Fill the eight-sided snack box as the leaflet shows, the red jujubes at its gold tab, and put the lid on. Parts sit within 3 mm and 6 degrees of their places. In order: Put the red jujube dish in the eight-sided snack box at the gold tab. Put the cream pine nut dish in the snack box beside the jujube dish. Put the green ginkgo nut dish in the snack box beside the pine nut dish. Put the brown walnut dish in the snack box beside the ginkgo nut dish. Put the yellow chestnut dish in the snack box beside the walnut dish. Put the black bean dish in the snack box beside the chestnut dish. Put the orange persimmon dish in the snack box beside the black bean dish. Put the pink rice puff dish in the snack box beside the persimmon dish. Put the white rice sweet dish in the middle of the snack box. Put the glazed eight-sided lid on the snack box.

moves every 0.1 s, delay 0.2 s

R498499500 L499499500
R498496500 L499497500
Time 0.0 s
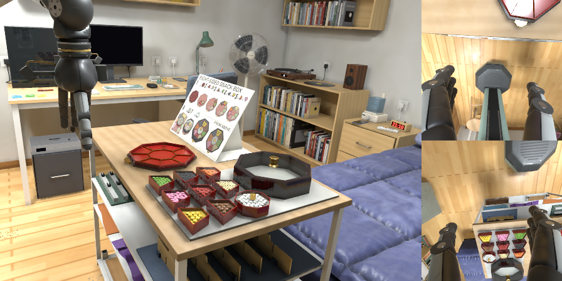C519 R436557413500600500453500588126t500425645i523574647m500574647r477574647e377468368 L387564532500600500548500412126t500576645i523426647m500426647r477426647e326475572

R499490500e502491502 L498490501e501492500
R499481501e502482502 L498482501e501483500
R498475501e501477502 L498476500e501478499
R498474500e500477503 L498474500e500477498
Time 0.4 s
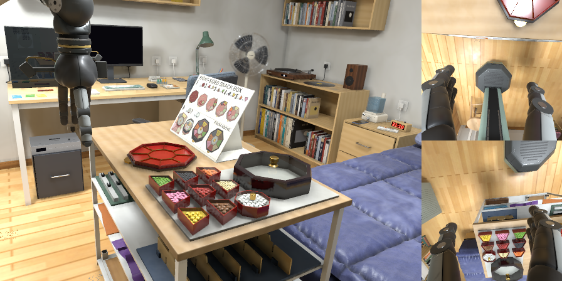C519 R436553413500600500453500588126t500425645i523574647m500574647r477574647e377464368 L388560532500600500548500412126t500576645i523426647m500426647r477426647e326471572

R498477500e501479502 L499477500e501480499
R499478500e502480502 L499479500e502481499
R499480500e502480502 L499481500e502481500
R499483501e503481501 L499483501e502482500
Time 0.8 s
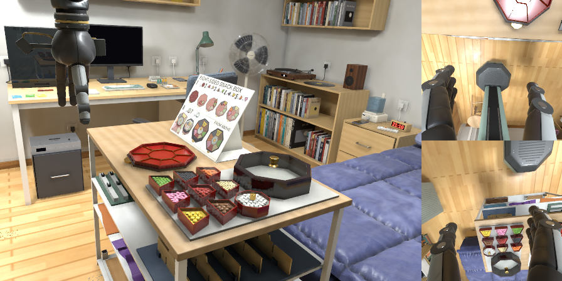C519 R436544413500600500453500588126t500425645i523574647m500574647r477574647e376457368 L387551532500600500548500412126t500576645i523426647m500426647r477426647e325463572

R498489501e504486500 L498489501e503487501
hold
hold
hold
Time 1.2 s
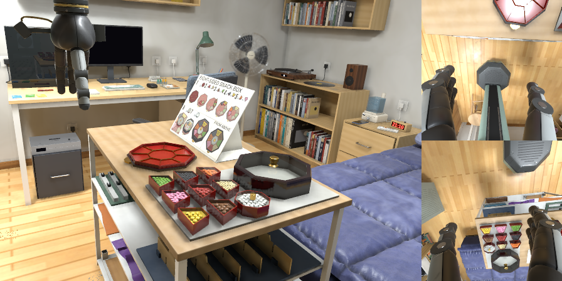C519 R436538413500600500453500588126t500425645i523574647m500574647r477574647e377449368 L387545532500600500548500412126t500576645i523426647m500426647r477426647e326455572

hold
hold
R498498500 B501498500
B504494499
B509487498
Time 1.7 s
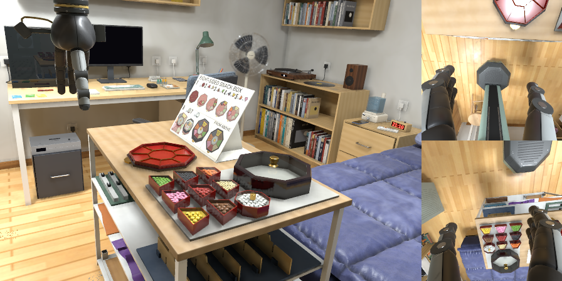C519 R436538413500600500453500588126t500425645i523574647m500574647r477574647e377449368 L387545532500600500548500412126t500576645i523426647m500426647r477426647e326455572

L501500499 B515480498
B520473497
B524467496
B528461495
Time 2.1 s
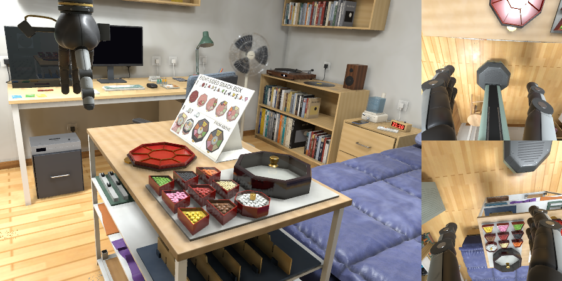C519 R440537410500600500453500588126t500425645i523574647m500574647r477574647e382449365 L393545529501600500547500412126t500576645i523426647m500426647r477426647e332455569

B531457495
B534452494
B536450494
B538447494
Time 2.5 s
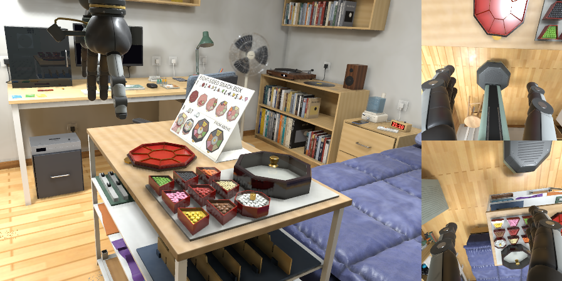C519 R461538398500600500455500589126t500425645i523574647m500574647r477574647e405449351 L416545517500600500546500411126t500576645i523426647m500426647r477426647e358455557

B539445494
B540443493
B541443493
B540445493
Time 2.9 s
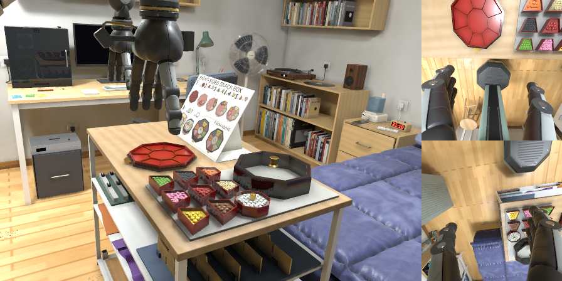C519 R486538381500600500456500590126t500425645i523574647m500574647r477574647e429449336 L443545502500600500544500410126t500576645i523426647m500426647r477426647e387455542

B539446493
B537448494
B534452495
B532456495
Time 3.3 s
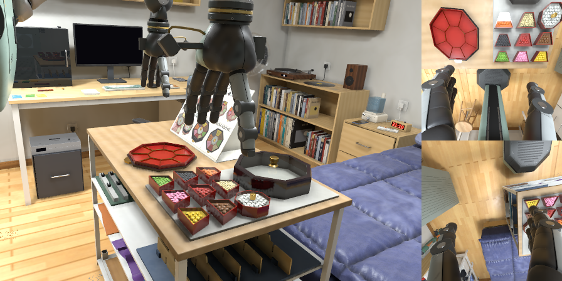C519 R509538366500600500458500591126t500425645i523574647m500574647r477574647e448449324 L468545487500600500543500409126t500576645i523426647m500426647r477426647e409455531

B529461495
B526464495
B521470496
B516477497
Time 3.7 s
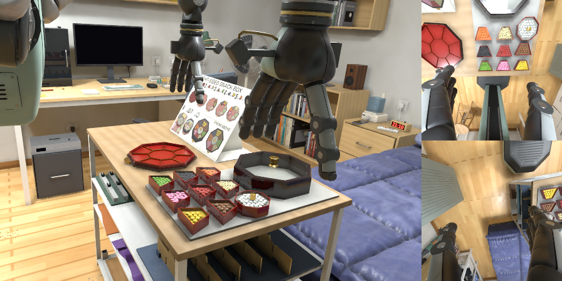C519 R531538350500600500460500591126t500425645i523574647m500574647r477574647e471449308 L492545472500600500541500409126t500576645i523426647m500426647r477426647e436455516

B512484498
B507490499
hold
hold
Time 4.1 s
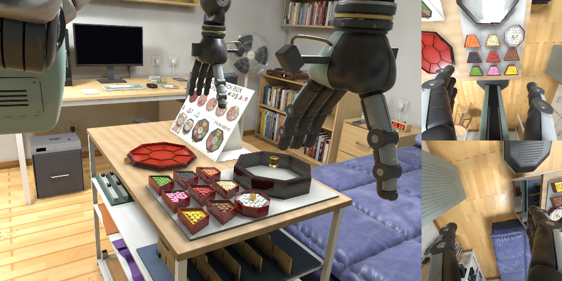C519 R541538343500600500460500592126t500425645i523574647m500574647r477574647e478449303 L503545466500600501540500408126t500576645i523426647m500426647r477426647e444455512

hold
hold
hold
hold
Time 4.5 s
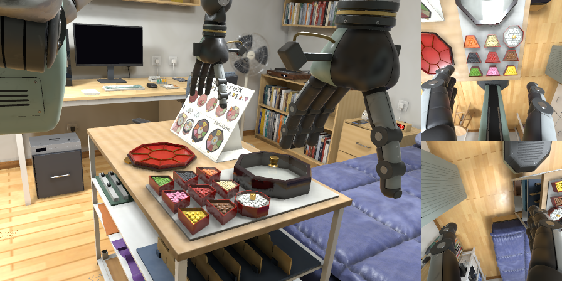C519 R540538343500600500460500592126t500425645i523574647m500574647r477574647e478449303 L502545466501600500540500408126t500576645i523426647m500426647r477426647e445455511

hold
hold
L497504501500497500500t500499500i500501500m500501500r500501500
L498510500500493500500t500496500i500504500m500504500r500504500
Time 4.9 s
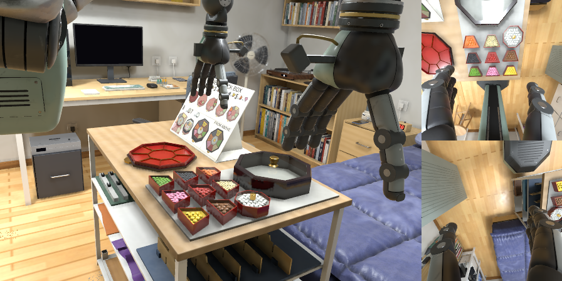C519 R541538343500600500460500592126t500425645i523574647m500574647r477574647e479449303 L503545465500600500540500408126t500576645i523426647m500426647r477426647e445455511

L499517499500489500500t500492500i500508500m500508500r500508500
L498522499500484500500t500490500i500510500m500510500r500510500
L497526499500478500500t500489500i500510500m500510500r500510500
L497528500500474500500t500491500i500510500m500510500r500510500
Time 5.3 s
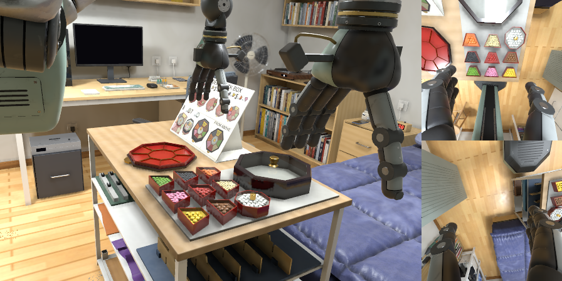C519 R541538343500600500460500592126t500425645i523574647m500574647r477574647e479449303 L503550465500600500549500413124t500572645i523430647m500430647r477430647e447458511

L497527500500474499500t500493500i500511500m500511500r500511500
L498525500500474499500t500494500i500511500m500511500r500511500
L498525499500473500500t500494500i500511500m500511500r500511500
L498524499500473500500t500493500i500511500m500511500r500511500
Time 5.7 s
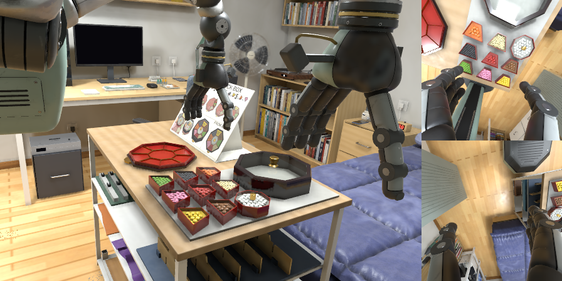C519 R541538343500600500460500592126t500425645i523574647m500574647r477574647e479449303 L502563465500600500580500440098t500560646i523445647m500445647r477445647e452469514

L498524499500473500500t500492499i500511500m500511500r500511500
L498524500500473500500t500491499i500504500m500504500r500504500e507517501
L498523500500474500500t500491500i500505500m500505500r500505500
L497524499500473500500t500490500
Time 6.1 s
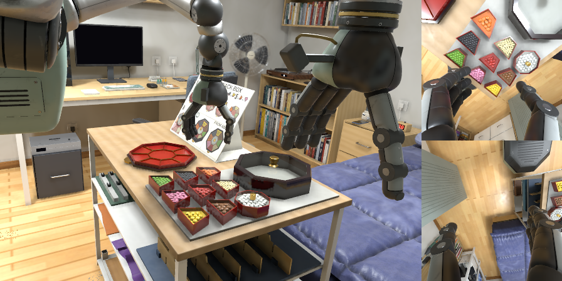C519 R541538343500600500460500592126t500425645i523574647m500574647r477574647e479449303 L502574464500600500597500477078t500553645i523457647m500457647r477457647e455477515

L497526499500473500500t500499500i500502500m500502500r500502500
L498527499500474499500t500492499i500506499m500506499r500506499
L497529498500474499500t500500499i500501500m500501500r500501500
L497529498500476500500t500497500
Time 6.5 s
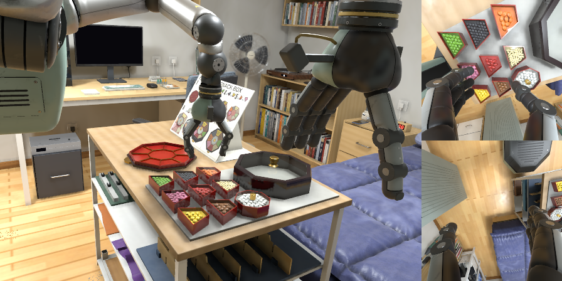C519 R541538343500600500460500592126t500425645i523574647m500574647r477574647e479449303 L502586464500600500598500518068t500546645i523460647m500460647r477460647e458487516

L497526499500482500500t500498500
L497522499500488500500t500497500
L497517499500494500500
L498511499
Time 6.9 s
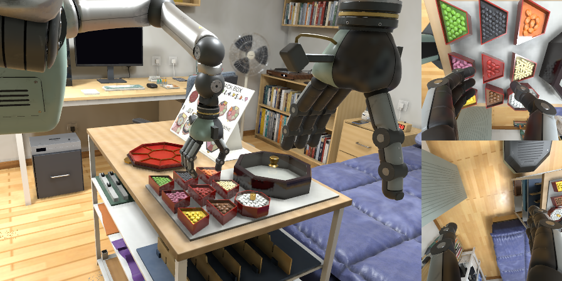C519 R541538343500600500460500592126t500425645i523574647m500574647r477574647e479449303 L501598463500600500588500548064t500543645i523462647m500462647r477462647e460496516

hold
hold
hold
hold
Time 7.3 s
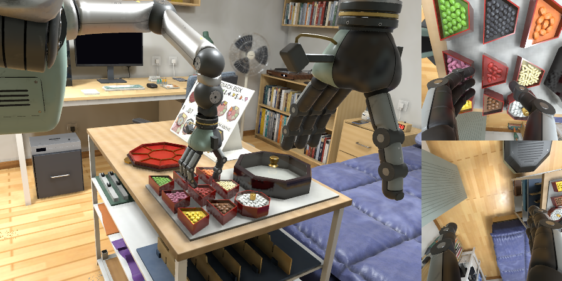C519 R541538343500600500460500592126t500425645i523574647m500574647r477574647e479449303 L501603463500600500586500550062t500541645i523461647m500461647r477461647e460498515

hold
L498499501
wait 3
L499502502
L499505503
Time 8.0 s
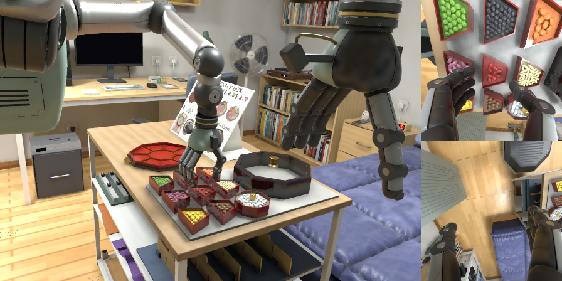C519 R541538343500600500460500592126t500425645i523574647m500574647r477574647e479449303 L501602463500600500586500550062t500541645i523461647m500461647r477461647e460498516

L500508504e502501497
L500510504e502504497
L500510503
L499510502
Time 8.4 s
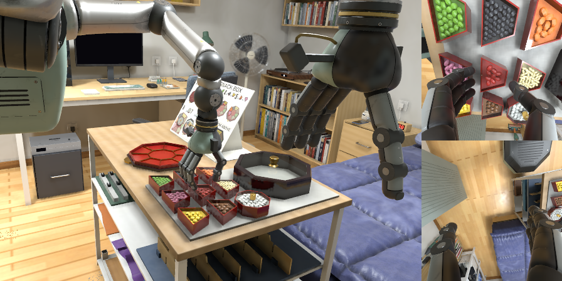C519 R541538343500600500460500592126t500425645i523574647m500574647r477574647e479449303 L501605464500600500586500550062t500541645i523461647m500461647r477461647e460499515

L499509501
L499507500
L499505500
L499504500
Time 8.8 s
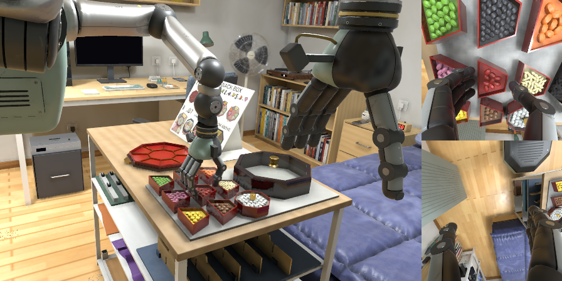C519 R541538343500600500460500592126t500425645i523574647m500574647r477574647e479449303 L501610465500600500586500550062t500541645i523461647m500461647r477461647e461502515

hold
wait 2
Lt500496500i500504500m500504500r500504500
L498500500t500495500i500505500m500505500r500505500
Lt500495500
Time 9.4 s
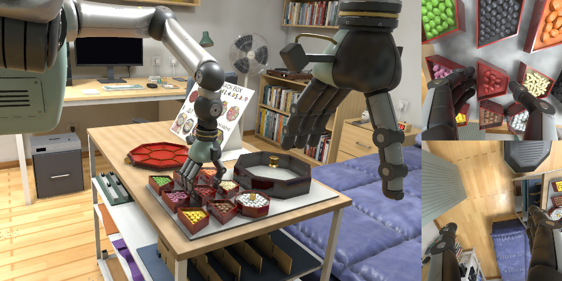C519 R541538343500600500460500592126t500425645i523574647m500574647r477574647e479449303 L501611464500600500586500550061t500541645i523462647m500462647r477462647e461503515

Lt500495500i500505500m500505500r500505500
Lt500499500i500501500m500501500r500501500
L499499501t500496499i500502499m500502499r500502499
L499494501t500492499i500503499m500503499r500503499
L499488500t500490499i500504499m500504499r500504499
L499477500
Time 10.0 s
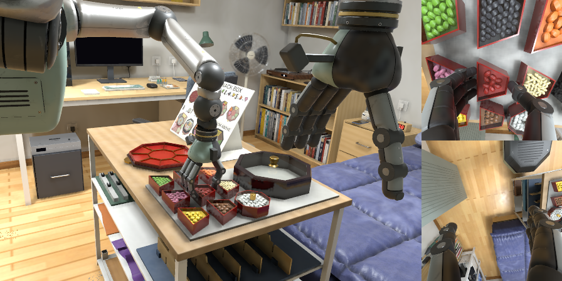C519 R541538343500600500460500592126t500425645i523574647m500574647r477574647e479449303 L501611464500600500586500550055t500538645i523465647m500465647r477465647e461503515

L496467504i500505500m500505500r500505500
L484466518500501500500
L470474533m500505499r500505499e469480532
L462485542500502500500e461486537
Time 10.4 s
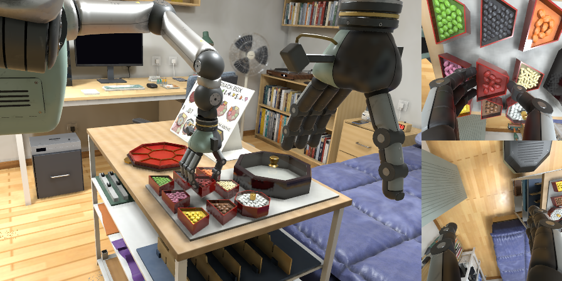C519 R541538343500600500460500592126t500425645i523574647m500574647r477574647e479449303 L501602465500600500586500550054t500537645i523466647m500466647r477466647e459498517

L459495545e457493536
L458499546500502500500
L458500547
L458499547500502500500
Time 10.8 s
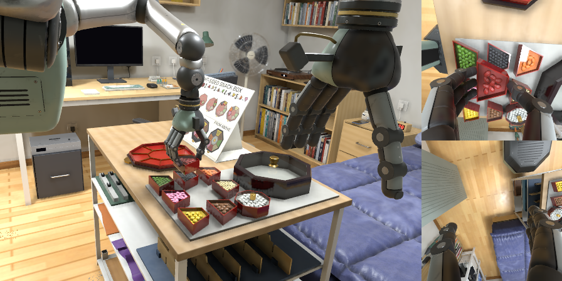C519 R541538343500600500460500592126t500425645i523574647m500574647r477574647e479449303 L486595482500600500588500548054t500537645i523466647m500466646r477466646e443491532

L459499545500502500500
L458500546500502501500e439503520
L460501545e442505513
L460502545501501500500e439509509
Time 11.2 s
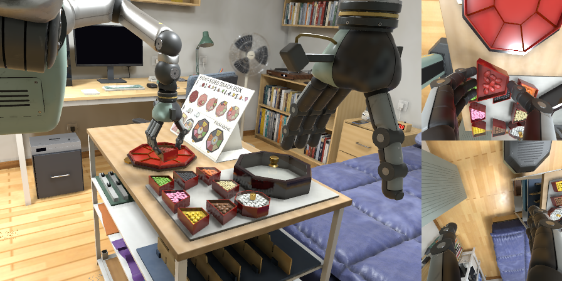C519 R541538343500600500460500592126t500425645i523574647m500574647r477574647e479449303 L466595505500600500589500545054t500537645i523466647m500466646r477466646e410493548

L462504543501502500500
L468506536
L475508528
R500500499 L483508518
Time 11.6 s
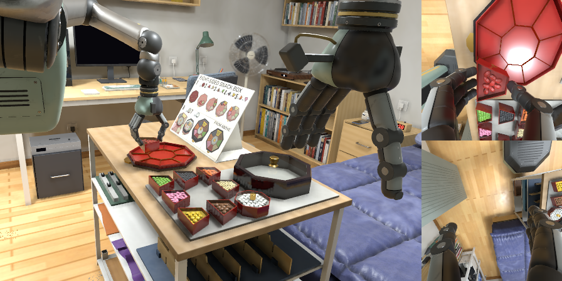C519 R541538343500600500460500592126t500425645i523574647m500574647r477574647e479449303 L451596523500600500590500543054t500537645i523466647m500466646r477466646e389497551

L490508511
L495504505
hold
hold
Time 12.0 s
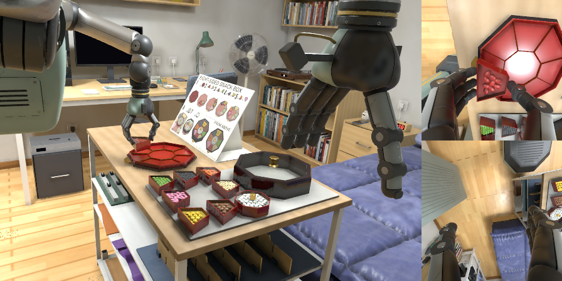C519 R541538343500600500460500592126t500425645i523574647m500574647r477574647e479449303 L443600532500600500590500543054t500537645i523466647m500466646r477466646e377501550

hold
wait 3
L500499499
hold
hold
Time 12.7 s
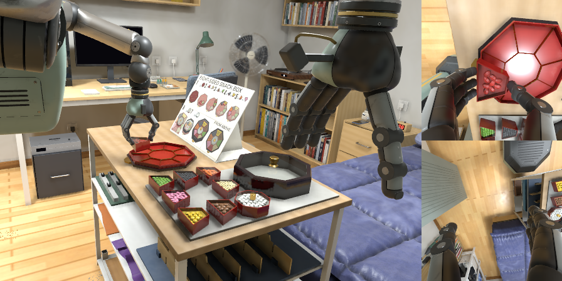C519 R541538343500600500460500592126t500425645i523574647m500574647r477574647e479449303 L442600533500600500590500543054t500537645i523466647m500466646r477466646e377501550

hold
L499501501
L499503502
L498507502501500500500
L498510502
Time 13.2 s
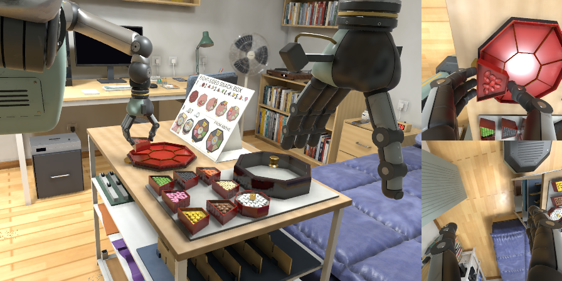C519 R541538343500600500460500592126t500425645i523574647m500574647r477574647e479449303 L442601533500600500590500543054t500537645i523466647m500466646r477466646e377501550

L499513501501500500500
L499514500
L499513499
Re502500501 L499510499e502507500
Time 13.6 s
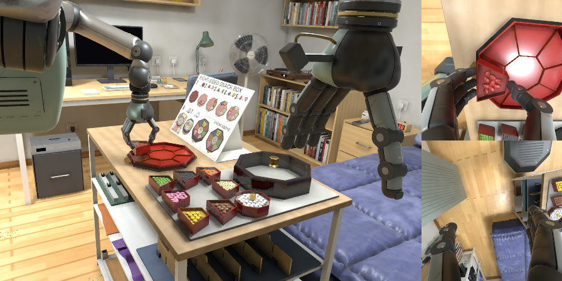C519 R541538343500600500460500592126t500425645i523574647m500574647r477574647e479449303 L442605534499600502590500543054t500537645i523466647m500466646r477466646e379502550

L500507500
L499504500
hold
L499500499
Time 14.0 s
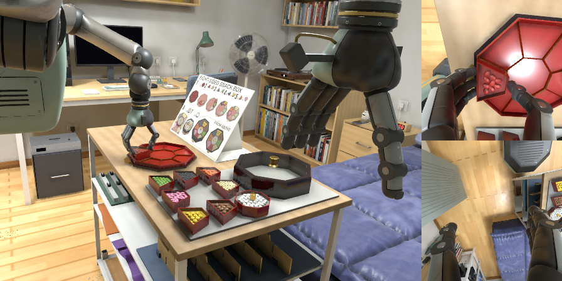C519 R541538343500600500460500592126t500425645i523574647m500574647r477574647e479449303 L442610534499600502590500543054t500537645i523466647m500466646r477466646e380504551

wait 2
Lt500493499i500504499m500503500r500503500
L499499500t500498500i500501500m500501500r500501500
Lt500501500i500499500m500499500r500499500
L499498499
L499491499t500501500i500499500m500499500r500499500
L500482499t500501500i500499500m500499500r500499500
L505473495t500503500i500497500m500497500r500497500
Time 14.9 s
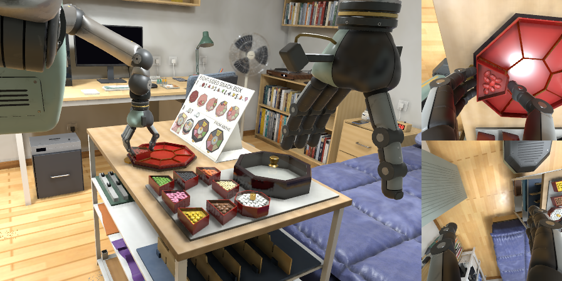C519 R541538343500600500460500592126t500425645i523574647m500574647r477574647e479449303 L442610534499600502590500543056t500539645i523465647m500465647r477465646e379504550

L513468490i500496500
L529475478500499500500t500502500m500497500r500497500
L543486467
L549494462499499500500
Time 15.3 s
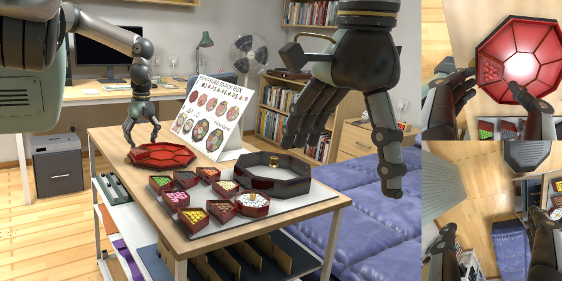C519 R541538343500600500460500592126t500425645i523574647m500574647r477574647e479449303 L446599530500600502590499543061t500541645i523462647m500463647r477463646e385501551

L549498462499498500500
L549499462e567494486
L548500462500499500500e565495481
L549499462500498499500e559498478
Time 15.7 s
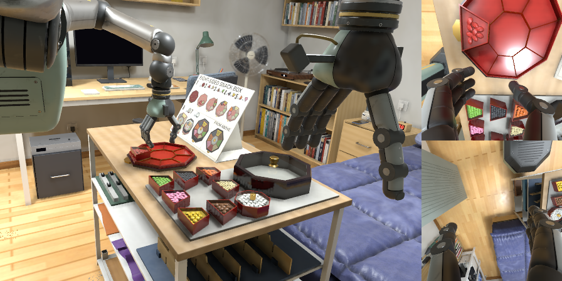C519 R541538343500600500460500592126t500425645i523574647m500574647r477574647e479449303 L468596514500600501589500545062t500541645i523461647m500461646r477461646e414497548

L549499462499498499500e556497473
L548500463e554490467
L548500463499499500500e551494464
L548501464500498500500e547502462
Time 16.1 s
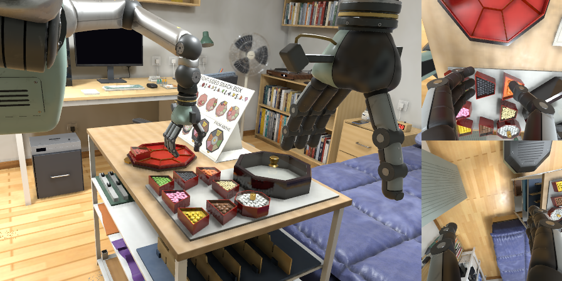C519 R541538343500600500460500592126t500425645i523574647m500574647r477574647e479449303 L488596499500600501588500547062t500541645i523461647m500461646r477461646e434496539

L545502466e541506462
L538506470500499499500e534508464
L529508477e524507472
L519509485
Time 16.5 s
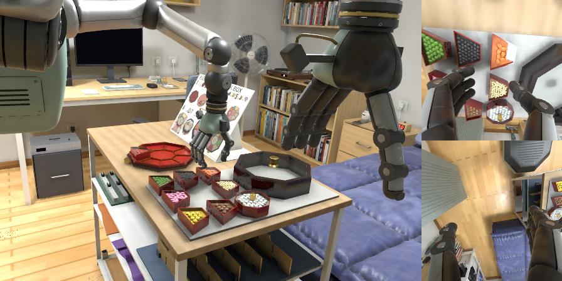C519 R541538343500600500460500592126t500425645i523574647m500574647r477574647e479449303 L511598481499600500587500549062t500541645i523461647m500461646r477461646e458496518

L511507492
L505504497
hold
hold
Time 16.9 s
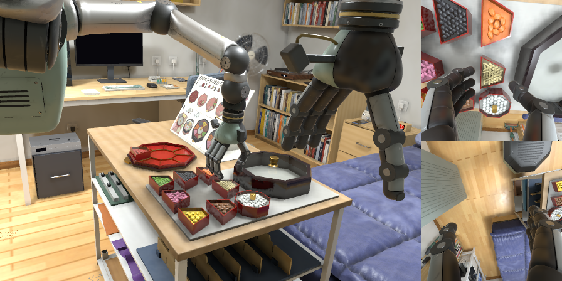C519 R541538343500600500460500592126t500425645i523574647m500574647r477574647e479449303 L519601474500600500587500550062t500541645i523461647m500461646r477461646e463499511

hold
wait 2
L498499501
hold
L498499501
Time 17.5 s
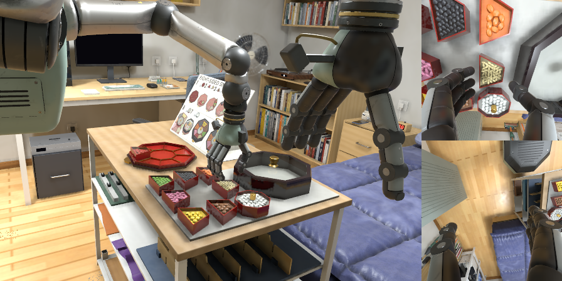C519 R541538343500600500460500592126t500425645i523574647m500574647r477574647e479449303 L519601474500600500587500550062t500541645i523461647m500461646r477461646e463499512

hold
hold
L498504501
L498510501
L498514501
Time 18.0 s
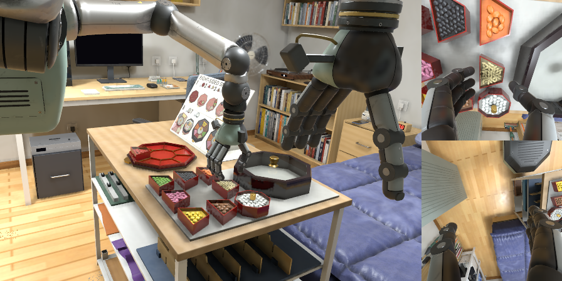C519 R541538343500600500460500592126t500425645i523574647m500574647r477574647e479449303 L519601474500600500587500550062t500541645i523461647m500461646r477461646e463499512

L498514501
L498513501
L499511500
L499507500
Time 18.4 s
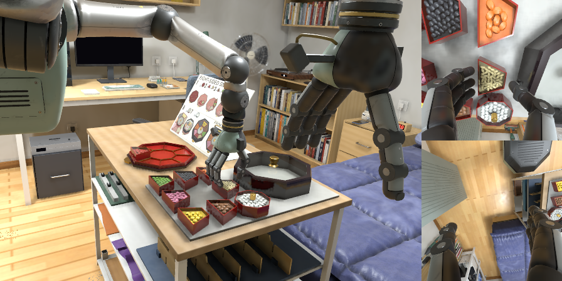C519 R541538343500600500460500592126t500425645i523574647m500574647r477574647e479449303 L519608475500600500587500550062t500541645i523461647m500461646r477461646e463502511

L498505500
L498503501
hold
hold
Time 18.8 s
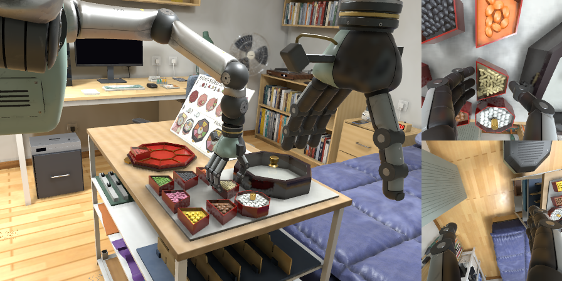C519 R541538343500600500460500592126t500425645i523574647m500574647r477574647e479449303 L519611475500600500587500550062t500541645i523461647m500461646r477461646e463505511

hold
Lt500496500i500504500m500503500r500503500
L498500500t500495500i500505500m500505500r500505500
Lt500495500
Lt500495500i500505500m500505500r500505500
L499499500t500500499i500501500m500501500r500501500
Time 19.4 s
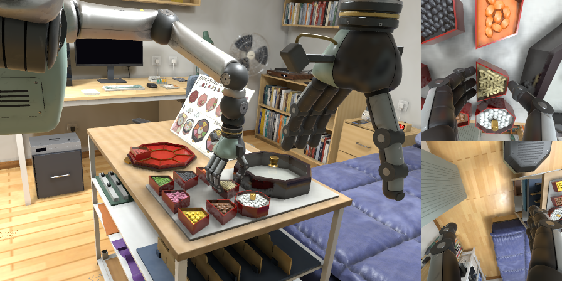C519 R541538343500600500460500592126t500425645i523574647m500574647r477574647e479449303 L519612475500600500587500550057t500538645i523464647m500464647r477464646e463505511

L499498500t500496499i500502499m500501500r500501500
L499494500t500493499i500503499m500502500r500502500
L499487501t500489498i500504499m500504499r500504499
L498474501
L494465503499498500500i500505499m500505499r500505499
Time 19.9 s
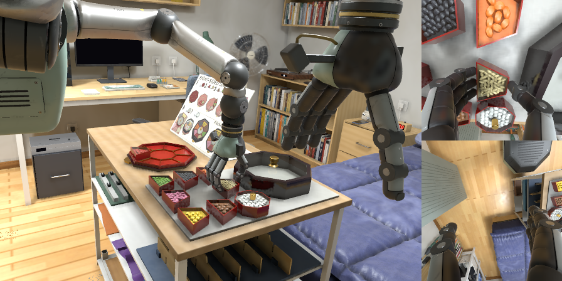C519 R541538343500600500460500592126t500425645i523574647m500574647r477574647e479449303 L519610475500600500587500549055t500537645i523465647m500465647r477465647e463505511

L478466515500494500500t500491499
L460475529500489500500
L449486537500485500500e458490544
L446495539500483500500e456495539
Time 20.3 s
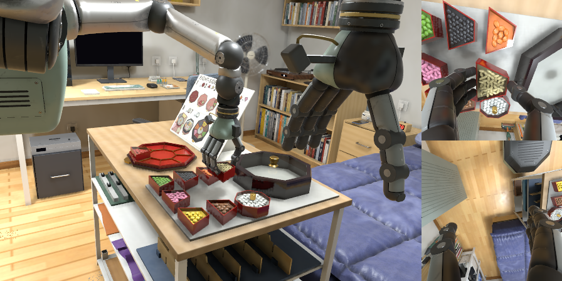C519 R541538343500600500460500592126t500425645i523574647m500574647r477574647e479449303 L513597479500600500583500555054t500536645i523465646m500465646r477465646e459498517

L447499538500483500500
L447500537500482501500
L446499538500481501500
L447500538501482501500
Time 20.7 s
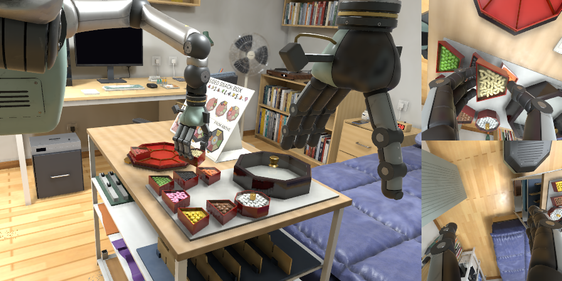C519 R541538343500600500460500592126t500425645i523574647m500574647r477574647e479449303 L489595497501600500566499575054t500537645i523465646m500465646r477465646e438495536

L447502537501483501500e443504520
L450504535500485500500e443503514
L459507529500489500500e451507509
L466510523500492501500
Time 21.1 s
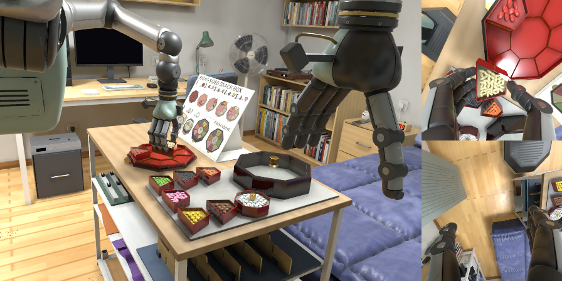C519 R541538343500600500460500592126t500425645i523574647m500574647r477574647e479449303 L464596515500600501542499591054t500537645i523465646m500465646r477465646e406497549

L478509516500495501500
L487508509
L494505504501500500500
L498501501
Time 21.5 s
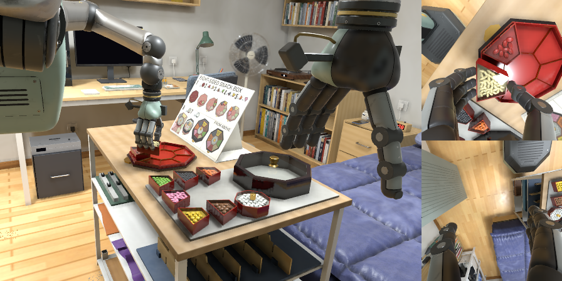C519 R541538343500600500460500592126t500425645i523574647m500574647r477574647e479449303 L453600523499600501534500594054t500537645i523465646m500465646r477465646e392501551

hold
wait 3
L500499499
hold
hold
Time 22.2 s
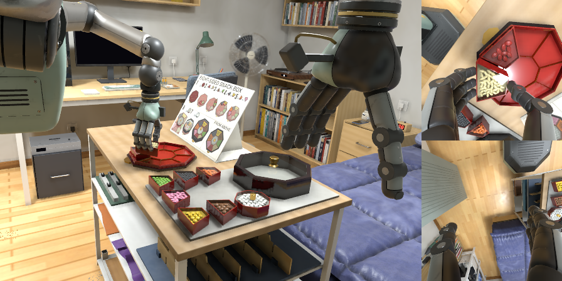C519 R541538343500600500460500592126t500425645i523574647m500574647r477574647e479449303 L453601523499600501534499594054t500537645i523465646m500465646r477465646e392501551

hold
L500502499499500500500
L501505499499500499500
L500508500499499499500
L499511500
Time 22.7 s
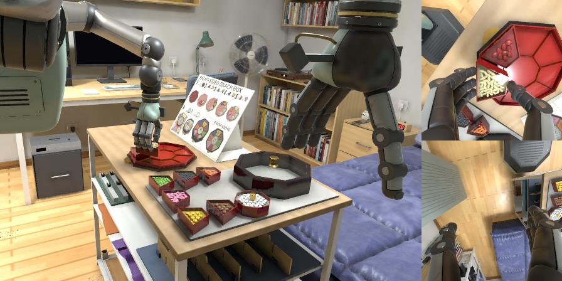C519 R541538343500600500460500592126t500425645i523574647m500574647r477574647e479449303 L453601523499600501534499594054t500537645i523465646m500465646r477465646e392501551

L499513500499500499500
L500513500
L499511499
L499509499
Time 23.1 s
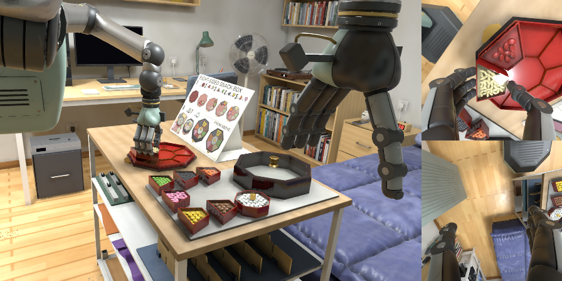C519 R541538343500600500460500592126t500425645i523574647m500574647r477574647e479449303 L454606523500600500534500594054t500537645i523465646m500465646r477465646e393503551

L499506500
L499504500
hold
hold
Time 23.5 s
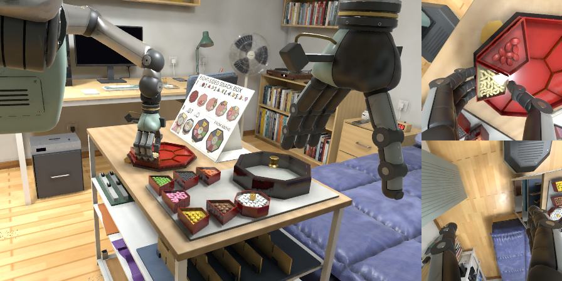C519 R541538343500600500460500592126t500425645i523574647m500574647r477574647e479449303 L454611523501600499534500594054t500537645i523465646m500465646r477465646e394505551

Lt500493499i500504500m500504500r500504500
L499499499t500498500i500501500m500501500r500501500
Lt500501500i500499500m500499500r500499500
L500498500
L500492500t500501500i500499500m500499500r500499500
L500485498500501500500t500501500i500499500m500499500r500499500
L501476492500504500500t500503500i500497500m500497500r500497500
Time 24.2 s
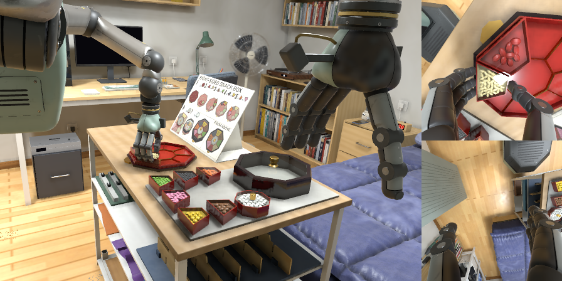C519 R541538343500600500460500592126t500425645i523574647m500574647r477574647e479449303 L454611523501600499534500594056t500538645i523464647m500464646r477464646e393505551

L505472483500508500500e510488499
L511479468501514500500t500502500e530487497
L516488455501521501500e545490496
L519495448500525501500e555495491
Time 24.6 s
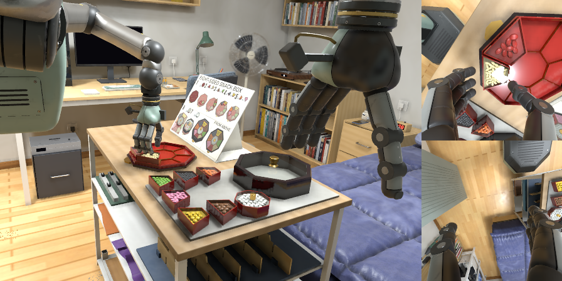C519 R541538343500600500460500592126t500425645i523574647m500574647r477574647e479449303 L455602519501600499540500592060t500540645i523462647m500462646r477462646e394502551

L519499448500526500500e557495486
L518502448500526500500
L516505452499523500500
L514508459499517500500
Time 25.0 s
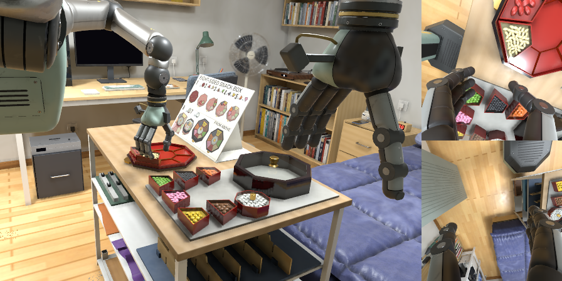C519 R541538343500600500460500592126t500425645i523574647m500574647r477574647e479449303 L464599495500600500573500569061t500540645i523461646m500461646r477462646e423498544

L511510469500511500500
L507510479
L503509489499501499500
L500505495
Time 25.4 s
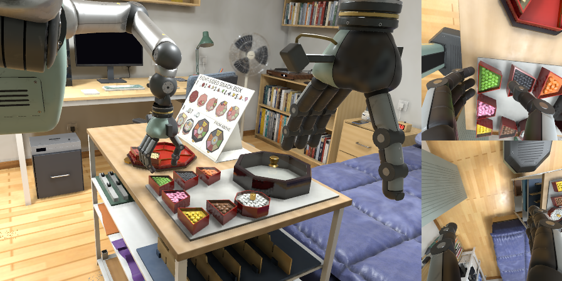C519 R541538343500600500460500592126t500425645i523574647m500574647r477574647e479449303 L470603478499600500586500550061t500540645i523461646m500461646r477462646e439501536

hold
L499499500500500500500
hold
L499500501
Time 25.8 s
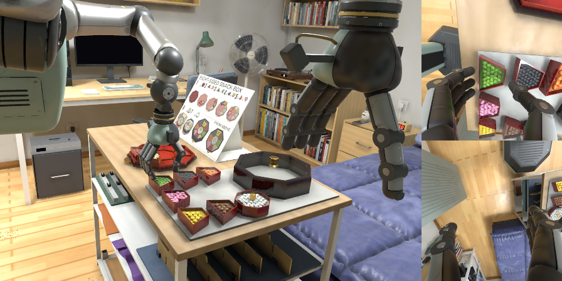C519 R541538343500600500460500592126t500425645i523574647m500574647r477574647e479449303 L471605476500600500587500550061t500540645i523461646m500461646r477462646e440503536

L499505501
L498510501
L499512501
L499511501e502504499
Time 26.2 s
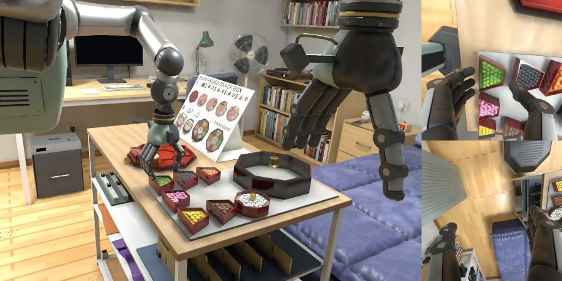C519 R541538343500600500460500592126t500425645i523574647m500574647r477574647e479449303 L471607476500600500587500550061t500540645i523461646m500461646r477462646e440504535

L499509500
L499506500
hold
L499500501
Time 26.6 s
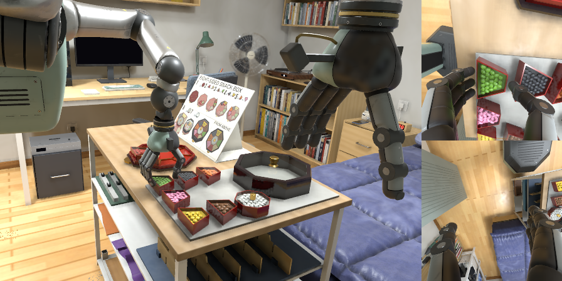C519 R541538343500600500460500592126t500425645i523574647m500574647r477574647e479449303 L471611477500600500587500550061t500540645i523461646m500461646r477462646e441506535

hold
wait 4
L498500501
hold
hold
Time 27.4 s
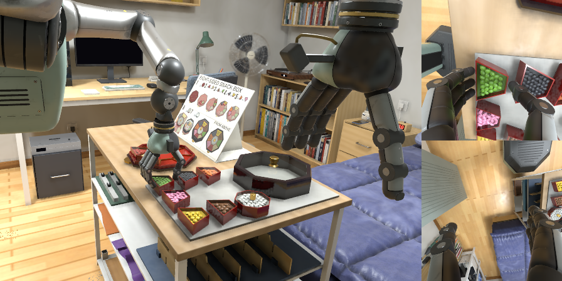C519 R541538343500600500460500592126t500425645i523574647m500574647r477574647e479449303 L471612477500600500587500550061t500540645i523461646m500461646r477462646e441506535

hold
L499500500t500496500i500503500m500503500r500503500
Lt500495500i500505500m500505500r500505500
L498500500t500495500
Lt500495500i500505500m500505500r500505500
Lt500499500i500501500m500501500r500500501
L499499500t500496500i500501500m500501500r500501500
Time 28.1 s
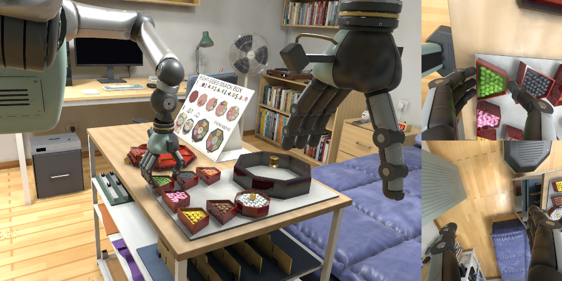C519 R541538343500600500460500592126t500425645i523574647m500574647r477574647e479449303 L470612477500600500587500550055t500538645i523465647m500465647r477465646e440506535

L499495500t500492499i500503500m500503500r500503500
L499488500t500490498i500504499m500504499r500505499
L499476501
L499468504500497499500t500491498i500506499m500506499r500506499
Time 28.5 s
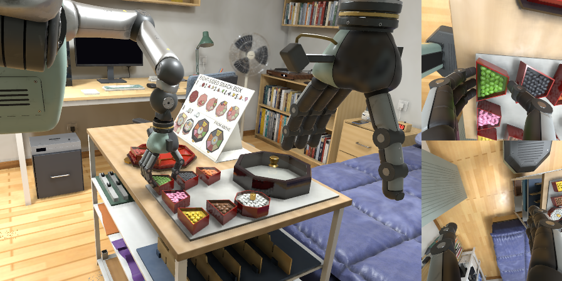C519 R541538343500600500460500592126t500425645i523574647m500574647r477574647e479449303 L470611477500600500587500550054t500537645i523465647m500465647r477465647e440506535

L498469519500482500500
L498475535500466500500
L497484543500459500500e464491517
L497494543500457500500
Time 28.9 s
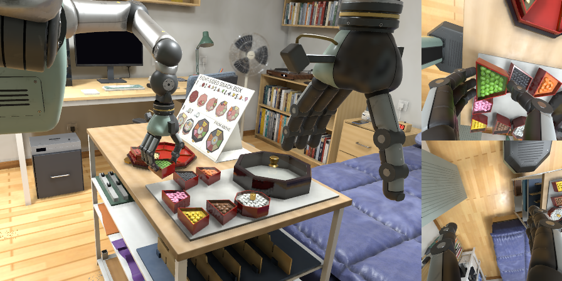C519 R541538343500600500460500592126t500425645i523574647m500574647r477574647e479449303 L470598482500600500576500565054t500536645i523465646m500465646r477465647e435499538

L497499541500457501500
L498501539501458501500
L498502539501459500500
L498504540501461500500e477502507
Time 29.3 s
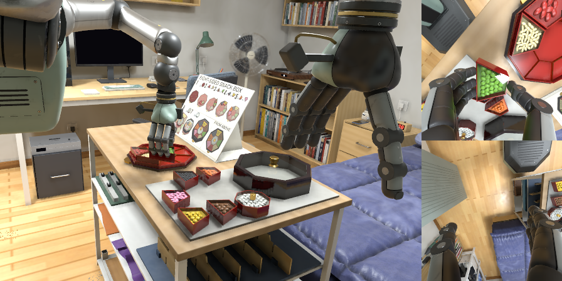C519 R541538343500600500460500592126t500425645i523574647m500574647r477574647e479449303 L469596501500600500521500598054t500536645i523465646m500465646r477465647e419498546

L497506537501467500500
L498508532500474500500
L498509524500484500500
L499507515
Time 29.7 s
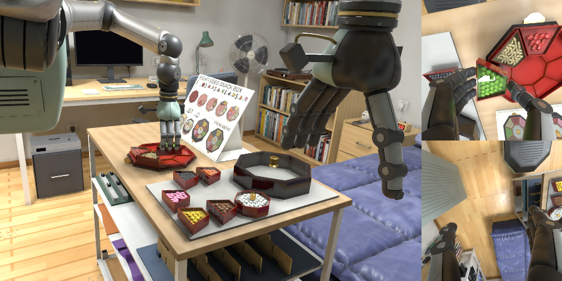C519 R541538343500600500460500592126t500425645i523574647m500574647r477574647e479449303 L469599519500600500463500593054t500536645i523465646m500465646r477465647e408500549

L499503506501499500500
L499501502
hold
hold
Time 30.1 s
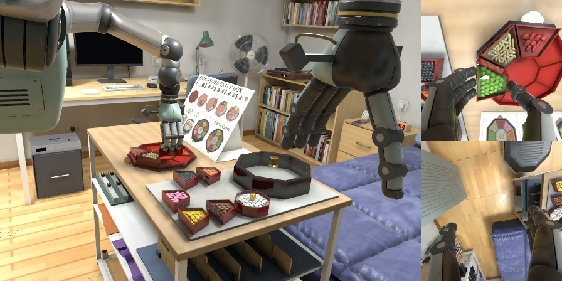C519 R541538343500600500460500592126t500425645i523574647m500574647r477574647e479449303 L469601524500600501457499590054t500536645i523465646m500465646r477465647e406501550

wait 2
L500502500499500499500
L501505500
L500508500499500499500
L499511499
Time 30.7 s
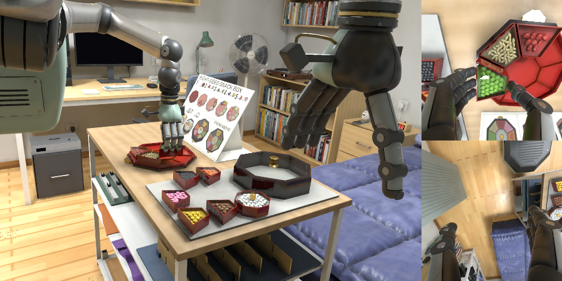C519 R541538343500600500460500592126t500425645i523574647m500574647r477574647e479449303 L469602524500600500457500590054t500536645i523465646m500465646r477465647e406502550

L499513500
L500513500
L499511499
L499508499
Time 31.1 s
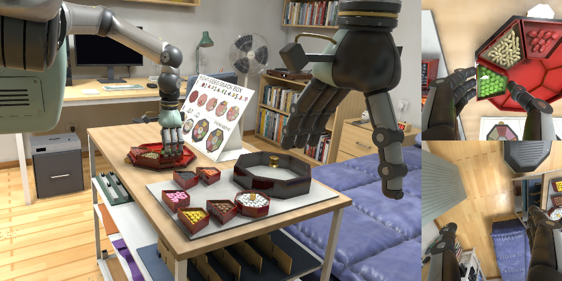C519 R541538343500600500460500592126t500425645i523574647m500574647r477574647e479449303 L469608524501600499457501590054t500536645i523465646m500465646r477465647e407505549

L499505500
L499503500
L499501500
hold
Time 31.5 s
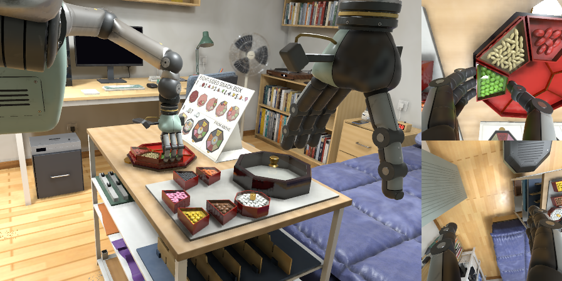C519 R541538343500600500460500592126t500425645i523574647m500574647r477574647e479449303 L469611524501600499457501590054t500536645i523465646m500465646r477465647e407506549

hold
Lt500495500i500502500m500502500r500503500
Lt500501500i500501500m500501500r500501500
L499499499i500499500m500499500r500499500
L499498500r500499500
L499492500t500501500i500498500m500498500r500498500
L500484498r500498500
L504475491500504500500t500503500i500497500m500497500r500497500e505488499
L509472482500509500500t500502500e515485496
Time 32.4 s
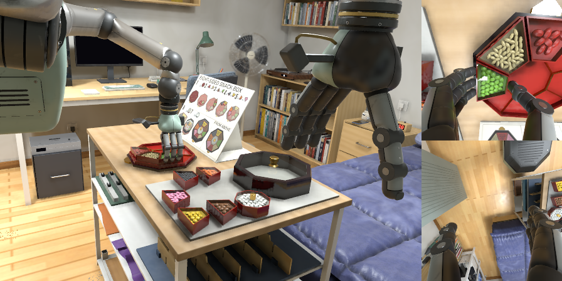C519 R541538343500600500460500592126t500425645i523574647m500574647r477574647e479449303 L469609524501600499457501590057t500538645i523464647m500464646r477464647e407505550

L519479467500516500500e531489492
L525490456500522500500e545494486
L529495450500527500500e551496482
L529498449500529500500e552497477
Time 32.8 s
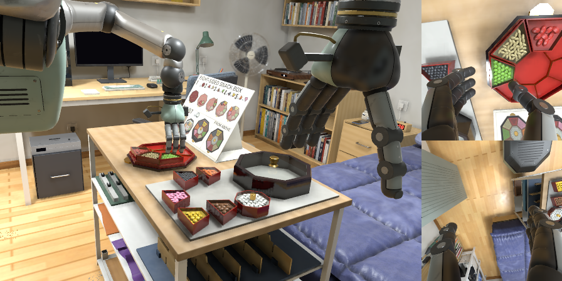C519 R541538343500600500460500592126t500425645i523574647m500574647r477574647e479449303 L474600515501600499470501595061t500540645i523462646m500462646r477462647e413500548

L528500449500531500500e551498474
L529499449500533500500e552498467
L529499450500532500500e548497465
L529500449500532500500e545498462
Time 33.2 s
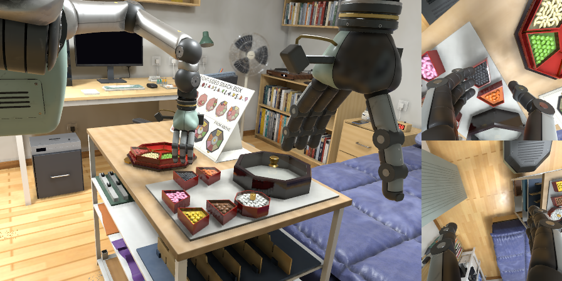C519 R541538343500600500460500592126t500425645i523574647m500574647r477574647e479449303 L489599490500600500520500598061t500540645i523462646m500462646r477462647e441498534

L529499449500532499500e542498458
L528500450500530500500e538498457
L528502450499527500500e535499453
L527504453499523499500
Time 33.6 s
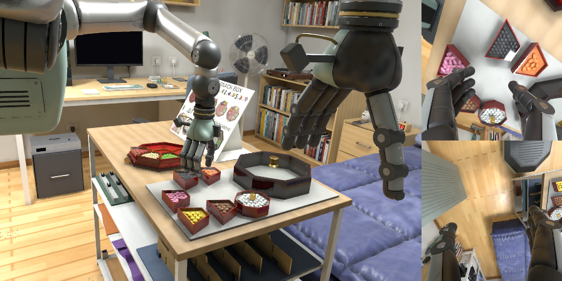C519 R541538343500600500460500592126t500425645i523574647m500574647r477574647e479449303 L502599467499600500564500577061t500540645i523461646m500462646r477462647e460497516

L522508460500518499500
L517510469500513499500
L511511481500507499500
L506509490
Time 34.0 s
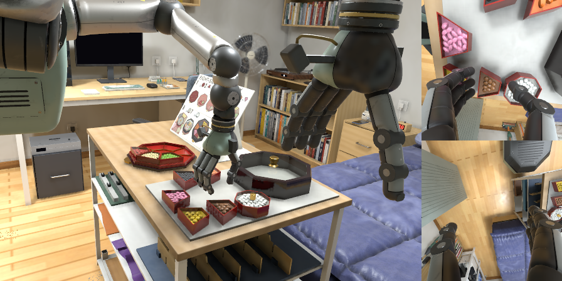C519 R541538343500600500460500592126t500425645i523574647m500574647r477574647e479449303 L512601449499600500584501555061t500540645i523461646m500462646r477462647e469498501

L502504496
hold
hold
L500497500498500502500
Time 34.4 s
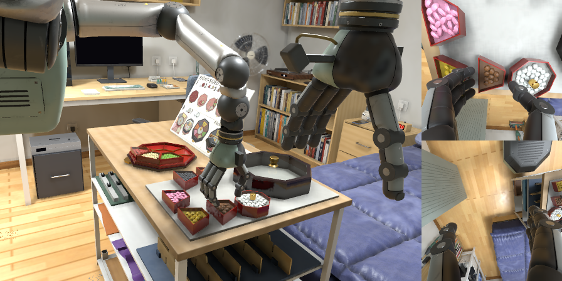C519 R541538343500600500460500592126t500425645i523574647m500574647r477574647e479449303 L516605443500600500587500549061t500540645i523461646m500462646r477462647e472501494

L501496499497500505500
L501499499496500507500
L501503499495499507500
L500506500496499506500
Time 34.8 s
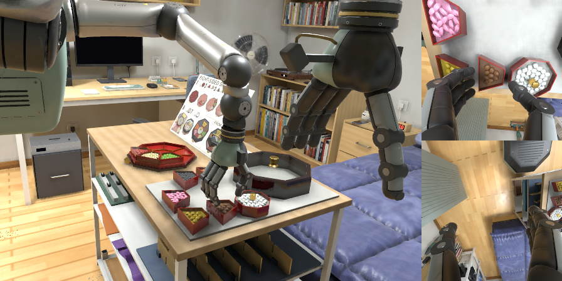C519 R541538343500600500460500592126t500425645i523574647m500574647r477574647e479449303 L516604443496600498587504549061t500540645i523461646m500462646r477462647e472501493

L499506501497500504500
L499506501
L499505501
L501503502
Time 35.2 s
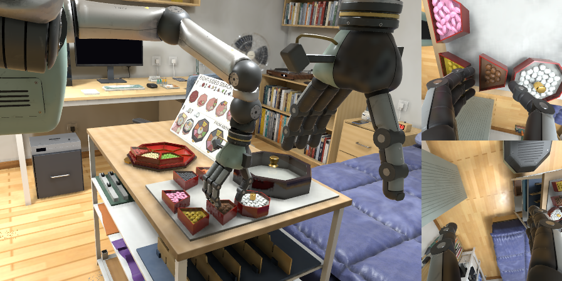C519 R541538343500600500460500592126t500425645i523574647m500574647r477574647e479449303 L516607443487599492586516549061t500540645i523461646m500462646r477462647e473505491

L503503503
L505503504t500503501
L506502505t500505501
L503497504t500507501
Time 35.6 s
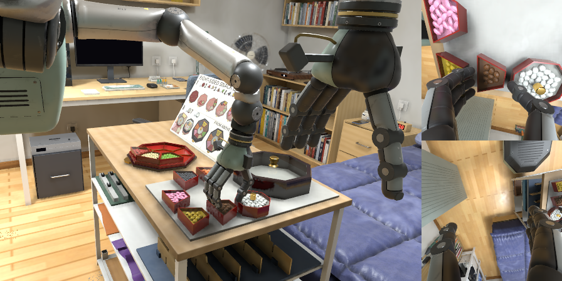C519 R541538343500600500460500592126t500425645i523574647m500574647r477574647e479449303 L517607443487599492586515549058t500537644i523461646m500462646r477462647e473505491

L499493502501500499500t500508501
L495491499503500495500t500505501
L490491497505500492500t500501500
L489495498505500492500t500498500
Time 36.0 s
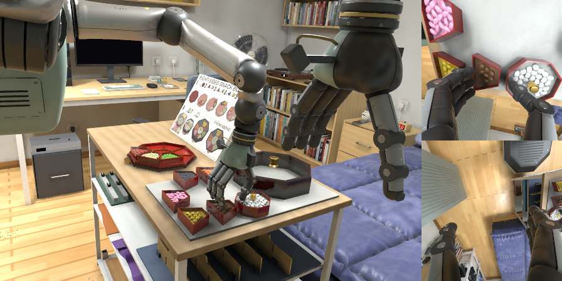C519 R541538343500600500460500592126t500425645i523574647m500574647r477574647e479449303 L519606444489599493586513550063t500542645i523461646m500462646r477462647e473503491

L490499498504500493500
L494501498
L497500499500500499500
hold
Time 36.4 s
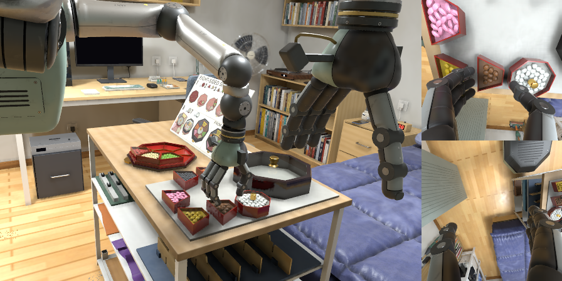C519 R541538343500600500460500592126t500425645i523574647m500574647r477574647e479449303 L515604443500600500587500550062t500541645i523461646m500462646r477462647e472501494

hold
L497502500
L496505500
L496507499
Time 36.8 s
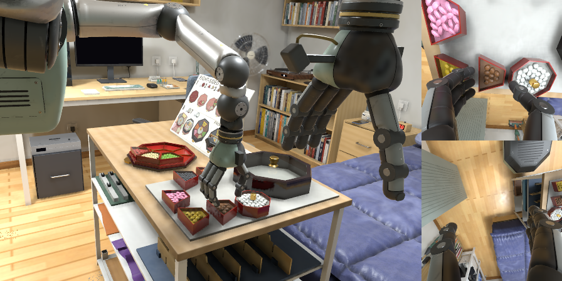C519 R541538343500600500460500592126t500425645i523574647m500574647r477574647e479449303 L515605443500600500587500550062t500541645i523461646m500462646r477462647e472502495

L497507499
L498507500
L499505501
L499503501
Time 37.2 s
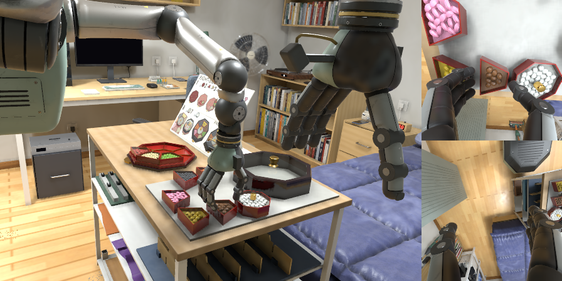C519 R541538343500600500460500592126t500425645i523574647m500574647r477574647e479449303 L514608442500600500587500550062t500541645i523461646m500462646r477462647e472504494

L499502501
L500501501
L501500501
L501500502
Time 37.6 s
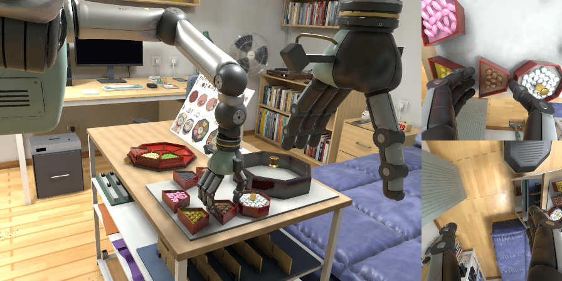C519 R541538343500600500460500592126t500425645i523574647m500574647r477574647e479449303 L515610443500600500587500550061t500541645i523461646m500462646r477462647e472505494

L501502502
L500503501
L499504500t500501500
hold
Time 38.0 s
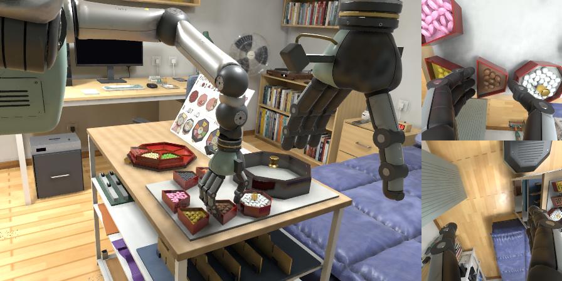C519 R541538343500600500460500592126t500425645i523574647m500574647r477574647e479449303 L515610443500600500587500550061t500540645i523461646m500462646r477462647e472505494

hold
hold
L498500500t500496500i500503500m500503500r500504500
Lt500495500i500505500m500505500r500505500
Lr500505500
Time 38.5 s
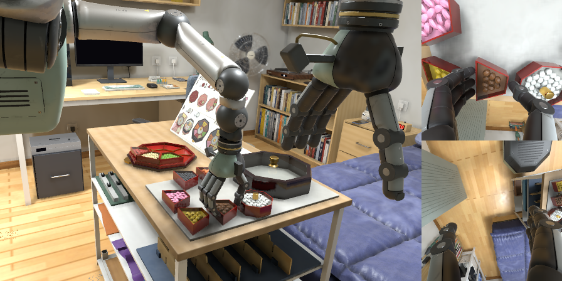C519 R541538343500600500460500592126t500425645i523574647m500574647r477574647e479449303 L515611443500600500587500550062t500541645i523461646m500462646r477462647e472506493

Lt500495500i500505500m500505500r500505500
Lt500499500i500501500m500500501r500501500
Lt500496500i500501500m500501500r500501500
L499494501t500492498i500503499m500503499r500503499
L499487501t500490498i500504499m500505499r500504499
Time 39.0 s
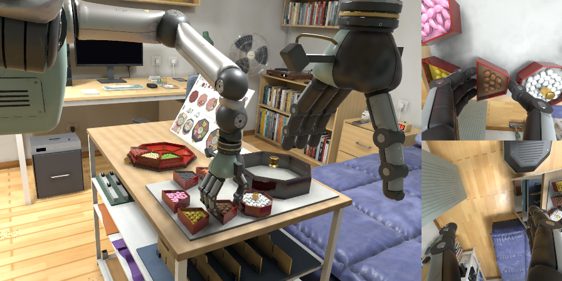C519 R541538343500600500460500592126t500425645i523574647m500574647r477574647e479449303 L515612443500600500587500550055t500538645i523465647m500465647r477466647e472506493

L499476501r500505499
L497467504500498499500i500505499r500506499e497477505
L490467521500487500500m500505499e490479521
L482474540500474500500t500491499e481483537
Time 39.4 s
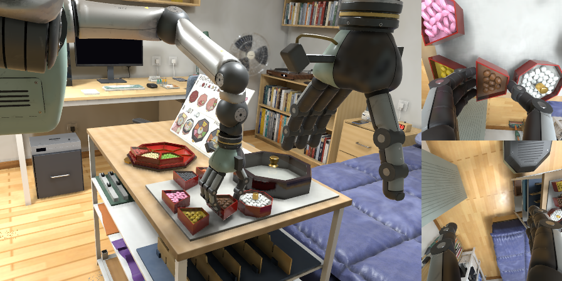C519 R541538343500600500460500592126t500425645i523574647m500574647r477574647e479449303 L515604443500600500586500550054t500537645i523465646m500465647r477465647e471499496

L478485554500465500500i500505500e474486545
L476494557500461500500e471495544
L476498555500459501500e468503544
L477499553500458501500e468505538
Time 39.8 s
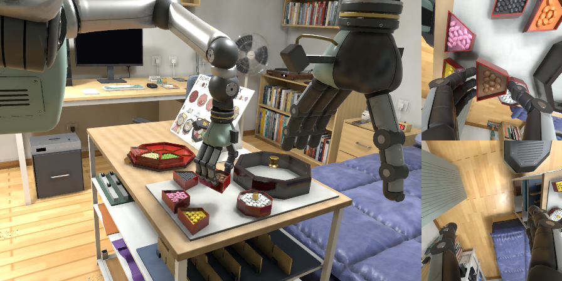C519 R541538343500600500460500592126t500425645i523574647m500574647r477574647e479449303 L508595461501600500559499581054t500537645i523466646m500466646r477466646e460494515

L479499551500458500500e468501532
L479499551500457500500e466495530
L478499551500456500500e465496527
L479500550500458501500
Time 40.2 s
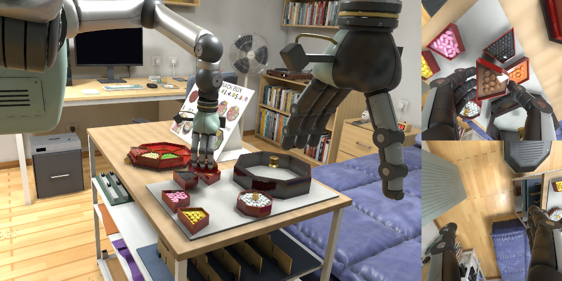C519 R541538343500600500460500592126t500425645i523574647m500574647r477574647e479449303 L499595485501600500498500600054t500537645i523466647m500466646r477466646e445494531

L478500553501458501500
L478500555501458500500
L477502555501460500500
L478504551500465500500e465504515
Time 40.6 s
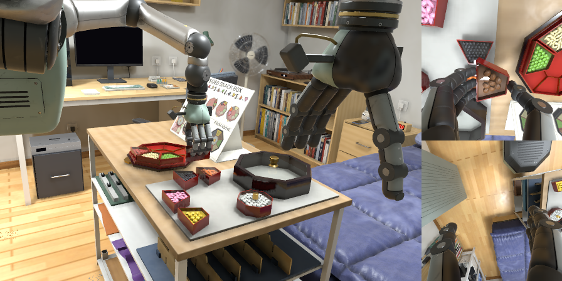C519 R541538343500600500460500592126t500425645i523574647m500574647r477574647e479449303 L491595505500600500445500583054t500537645i523466647m500466646r477466646e432495540

L481507545500472500500
L486508534501481500500
L490509523501489500500
L494508514
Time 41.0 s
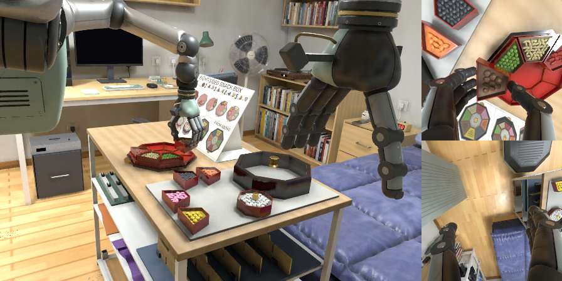C519 R541538343500600500460500592126t500425645i523574647m500574647r477574647e479449303 L481598529500600501409500540054t500537645i523466647m500466646r477466646e415498547

L497504506500499500500
hold
hold
hold
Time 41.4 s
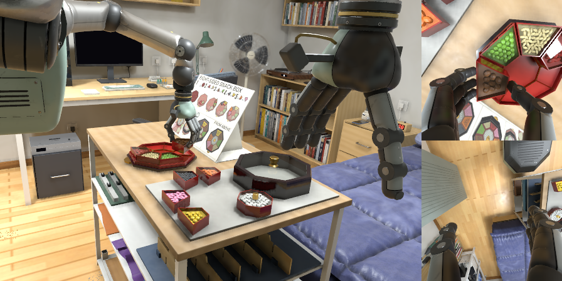C519 R541538343500600500460500592126t500425645i523574647m500574647r477574647e479449303 L479601535500600501406500534054t500537645i523466647m500466646r477466646e413500548

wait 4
L500502500499500499500
L500505500
L499508500499500499500
L499511500
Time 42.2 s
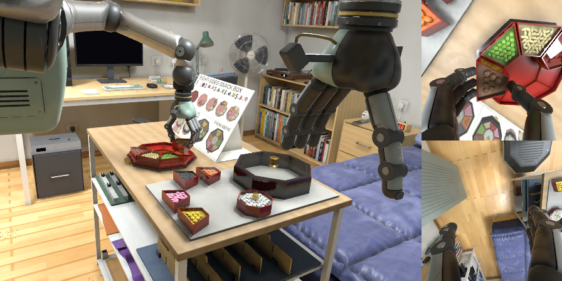C519 R541538343500600500460500592126t500425645i523574647m500574647r477574647e479449303 L480602535501600500406501534054t500537645i523466647m500466646r477466646e412500548

L499513500
L500513499
L499511499
L499509500
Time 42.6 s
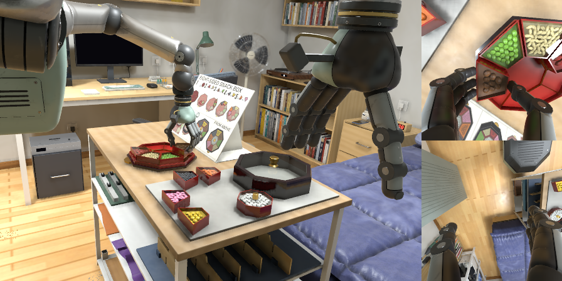C519 R541538343500600500460500592126t500425645i523574647m500574647r477574647e479449303 L480607535501600499406501534054t500537645i523466647m500466646r477466646e413503548

L499506500
L499503499
L499501500
L499500500
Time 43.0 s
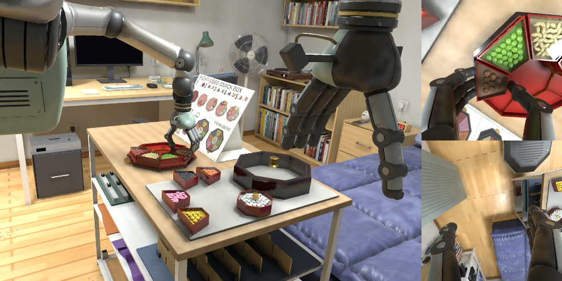C519 R541538343500600500460500592126t500425645i523574647m500574647r477574647e479449303 L480611535501600499406501534054t500537645i523466647m500466646r477466646e414505548

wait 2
L499499500t500495499i500503499m500502500r500502500
Lt500501500i500500501m500500501r500500501
Li500499500m500499500r500499500
L499498500t500501500i500499500
L499491500t500501500i500499500m500499500r500499500
L500483498500501500500t500501500i500498500m500498500r500499500
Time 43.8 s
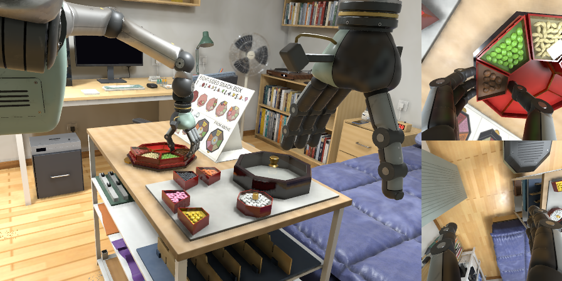C519 R541538343500600500460500592126t500425645i523574647m500574647r477574647e479449303 L480611535501600499406501534056t500538645i523465647m500465647r477465647e414505548

L501475490500506500500t500503500i500497500m500497500r500497500e502487499
L502473479500512500500t500502500r500497500e507484497
L506479461500522500500
L508489447500530501500
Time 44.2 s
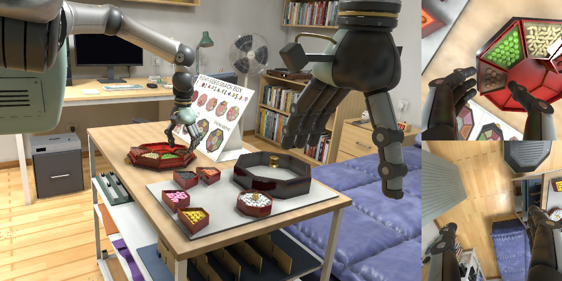C519 R541538343500600500460500592126t500425645i523574647m500574647r477574647e479449303 L480603532501600499408502540059t500540645i523463647m500463647r477463647e414499548

L510495442500535500500m500499500r500499500
L510498440500539500500e537495485
L508500442500540500500e540495481
L508500443500541500500e542495476
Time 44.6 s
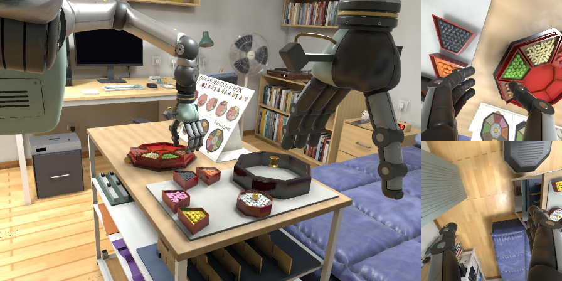C519 R541538343500600500460500592126t500425645i523574647m500574647r477574647e479449303 L484598509501600499436501577061t500540645i523462647m500462647r477462647e427497543

L508500445499541500500e540496474
L509499445499542500500e539496472
L509498445500541500500e540496467
L509499444500541500500e540497462
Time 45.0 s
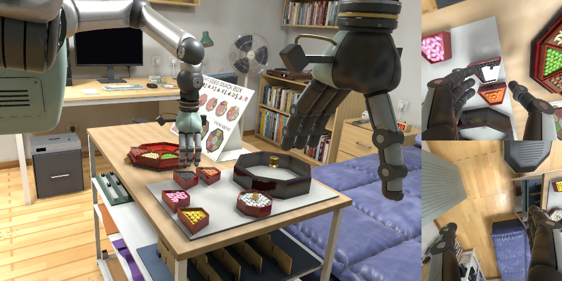C519 R541538343500600500460500592126t500425645i523574647m500574647r477574647e479449303 L488598484500600499495501600062t500540645i523462647m500461647r477461647e445495531

L509500444499540500500e536496460
L509500443499539499500
L508501444500535499500
L509503446500531499500
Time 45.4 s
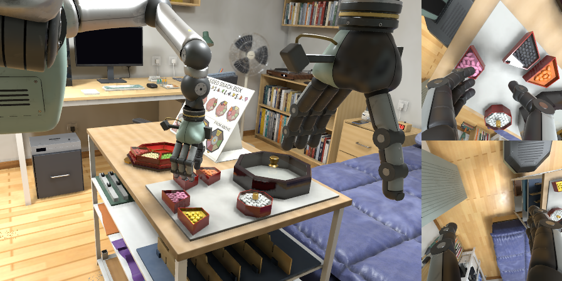C519 R541538343500600500460500592126t500425645i523574647m500574647r477574647e479449303 L493599459499600500555501584062t500540645i523462647m500461647r477461647e461493513

L507508455499524500500
L505510465499517500500
L503510478500508499500
L501509488500502499500
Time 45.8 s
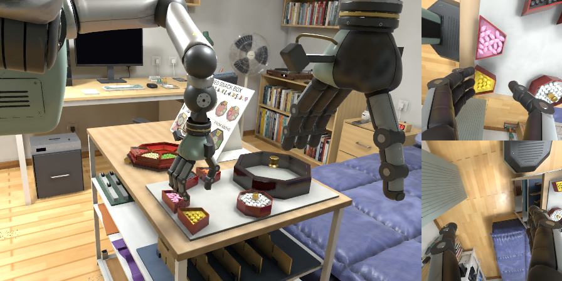C519 R541538343500600500460500592126t500425645i523574647m500574647r477574647e479449303 L496601436499600500585501553062t500540645i523462647m500461647r477461647e471495495

L499505495
hold
hold
hold
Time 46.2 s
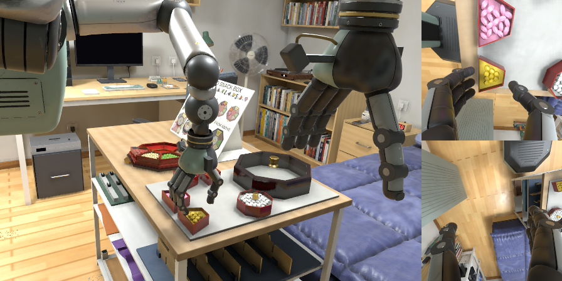C519 R541538343500600500460500592126t500425645i523574647m500574647r477574647e479449303 L497605431500600500587500549062t500540645i523462647m500461647r477461647e473497491

hold
L499499501
L499499502
hold
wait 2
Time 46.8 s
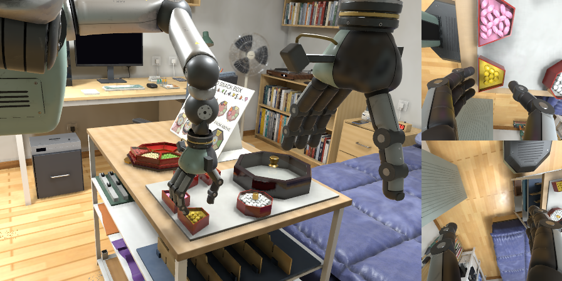C519 R541538343500600500460500592126t500425645i523574647m500574647r477574647e479449303 L497604431500600500587500550062t500540645i523462647m500461647r477461647e472497492

L498505500
L498510499
L499512499e502507497
L499511500e502504496
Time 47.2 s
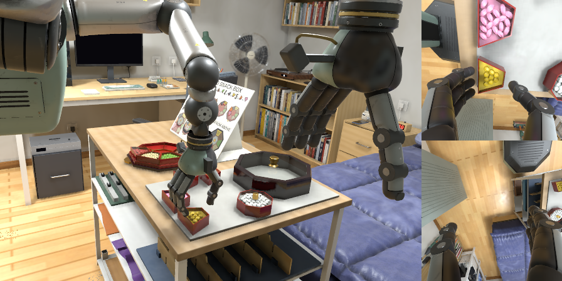C519 R541538343500600500460500592126t500425645i523574647m500574647r477574647e479449303 L497607431500600500587500550062t500540645i523462647m500461647r477461647e473499491

L498510501
L498507500
L499503500
hold
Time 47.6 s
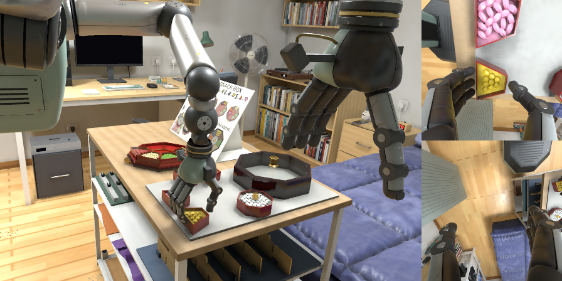C519 R541538343500600500460500592126t500425645i523574647m500574647r477574647e479448303 L497611431500600500587500550062t500540645i523462647m500461647r477461647e473501490

hold
L498500500t500498500i500502500m500502500r500502500
Lt500495500i500505500m500505500r500505500
L498500500
Lt500495500i500505500m500505500r500505500
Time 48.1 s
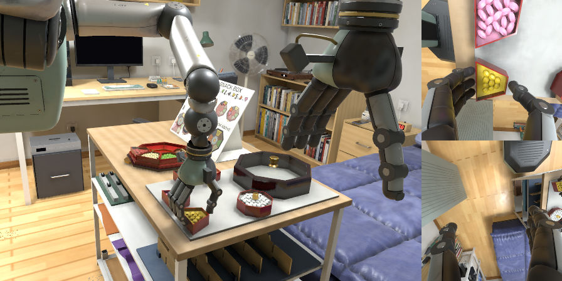C519 R541538343500600500460500592126t500425645i523574647m500574647r477574647e479448303 L497612431500600500587500550061t500540645i523462647m500462647r477462647e473501490

Lt500500499i500501500m500505500r500505500
Lt500497500i500501500m500501500r500501500
L499494501t500493499i500503499m500502499r500502499
L499487501t500489498i500505499m500502499r500503499
L499475501m500503499
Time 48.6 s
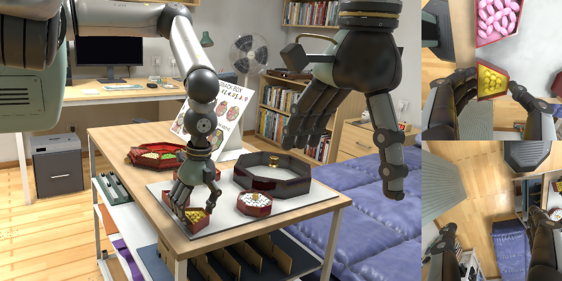C519 R541538343500600500460500592126t500425645i523574647m500574647r477574647e479448303 L497612431500600500587500550055t500539645i523465647m500466647r477466647e473501490

L498467505500497499500m500505500r500505500
L495468524500485499500t500491499
L492473544500472500500
L490485556500463501500r500505499
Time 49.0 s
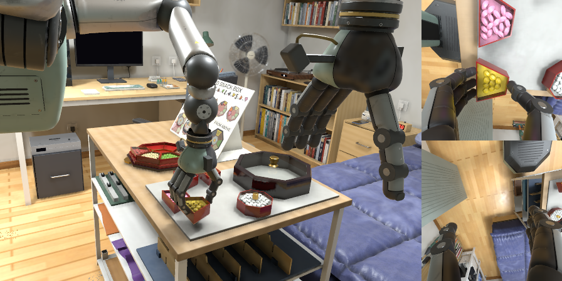C519 R541538343500600500460500592126t500425645i523574647m500574647r477574647e479448303 L497600433501600500584499554054t500536644i523465647m500465646r477465647e470493497

L490495560500459500500e470499549
L490499558500457500500
L490499554500457501500
L490499552500457501500
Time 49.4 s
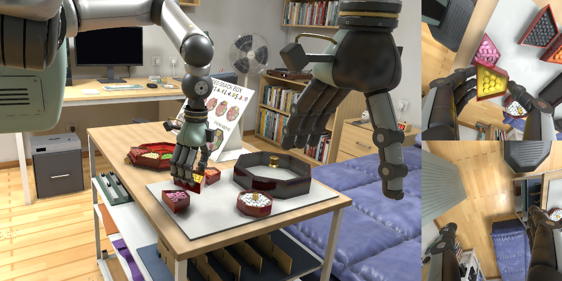C519 R541538343500600500460500592126t500425645i523574647m500574647r477574647e479449303 L494595455501600500549500587054t500537645i523466647m500466647r477466647e461492513

L490500552501456500500
L491500549501457500500e469503526
L491499549500457500500e468502523
L491499549500456500500e468499521
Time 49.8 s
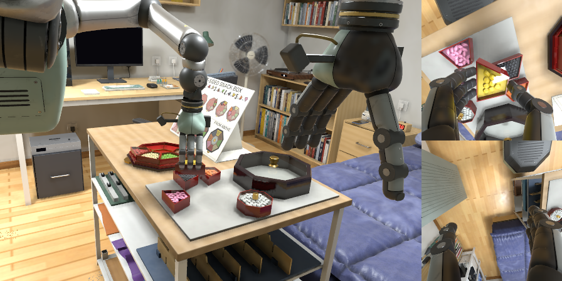C519 R541538343500600500460500592126t500425645i523574647m500574647r477574647e479449303 L489595481500600500476500597054t500537645i523466647m500466647r477466647e442495533

L491500549500457500500e470494517
L492499551501456500500e470497516
L492499551501457500500e470504515
L491500553500457500500e472505512
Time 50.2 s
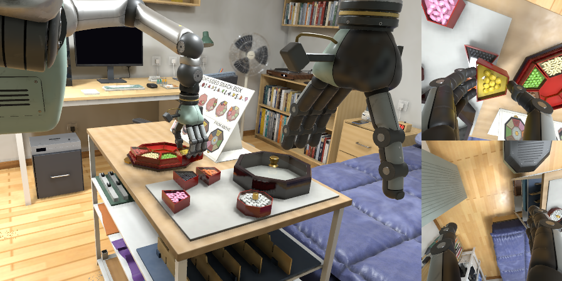C519 R541538343500600500460500592126t500425645i523574647m500574647r477574647e479449303 L486595500500600500426500567054t500537645i523466647m500466647r477466647e431494540

L490501557500456500500
L490501557500459500500
L490503555501463500500
L491506549501470500500
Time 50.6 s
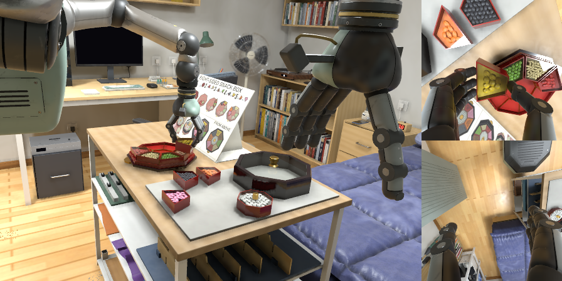C519 R541538343500600500460500592126t500425645i523574647m500574647r477574647e479449303 L483596524500600500400500507054t500537645i523466647m500466647r477466647e418496546

L493508539501479500500
L496508525500489500500e500501500
L497507516500495500500e501500500
L499502507
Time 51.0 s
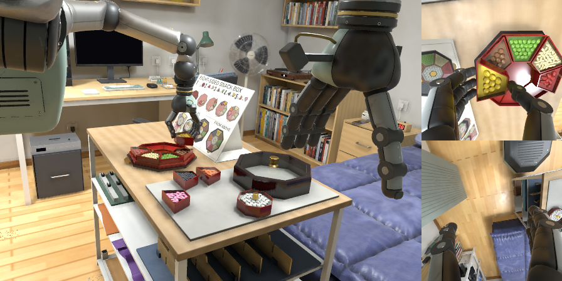C519 R541538343500600500460500592126t500425645i523574647m500574647r477574647e479449303 L479599547500600500408500460054t500537645i523466647m500466647r477466647e410499549

L498501501501500500500
L499499499
hold
hold
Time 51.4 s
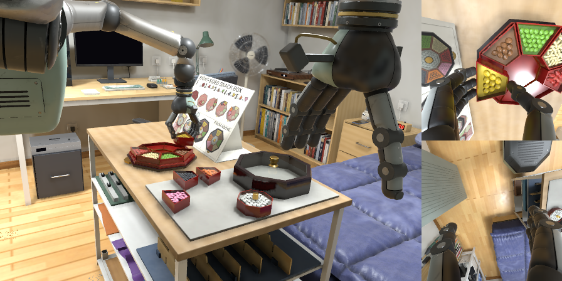C519 R541538343500600500460500592126t500425645i523574647m500574647r477574647e479449303 L479600550500600501409500458054t500537645i523466647m500466647r477466647e410500549

hold
L500499499
L500499498
hold
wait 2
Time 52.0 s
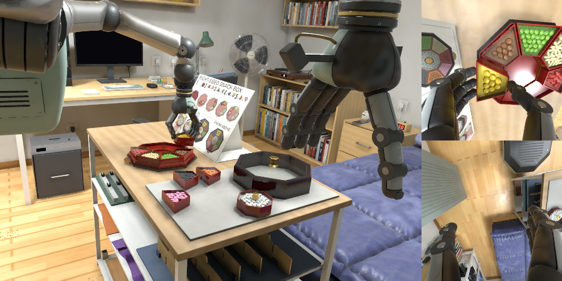C519 R541538343500600500460500592126t500425645i523574647m500574647r477574647e479449303 L479600550500600501409500458054t500537645i523466647m500466647r477466647e411500548

L498502500500500499500
L498505501500500498500
L499509501
L499511500
L499513499
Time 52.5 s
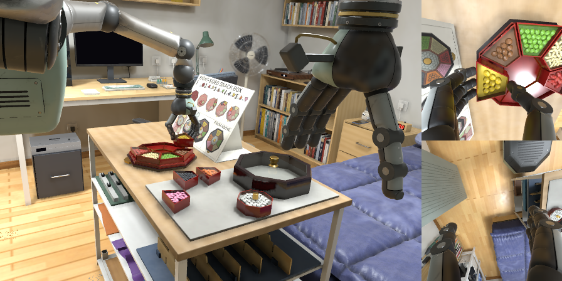C519 R541538343500600500460500592126t500425645i523574647m500574647r477574647e479449303 L479602550502600501409502458054t500537645i523466647m500466647r477466647e410501549

L499513499
L499510499500499499500
L499508499
L499506500
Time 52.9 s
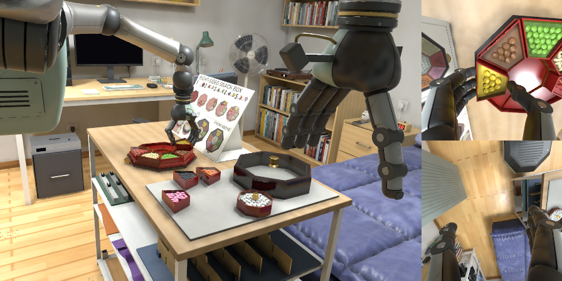C519 R541538343500600500460500592126t500425645i523574647m500574647r477574647e479449303 L479607550501600501409502458054t500537645i523466647m500466647r477466647e411503549

L499503500
L499501500
hold
hold
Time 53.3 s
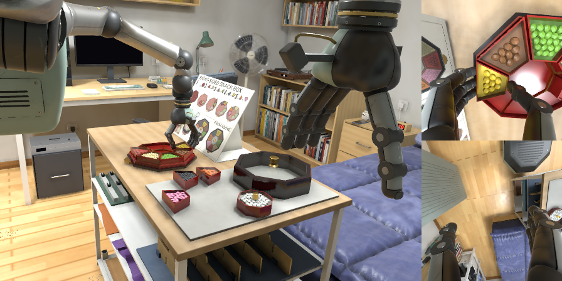C519 R541538343500600500460500592126t500425645i523574647m500574647r477574647e479449303 L479611550502600501410502457054t500537645i523465647m500466647r477466647e411505549

Lt500495500i500503500m500502500r500502500
Lt500501500i500501500m500501500r500501500
L499499499i500499500m500499500r500499500
L499497499t500501500i500499500
L499491500i500498500m500498500r500499500
L500483499500502500500t500501500r500498500
L500476493500511500500t500503500i500497500m500497500r500497500
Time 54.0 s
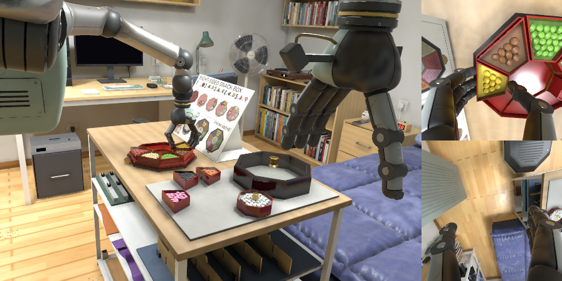C519 R541538343500600500460500592126t500425645i523574647m500574647r477574647e479449303 L479609550502600501410502457057t500539645i523464647m500464647r477464647e410504549

L502474485500521500500t500502500m500497500r500497500e502485499
L503480475500532500500e506485498
L504488469500540500500
L504494468500544501500r500499500
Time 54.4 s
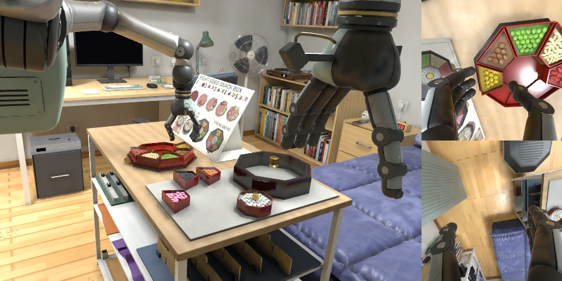C519 R541538343500600500460500592126t500425645i523574647m500574647r477574647e479449303 L480600544503600500401502486061t500540645i523462647m500462647r477462647e410498549

L505497469500544501500
L504500471500543500500e516495495
L503500472499544500500e515493495
L503499474499543500500e516493494
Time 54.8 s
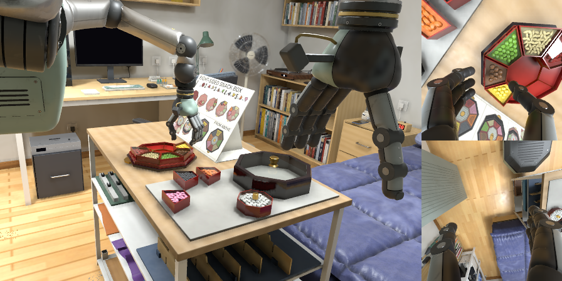C519 R541538343500600500460500592126t500425645i523574647m500574647r477574647e479449303 L482598532501600499410501543061t500540645i523462647m500461647r477461647e414497547

L503499473500545500500e516493494
L503499473500545500500e519495492
L504499473500543500500e517494493
L504499473500544499500e518492491
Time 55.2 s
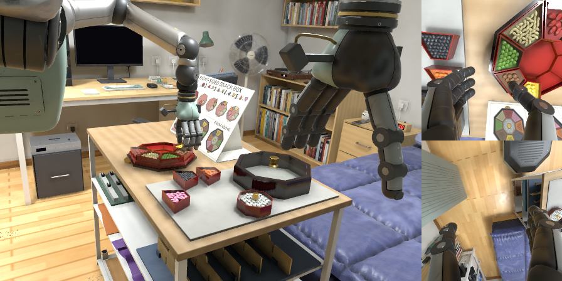C519 R541538343500600500460500592126t500425645i523574647m500574647r477574647e479449303 L484598519500600499464501593061t500540645i523462647m500461647r477461647e422493544

L503500474500543500500e518493491
L503500472500544500500e522495488
L503501471500543500500e522493487
L504503469500544499500e524494485
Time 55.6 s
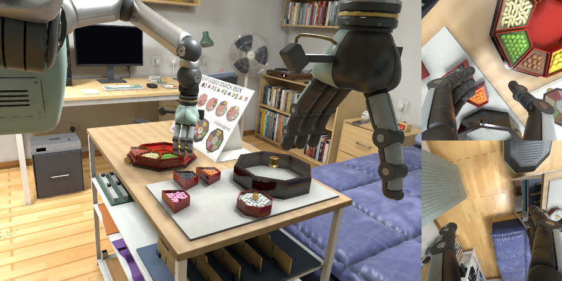C519 R541538343500600500460500592126t500425645i523574647m500574647r477574647e479449303 L486598507499600500530500595061t500540645i523462647m500461647r477461647e431490540

L504505468500541499500
L503507471500534500500
L502510475499527500500
L502510481499516500500
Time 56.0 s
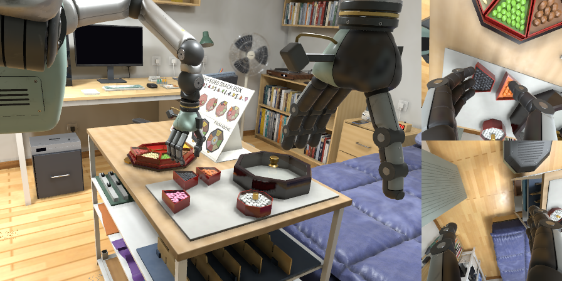C519 R541538343500600500460500592126t500425645i523574647m500574647r477574647e479449303 L488601493499600501579500562061t500540645i523462647m500461647r477461647e441488533

L501510488
L500506494500500499500
hold
hold
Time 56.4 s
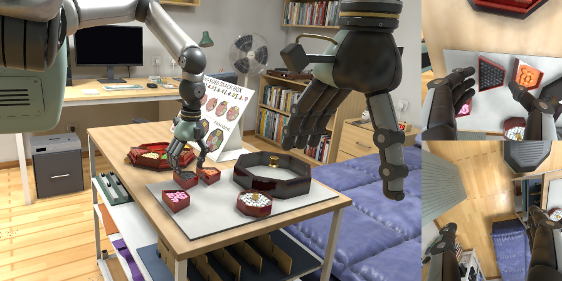C519 R541538343500600500460500592126t500425645i523574647m500574647r477574647e479449303 L489605487499600500587501549061t500540645i523462647m500461647r477461647e445491530

hold
L499499501
hold
L499499502
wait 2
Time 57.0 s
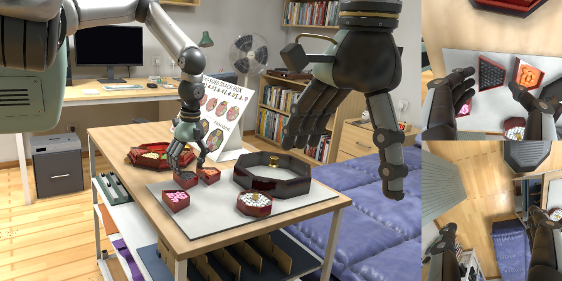C519 R541538343500600500460500592126t500425645i523574647m500574647r477574647e479449303 L489605487500600500587500550061t500540645i523462647m500461647r477461647e445491530

hold
L499504501
L499509501
L498512501499500499500
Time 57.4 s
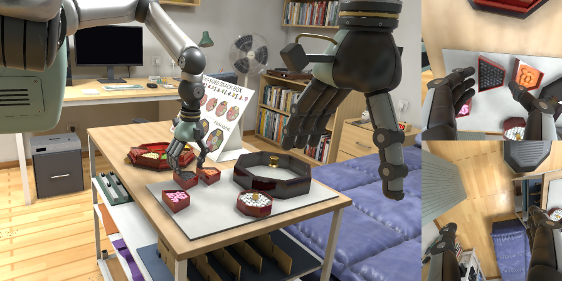C519 R541538343500600500460500592126t500425645i523574647m500574647r477574647e479449303 L489605487500600500587500550061t500540645i523462647m500461647r477461647e445491530

L499511501
L499509501e501513500
L499506500e500514501
hold
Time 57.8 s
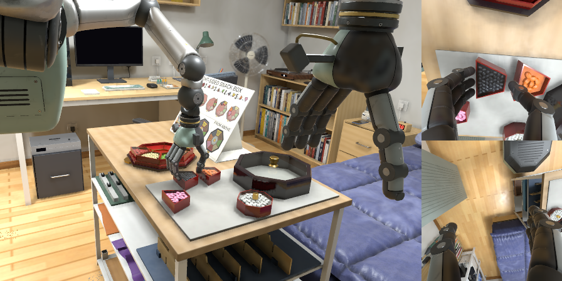C519 R541538343500600500460500592126t500425645i523574647m500574647r477574647e479449303 L489611488500600500587500550061t500540645i523461647m500461647r477461647e445496531

L499500500
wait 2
L498500500t500498500i500502500m500502500r500502500
Lt500495500i500505500m500505500r500505500
hold
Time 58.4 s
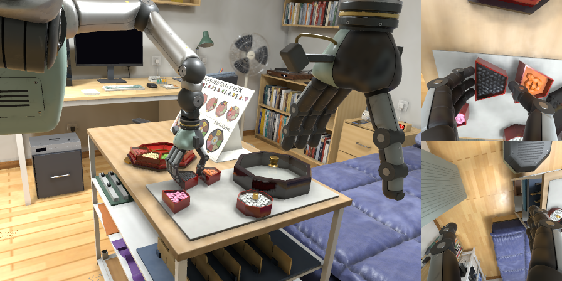C519 R541538343500600500460500592126t500425645i523574647m500574647r477574647e479449303 L489611487500600500587500550061t500540645i523461647m500461647r477461647e445497531

Lt500495500i500505500m500505500r500505500
Lt500501500i500501500m500501500r500501500
Lt500496500i500502500m500502500r500501500
L499495501t500493498i500503499m500503499r500503499
L499488501t500489498i500504499m500504499r500504499
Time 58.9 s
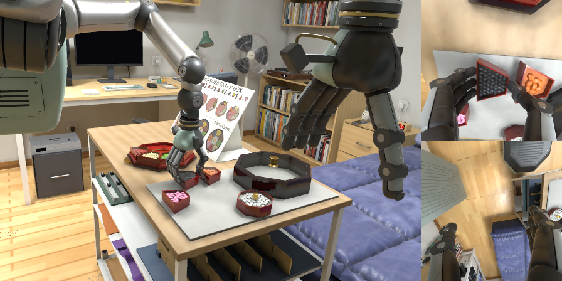C519 R541538343500600500460500592126t500425645i523574647m500574647r477574647e479449303 L488612487500600500587500550056t500538645i523465647m500465647r477465647e445498531

L499476500
L498468502500496500500i500505499m500505499r500505499
L495468513501481500500
L491475524500465501500
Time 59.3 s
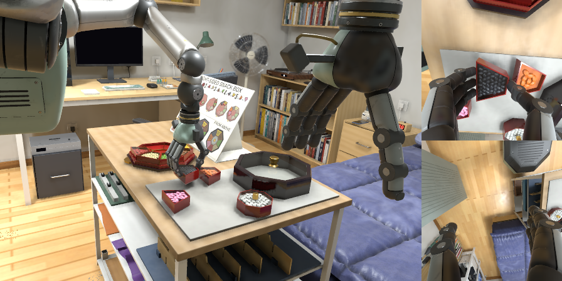C519 R541538343500600500460500592126t500425645i523574647m500574647r477574647e479449303 L488603488501600500585499552054t500536645i523465647m500465647r477465646e442492533

L491485530500458501500e475496516
L490493532500456501500e477501514
L491498530500457500500e479505512
L491499527500457500500e478506512
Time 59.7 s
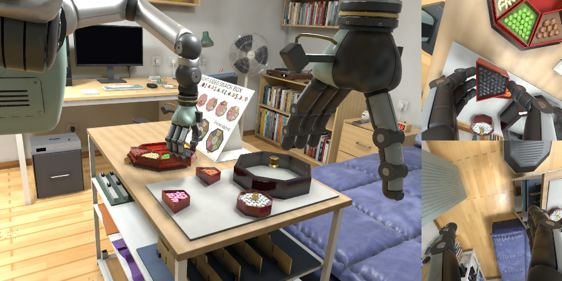C519 R541538343500600500460500592126t500425645i523574647m500574647r477574647e479449303 L485595500500600500542500591054t500536645i523466646m500465646r477465646e432490539

L491499526501456500500e482506509
L492499525501457500500e482506509
L492500525500457500500e482505508
L492500524500457500500
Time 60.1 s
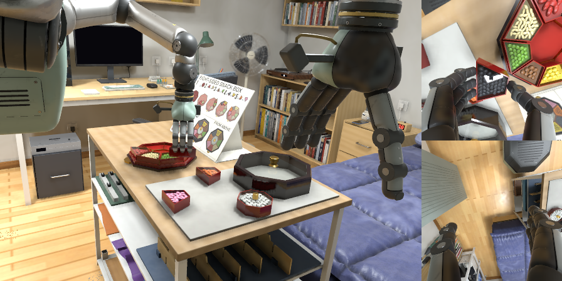C519 R541538343500600500460500592126t500425645i523574647m500574647r477574647e479449303 L482595512501600500478500597054t500536645i523466646m500465646r477465646e422493544

L492499524500457500500
L492499524500457500500
L492499523500457501500
L493499524500456500500e487503504
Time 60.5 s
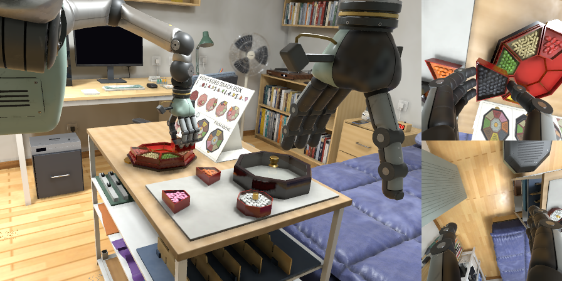C519 R541538343500600500460500592126t500425645i523574647m500574647r477574647e479449303 L478595522501600500423500564054t500536645i523466646m500465646r477465646e414496547

L492499523500457500500e488502503
L492500524501457500500e489504503
L492500524501457500500e488504503
L492500526500456500500
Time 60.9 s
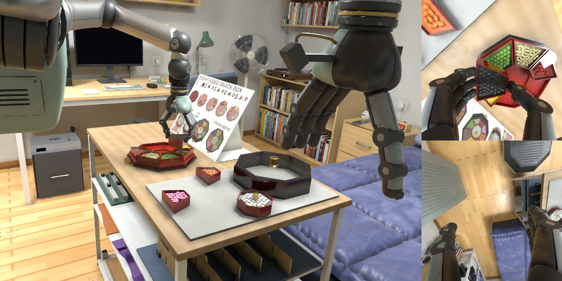C519 R541538343500600500460500592126t500425645i523574647m500574647r477574647e479449303 L475595533500600500400500503054t500536645i523466646m500465646r477465646e408498549

L492500526500457500500
L491501527500457500500
L491502529501459500500
L490504530501460500500e493503501
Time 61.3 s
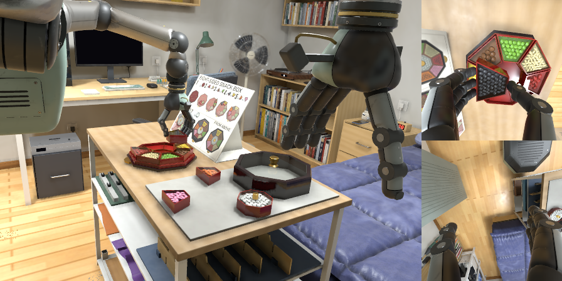C519 R541538343500600500460500592126t500425645i523574647m500574647r477574647e479449303 L472596545500600500419500441054t500536645i523466646m500465646r477465646e403500550

L492505526501466500500e496502501
L492506524500472500500e498503500
L494506518500484500500
L495506513501493500500
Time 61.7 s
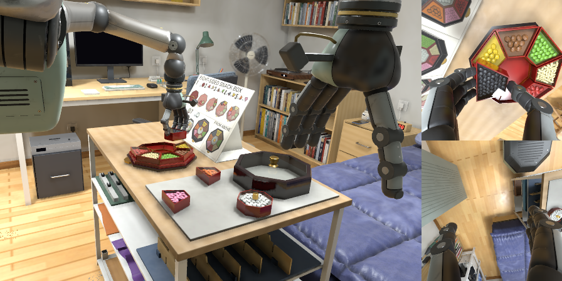C519 R541538343500600500460500592126t500425645i523574647m500574647r477574647e479449303 L469598557500600501460500408054t500536645i523466646m500465646r477465646e400501551

L497503506
hold
hold
hold
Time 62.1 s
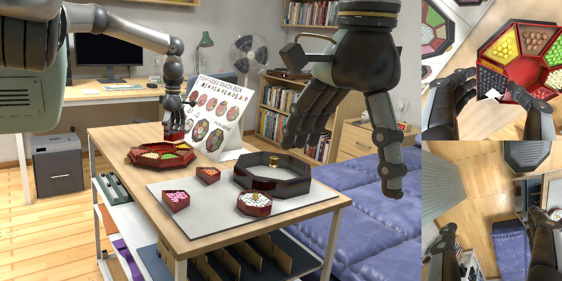C519 R541538343500600500460500592126t500425645i523574647m500574647r477574647e479449303 L467600561500600501466501406054t500536645i523466646m500465646r477465646e399502551

hold
L500499498
hold
L500499498
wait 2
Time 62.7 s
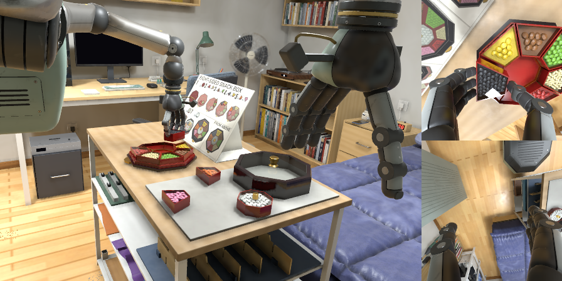C519 R541538343500600500460500592126t500425645i523574647m500574647r477574647e479449303 L467600560500600501466501406054t500536645i523466646m500465646r477465646e399502551

hold
L498502500500499499500
L498505500
L498509500
L499512500
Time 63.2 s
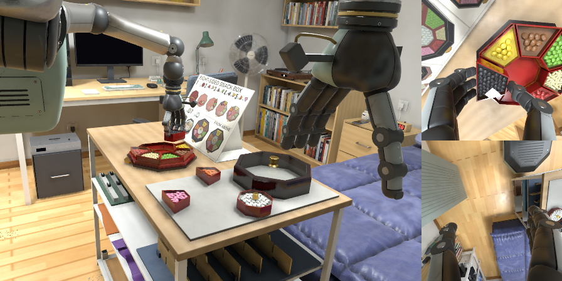C519 R541538343500600500460500592126t500425645i523574647m500574647r477574647e479449303 L467601560500600501467501406054t500536645i523466646m500465646r477465646e399503551

L499513500
L499513500
L499511499
L499508499
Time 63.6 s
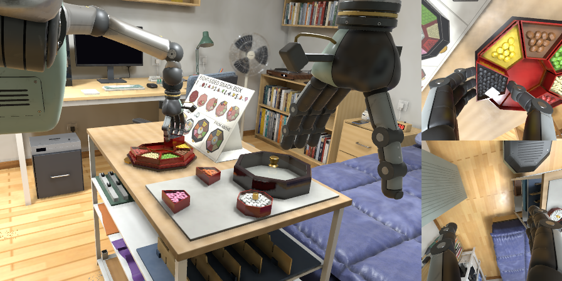C519 R541538343500600500460500592126t500425645i523574647m500574647r477574647e479449303 L467606560500600501467501406054t500536645i523466646m500465646r477465646e400505551

L499505499
L499503500
hold
L499500499
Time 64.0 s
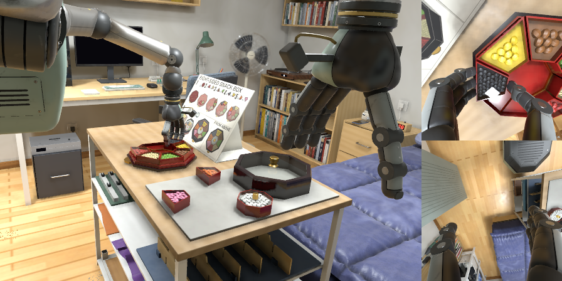C519 R541538343500600500460500592126t500425645i523574647m500574647r477574647e479449303 L467610560500600501467501406054t500536645i523465646m500465646r477465646e401506550

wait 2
Lt500495500i500503500m500502500r500502500
L499499499t500501500i500501500m500501500r500501500
Li500499500m500499500r500499500
L499498499t500501500
L499491499t500501500i500499500m500499500r500499500
L500482499500502500500t500501500i500499500m500499500r500499500
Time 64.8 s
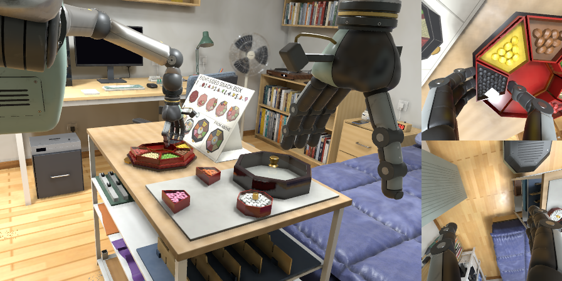C519 R541538343500600500460500592126t500425645i523574647m500574647r477574647e479449303 L467611560500600501467501406056t500538645i523464647m500464647r477464646e401506550

L503475494500511500500t500503500i500497500m500497500r500497500
L507475487500522500500
L512480479500533500500e511489498
L516488474500541500500e518488497
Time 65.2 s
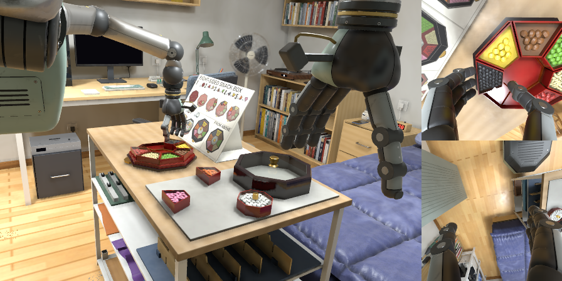C519 R541538343500600500460500592126t500425645i523574647m500574647r477574647e479449303 L469601558501600501451501413060t500540645i523462647m500462647r477462646e400503551

L517494473500545500500
L515498474499545500500
L514499475499545500500
L514499476500547500500
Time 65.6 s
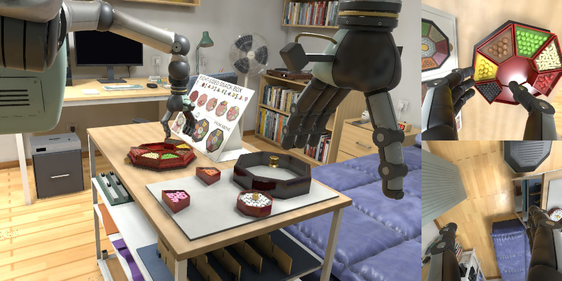C519 R541538343500600500460500592126t500425645i523574647m500574647r477574647e479449303 L476598546501600501408501460062t500541645i523461647m500461646r477461646e407500549

L513499477500546500500e522493494
L513500477500546500500e521492494
L513499478499545500500e521492493
L512499479499544500500
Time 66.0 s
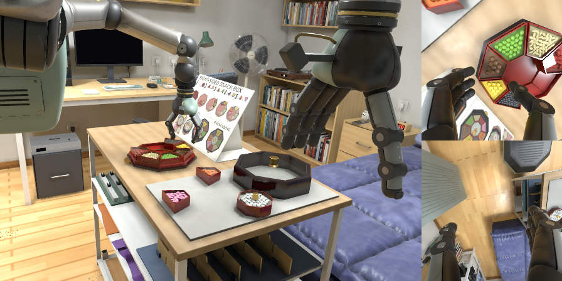C519 R541538343500600500460500592126t500425645i523574647m500574647r477574647e479449303 L482598536500600500405500530062t500541645i523461647m500461646r477461646e415497547

L512499479500545500500
L513499479500545499500
L513499478500546499500e522494490
L512499478500545500500e522490489
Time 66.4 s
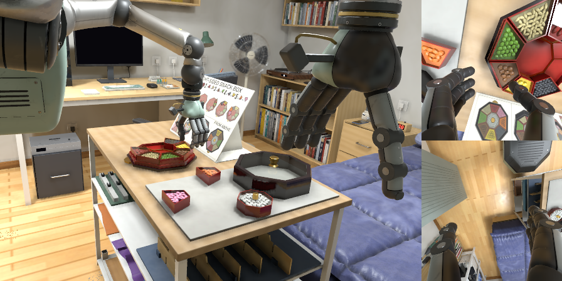C519 R541538343500600500460500592126t500425645i523574647m500574647r477574647e479449303 L488598527500600500445500584062t500541645i523461647m500461646r477461646e423495544

L513500477500546500500e524491487
L513500477500546500500e524493486
L514500477499545500500e524494485
L514501476500544500500e524494484
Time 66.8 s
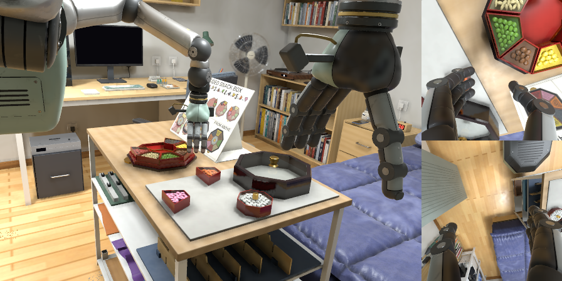C519 R541538343500600500460500592126t500425645i523574647m500574647r477574647e479449303 L495598516500600500512500599062t500541645i523461647m500461646r477461646e433491538

L515503475500543499500e525495482
L515505473500543499500
L514507475499537499500
L512508479500528500500
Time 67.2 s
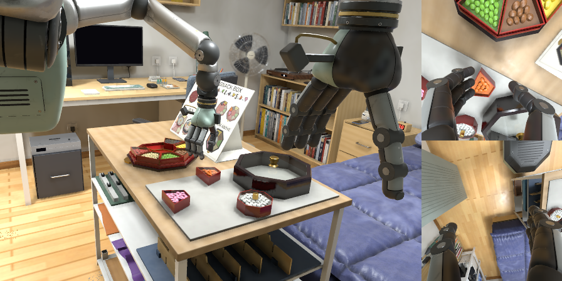C519 R541538343500600500460500592126t500425645i523574647m500574647r477574647e479449303 L501600507500600501564500577062t500541645i523461647m500461646r477461646e441489533

L509510484500516500500e514515491
L506510489
L502506496
L500501498500500499500
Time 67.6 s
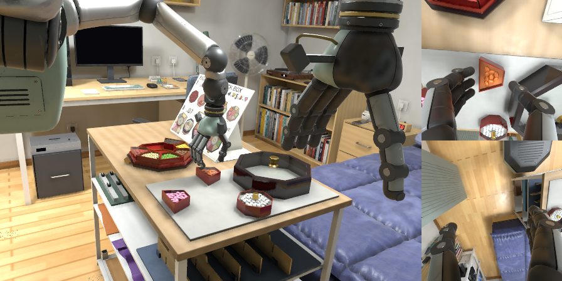C519 R541538343500600500460500592126t500425645i523574647m500574647r477574647e479449303 L506604498499600501587500550062t500541645i523461647m500461646r477461646e449491527

L499499500
hold
hold
hold
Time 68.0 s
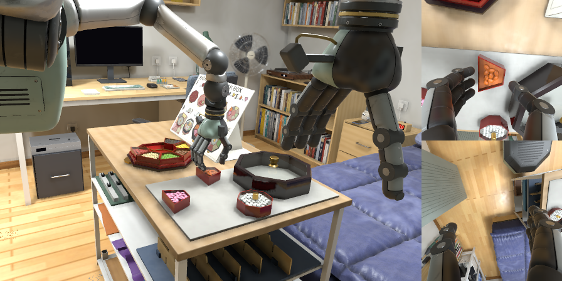C519 R541538343500600500460500592126t500425645i523574647m500574647r477574647e479449303 L507605497500600501587500550062t500541645i523461647m500461646r477461646e450493526

L498499502
hold
hold
L499500501
hold
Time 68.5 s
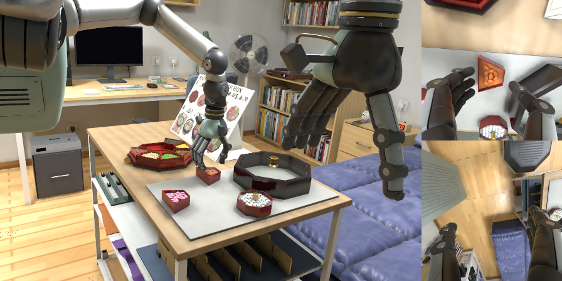C519 R541538343500600500460500592126t500425645i523574647m500574647r477574647e479449303 L506605498500600501587500550062t500541645i523461647m500461646r477461646e450493526

hold
L498504500
L497509501
L498512501499500500500
L499511500
L499509500
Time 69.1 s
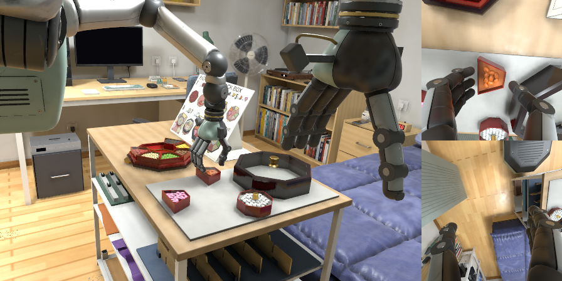C519 R541538343500600500460500592126t500425645i523574647m500574647r477574647e479449303 L506608498500600501587500550062t500541645i523461647m500461646r477461646e450495526

L499506500
hold
hold
hold
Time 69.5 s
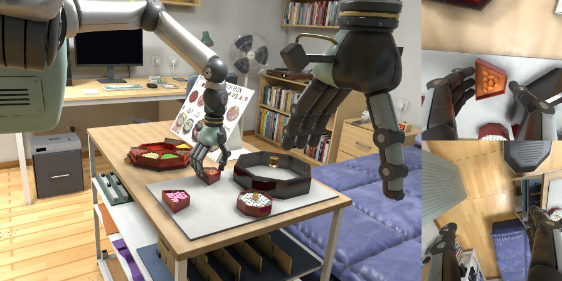C519 R541538343500600500460500592126t500425645i523574647m500574647r477574647e479449303 L506611498500600500587500550062t500541645i523461647m500461646r477461646e451497526

L498500501t500496500i500503500m500503500r500503500
L498501500t500495500i500505500m500505500r500505500
Lt500495500
Lt500495500i500505500m500505500r500505500
Lt500501500i500501500m500501500r500501500
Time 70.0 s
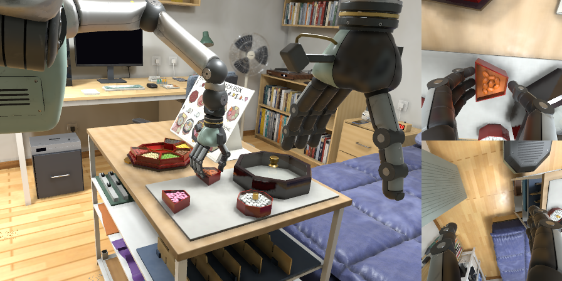C519 R541538343500600500460500592126t500425645i523574647m500574647r477574647e479449303 L506612498500600500587500550057t500538645i523464647m500464647r477464646e451497526

L499498501t500497500i500501500m500501500
L499494501t500493499i500502500m500502500r500502500
L499488500t500489498i500504499m500504499r500503499
L499478500
L496469503500502500500i500505499m500505499r500505499
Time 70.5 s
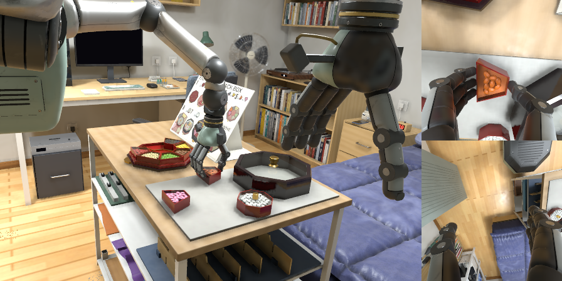C519 R541538343500600500460500592126t500425645i523574647m500574647r477574647e479449303 L506610498500600500587500550055t500537645i523465647m500465647r477465646e450496527

L486468515500510500500t500491499
L474473528500520500500
L466483537500527500500r500505500e462489525
L463493542500532500500e458502527
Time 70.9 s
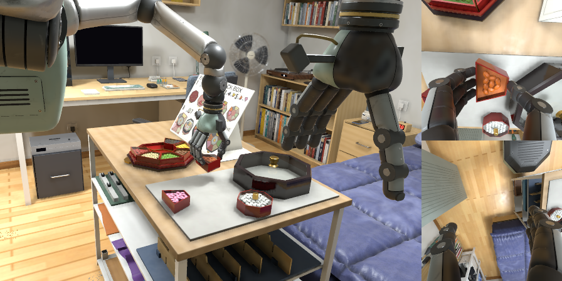C519 R541538343500600500460500592126t500425645i523574647m500574647r477574647e479449303 L502598502500600500592500540054t500536645i523465646m500465646r477465646e442487532

L462499543500535500500e457507525
L462499543500538500500e453510524
L462499542500538500500
L462500542500539500500e455506515
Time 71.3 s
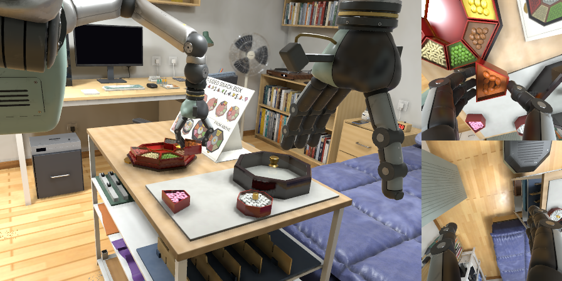C519 R541538343500600500460500592126t500425645i523574647m500574647r477574647e479449303 L488595518500600500600500498054t500536645i523465646m500465646r477465646e427488541

L463500541500538500500e456508512
L462501543501538500500
L464502541501534500500e462511506
L466504539501530500500e464513504
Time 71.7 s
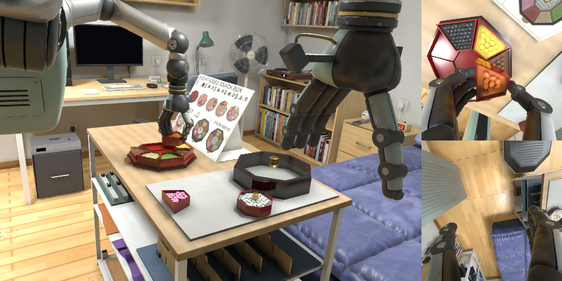C519 R541538343500600500460500592126t500425645i523574647m500574647r477574647e479449303 L470595540500600500578500438054t500536645i523465646m500465646r477465646e401492550

L470507533501524500500
L476508526500517500500
L484508517500509500500
L490507510501503500500
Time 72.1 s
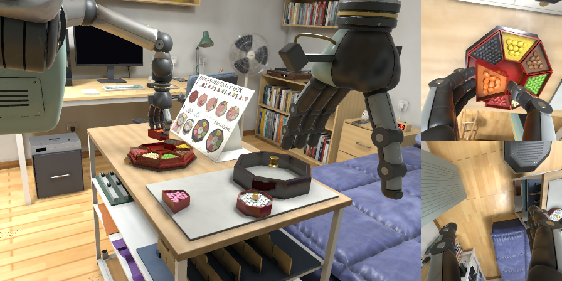C519 R541538343500600500460500592126t500425645i523574647m500574647r477574647e479449303 L456598556500600501547501412054t500536645i523465646m500465646r477465646e387497551

L495503504501501500500
hold
hold
hold
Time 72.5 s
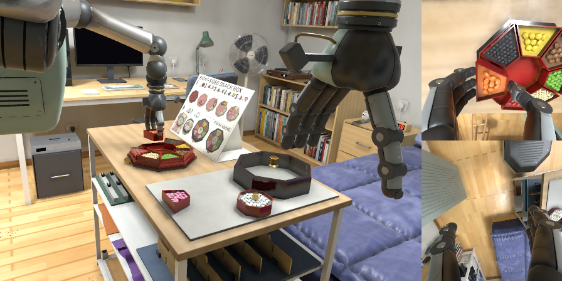C519 R541538343500600500460500592126t500425645i523574647m500574647r477574647e479449303 L452601560500600501542501409054t500536645i523465646m500465646r477465646e385498551

hold
L500499499
L500499498
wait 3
L499502500
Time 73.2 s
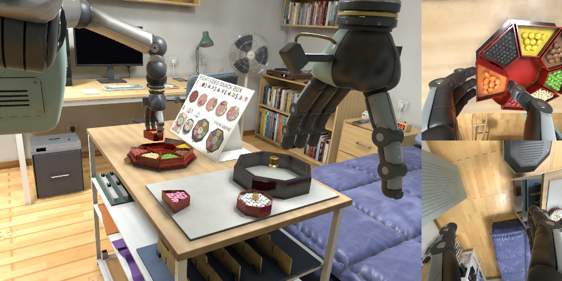C519 R541538343500600500460500592126t500425645i523574647m500574647r477574647e479449303 L452601560500600501542501409054t500536645i523465646m500465646r477465646e385498551

L498505500500499501500
L498509500
L499511500
L500513500
L500512499e505506501
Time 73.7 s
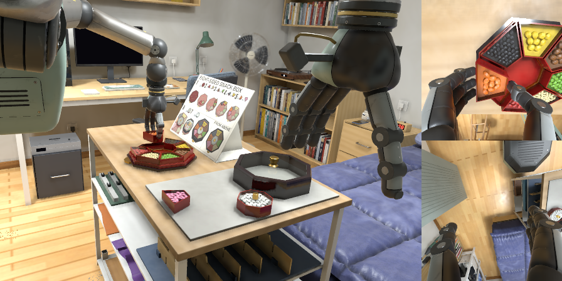C519 R541538343500600500460500592126t500425645i523574647m500574647r477574647e479449303 L452603560499600501543501410054t500536645i523465646m500465646r477465646e387499551

L499511499e505507500
L499509500e504506500
L499506499e503504500
L500502499
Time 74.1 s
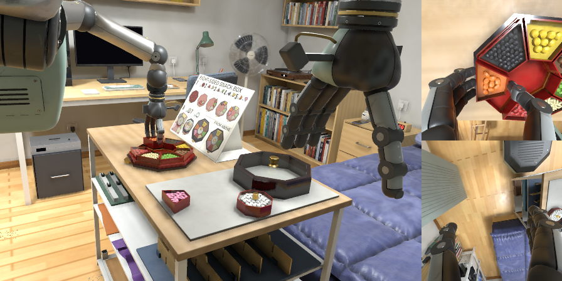C519 R541538343500600500460500592126t500425645i523574647m500574647r477574647e479449303 L452609560499600501543501410054t500536645i523465646m500465646r477465646e388501551

hold
hold
L499500500
hold
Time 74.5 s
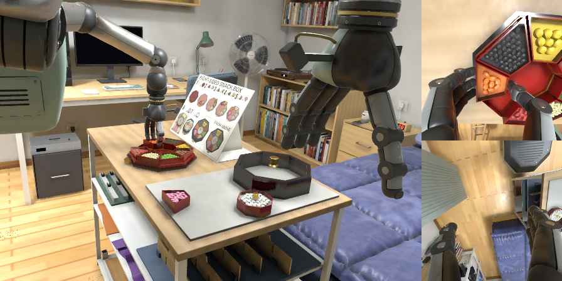C519 R541538343500600500460500592126t500425645i523574647m500574647r477574647e479449303 L452611560499600501543502410054t500536645i523465646m500465646r477465646e389502551

Lt500493499i500504500m500504500r500504500
Lt500498500i500501500m500501500r500501500
L499499499t500501500i500499500m500499500r500499500
hold
L499498500t500501500i500499500m500499500r500499500
L499491500t500501500i500499500m500499500r500499500
L500483498t500503500i500497500m500497500r500497500
L503475489500496500500
L506471478500491500500
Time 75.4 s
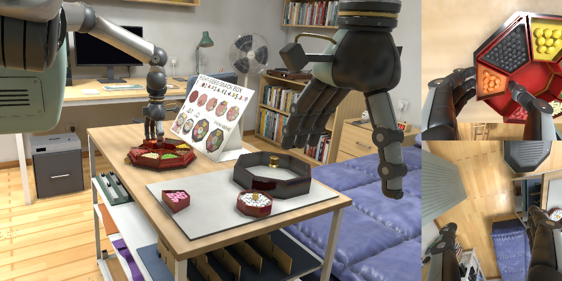C519 R541538343500600500460500592126t500425645i523574647m500574647r477574647e479449303 L452609560499600501543501410057t500538645i523463647m500464646r477464647e387501551

L511479462500485501500
L515489447500479501500
L518496440500475500500e530493499
L517499441500473500500
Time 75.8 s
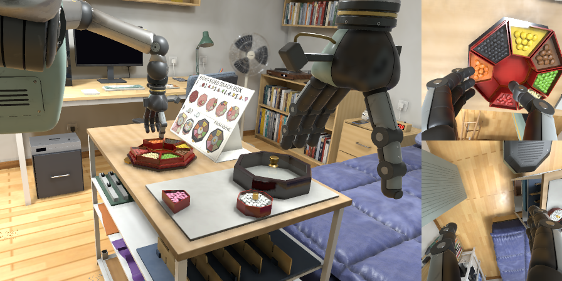C519 R541538343500600500460500592126t500425645i523574647m500574647r477574647e479449303 L456599547499600501558502419062t500540645i523461646m500461646r477461647e390499551

L517499441499471500500
L517499439499468500500
L517499440500467500500
L517499441500468499500
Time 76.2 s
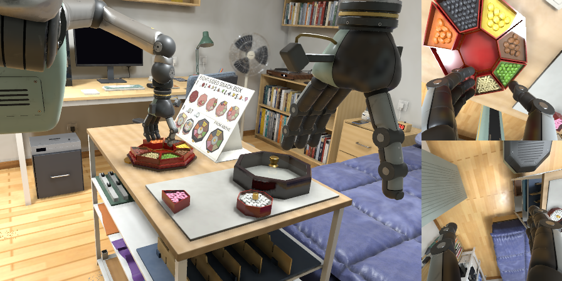C519 R541538343500600500460500592126t500425645i523574647m500574647r477574647e479449303 L463599525499600501583502444062t500540645i523461646m500461646r477461647e402498550

L517499441500468499500e550500484
L516500443500469500500e552501479
L517499442499470500500e553499473
L517500441499471500500e554494467
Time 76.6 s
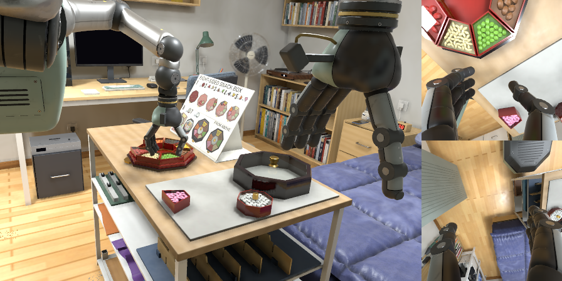C519 R541538343500600500460500592126t500425645i523574647m500574647r477574647e479449303 L472598495500600501600500495062t500540645i523461646m500461646r477461647e429498542

L517501443500474499500e551497463
L515504447500477500500e544508463
L513508454500481500500e537511466
L510510465500487500500
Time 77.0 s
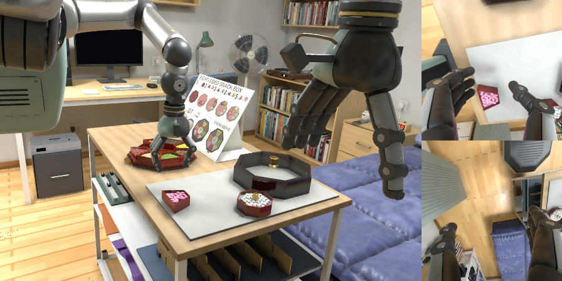C519 R541538343500600500460500592126t500425645i523574647m500574647r477574647e479449303 L479599469500600501594500535062t500540645i523461646m500461646r477461647e451498526

L506511477500494499500
L503509487
L500505495
hold
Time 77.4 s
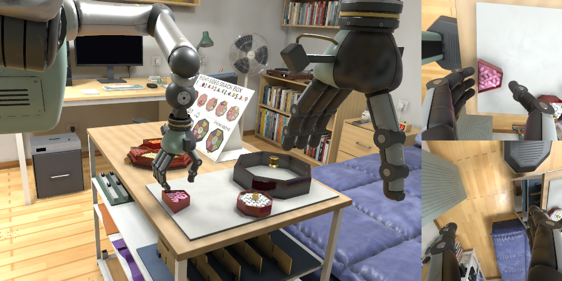C519 R541538343500600500460500592126t500425645i523574647m500574647r477574647e479449303 L484604455500600501587500550062t500540645i523461646m500461646r477461647e460503516

hold
hold
hold
hold
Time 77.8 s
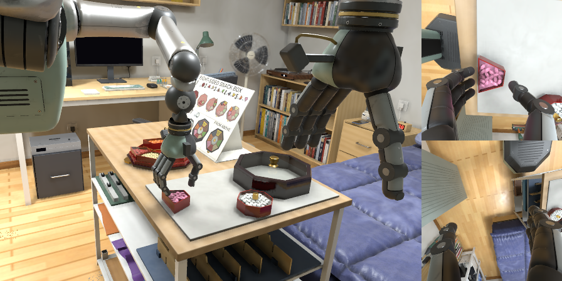C519 R541538343500600500460500592126t500425645i523574647m500574647r477574647e479449303 L484605454500600501587499549062t500540645i523461646m500461646r477461647e460503516

hold
L499499502
hold
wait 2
L499505500
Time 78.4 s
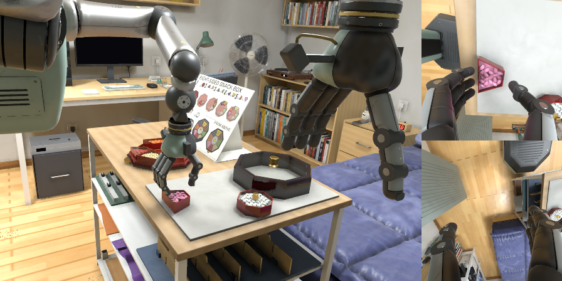C519 R541538343500600500460500592126t500425645i523574647m500574647r477574647e479449303 L484605455500600501587499549062t500540645i523461646m500461646r477461647e460503516

L499510499499499500500
L498513499
L498512500
L499509501
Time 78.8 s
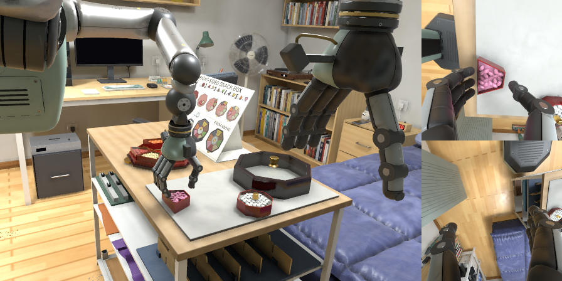C519 R541538343500600500460500592126t500425645i523574647m500574647r477574647e479449303 L484608454500600500587500550062t500540645i523461646m500461646r477461647e460506516

L499506501
L499503500
hold
hold
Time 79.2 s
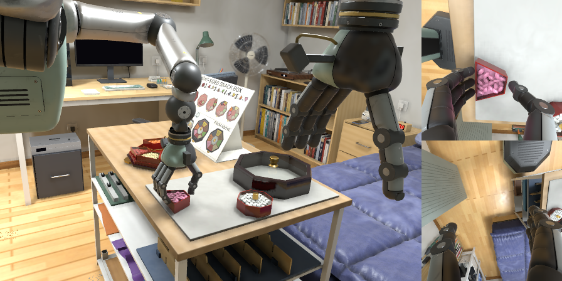C519 R541538343500600500460500592126t500425645i523574647m500574647r477574647e479449303 L484612454500600500587500550062t500540645i523461646m500461646r477461647e460508516

hold
Lt500496500i500503500m500503500r500503500
L498500500t500495500i500505500m500505500r500505500
Lt500495500
Lt500495500i500505500m500505500r500505500
Lt500499500i500501500m500500501r500501500
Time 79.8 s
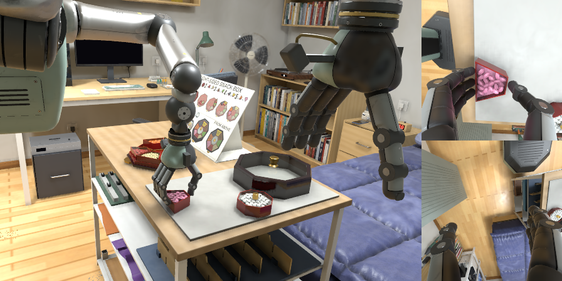C519 R541538343500600500460500592126t500425645i523574647m500574647r477574647e479449303 L484612454500600500587500550057t500538645i523464647m500464646r477464647e460508516

L499499501t500496500i500501500m500501500r500501500
L499494501t500492499i500503500m500503500r500503500
L499487501t500490498i500504499m500505499r500504499
L499476501
L497468504500501500500t500491498i500506499m500506499r500506499e496475505
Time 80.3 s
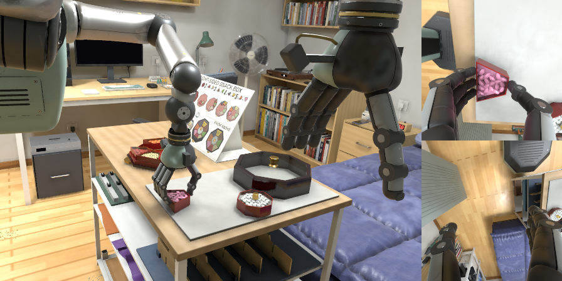C519 R541538343500600500460500592126t500425645i523574647m500574647r477574647e479449303 L484610454500600500586500550054t500537645i523465647m500465647r477465647e460507516

L489468521500505500500e485462515
L481473540500510500500e469464530
L475484551500512500500
L473494557500514500500
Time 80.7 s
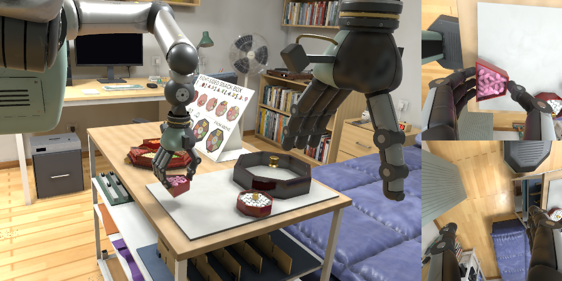C519 R541538343500600500460500592126t500425645i523574647m500574647r477574647e479449303 L481598460500600500589500546054t500536645i523465646m500465647r477465646e452493524

L474500556500516500500
L475500555500516500500
L474499555500517500500
L474499556501518500500
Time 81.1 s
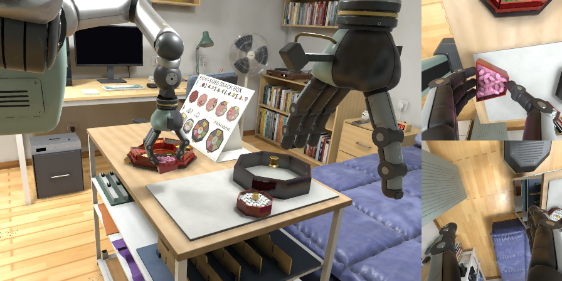C519 R541538343500600500460500592126t500425645i523574647m500574647r477574647e479449303 L470595485501600500597499525054t500536645i523465646m500465647r477465646e429492541

L473500557501518500500
L474500557501518500500
L475500556501517500500
L475500555501516500500e450507503
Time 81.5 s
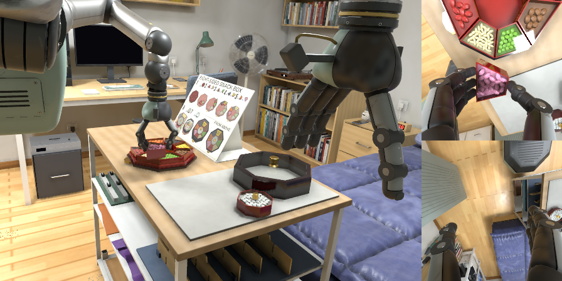C519 R541538343500600500460500592126t500425645i523574647m500574647r477574647e479449303 L459595510500600500600500499054t500536645i523465646m500465647r477465646e401495550

L475502554501515500500e454508500
L476504551501513500500e461510498
L480507543501510500500e474509497
L485508535501507500500
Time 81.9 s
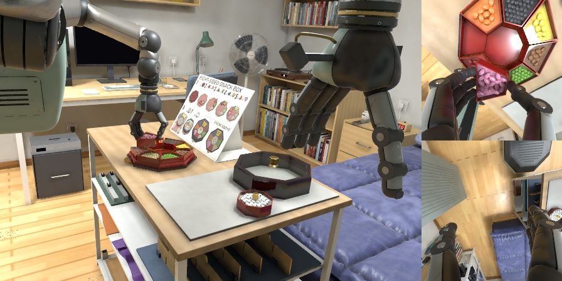C519 R541538343500600500460500592126t500425645i523574647m500574647r477574647e479449303 L449596532500600501597500478054t500536645i523465646m500465647r477465646e384498551

L489508524501504500500
L493507513500502500500
L497504506
L499500501501500500500
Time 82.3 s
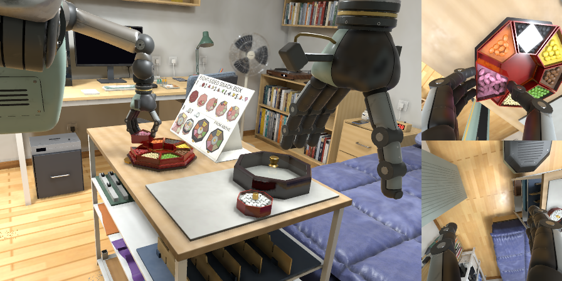C519 R541538343500600500460500592126t500425645i523574647m500574647r477574647e479449303 L442600549500600501594500467054t500536645i523465646m500465647r477465646e373502549

hold
hold
hold
hold
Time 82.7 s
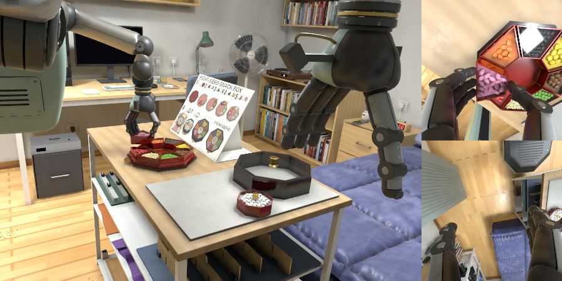C519 R541538343500600500460500592126t500425645i523574647m500574647r477574647e479449303 L442601550500600501594500466054t500536645i523465646m500465647r477465646e373502549

hold
L500499498
hold
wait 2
L498502499
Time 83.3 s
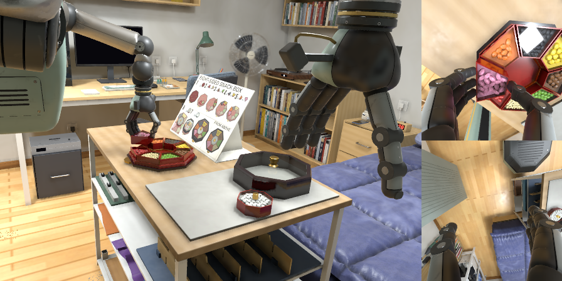C519 R541538343500600500460500592126t500425645i523574647m500574647r477574647e479449303 L442601549500600501594500466054t500536645i523465646m500465647r477465646e374502550

L498505499499500501500
L498509499
L499511499
L499512499e505505501
L499512500e505506501
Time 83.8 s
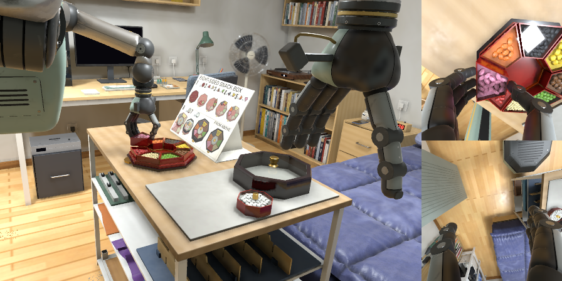C519 R541538343500600500460500592126t500425645i523574647m500574647r477574647e479449303 L441604549499600500594501466054t500536645i523465646m500465647r477465646e375502550

L499511500e505505501
L500508499
L500506499
L499503499
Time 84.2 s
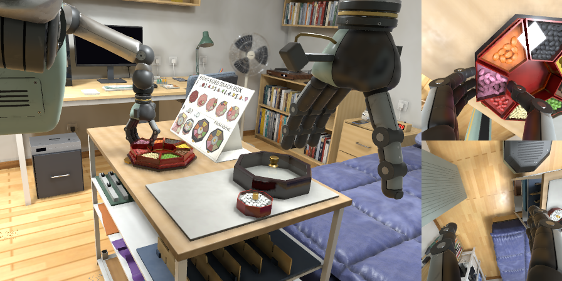C519 R541538343500600500460500592126t500425645i523574647m500574647r477574647e479449303 L441610549499600500594501466054t500536645i523465646m500465647r477465646e377504550

L499501499
hold
hold
Lt500493500i500501501m500503500r500501501
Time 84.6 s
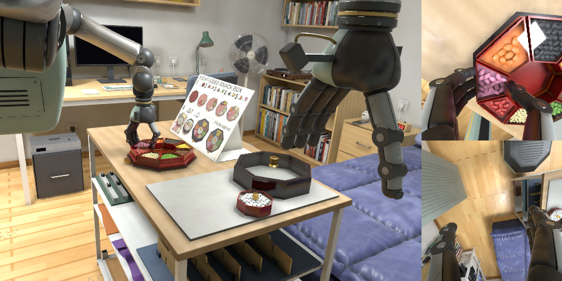C519 R541538343500600500460500592126t500425645i523574647m500574647r477574647e479449303 L442611549499600500594501466054t500536645i523465646m500465647r477465646e377504550

Lt500503503i500485503m500492502r500490502
Lt500522504i500461499m500481503r500462500
Lt500534501i500445489m500467501r500446491
Lt500535498i500454486m500468498r500450485
Li500471487r500465482
Lt500511497i500483488
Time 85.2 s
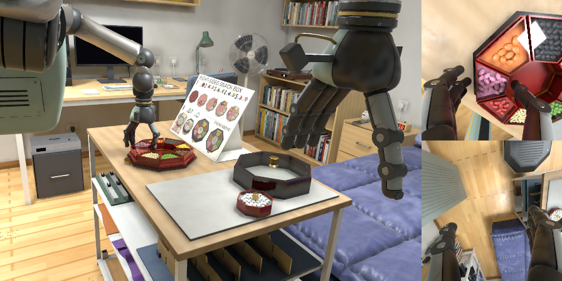C519 R541538343500600500460500592126t500425645i523574647m500574647r477574647e479449303 L442611549499600500594501466098t500558649i523423645m500442650r477424646e377504550

Lt500506498i500490492m500496499r500490492
hold
L499495500t500499499m500503500
L499488500t500494500m500508500
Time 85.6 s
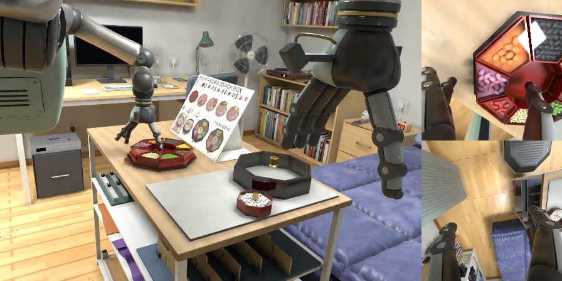C519 R541538343500600500460500592126t500425645i523574647m500574647r477574647e479449303 L441611549499600500594501466126t500573646i523402633m500427647r477400631e377504550

L502478497500499500500t500490500m500510500
L507469492500497500500t500489499m500511499
L517471482500495500500t500490499m500510499
L531481468500493501500t500492500m500511500
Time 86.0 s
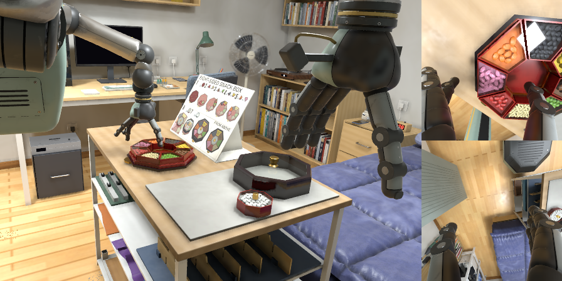C519 R541538343500600500460500592126t500425645i523574647m500574647r477574647e479449303 L442606549499600500594501467118t500569646i523402633m500434647r477398629e375504550

L539491459500491501500t500494500m500511500
L542497457500490500500t500494500m500511500
L543499456500489500500t500494500m500512500
L541499457500488500500t500492499m500512500
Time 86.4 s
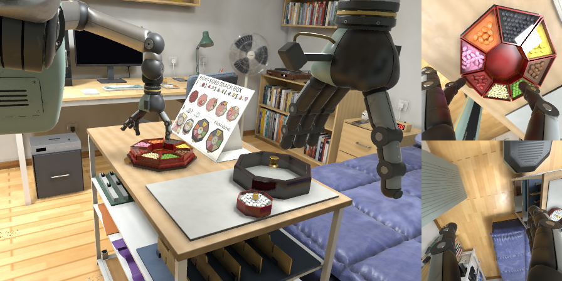C519 R541538343500600500460500592126t500425645i523574647m500574647r477574647e479449303 L454597537499600500597501477095t500559645i523402633m500446647r477398629e388500551

L542499456500487499500t500492499m500512500
L541499457499487499500t500491500m500512500e557497483
L542499457499487500500t500491500m500512500
L541500458500487500500t500491500i500496496m500511500e556493474
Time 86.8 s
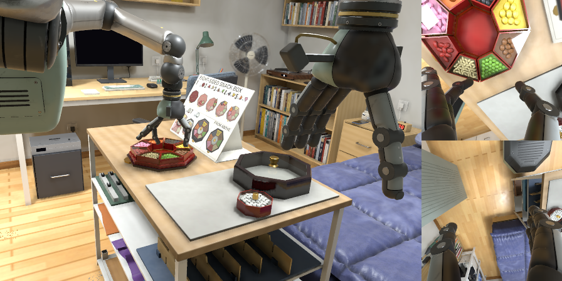C519 R541538343500600500460500592126t500425645i523574647m500574647r477574647e479449303 L476597515499600500600501497071t500551645i523402633m500462647r477398629e419498546

L541500458500486499500t500491500m500505500e552493471
L542498459500487499500t500491500m500505500e549499467
L541499459500487499500t500490500e545504466
L541499458500487499500t500489500e543505462
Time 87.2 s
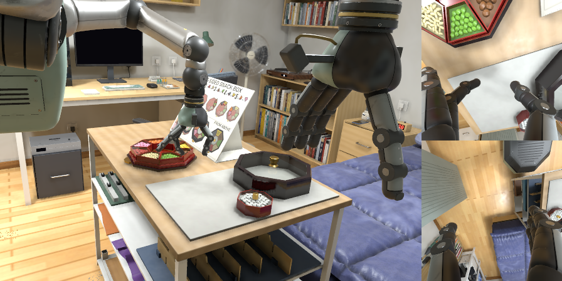C519 R541538343500600500460500592126t500425645i523574647m500574647r477574647e479449303 L495597495499600500598501518052t500542645i523402633m500472647r477398629e443496533

L542499457500488500500t500495500e544498454
L541500458500489500500t500497499i500497497m500506498r500502502e539498453
L541500459500490499500t500499500i500495496m500501500r500499500e534503452
L540502460500491499500t500495500m500499500
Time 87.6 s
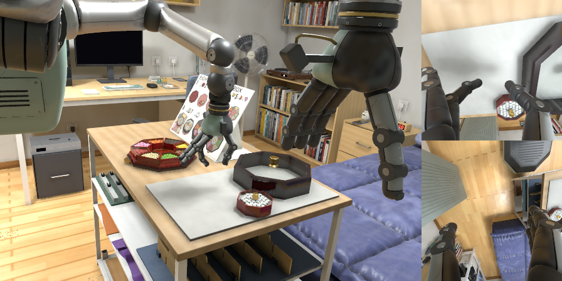C519 R541538343500600500460500592126t500425645i523574647m500574647r477574647e479449303 L513597476499600500593501536040t500533645i523402633m500475647r477398629e461496514

L537504463500492499500
L529507470500494499500t500495500
L520509479500496499500t500498499i500499499m500504499r500501500
L513508487t500499500i500499499m500499500r500499499
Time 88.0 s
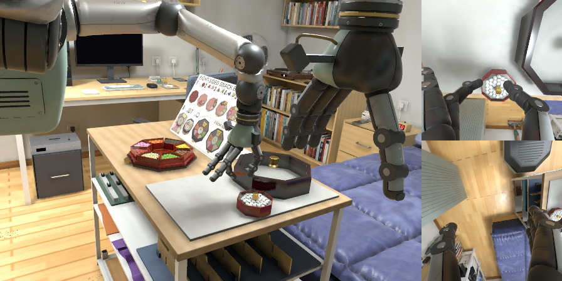C519 R541538343500600500460500592126t500425645i523574647m500574647r477574647e479449303 L530599459499600500588501548036t500529645i523399630m500476646r477398630e472501493

L506506494t500499500m500499500r500498498
Li500498498m500498501
L499500500
hold
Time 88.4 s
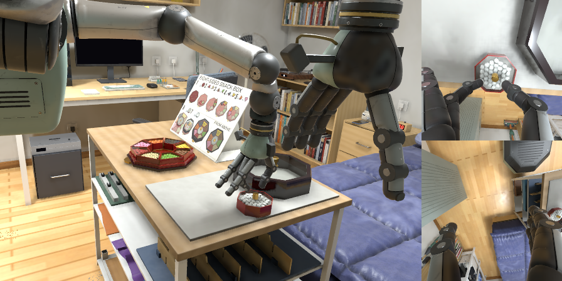C519 R541538343500600500460500592126t500425645i523574647m500574647r477574647e479449303 L536602454500600500586500550034t500527645i523399631m500476646r477400632e474503486

Li500497497
hold
hold
L497499502
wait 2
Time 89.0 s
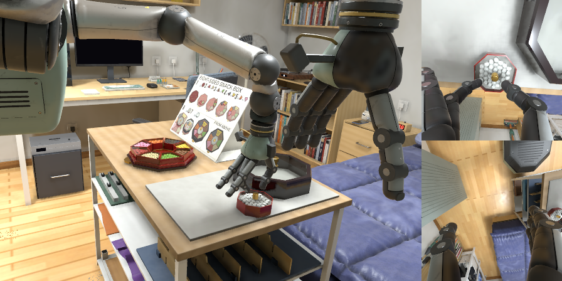C519 R541538343500600500460500592126t500425645i523574647m500574647r477574647e479449303 L536602454500600500586500550034t500527645i523399631m500475647r477400631e474503487

hold
L501501502t500499500i500498498m500502500
L502504503t500495500m500505500
L501507502m500505500
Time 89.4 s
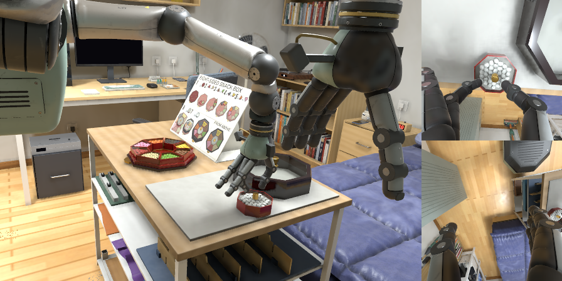C519 R541538343500600500460500592126t500425645i523574647m500574647r477574647e479449303 L536603454500600500586500550034t500527645i523399631m500475647r477400631e474504487

L501508502m500505500
L500508501t500496500m500505500
L499506501t500496500m500505500r500498498
L498504500t500496500m500505500
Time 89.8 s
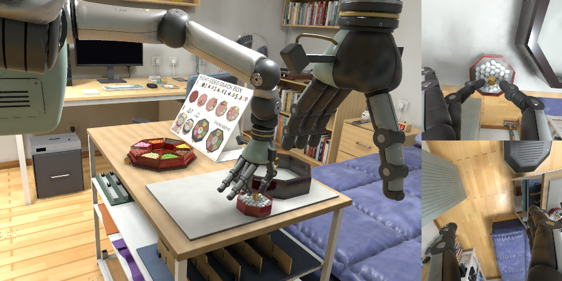C519 R541538343500600500460500592126t500425645i523574647m500574647r477574647e479449303 L537606455500600500586500550024t500522645i523400632m500481647r477400631e475506485

L498503500t500496500m500506500
L498502500t500496500m500506500
Lt500496501m500503500
Lt500500501m500502499
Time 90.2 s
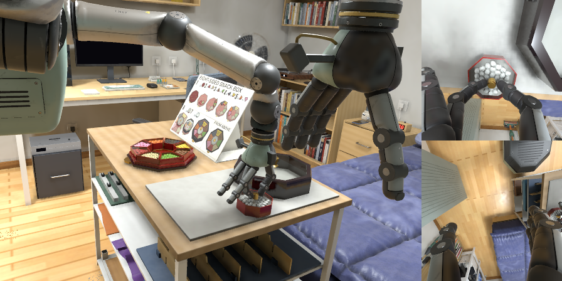C519 R541538343500600500460500592126t500425645i523574647m500574647r477574647e479449303 L537608455500600500586500550014t500518645i523400632m500486647r477400632e475507485

Lt500496499i500498498m500507497r500498498
Lt500493496i500502501m500514494r500501501
L499499501t500490495i500505504m500517492r500504504
L499494501i500506505m500516493r500506505
L498487500t500490496i500505503m500516493r500507505
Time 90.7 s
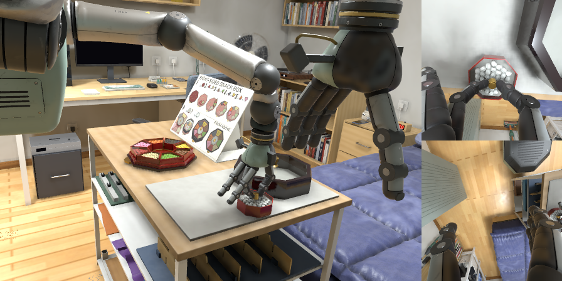C519 R541538343500600500460500592126t500425645i523574647m500574647r477574647e479449303 L537608455500600500586500550011t500516645i523403634m500488646r477402633e475507485

L498475501i500503502r500507505
L496466504i500503502
L484466517i500506503r500505503
L470472533500501500500e482473544
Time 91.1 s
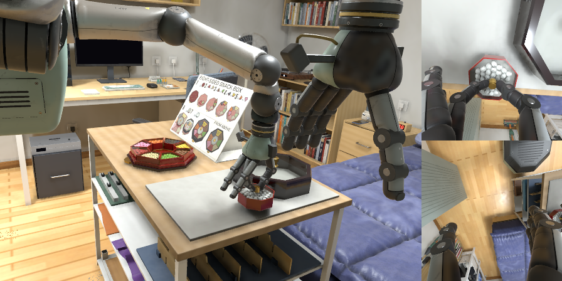C519 R541538343500600500460500592126t500425645i523574647m500574647r477574647e479449303 L537601455500600500587500550010t500516644i523409639m500489646r477409639e474504486

L462484543e476473548
L457494546500501501500t500490496i500505503r500504502
L457499545500501501500i500506503r500504502
L459498545500502500500
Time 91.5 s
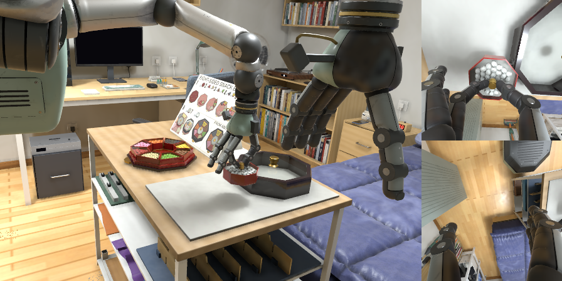C519 R541538343500600500460500592126t500425645i523574647m500574647r477574647e479449303 L524592470500600500587499549010t500516644i523416642m500489646r477414641e467492504

L458499546r500504502
L458499545500501501500
L457499545500501501500e459495534
L457499546500502500500i500501500r500502501e456495531
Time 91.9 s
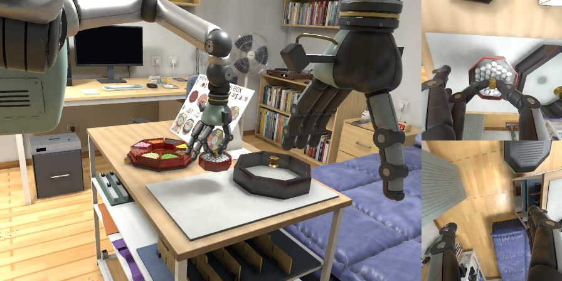C519 R541538343500600500460500592126t500425645i523574647m500574647r477574647e479449303 L504592492500600500588500547010t500516644i523421645m500489646r477419644e446490529

L459499545
L458499546
L460499545500501500500
L458500546501502501500
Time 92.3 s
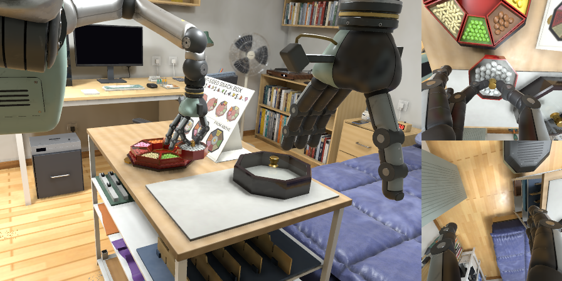C519 R541538343500600500460500592126t500425645i523574647m500574647r477574647e479449303 L486591513500600500589499546010t500516644i523422645m500489646r477420645e425489542

L460501544
L462504541500501500500
L467507536
L475509527
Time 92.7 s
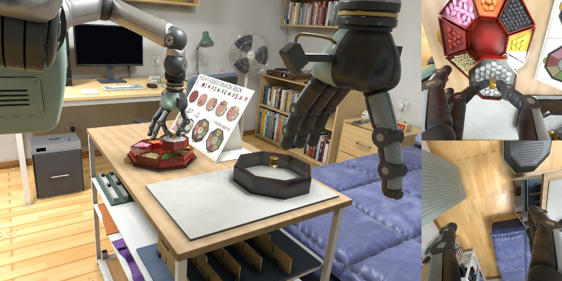C519 R541538343500600500460500592126t500425645i523574647m500574647r477574647e479449303 L470592531500600501590500544010t500516644i523422645m500489646r477420645e408491548

L483509518
L490508511
L495504505501500500500
hold
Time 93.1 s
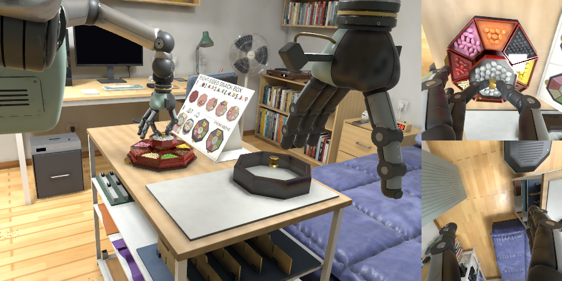C519 R541538343500600500460500592126t500425645i523574647m500574647r477574647e479449303 L460597542500600500590500543010t500516644i523422645m500489646r477420645e393496551

hold
hold
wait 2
L500499498
hold
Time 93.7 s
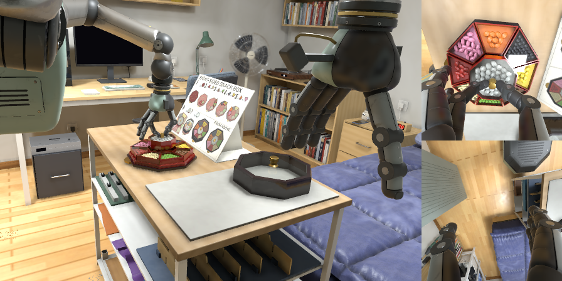C519 R541538343500600500460500592126t500425645i523574647m500574647r477574647e479449303 L460597543500600501590500543010t500516644i523422645m500489646r477420645e393496551

L500498499
hold
hold
L499502500499500501500
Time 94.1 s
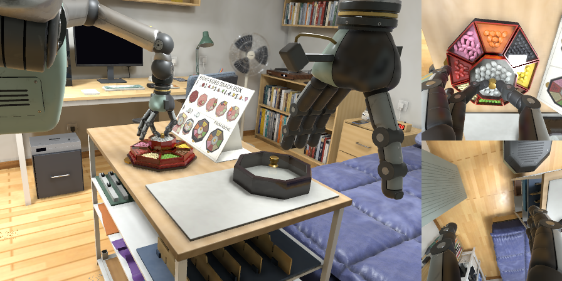C519 R541538343500600500460500592126t500425645i523574647m500574647r477574647e479449303 L460597542500600501590500543010t500516644i523422645m500489646r477420645e393496551

L499505499
L499509499
L499511499499500500500
L499512500
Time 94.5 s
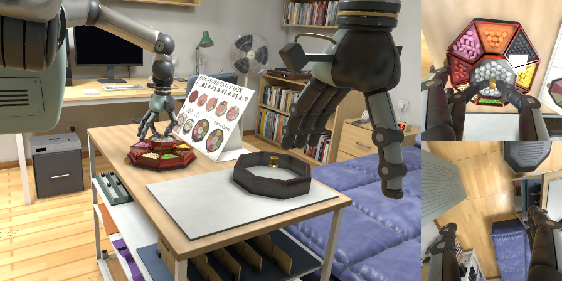C519 R541538343500600500460500592126t500425645i523574647m500574647r477574647e479449303 L460599542499600500590501543010t500516644i523422645m500489646r477420645e395497551

L499512500
L499510500
L499509499e504506500
L499506499e502508500
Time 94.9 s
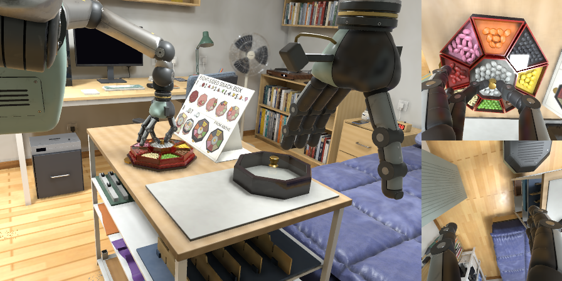C519 R541538343500600500460500592126t500425645i523574647m500574647r477574647e479449303 L460604542499600499590502543010t500516644i523422645m500489646r477420645e396498551

L499503499e504504499
Lt500489496m500515494r500501500e502500500
hold
L499500500
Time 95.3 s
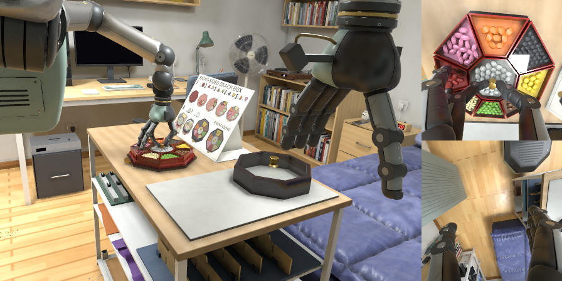C519 R541538343500600500460500592126t500425645i523574647m500574647r477574647e479449303 L460608542498600499590502543010t500516644i523422645m500489646r477420645e396500551

Lr500501500
Lt500492497m500512495
Lt500497499m500504499
L499499500t500501500m500499500r500499500
hold
L500498500t500501500
L500491500t500501500m500499500
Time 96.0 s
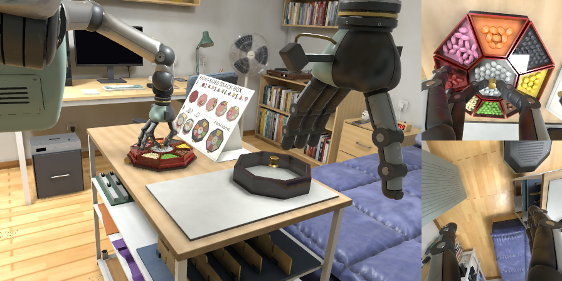C519 R541538343500600500460500592126t500425645i523574647m500574647r477574647e479448303 L460607542499600499590502543013t500517645i523422645m500487647r477421645e396500551

L499482499t500503500m500497500
L499469499500497500500t500507500i500492496m500491499r500492496
L503461498499493500500t500510500i500484491m500489500r500486492
L520464492498487499500t500513500m500487500r500482489
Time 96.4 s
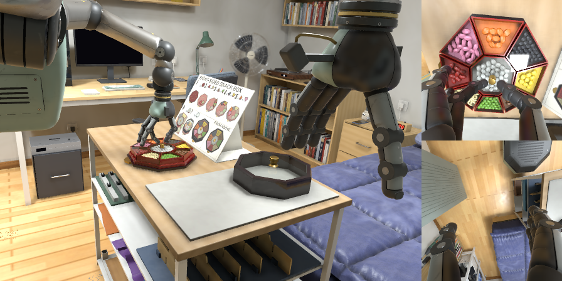C519 R541538343500600500460500592126t500425645i523574647m500574647r477574647e479448303 L460600542499600499589501545019t500520645i523421644m500484647r477420644e394498551

L538472484498483499500t500513500i500487492m500488500r500487491
L551484479498480499500t500512500i500490493m500489500r500490492
L557494476498478498500t500508500i500492494e551493490
L558499475498476497500t500504500i500494495r500497498e551498487
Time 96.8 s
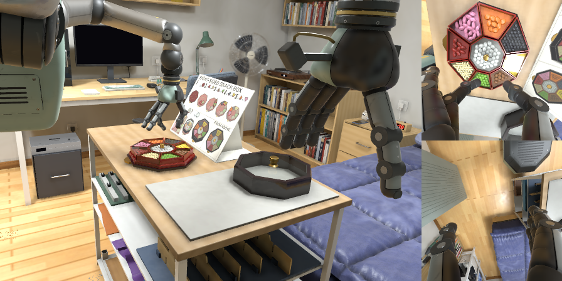C519 R541538343500600500460500592126t500425645i523574647m500574647r477574647e479448303 L472588537501600497579501562043t500532645i523405635m500471647r477403634e399495550

L555499476498475497500t500501500e546502486
L555499476498475496500r500496497e546504483
L557500476499474495500r500495496e545504480
L558500475499474495500
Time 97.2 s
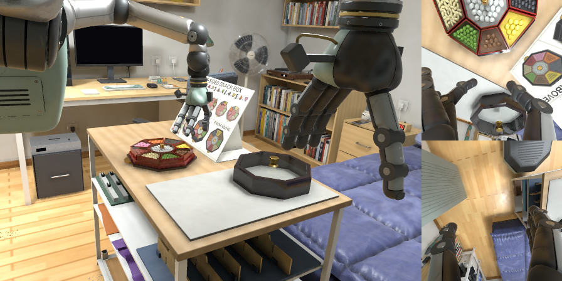C519 R541538343500600500460500592126t500425645i523574647m500574647r477574647e479449303 L500587525507600495547501588053t500537645i523398630m500466647r477401633e426494543

L557500475499475496500
L557499476500476496500
L555500477501477496500
L554501477501479496500
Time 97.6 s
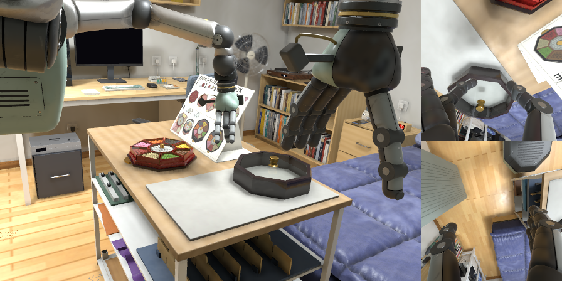C519 R541538343500600500460500592126t500425645i523574647m500574647r477574647e479449303 L523588515514599497515501599053t500537645i523398630m500466647r477398629e441496534

L553502477501482496500
L545506480501486497500
L534508486501490498500
L523509491500495498500
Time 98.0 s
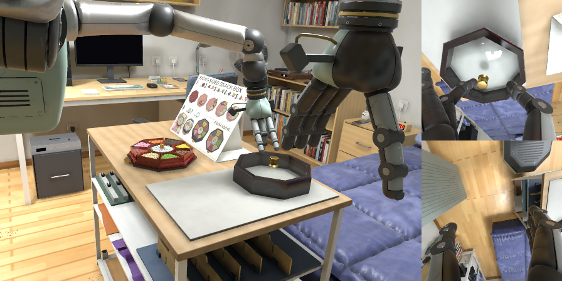C519 R541538343500600500460500592126t500425645i523574647m500574647r477574647e479449303 L549589504519598503483500599054t500537645i523398630m500466647r477397629e464501511

L514507495
L505504499
hold
hold
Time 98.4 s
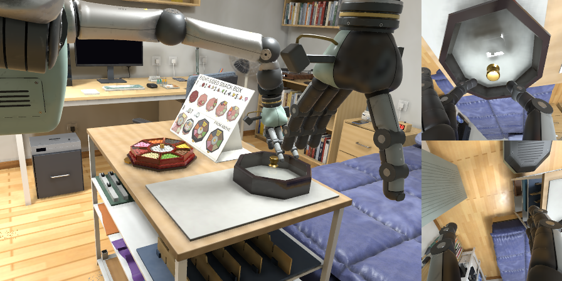C519 R541538343500600500460500592126t500425645i523574647m500574647r477574647e479449303 L557593501520598504479500598054t500537645i523398630m500466647r477397629e470505499

hold
hold
hold
L497499501
L496499502
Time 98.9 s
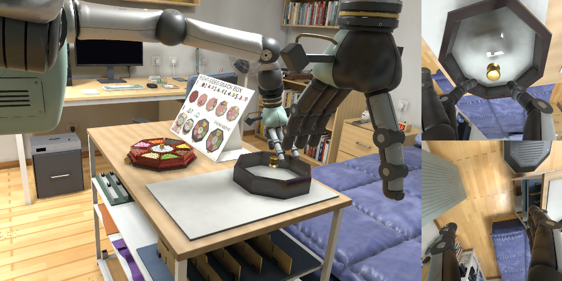C519 R541538343500600500460500592126t500425645i523574647m500574647r477574647e479449303 L557593501520598504479500598054t500537645i523398630m500466647r477397629e470505499

hold
hold
hold
L497504500t500498500m500502500
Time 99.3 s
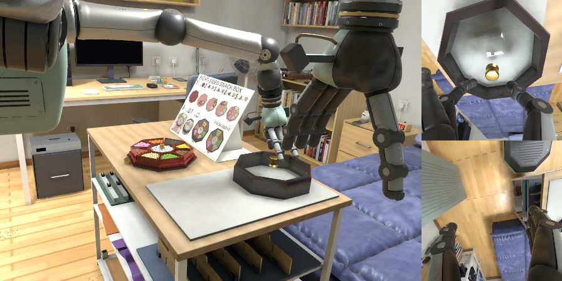C519 R541538343500600500460500592126t500425645i523574647m500574647r477574647e479449303 L557592502520598504479500598054t500537645i523398630m500466647r477397629e469505500

L496509501t500495500m500505500
L496513501
L497515500t500495500m500505500
L498513500500500500500t500495500m500505500
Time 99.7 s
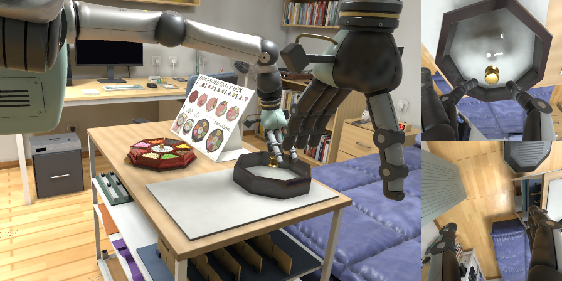C519 R541538343500600500460500592126t500425645i523574647m500574647r477574647e479449303 L556596502520598504479500598047t500534645i523398630m500469647r477397629e469507500

L498510500t500495500m500505500
L498508500t500495500m500505500
L498505501t500495500m500505500
L498502501t500495500m500505500
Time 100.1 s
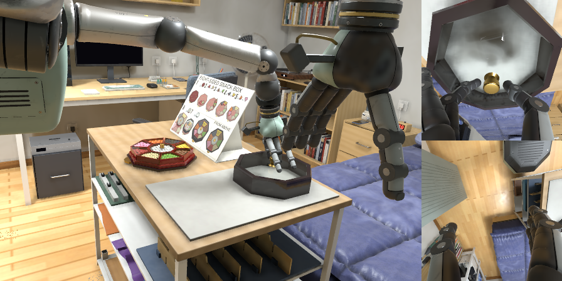C519 R541538343500600500460500592126t500425645i523574647m500574647r477574647e479449303 L556602502520598504479500598037t500529645i523398630m500474647r477397629e470511499

Lt500495500m500505500
Lt500495500m500505500
Lt500495500m500505500
Lt500495500m500500499
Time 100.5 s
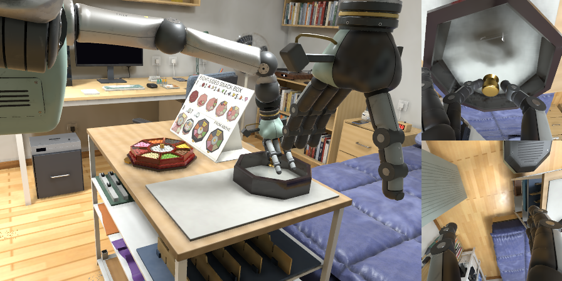C519 R541538343500600500460500592126t500425645i523574647m500574647r477574647e479449303 L556602502520598505479500598028t500525645i523398630m500479647r477397629e470511499

L498500500t500495500m500499500
Lt500495500
Lt500495500
Lt500495500
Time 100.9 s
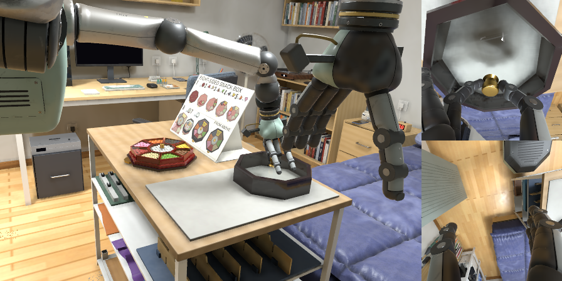C519 R541538343500600500460500592126t500425645i523574647m500574647r477574647e479449303 L556602502520598505479500598025t500520645i523398630m500478647r477397629e470511498

L498499500t500497499m500507498
L497495499t500492497i500504503m500517495r500503503
L495489499t500487494i500506505m500525490r500506505
L492476500i500506505r500506505
L486467499t500485493i500506505m500523490r500506505
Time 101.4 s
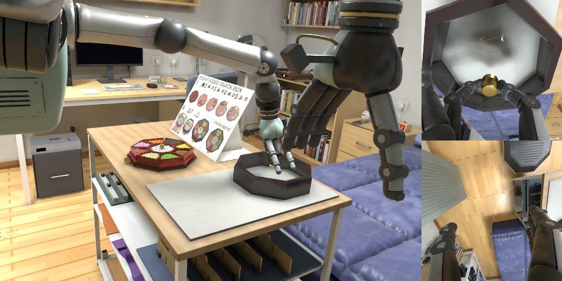C519 R541538343500600500460500592126t500425645i523574647m500574647r477574647e479449303 L556601501520598504479500598021t500518645i523400631m500480647r477398630e470511499

L472468496i500506505r500506505
L460471494t500486494i500507505r500506505
L451480493500501500500i500507504r500506504
L444490491i500506504r500504503
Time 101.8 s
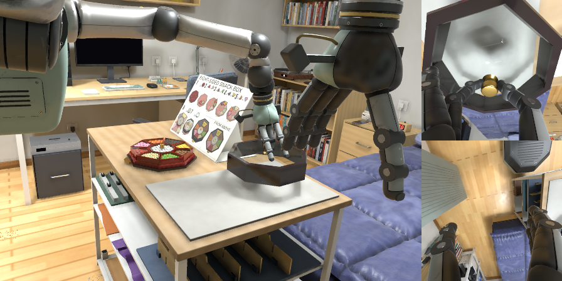C519 R541538343500600500460500592126t500425645i523574647m500574647r477574647e478449303 L548589500520598505479500598019t500517644i523406637m500480646r477405636e464503510

L440496493500501501500i500506504r500503502e466493534
L440498496499502501500i500507504r500504502e467489529
L439499502i500504502r500502501e463486528
L440499509r500502501e458490528
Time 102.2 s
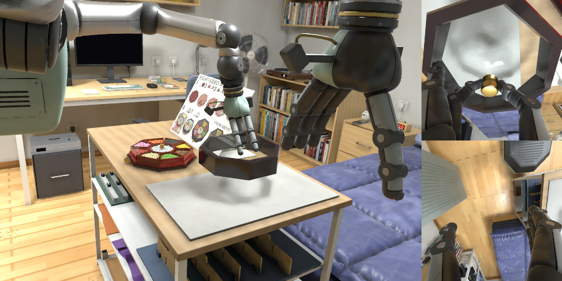C519 R541538343500600500460500592126t500425645i523574647m500574647r477574647e479449303 L521586497520598505481499598019t500517644i523415642m500480646r477412640e445498531

L442500518500501501500i500501500r500504502e454497527
L445499527500502501500i500502501e449502526
L450500533e446503523
L454500538499501501500i500503501r500504502e445503518
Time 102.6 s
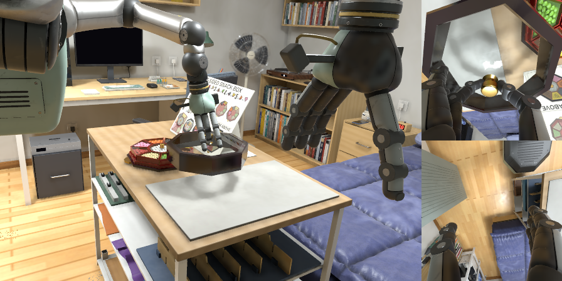C519 R541538343500600500460500592126t500425645i523574647m500574647r477574647e479449303 L496586505520598504483499598019t500517644i523418644m500480646r477416642e424496544

L457499540e443505514
L459498542500501500500e443505509
L460500542i500502501r500502501
L461502541500501500500
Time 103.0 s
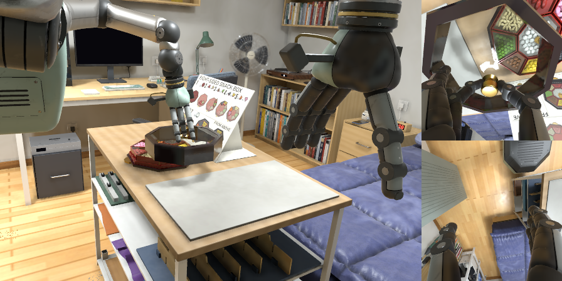C519 R541538343500600500460500592126t500425645i523574647m500574647r477574647e479449303 L477586523520598503484500599019t500517644i523421645m500481646r477419644e398498550

L466506535
L472508528501501500500
L481508520
L488507513
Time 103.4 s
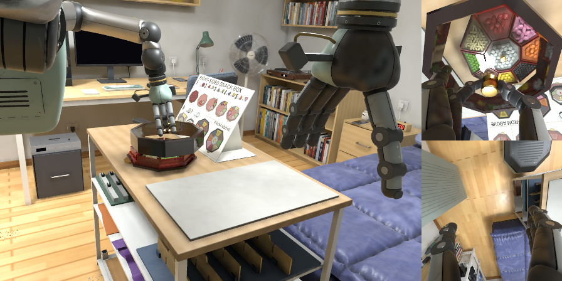C519 R541538343500600500460500592126t500425645i523574647m500574647r477574647e479449303 L462589538520598503486500599019t500517644i523422645m500480646r477420645e378502550

L494504506
hold
hold
hold
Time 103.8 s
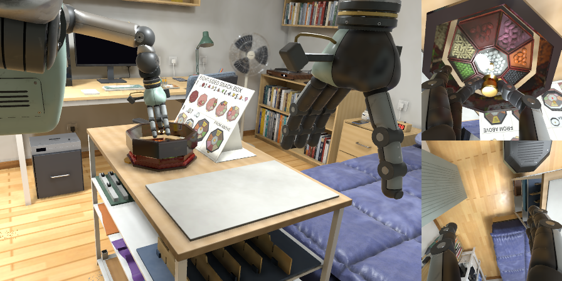C519 R541538343500600500460500592126t500425645i523574647m500574647r477574647e479449303 L459592542520598503486499599019t500517644i523422645m500481646r477420645e374504550

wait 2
L500498498
hold
L500498498
hold
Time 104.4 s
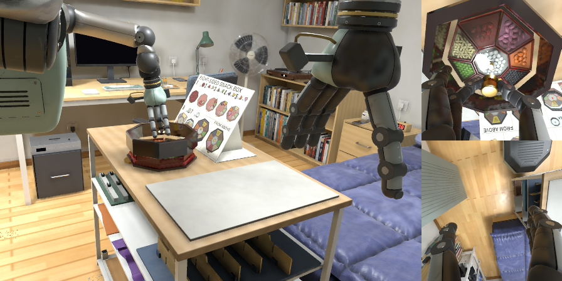C519 R541538343500600500460500592126t500425645i523574647m500574647r477574647e479449303 L459591542520598504486499599019t500517644i523422645m500480646r477420645e374504550

hold
L499500500500500501500
L500503501499500502500
L500507501499500502500
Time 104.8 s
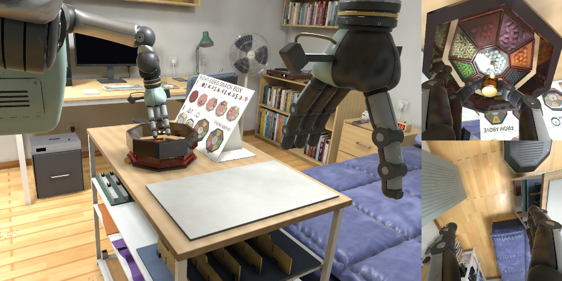C519 R541538343500600500460500592126t500425645i523574647m500574647r477574647e479449303 L460592542520598504486499599019t500517644i523422645m500480646r477420645e375503550

L499510501500501502500
L499512500500501501500
L499513500
L499511500
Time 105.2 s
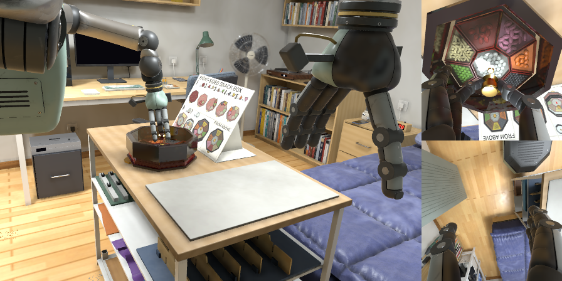C519 R541538343500600500460500592126t500425645i523574647m500574647r477574647e479449303 L460596543516599503487500599019t500517644i523422645m500480646r477420645e377504550

L499509499
L499505499
L499503499
hold
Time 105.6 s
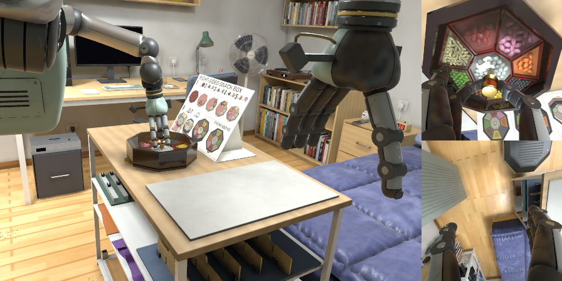C519 R541538343500600500460500592126t500425645i523574647m500574647r477574647e479449303 L460601543516599502487500599019t500517644i523422645m500480646r477420645e379505550

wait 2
Lt500493498m500512496
L499499500t500501500m500501500
Lm500499500
Lt500501500
Lt500501500m500499500
Lt500501500
L499494499t500506500i500498499m500495500r500499499
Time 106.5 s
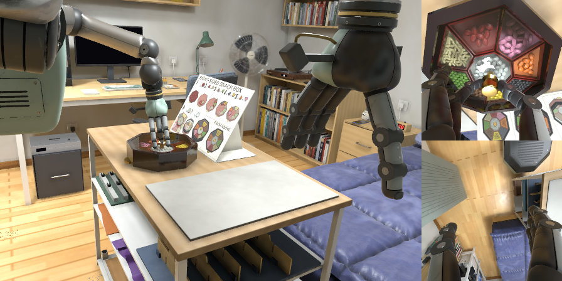C519 R541538343500600500460500592126t500425645i523574647m500574647r477574647e479449303 L460602543517599502487500599023t500519645i523423645m500478647r477420645e379505550

L499489499t500512500i500487493m500491500r500488493
L499481500t500517500i500481489m500487499r500484490
L499474499t500515500i500481488m500487499e496491499
L497468496i500487491m500492500r500488491
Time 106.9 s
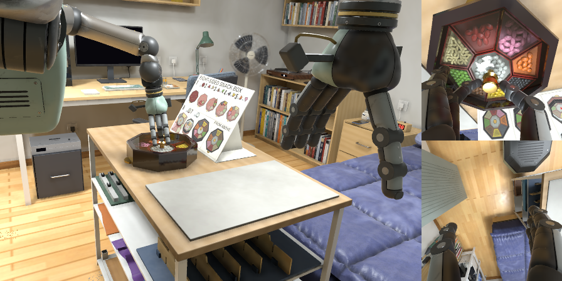C519 R541538343500600500460500592126t500425645i523574647m500574647r477574647e479449303 L459597543517599502487500599040t500528645i523413640m500471647r477412640e378504550

L493466492t500505500i500492494m500498500r500491493
L487469486i500495496
L483475482r500496497
L483482482
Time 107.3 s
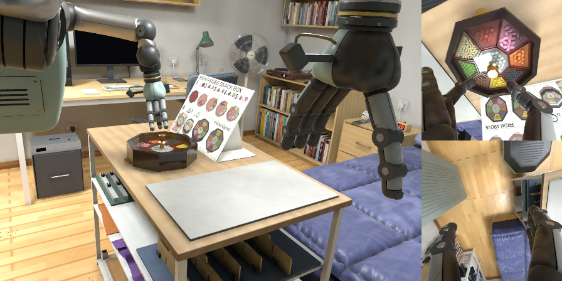C519 R541538343500600500460500592126t500425645i523574647m500574647r477574647e479449303 L458585540517599502487500599056t500537645i523399631m500463647r477400631e375502550

L485488484i500499499
L489492488
L493495492
L496497496
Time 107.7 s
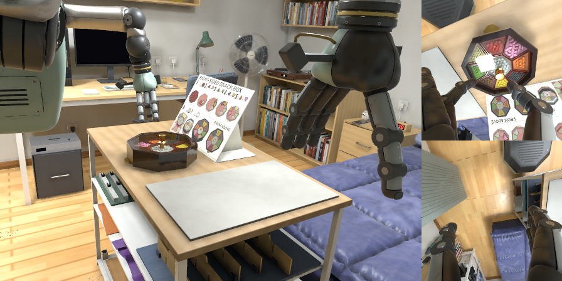C519 R541538343500600500460500592126t500425645i523574647m500574647r477574647e479449303 L451578533517599502487500599056t500537645i523398630m500464647r477397629e369502548

hold
hold
hold
hold
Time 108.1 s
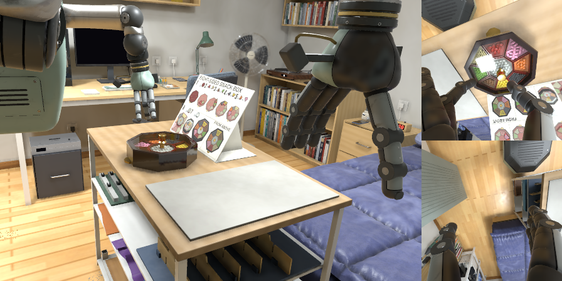C519 R541538343500600500460500592126t500425645i523574647m500574647r477574647e479449303 L450577532517599502487500599056t500537645i523397629m500464647r477397629e368502548

hold
hold
hold
hold
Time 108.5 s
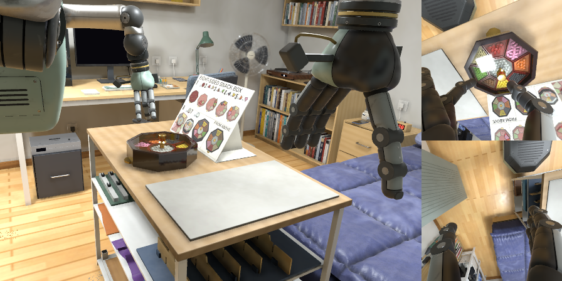C519 R541538343500600500460500592126t500425645i523574647m500574647r477574647e479449303 L450577532517599502487500599056t500537645i523397629m500464647r477397629e368502548

hold
hold
hold
hold
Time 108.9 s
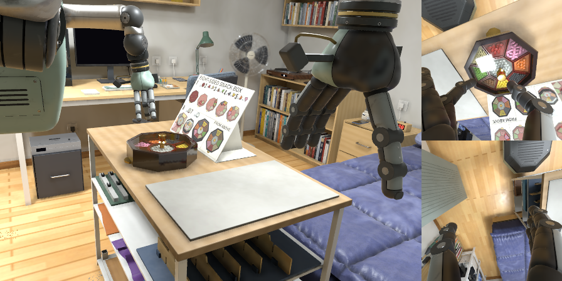C519 R541538343500600500460500592126t500425645i523574647m500574647r477574647e479449303 L450577532517599502487500599056t500537645i523397629m500464647r477397629e368502548

done
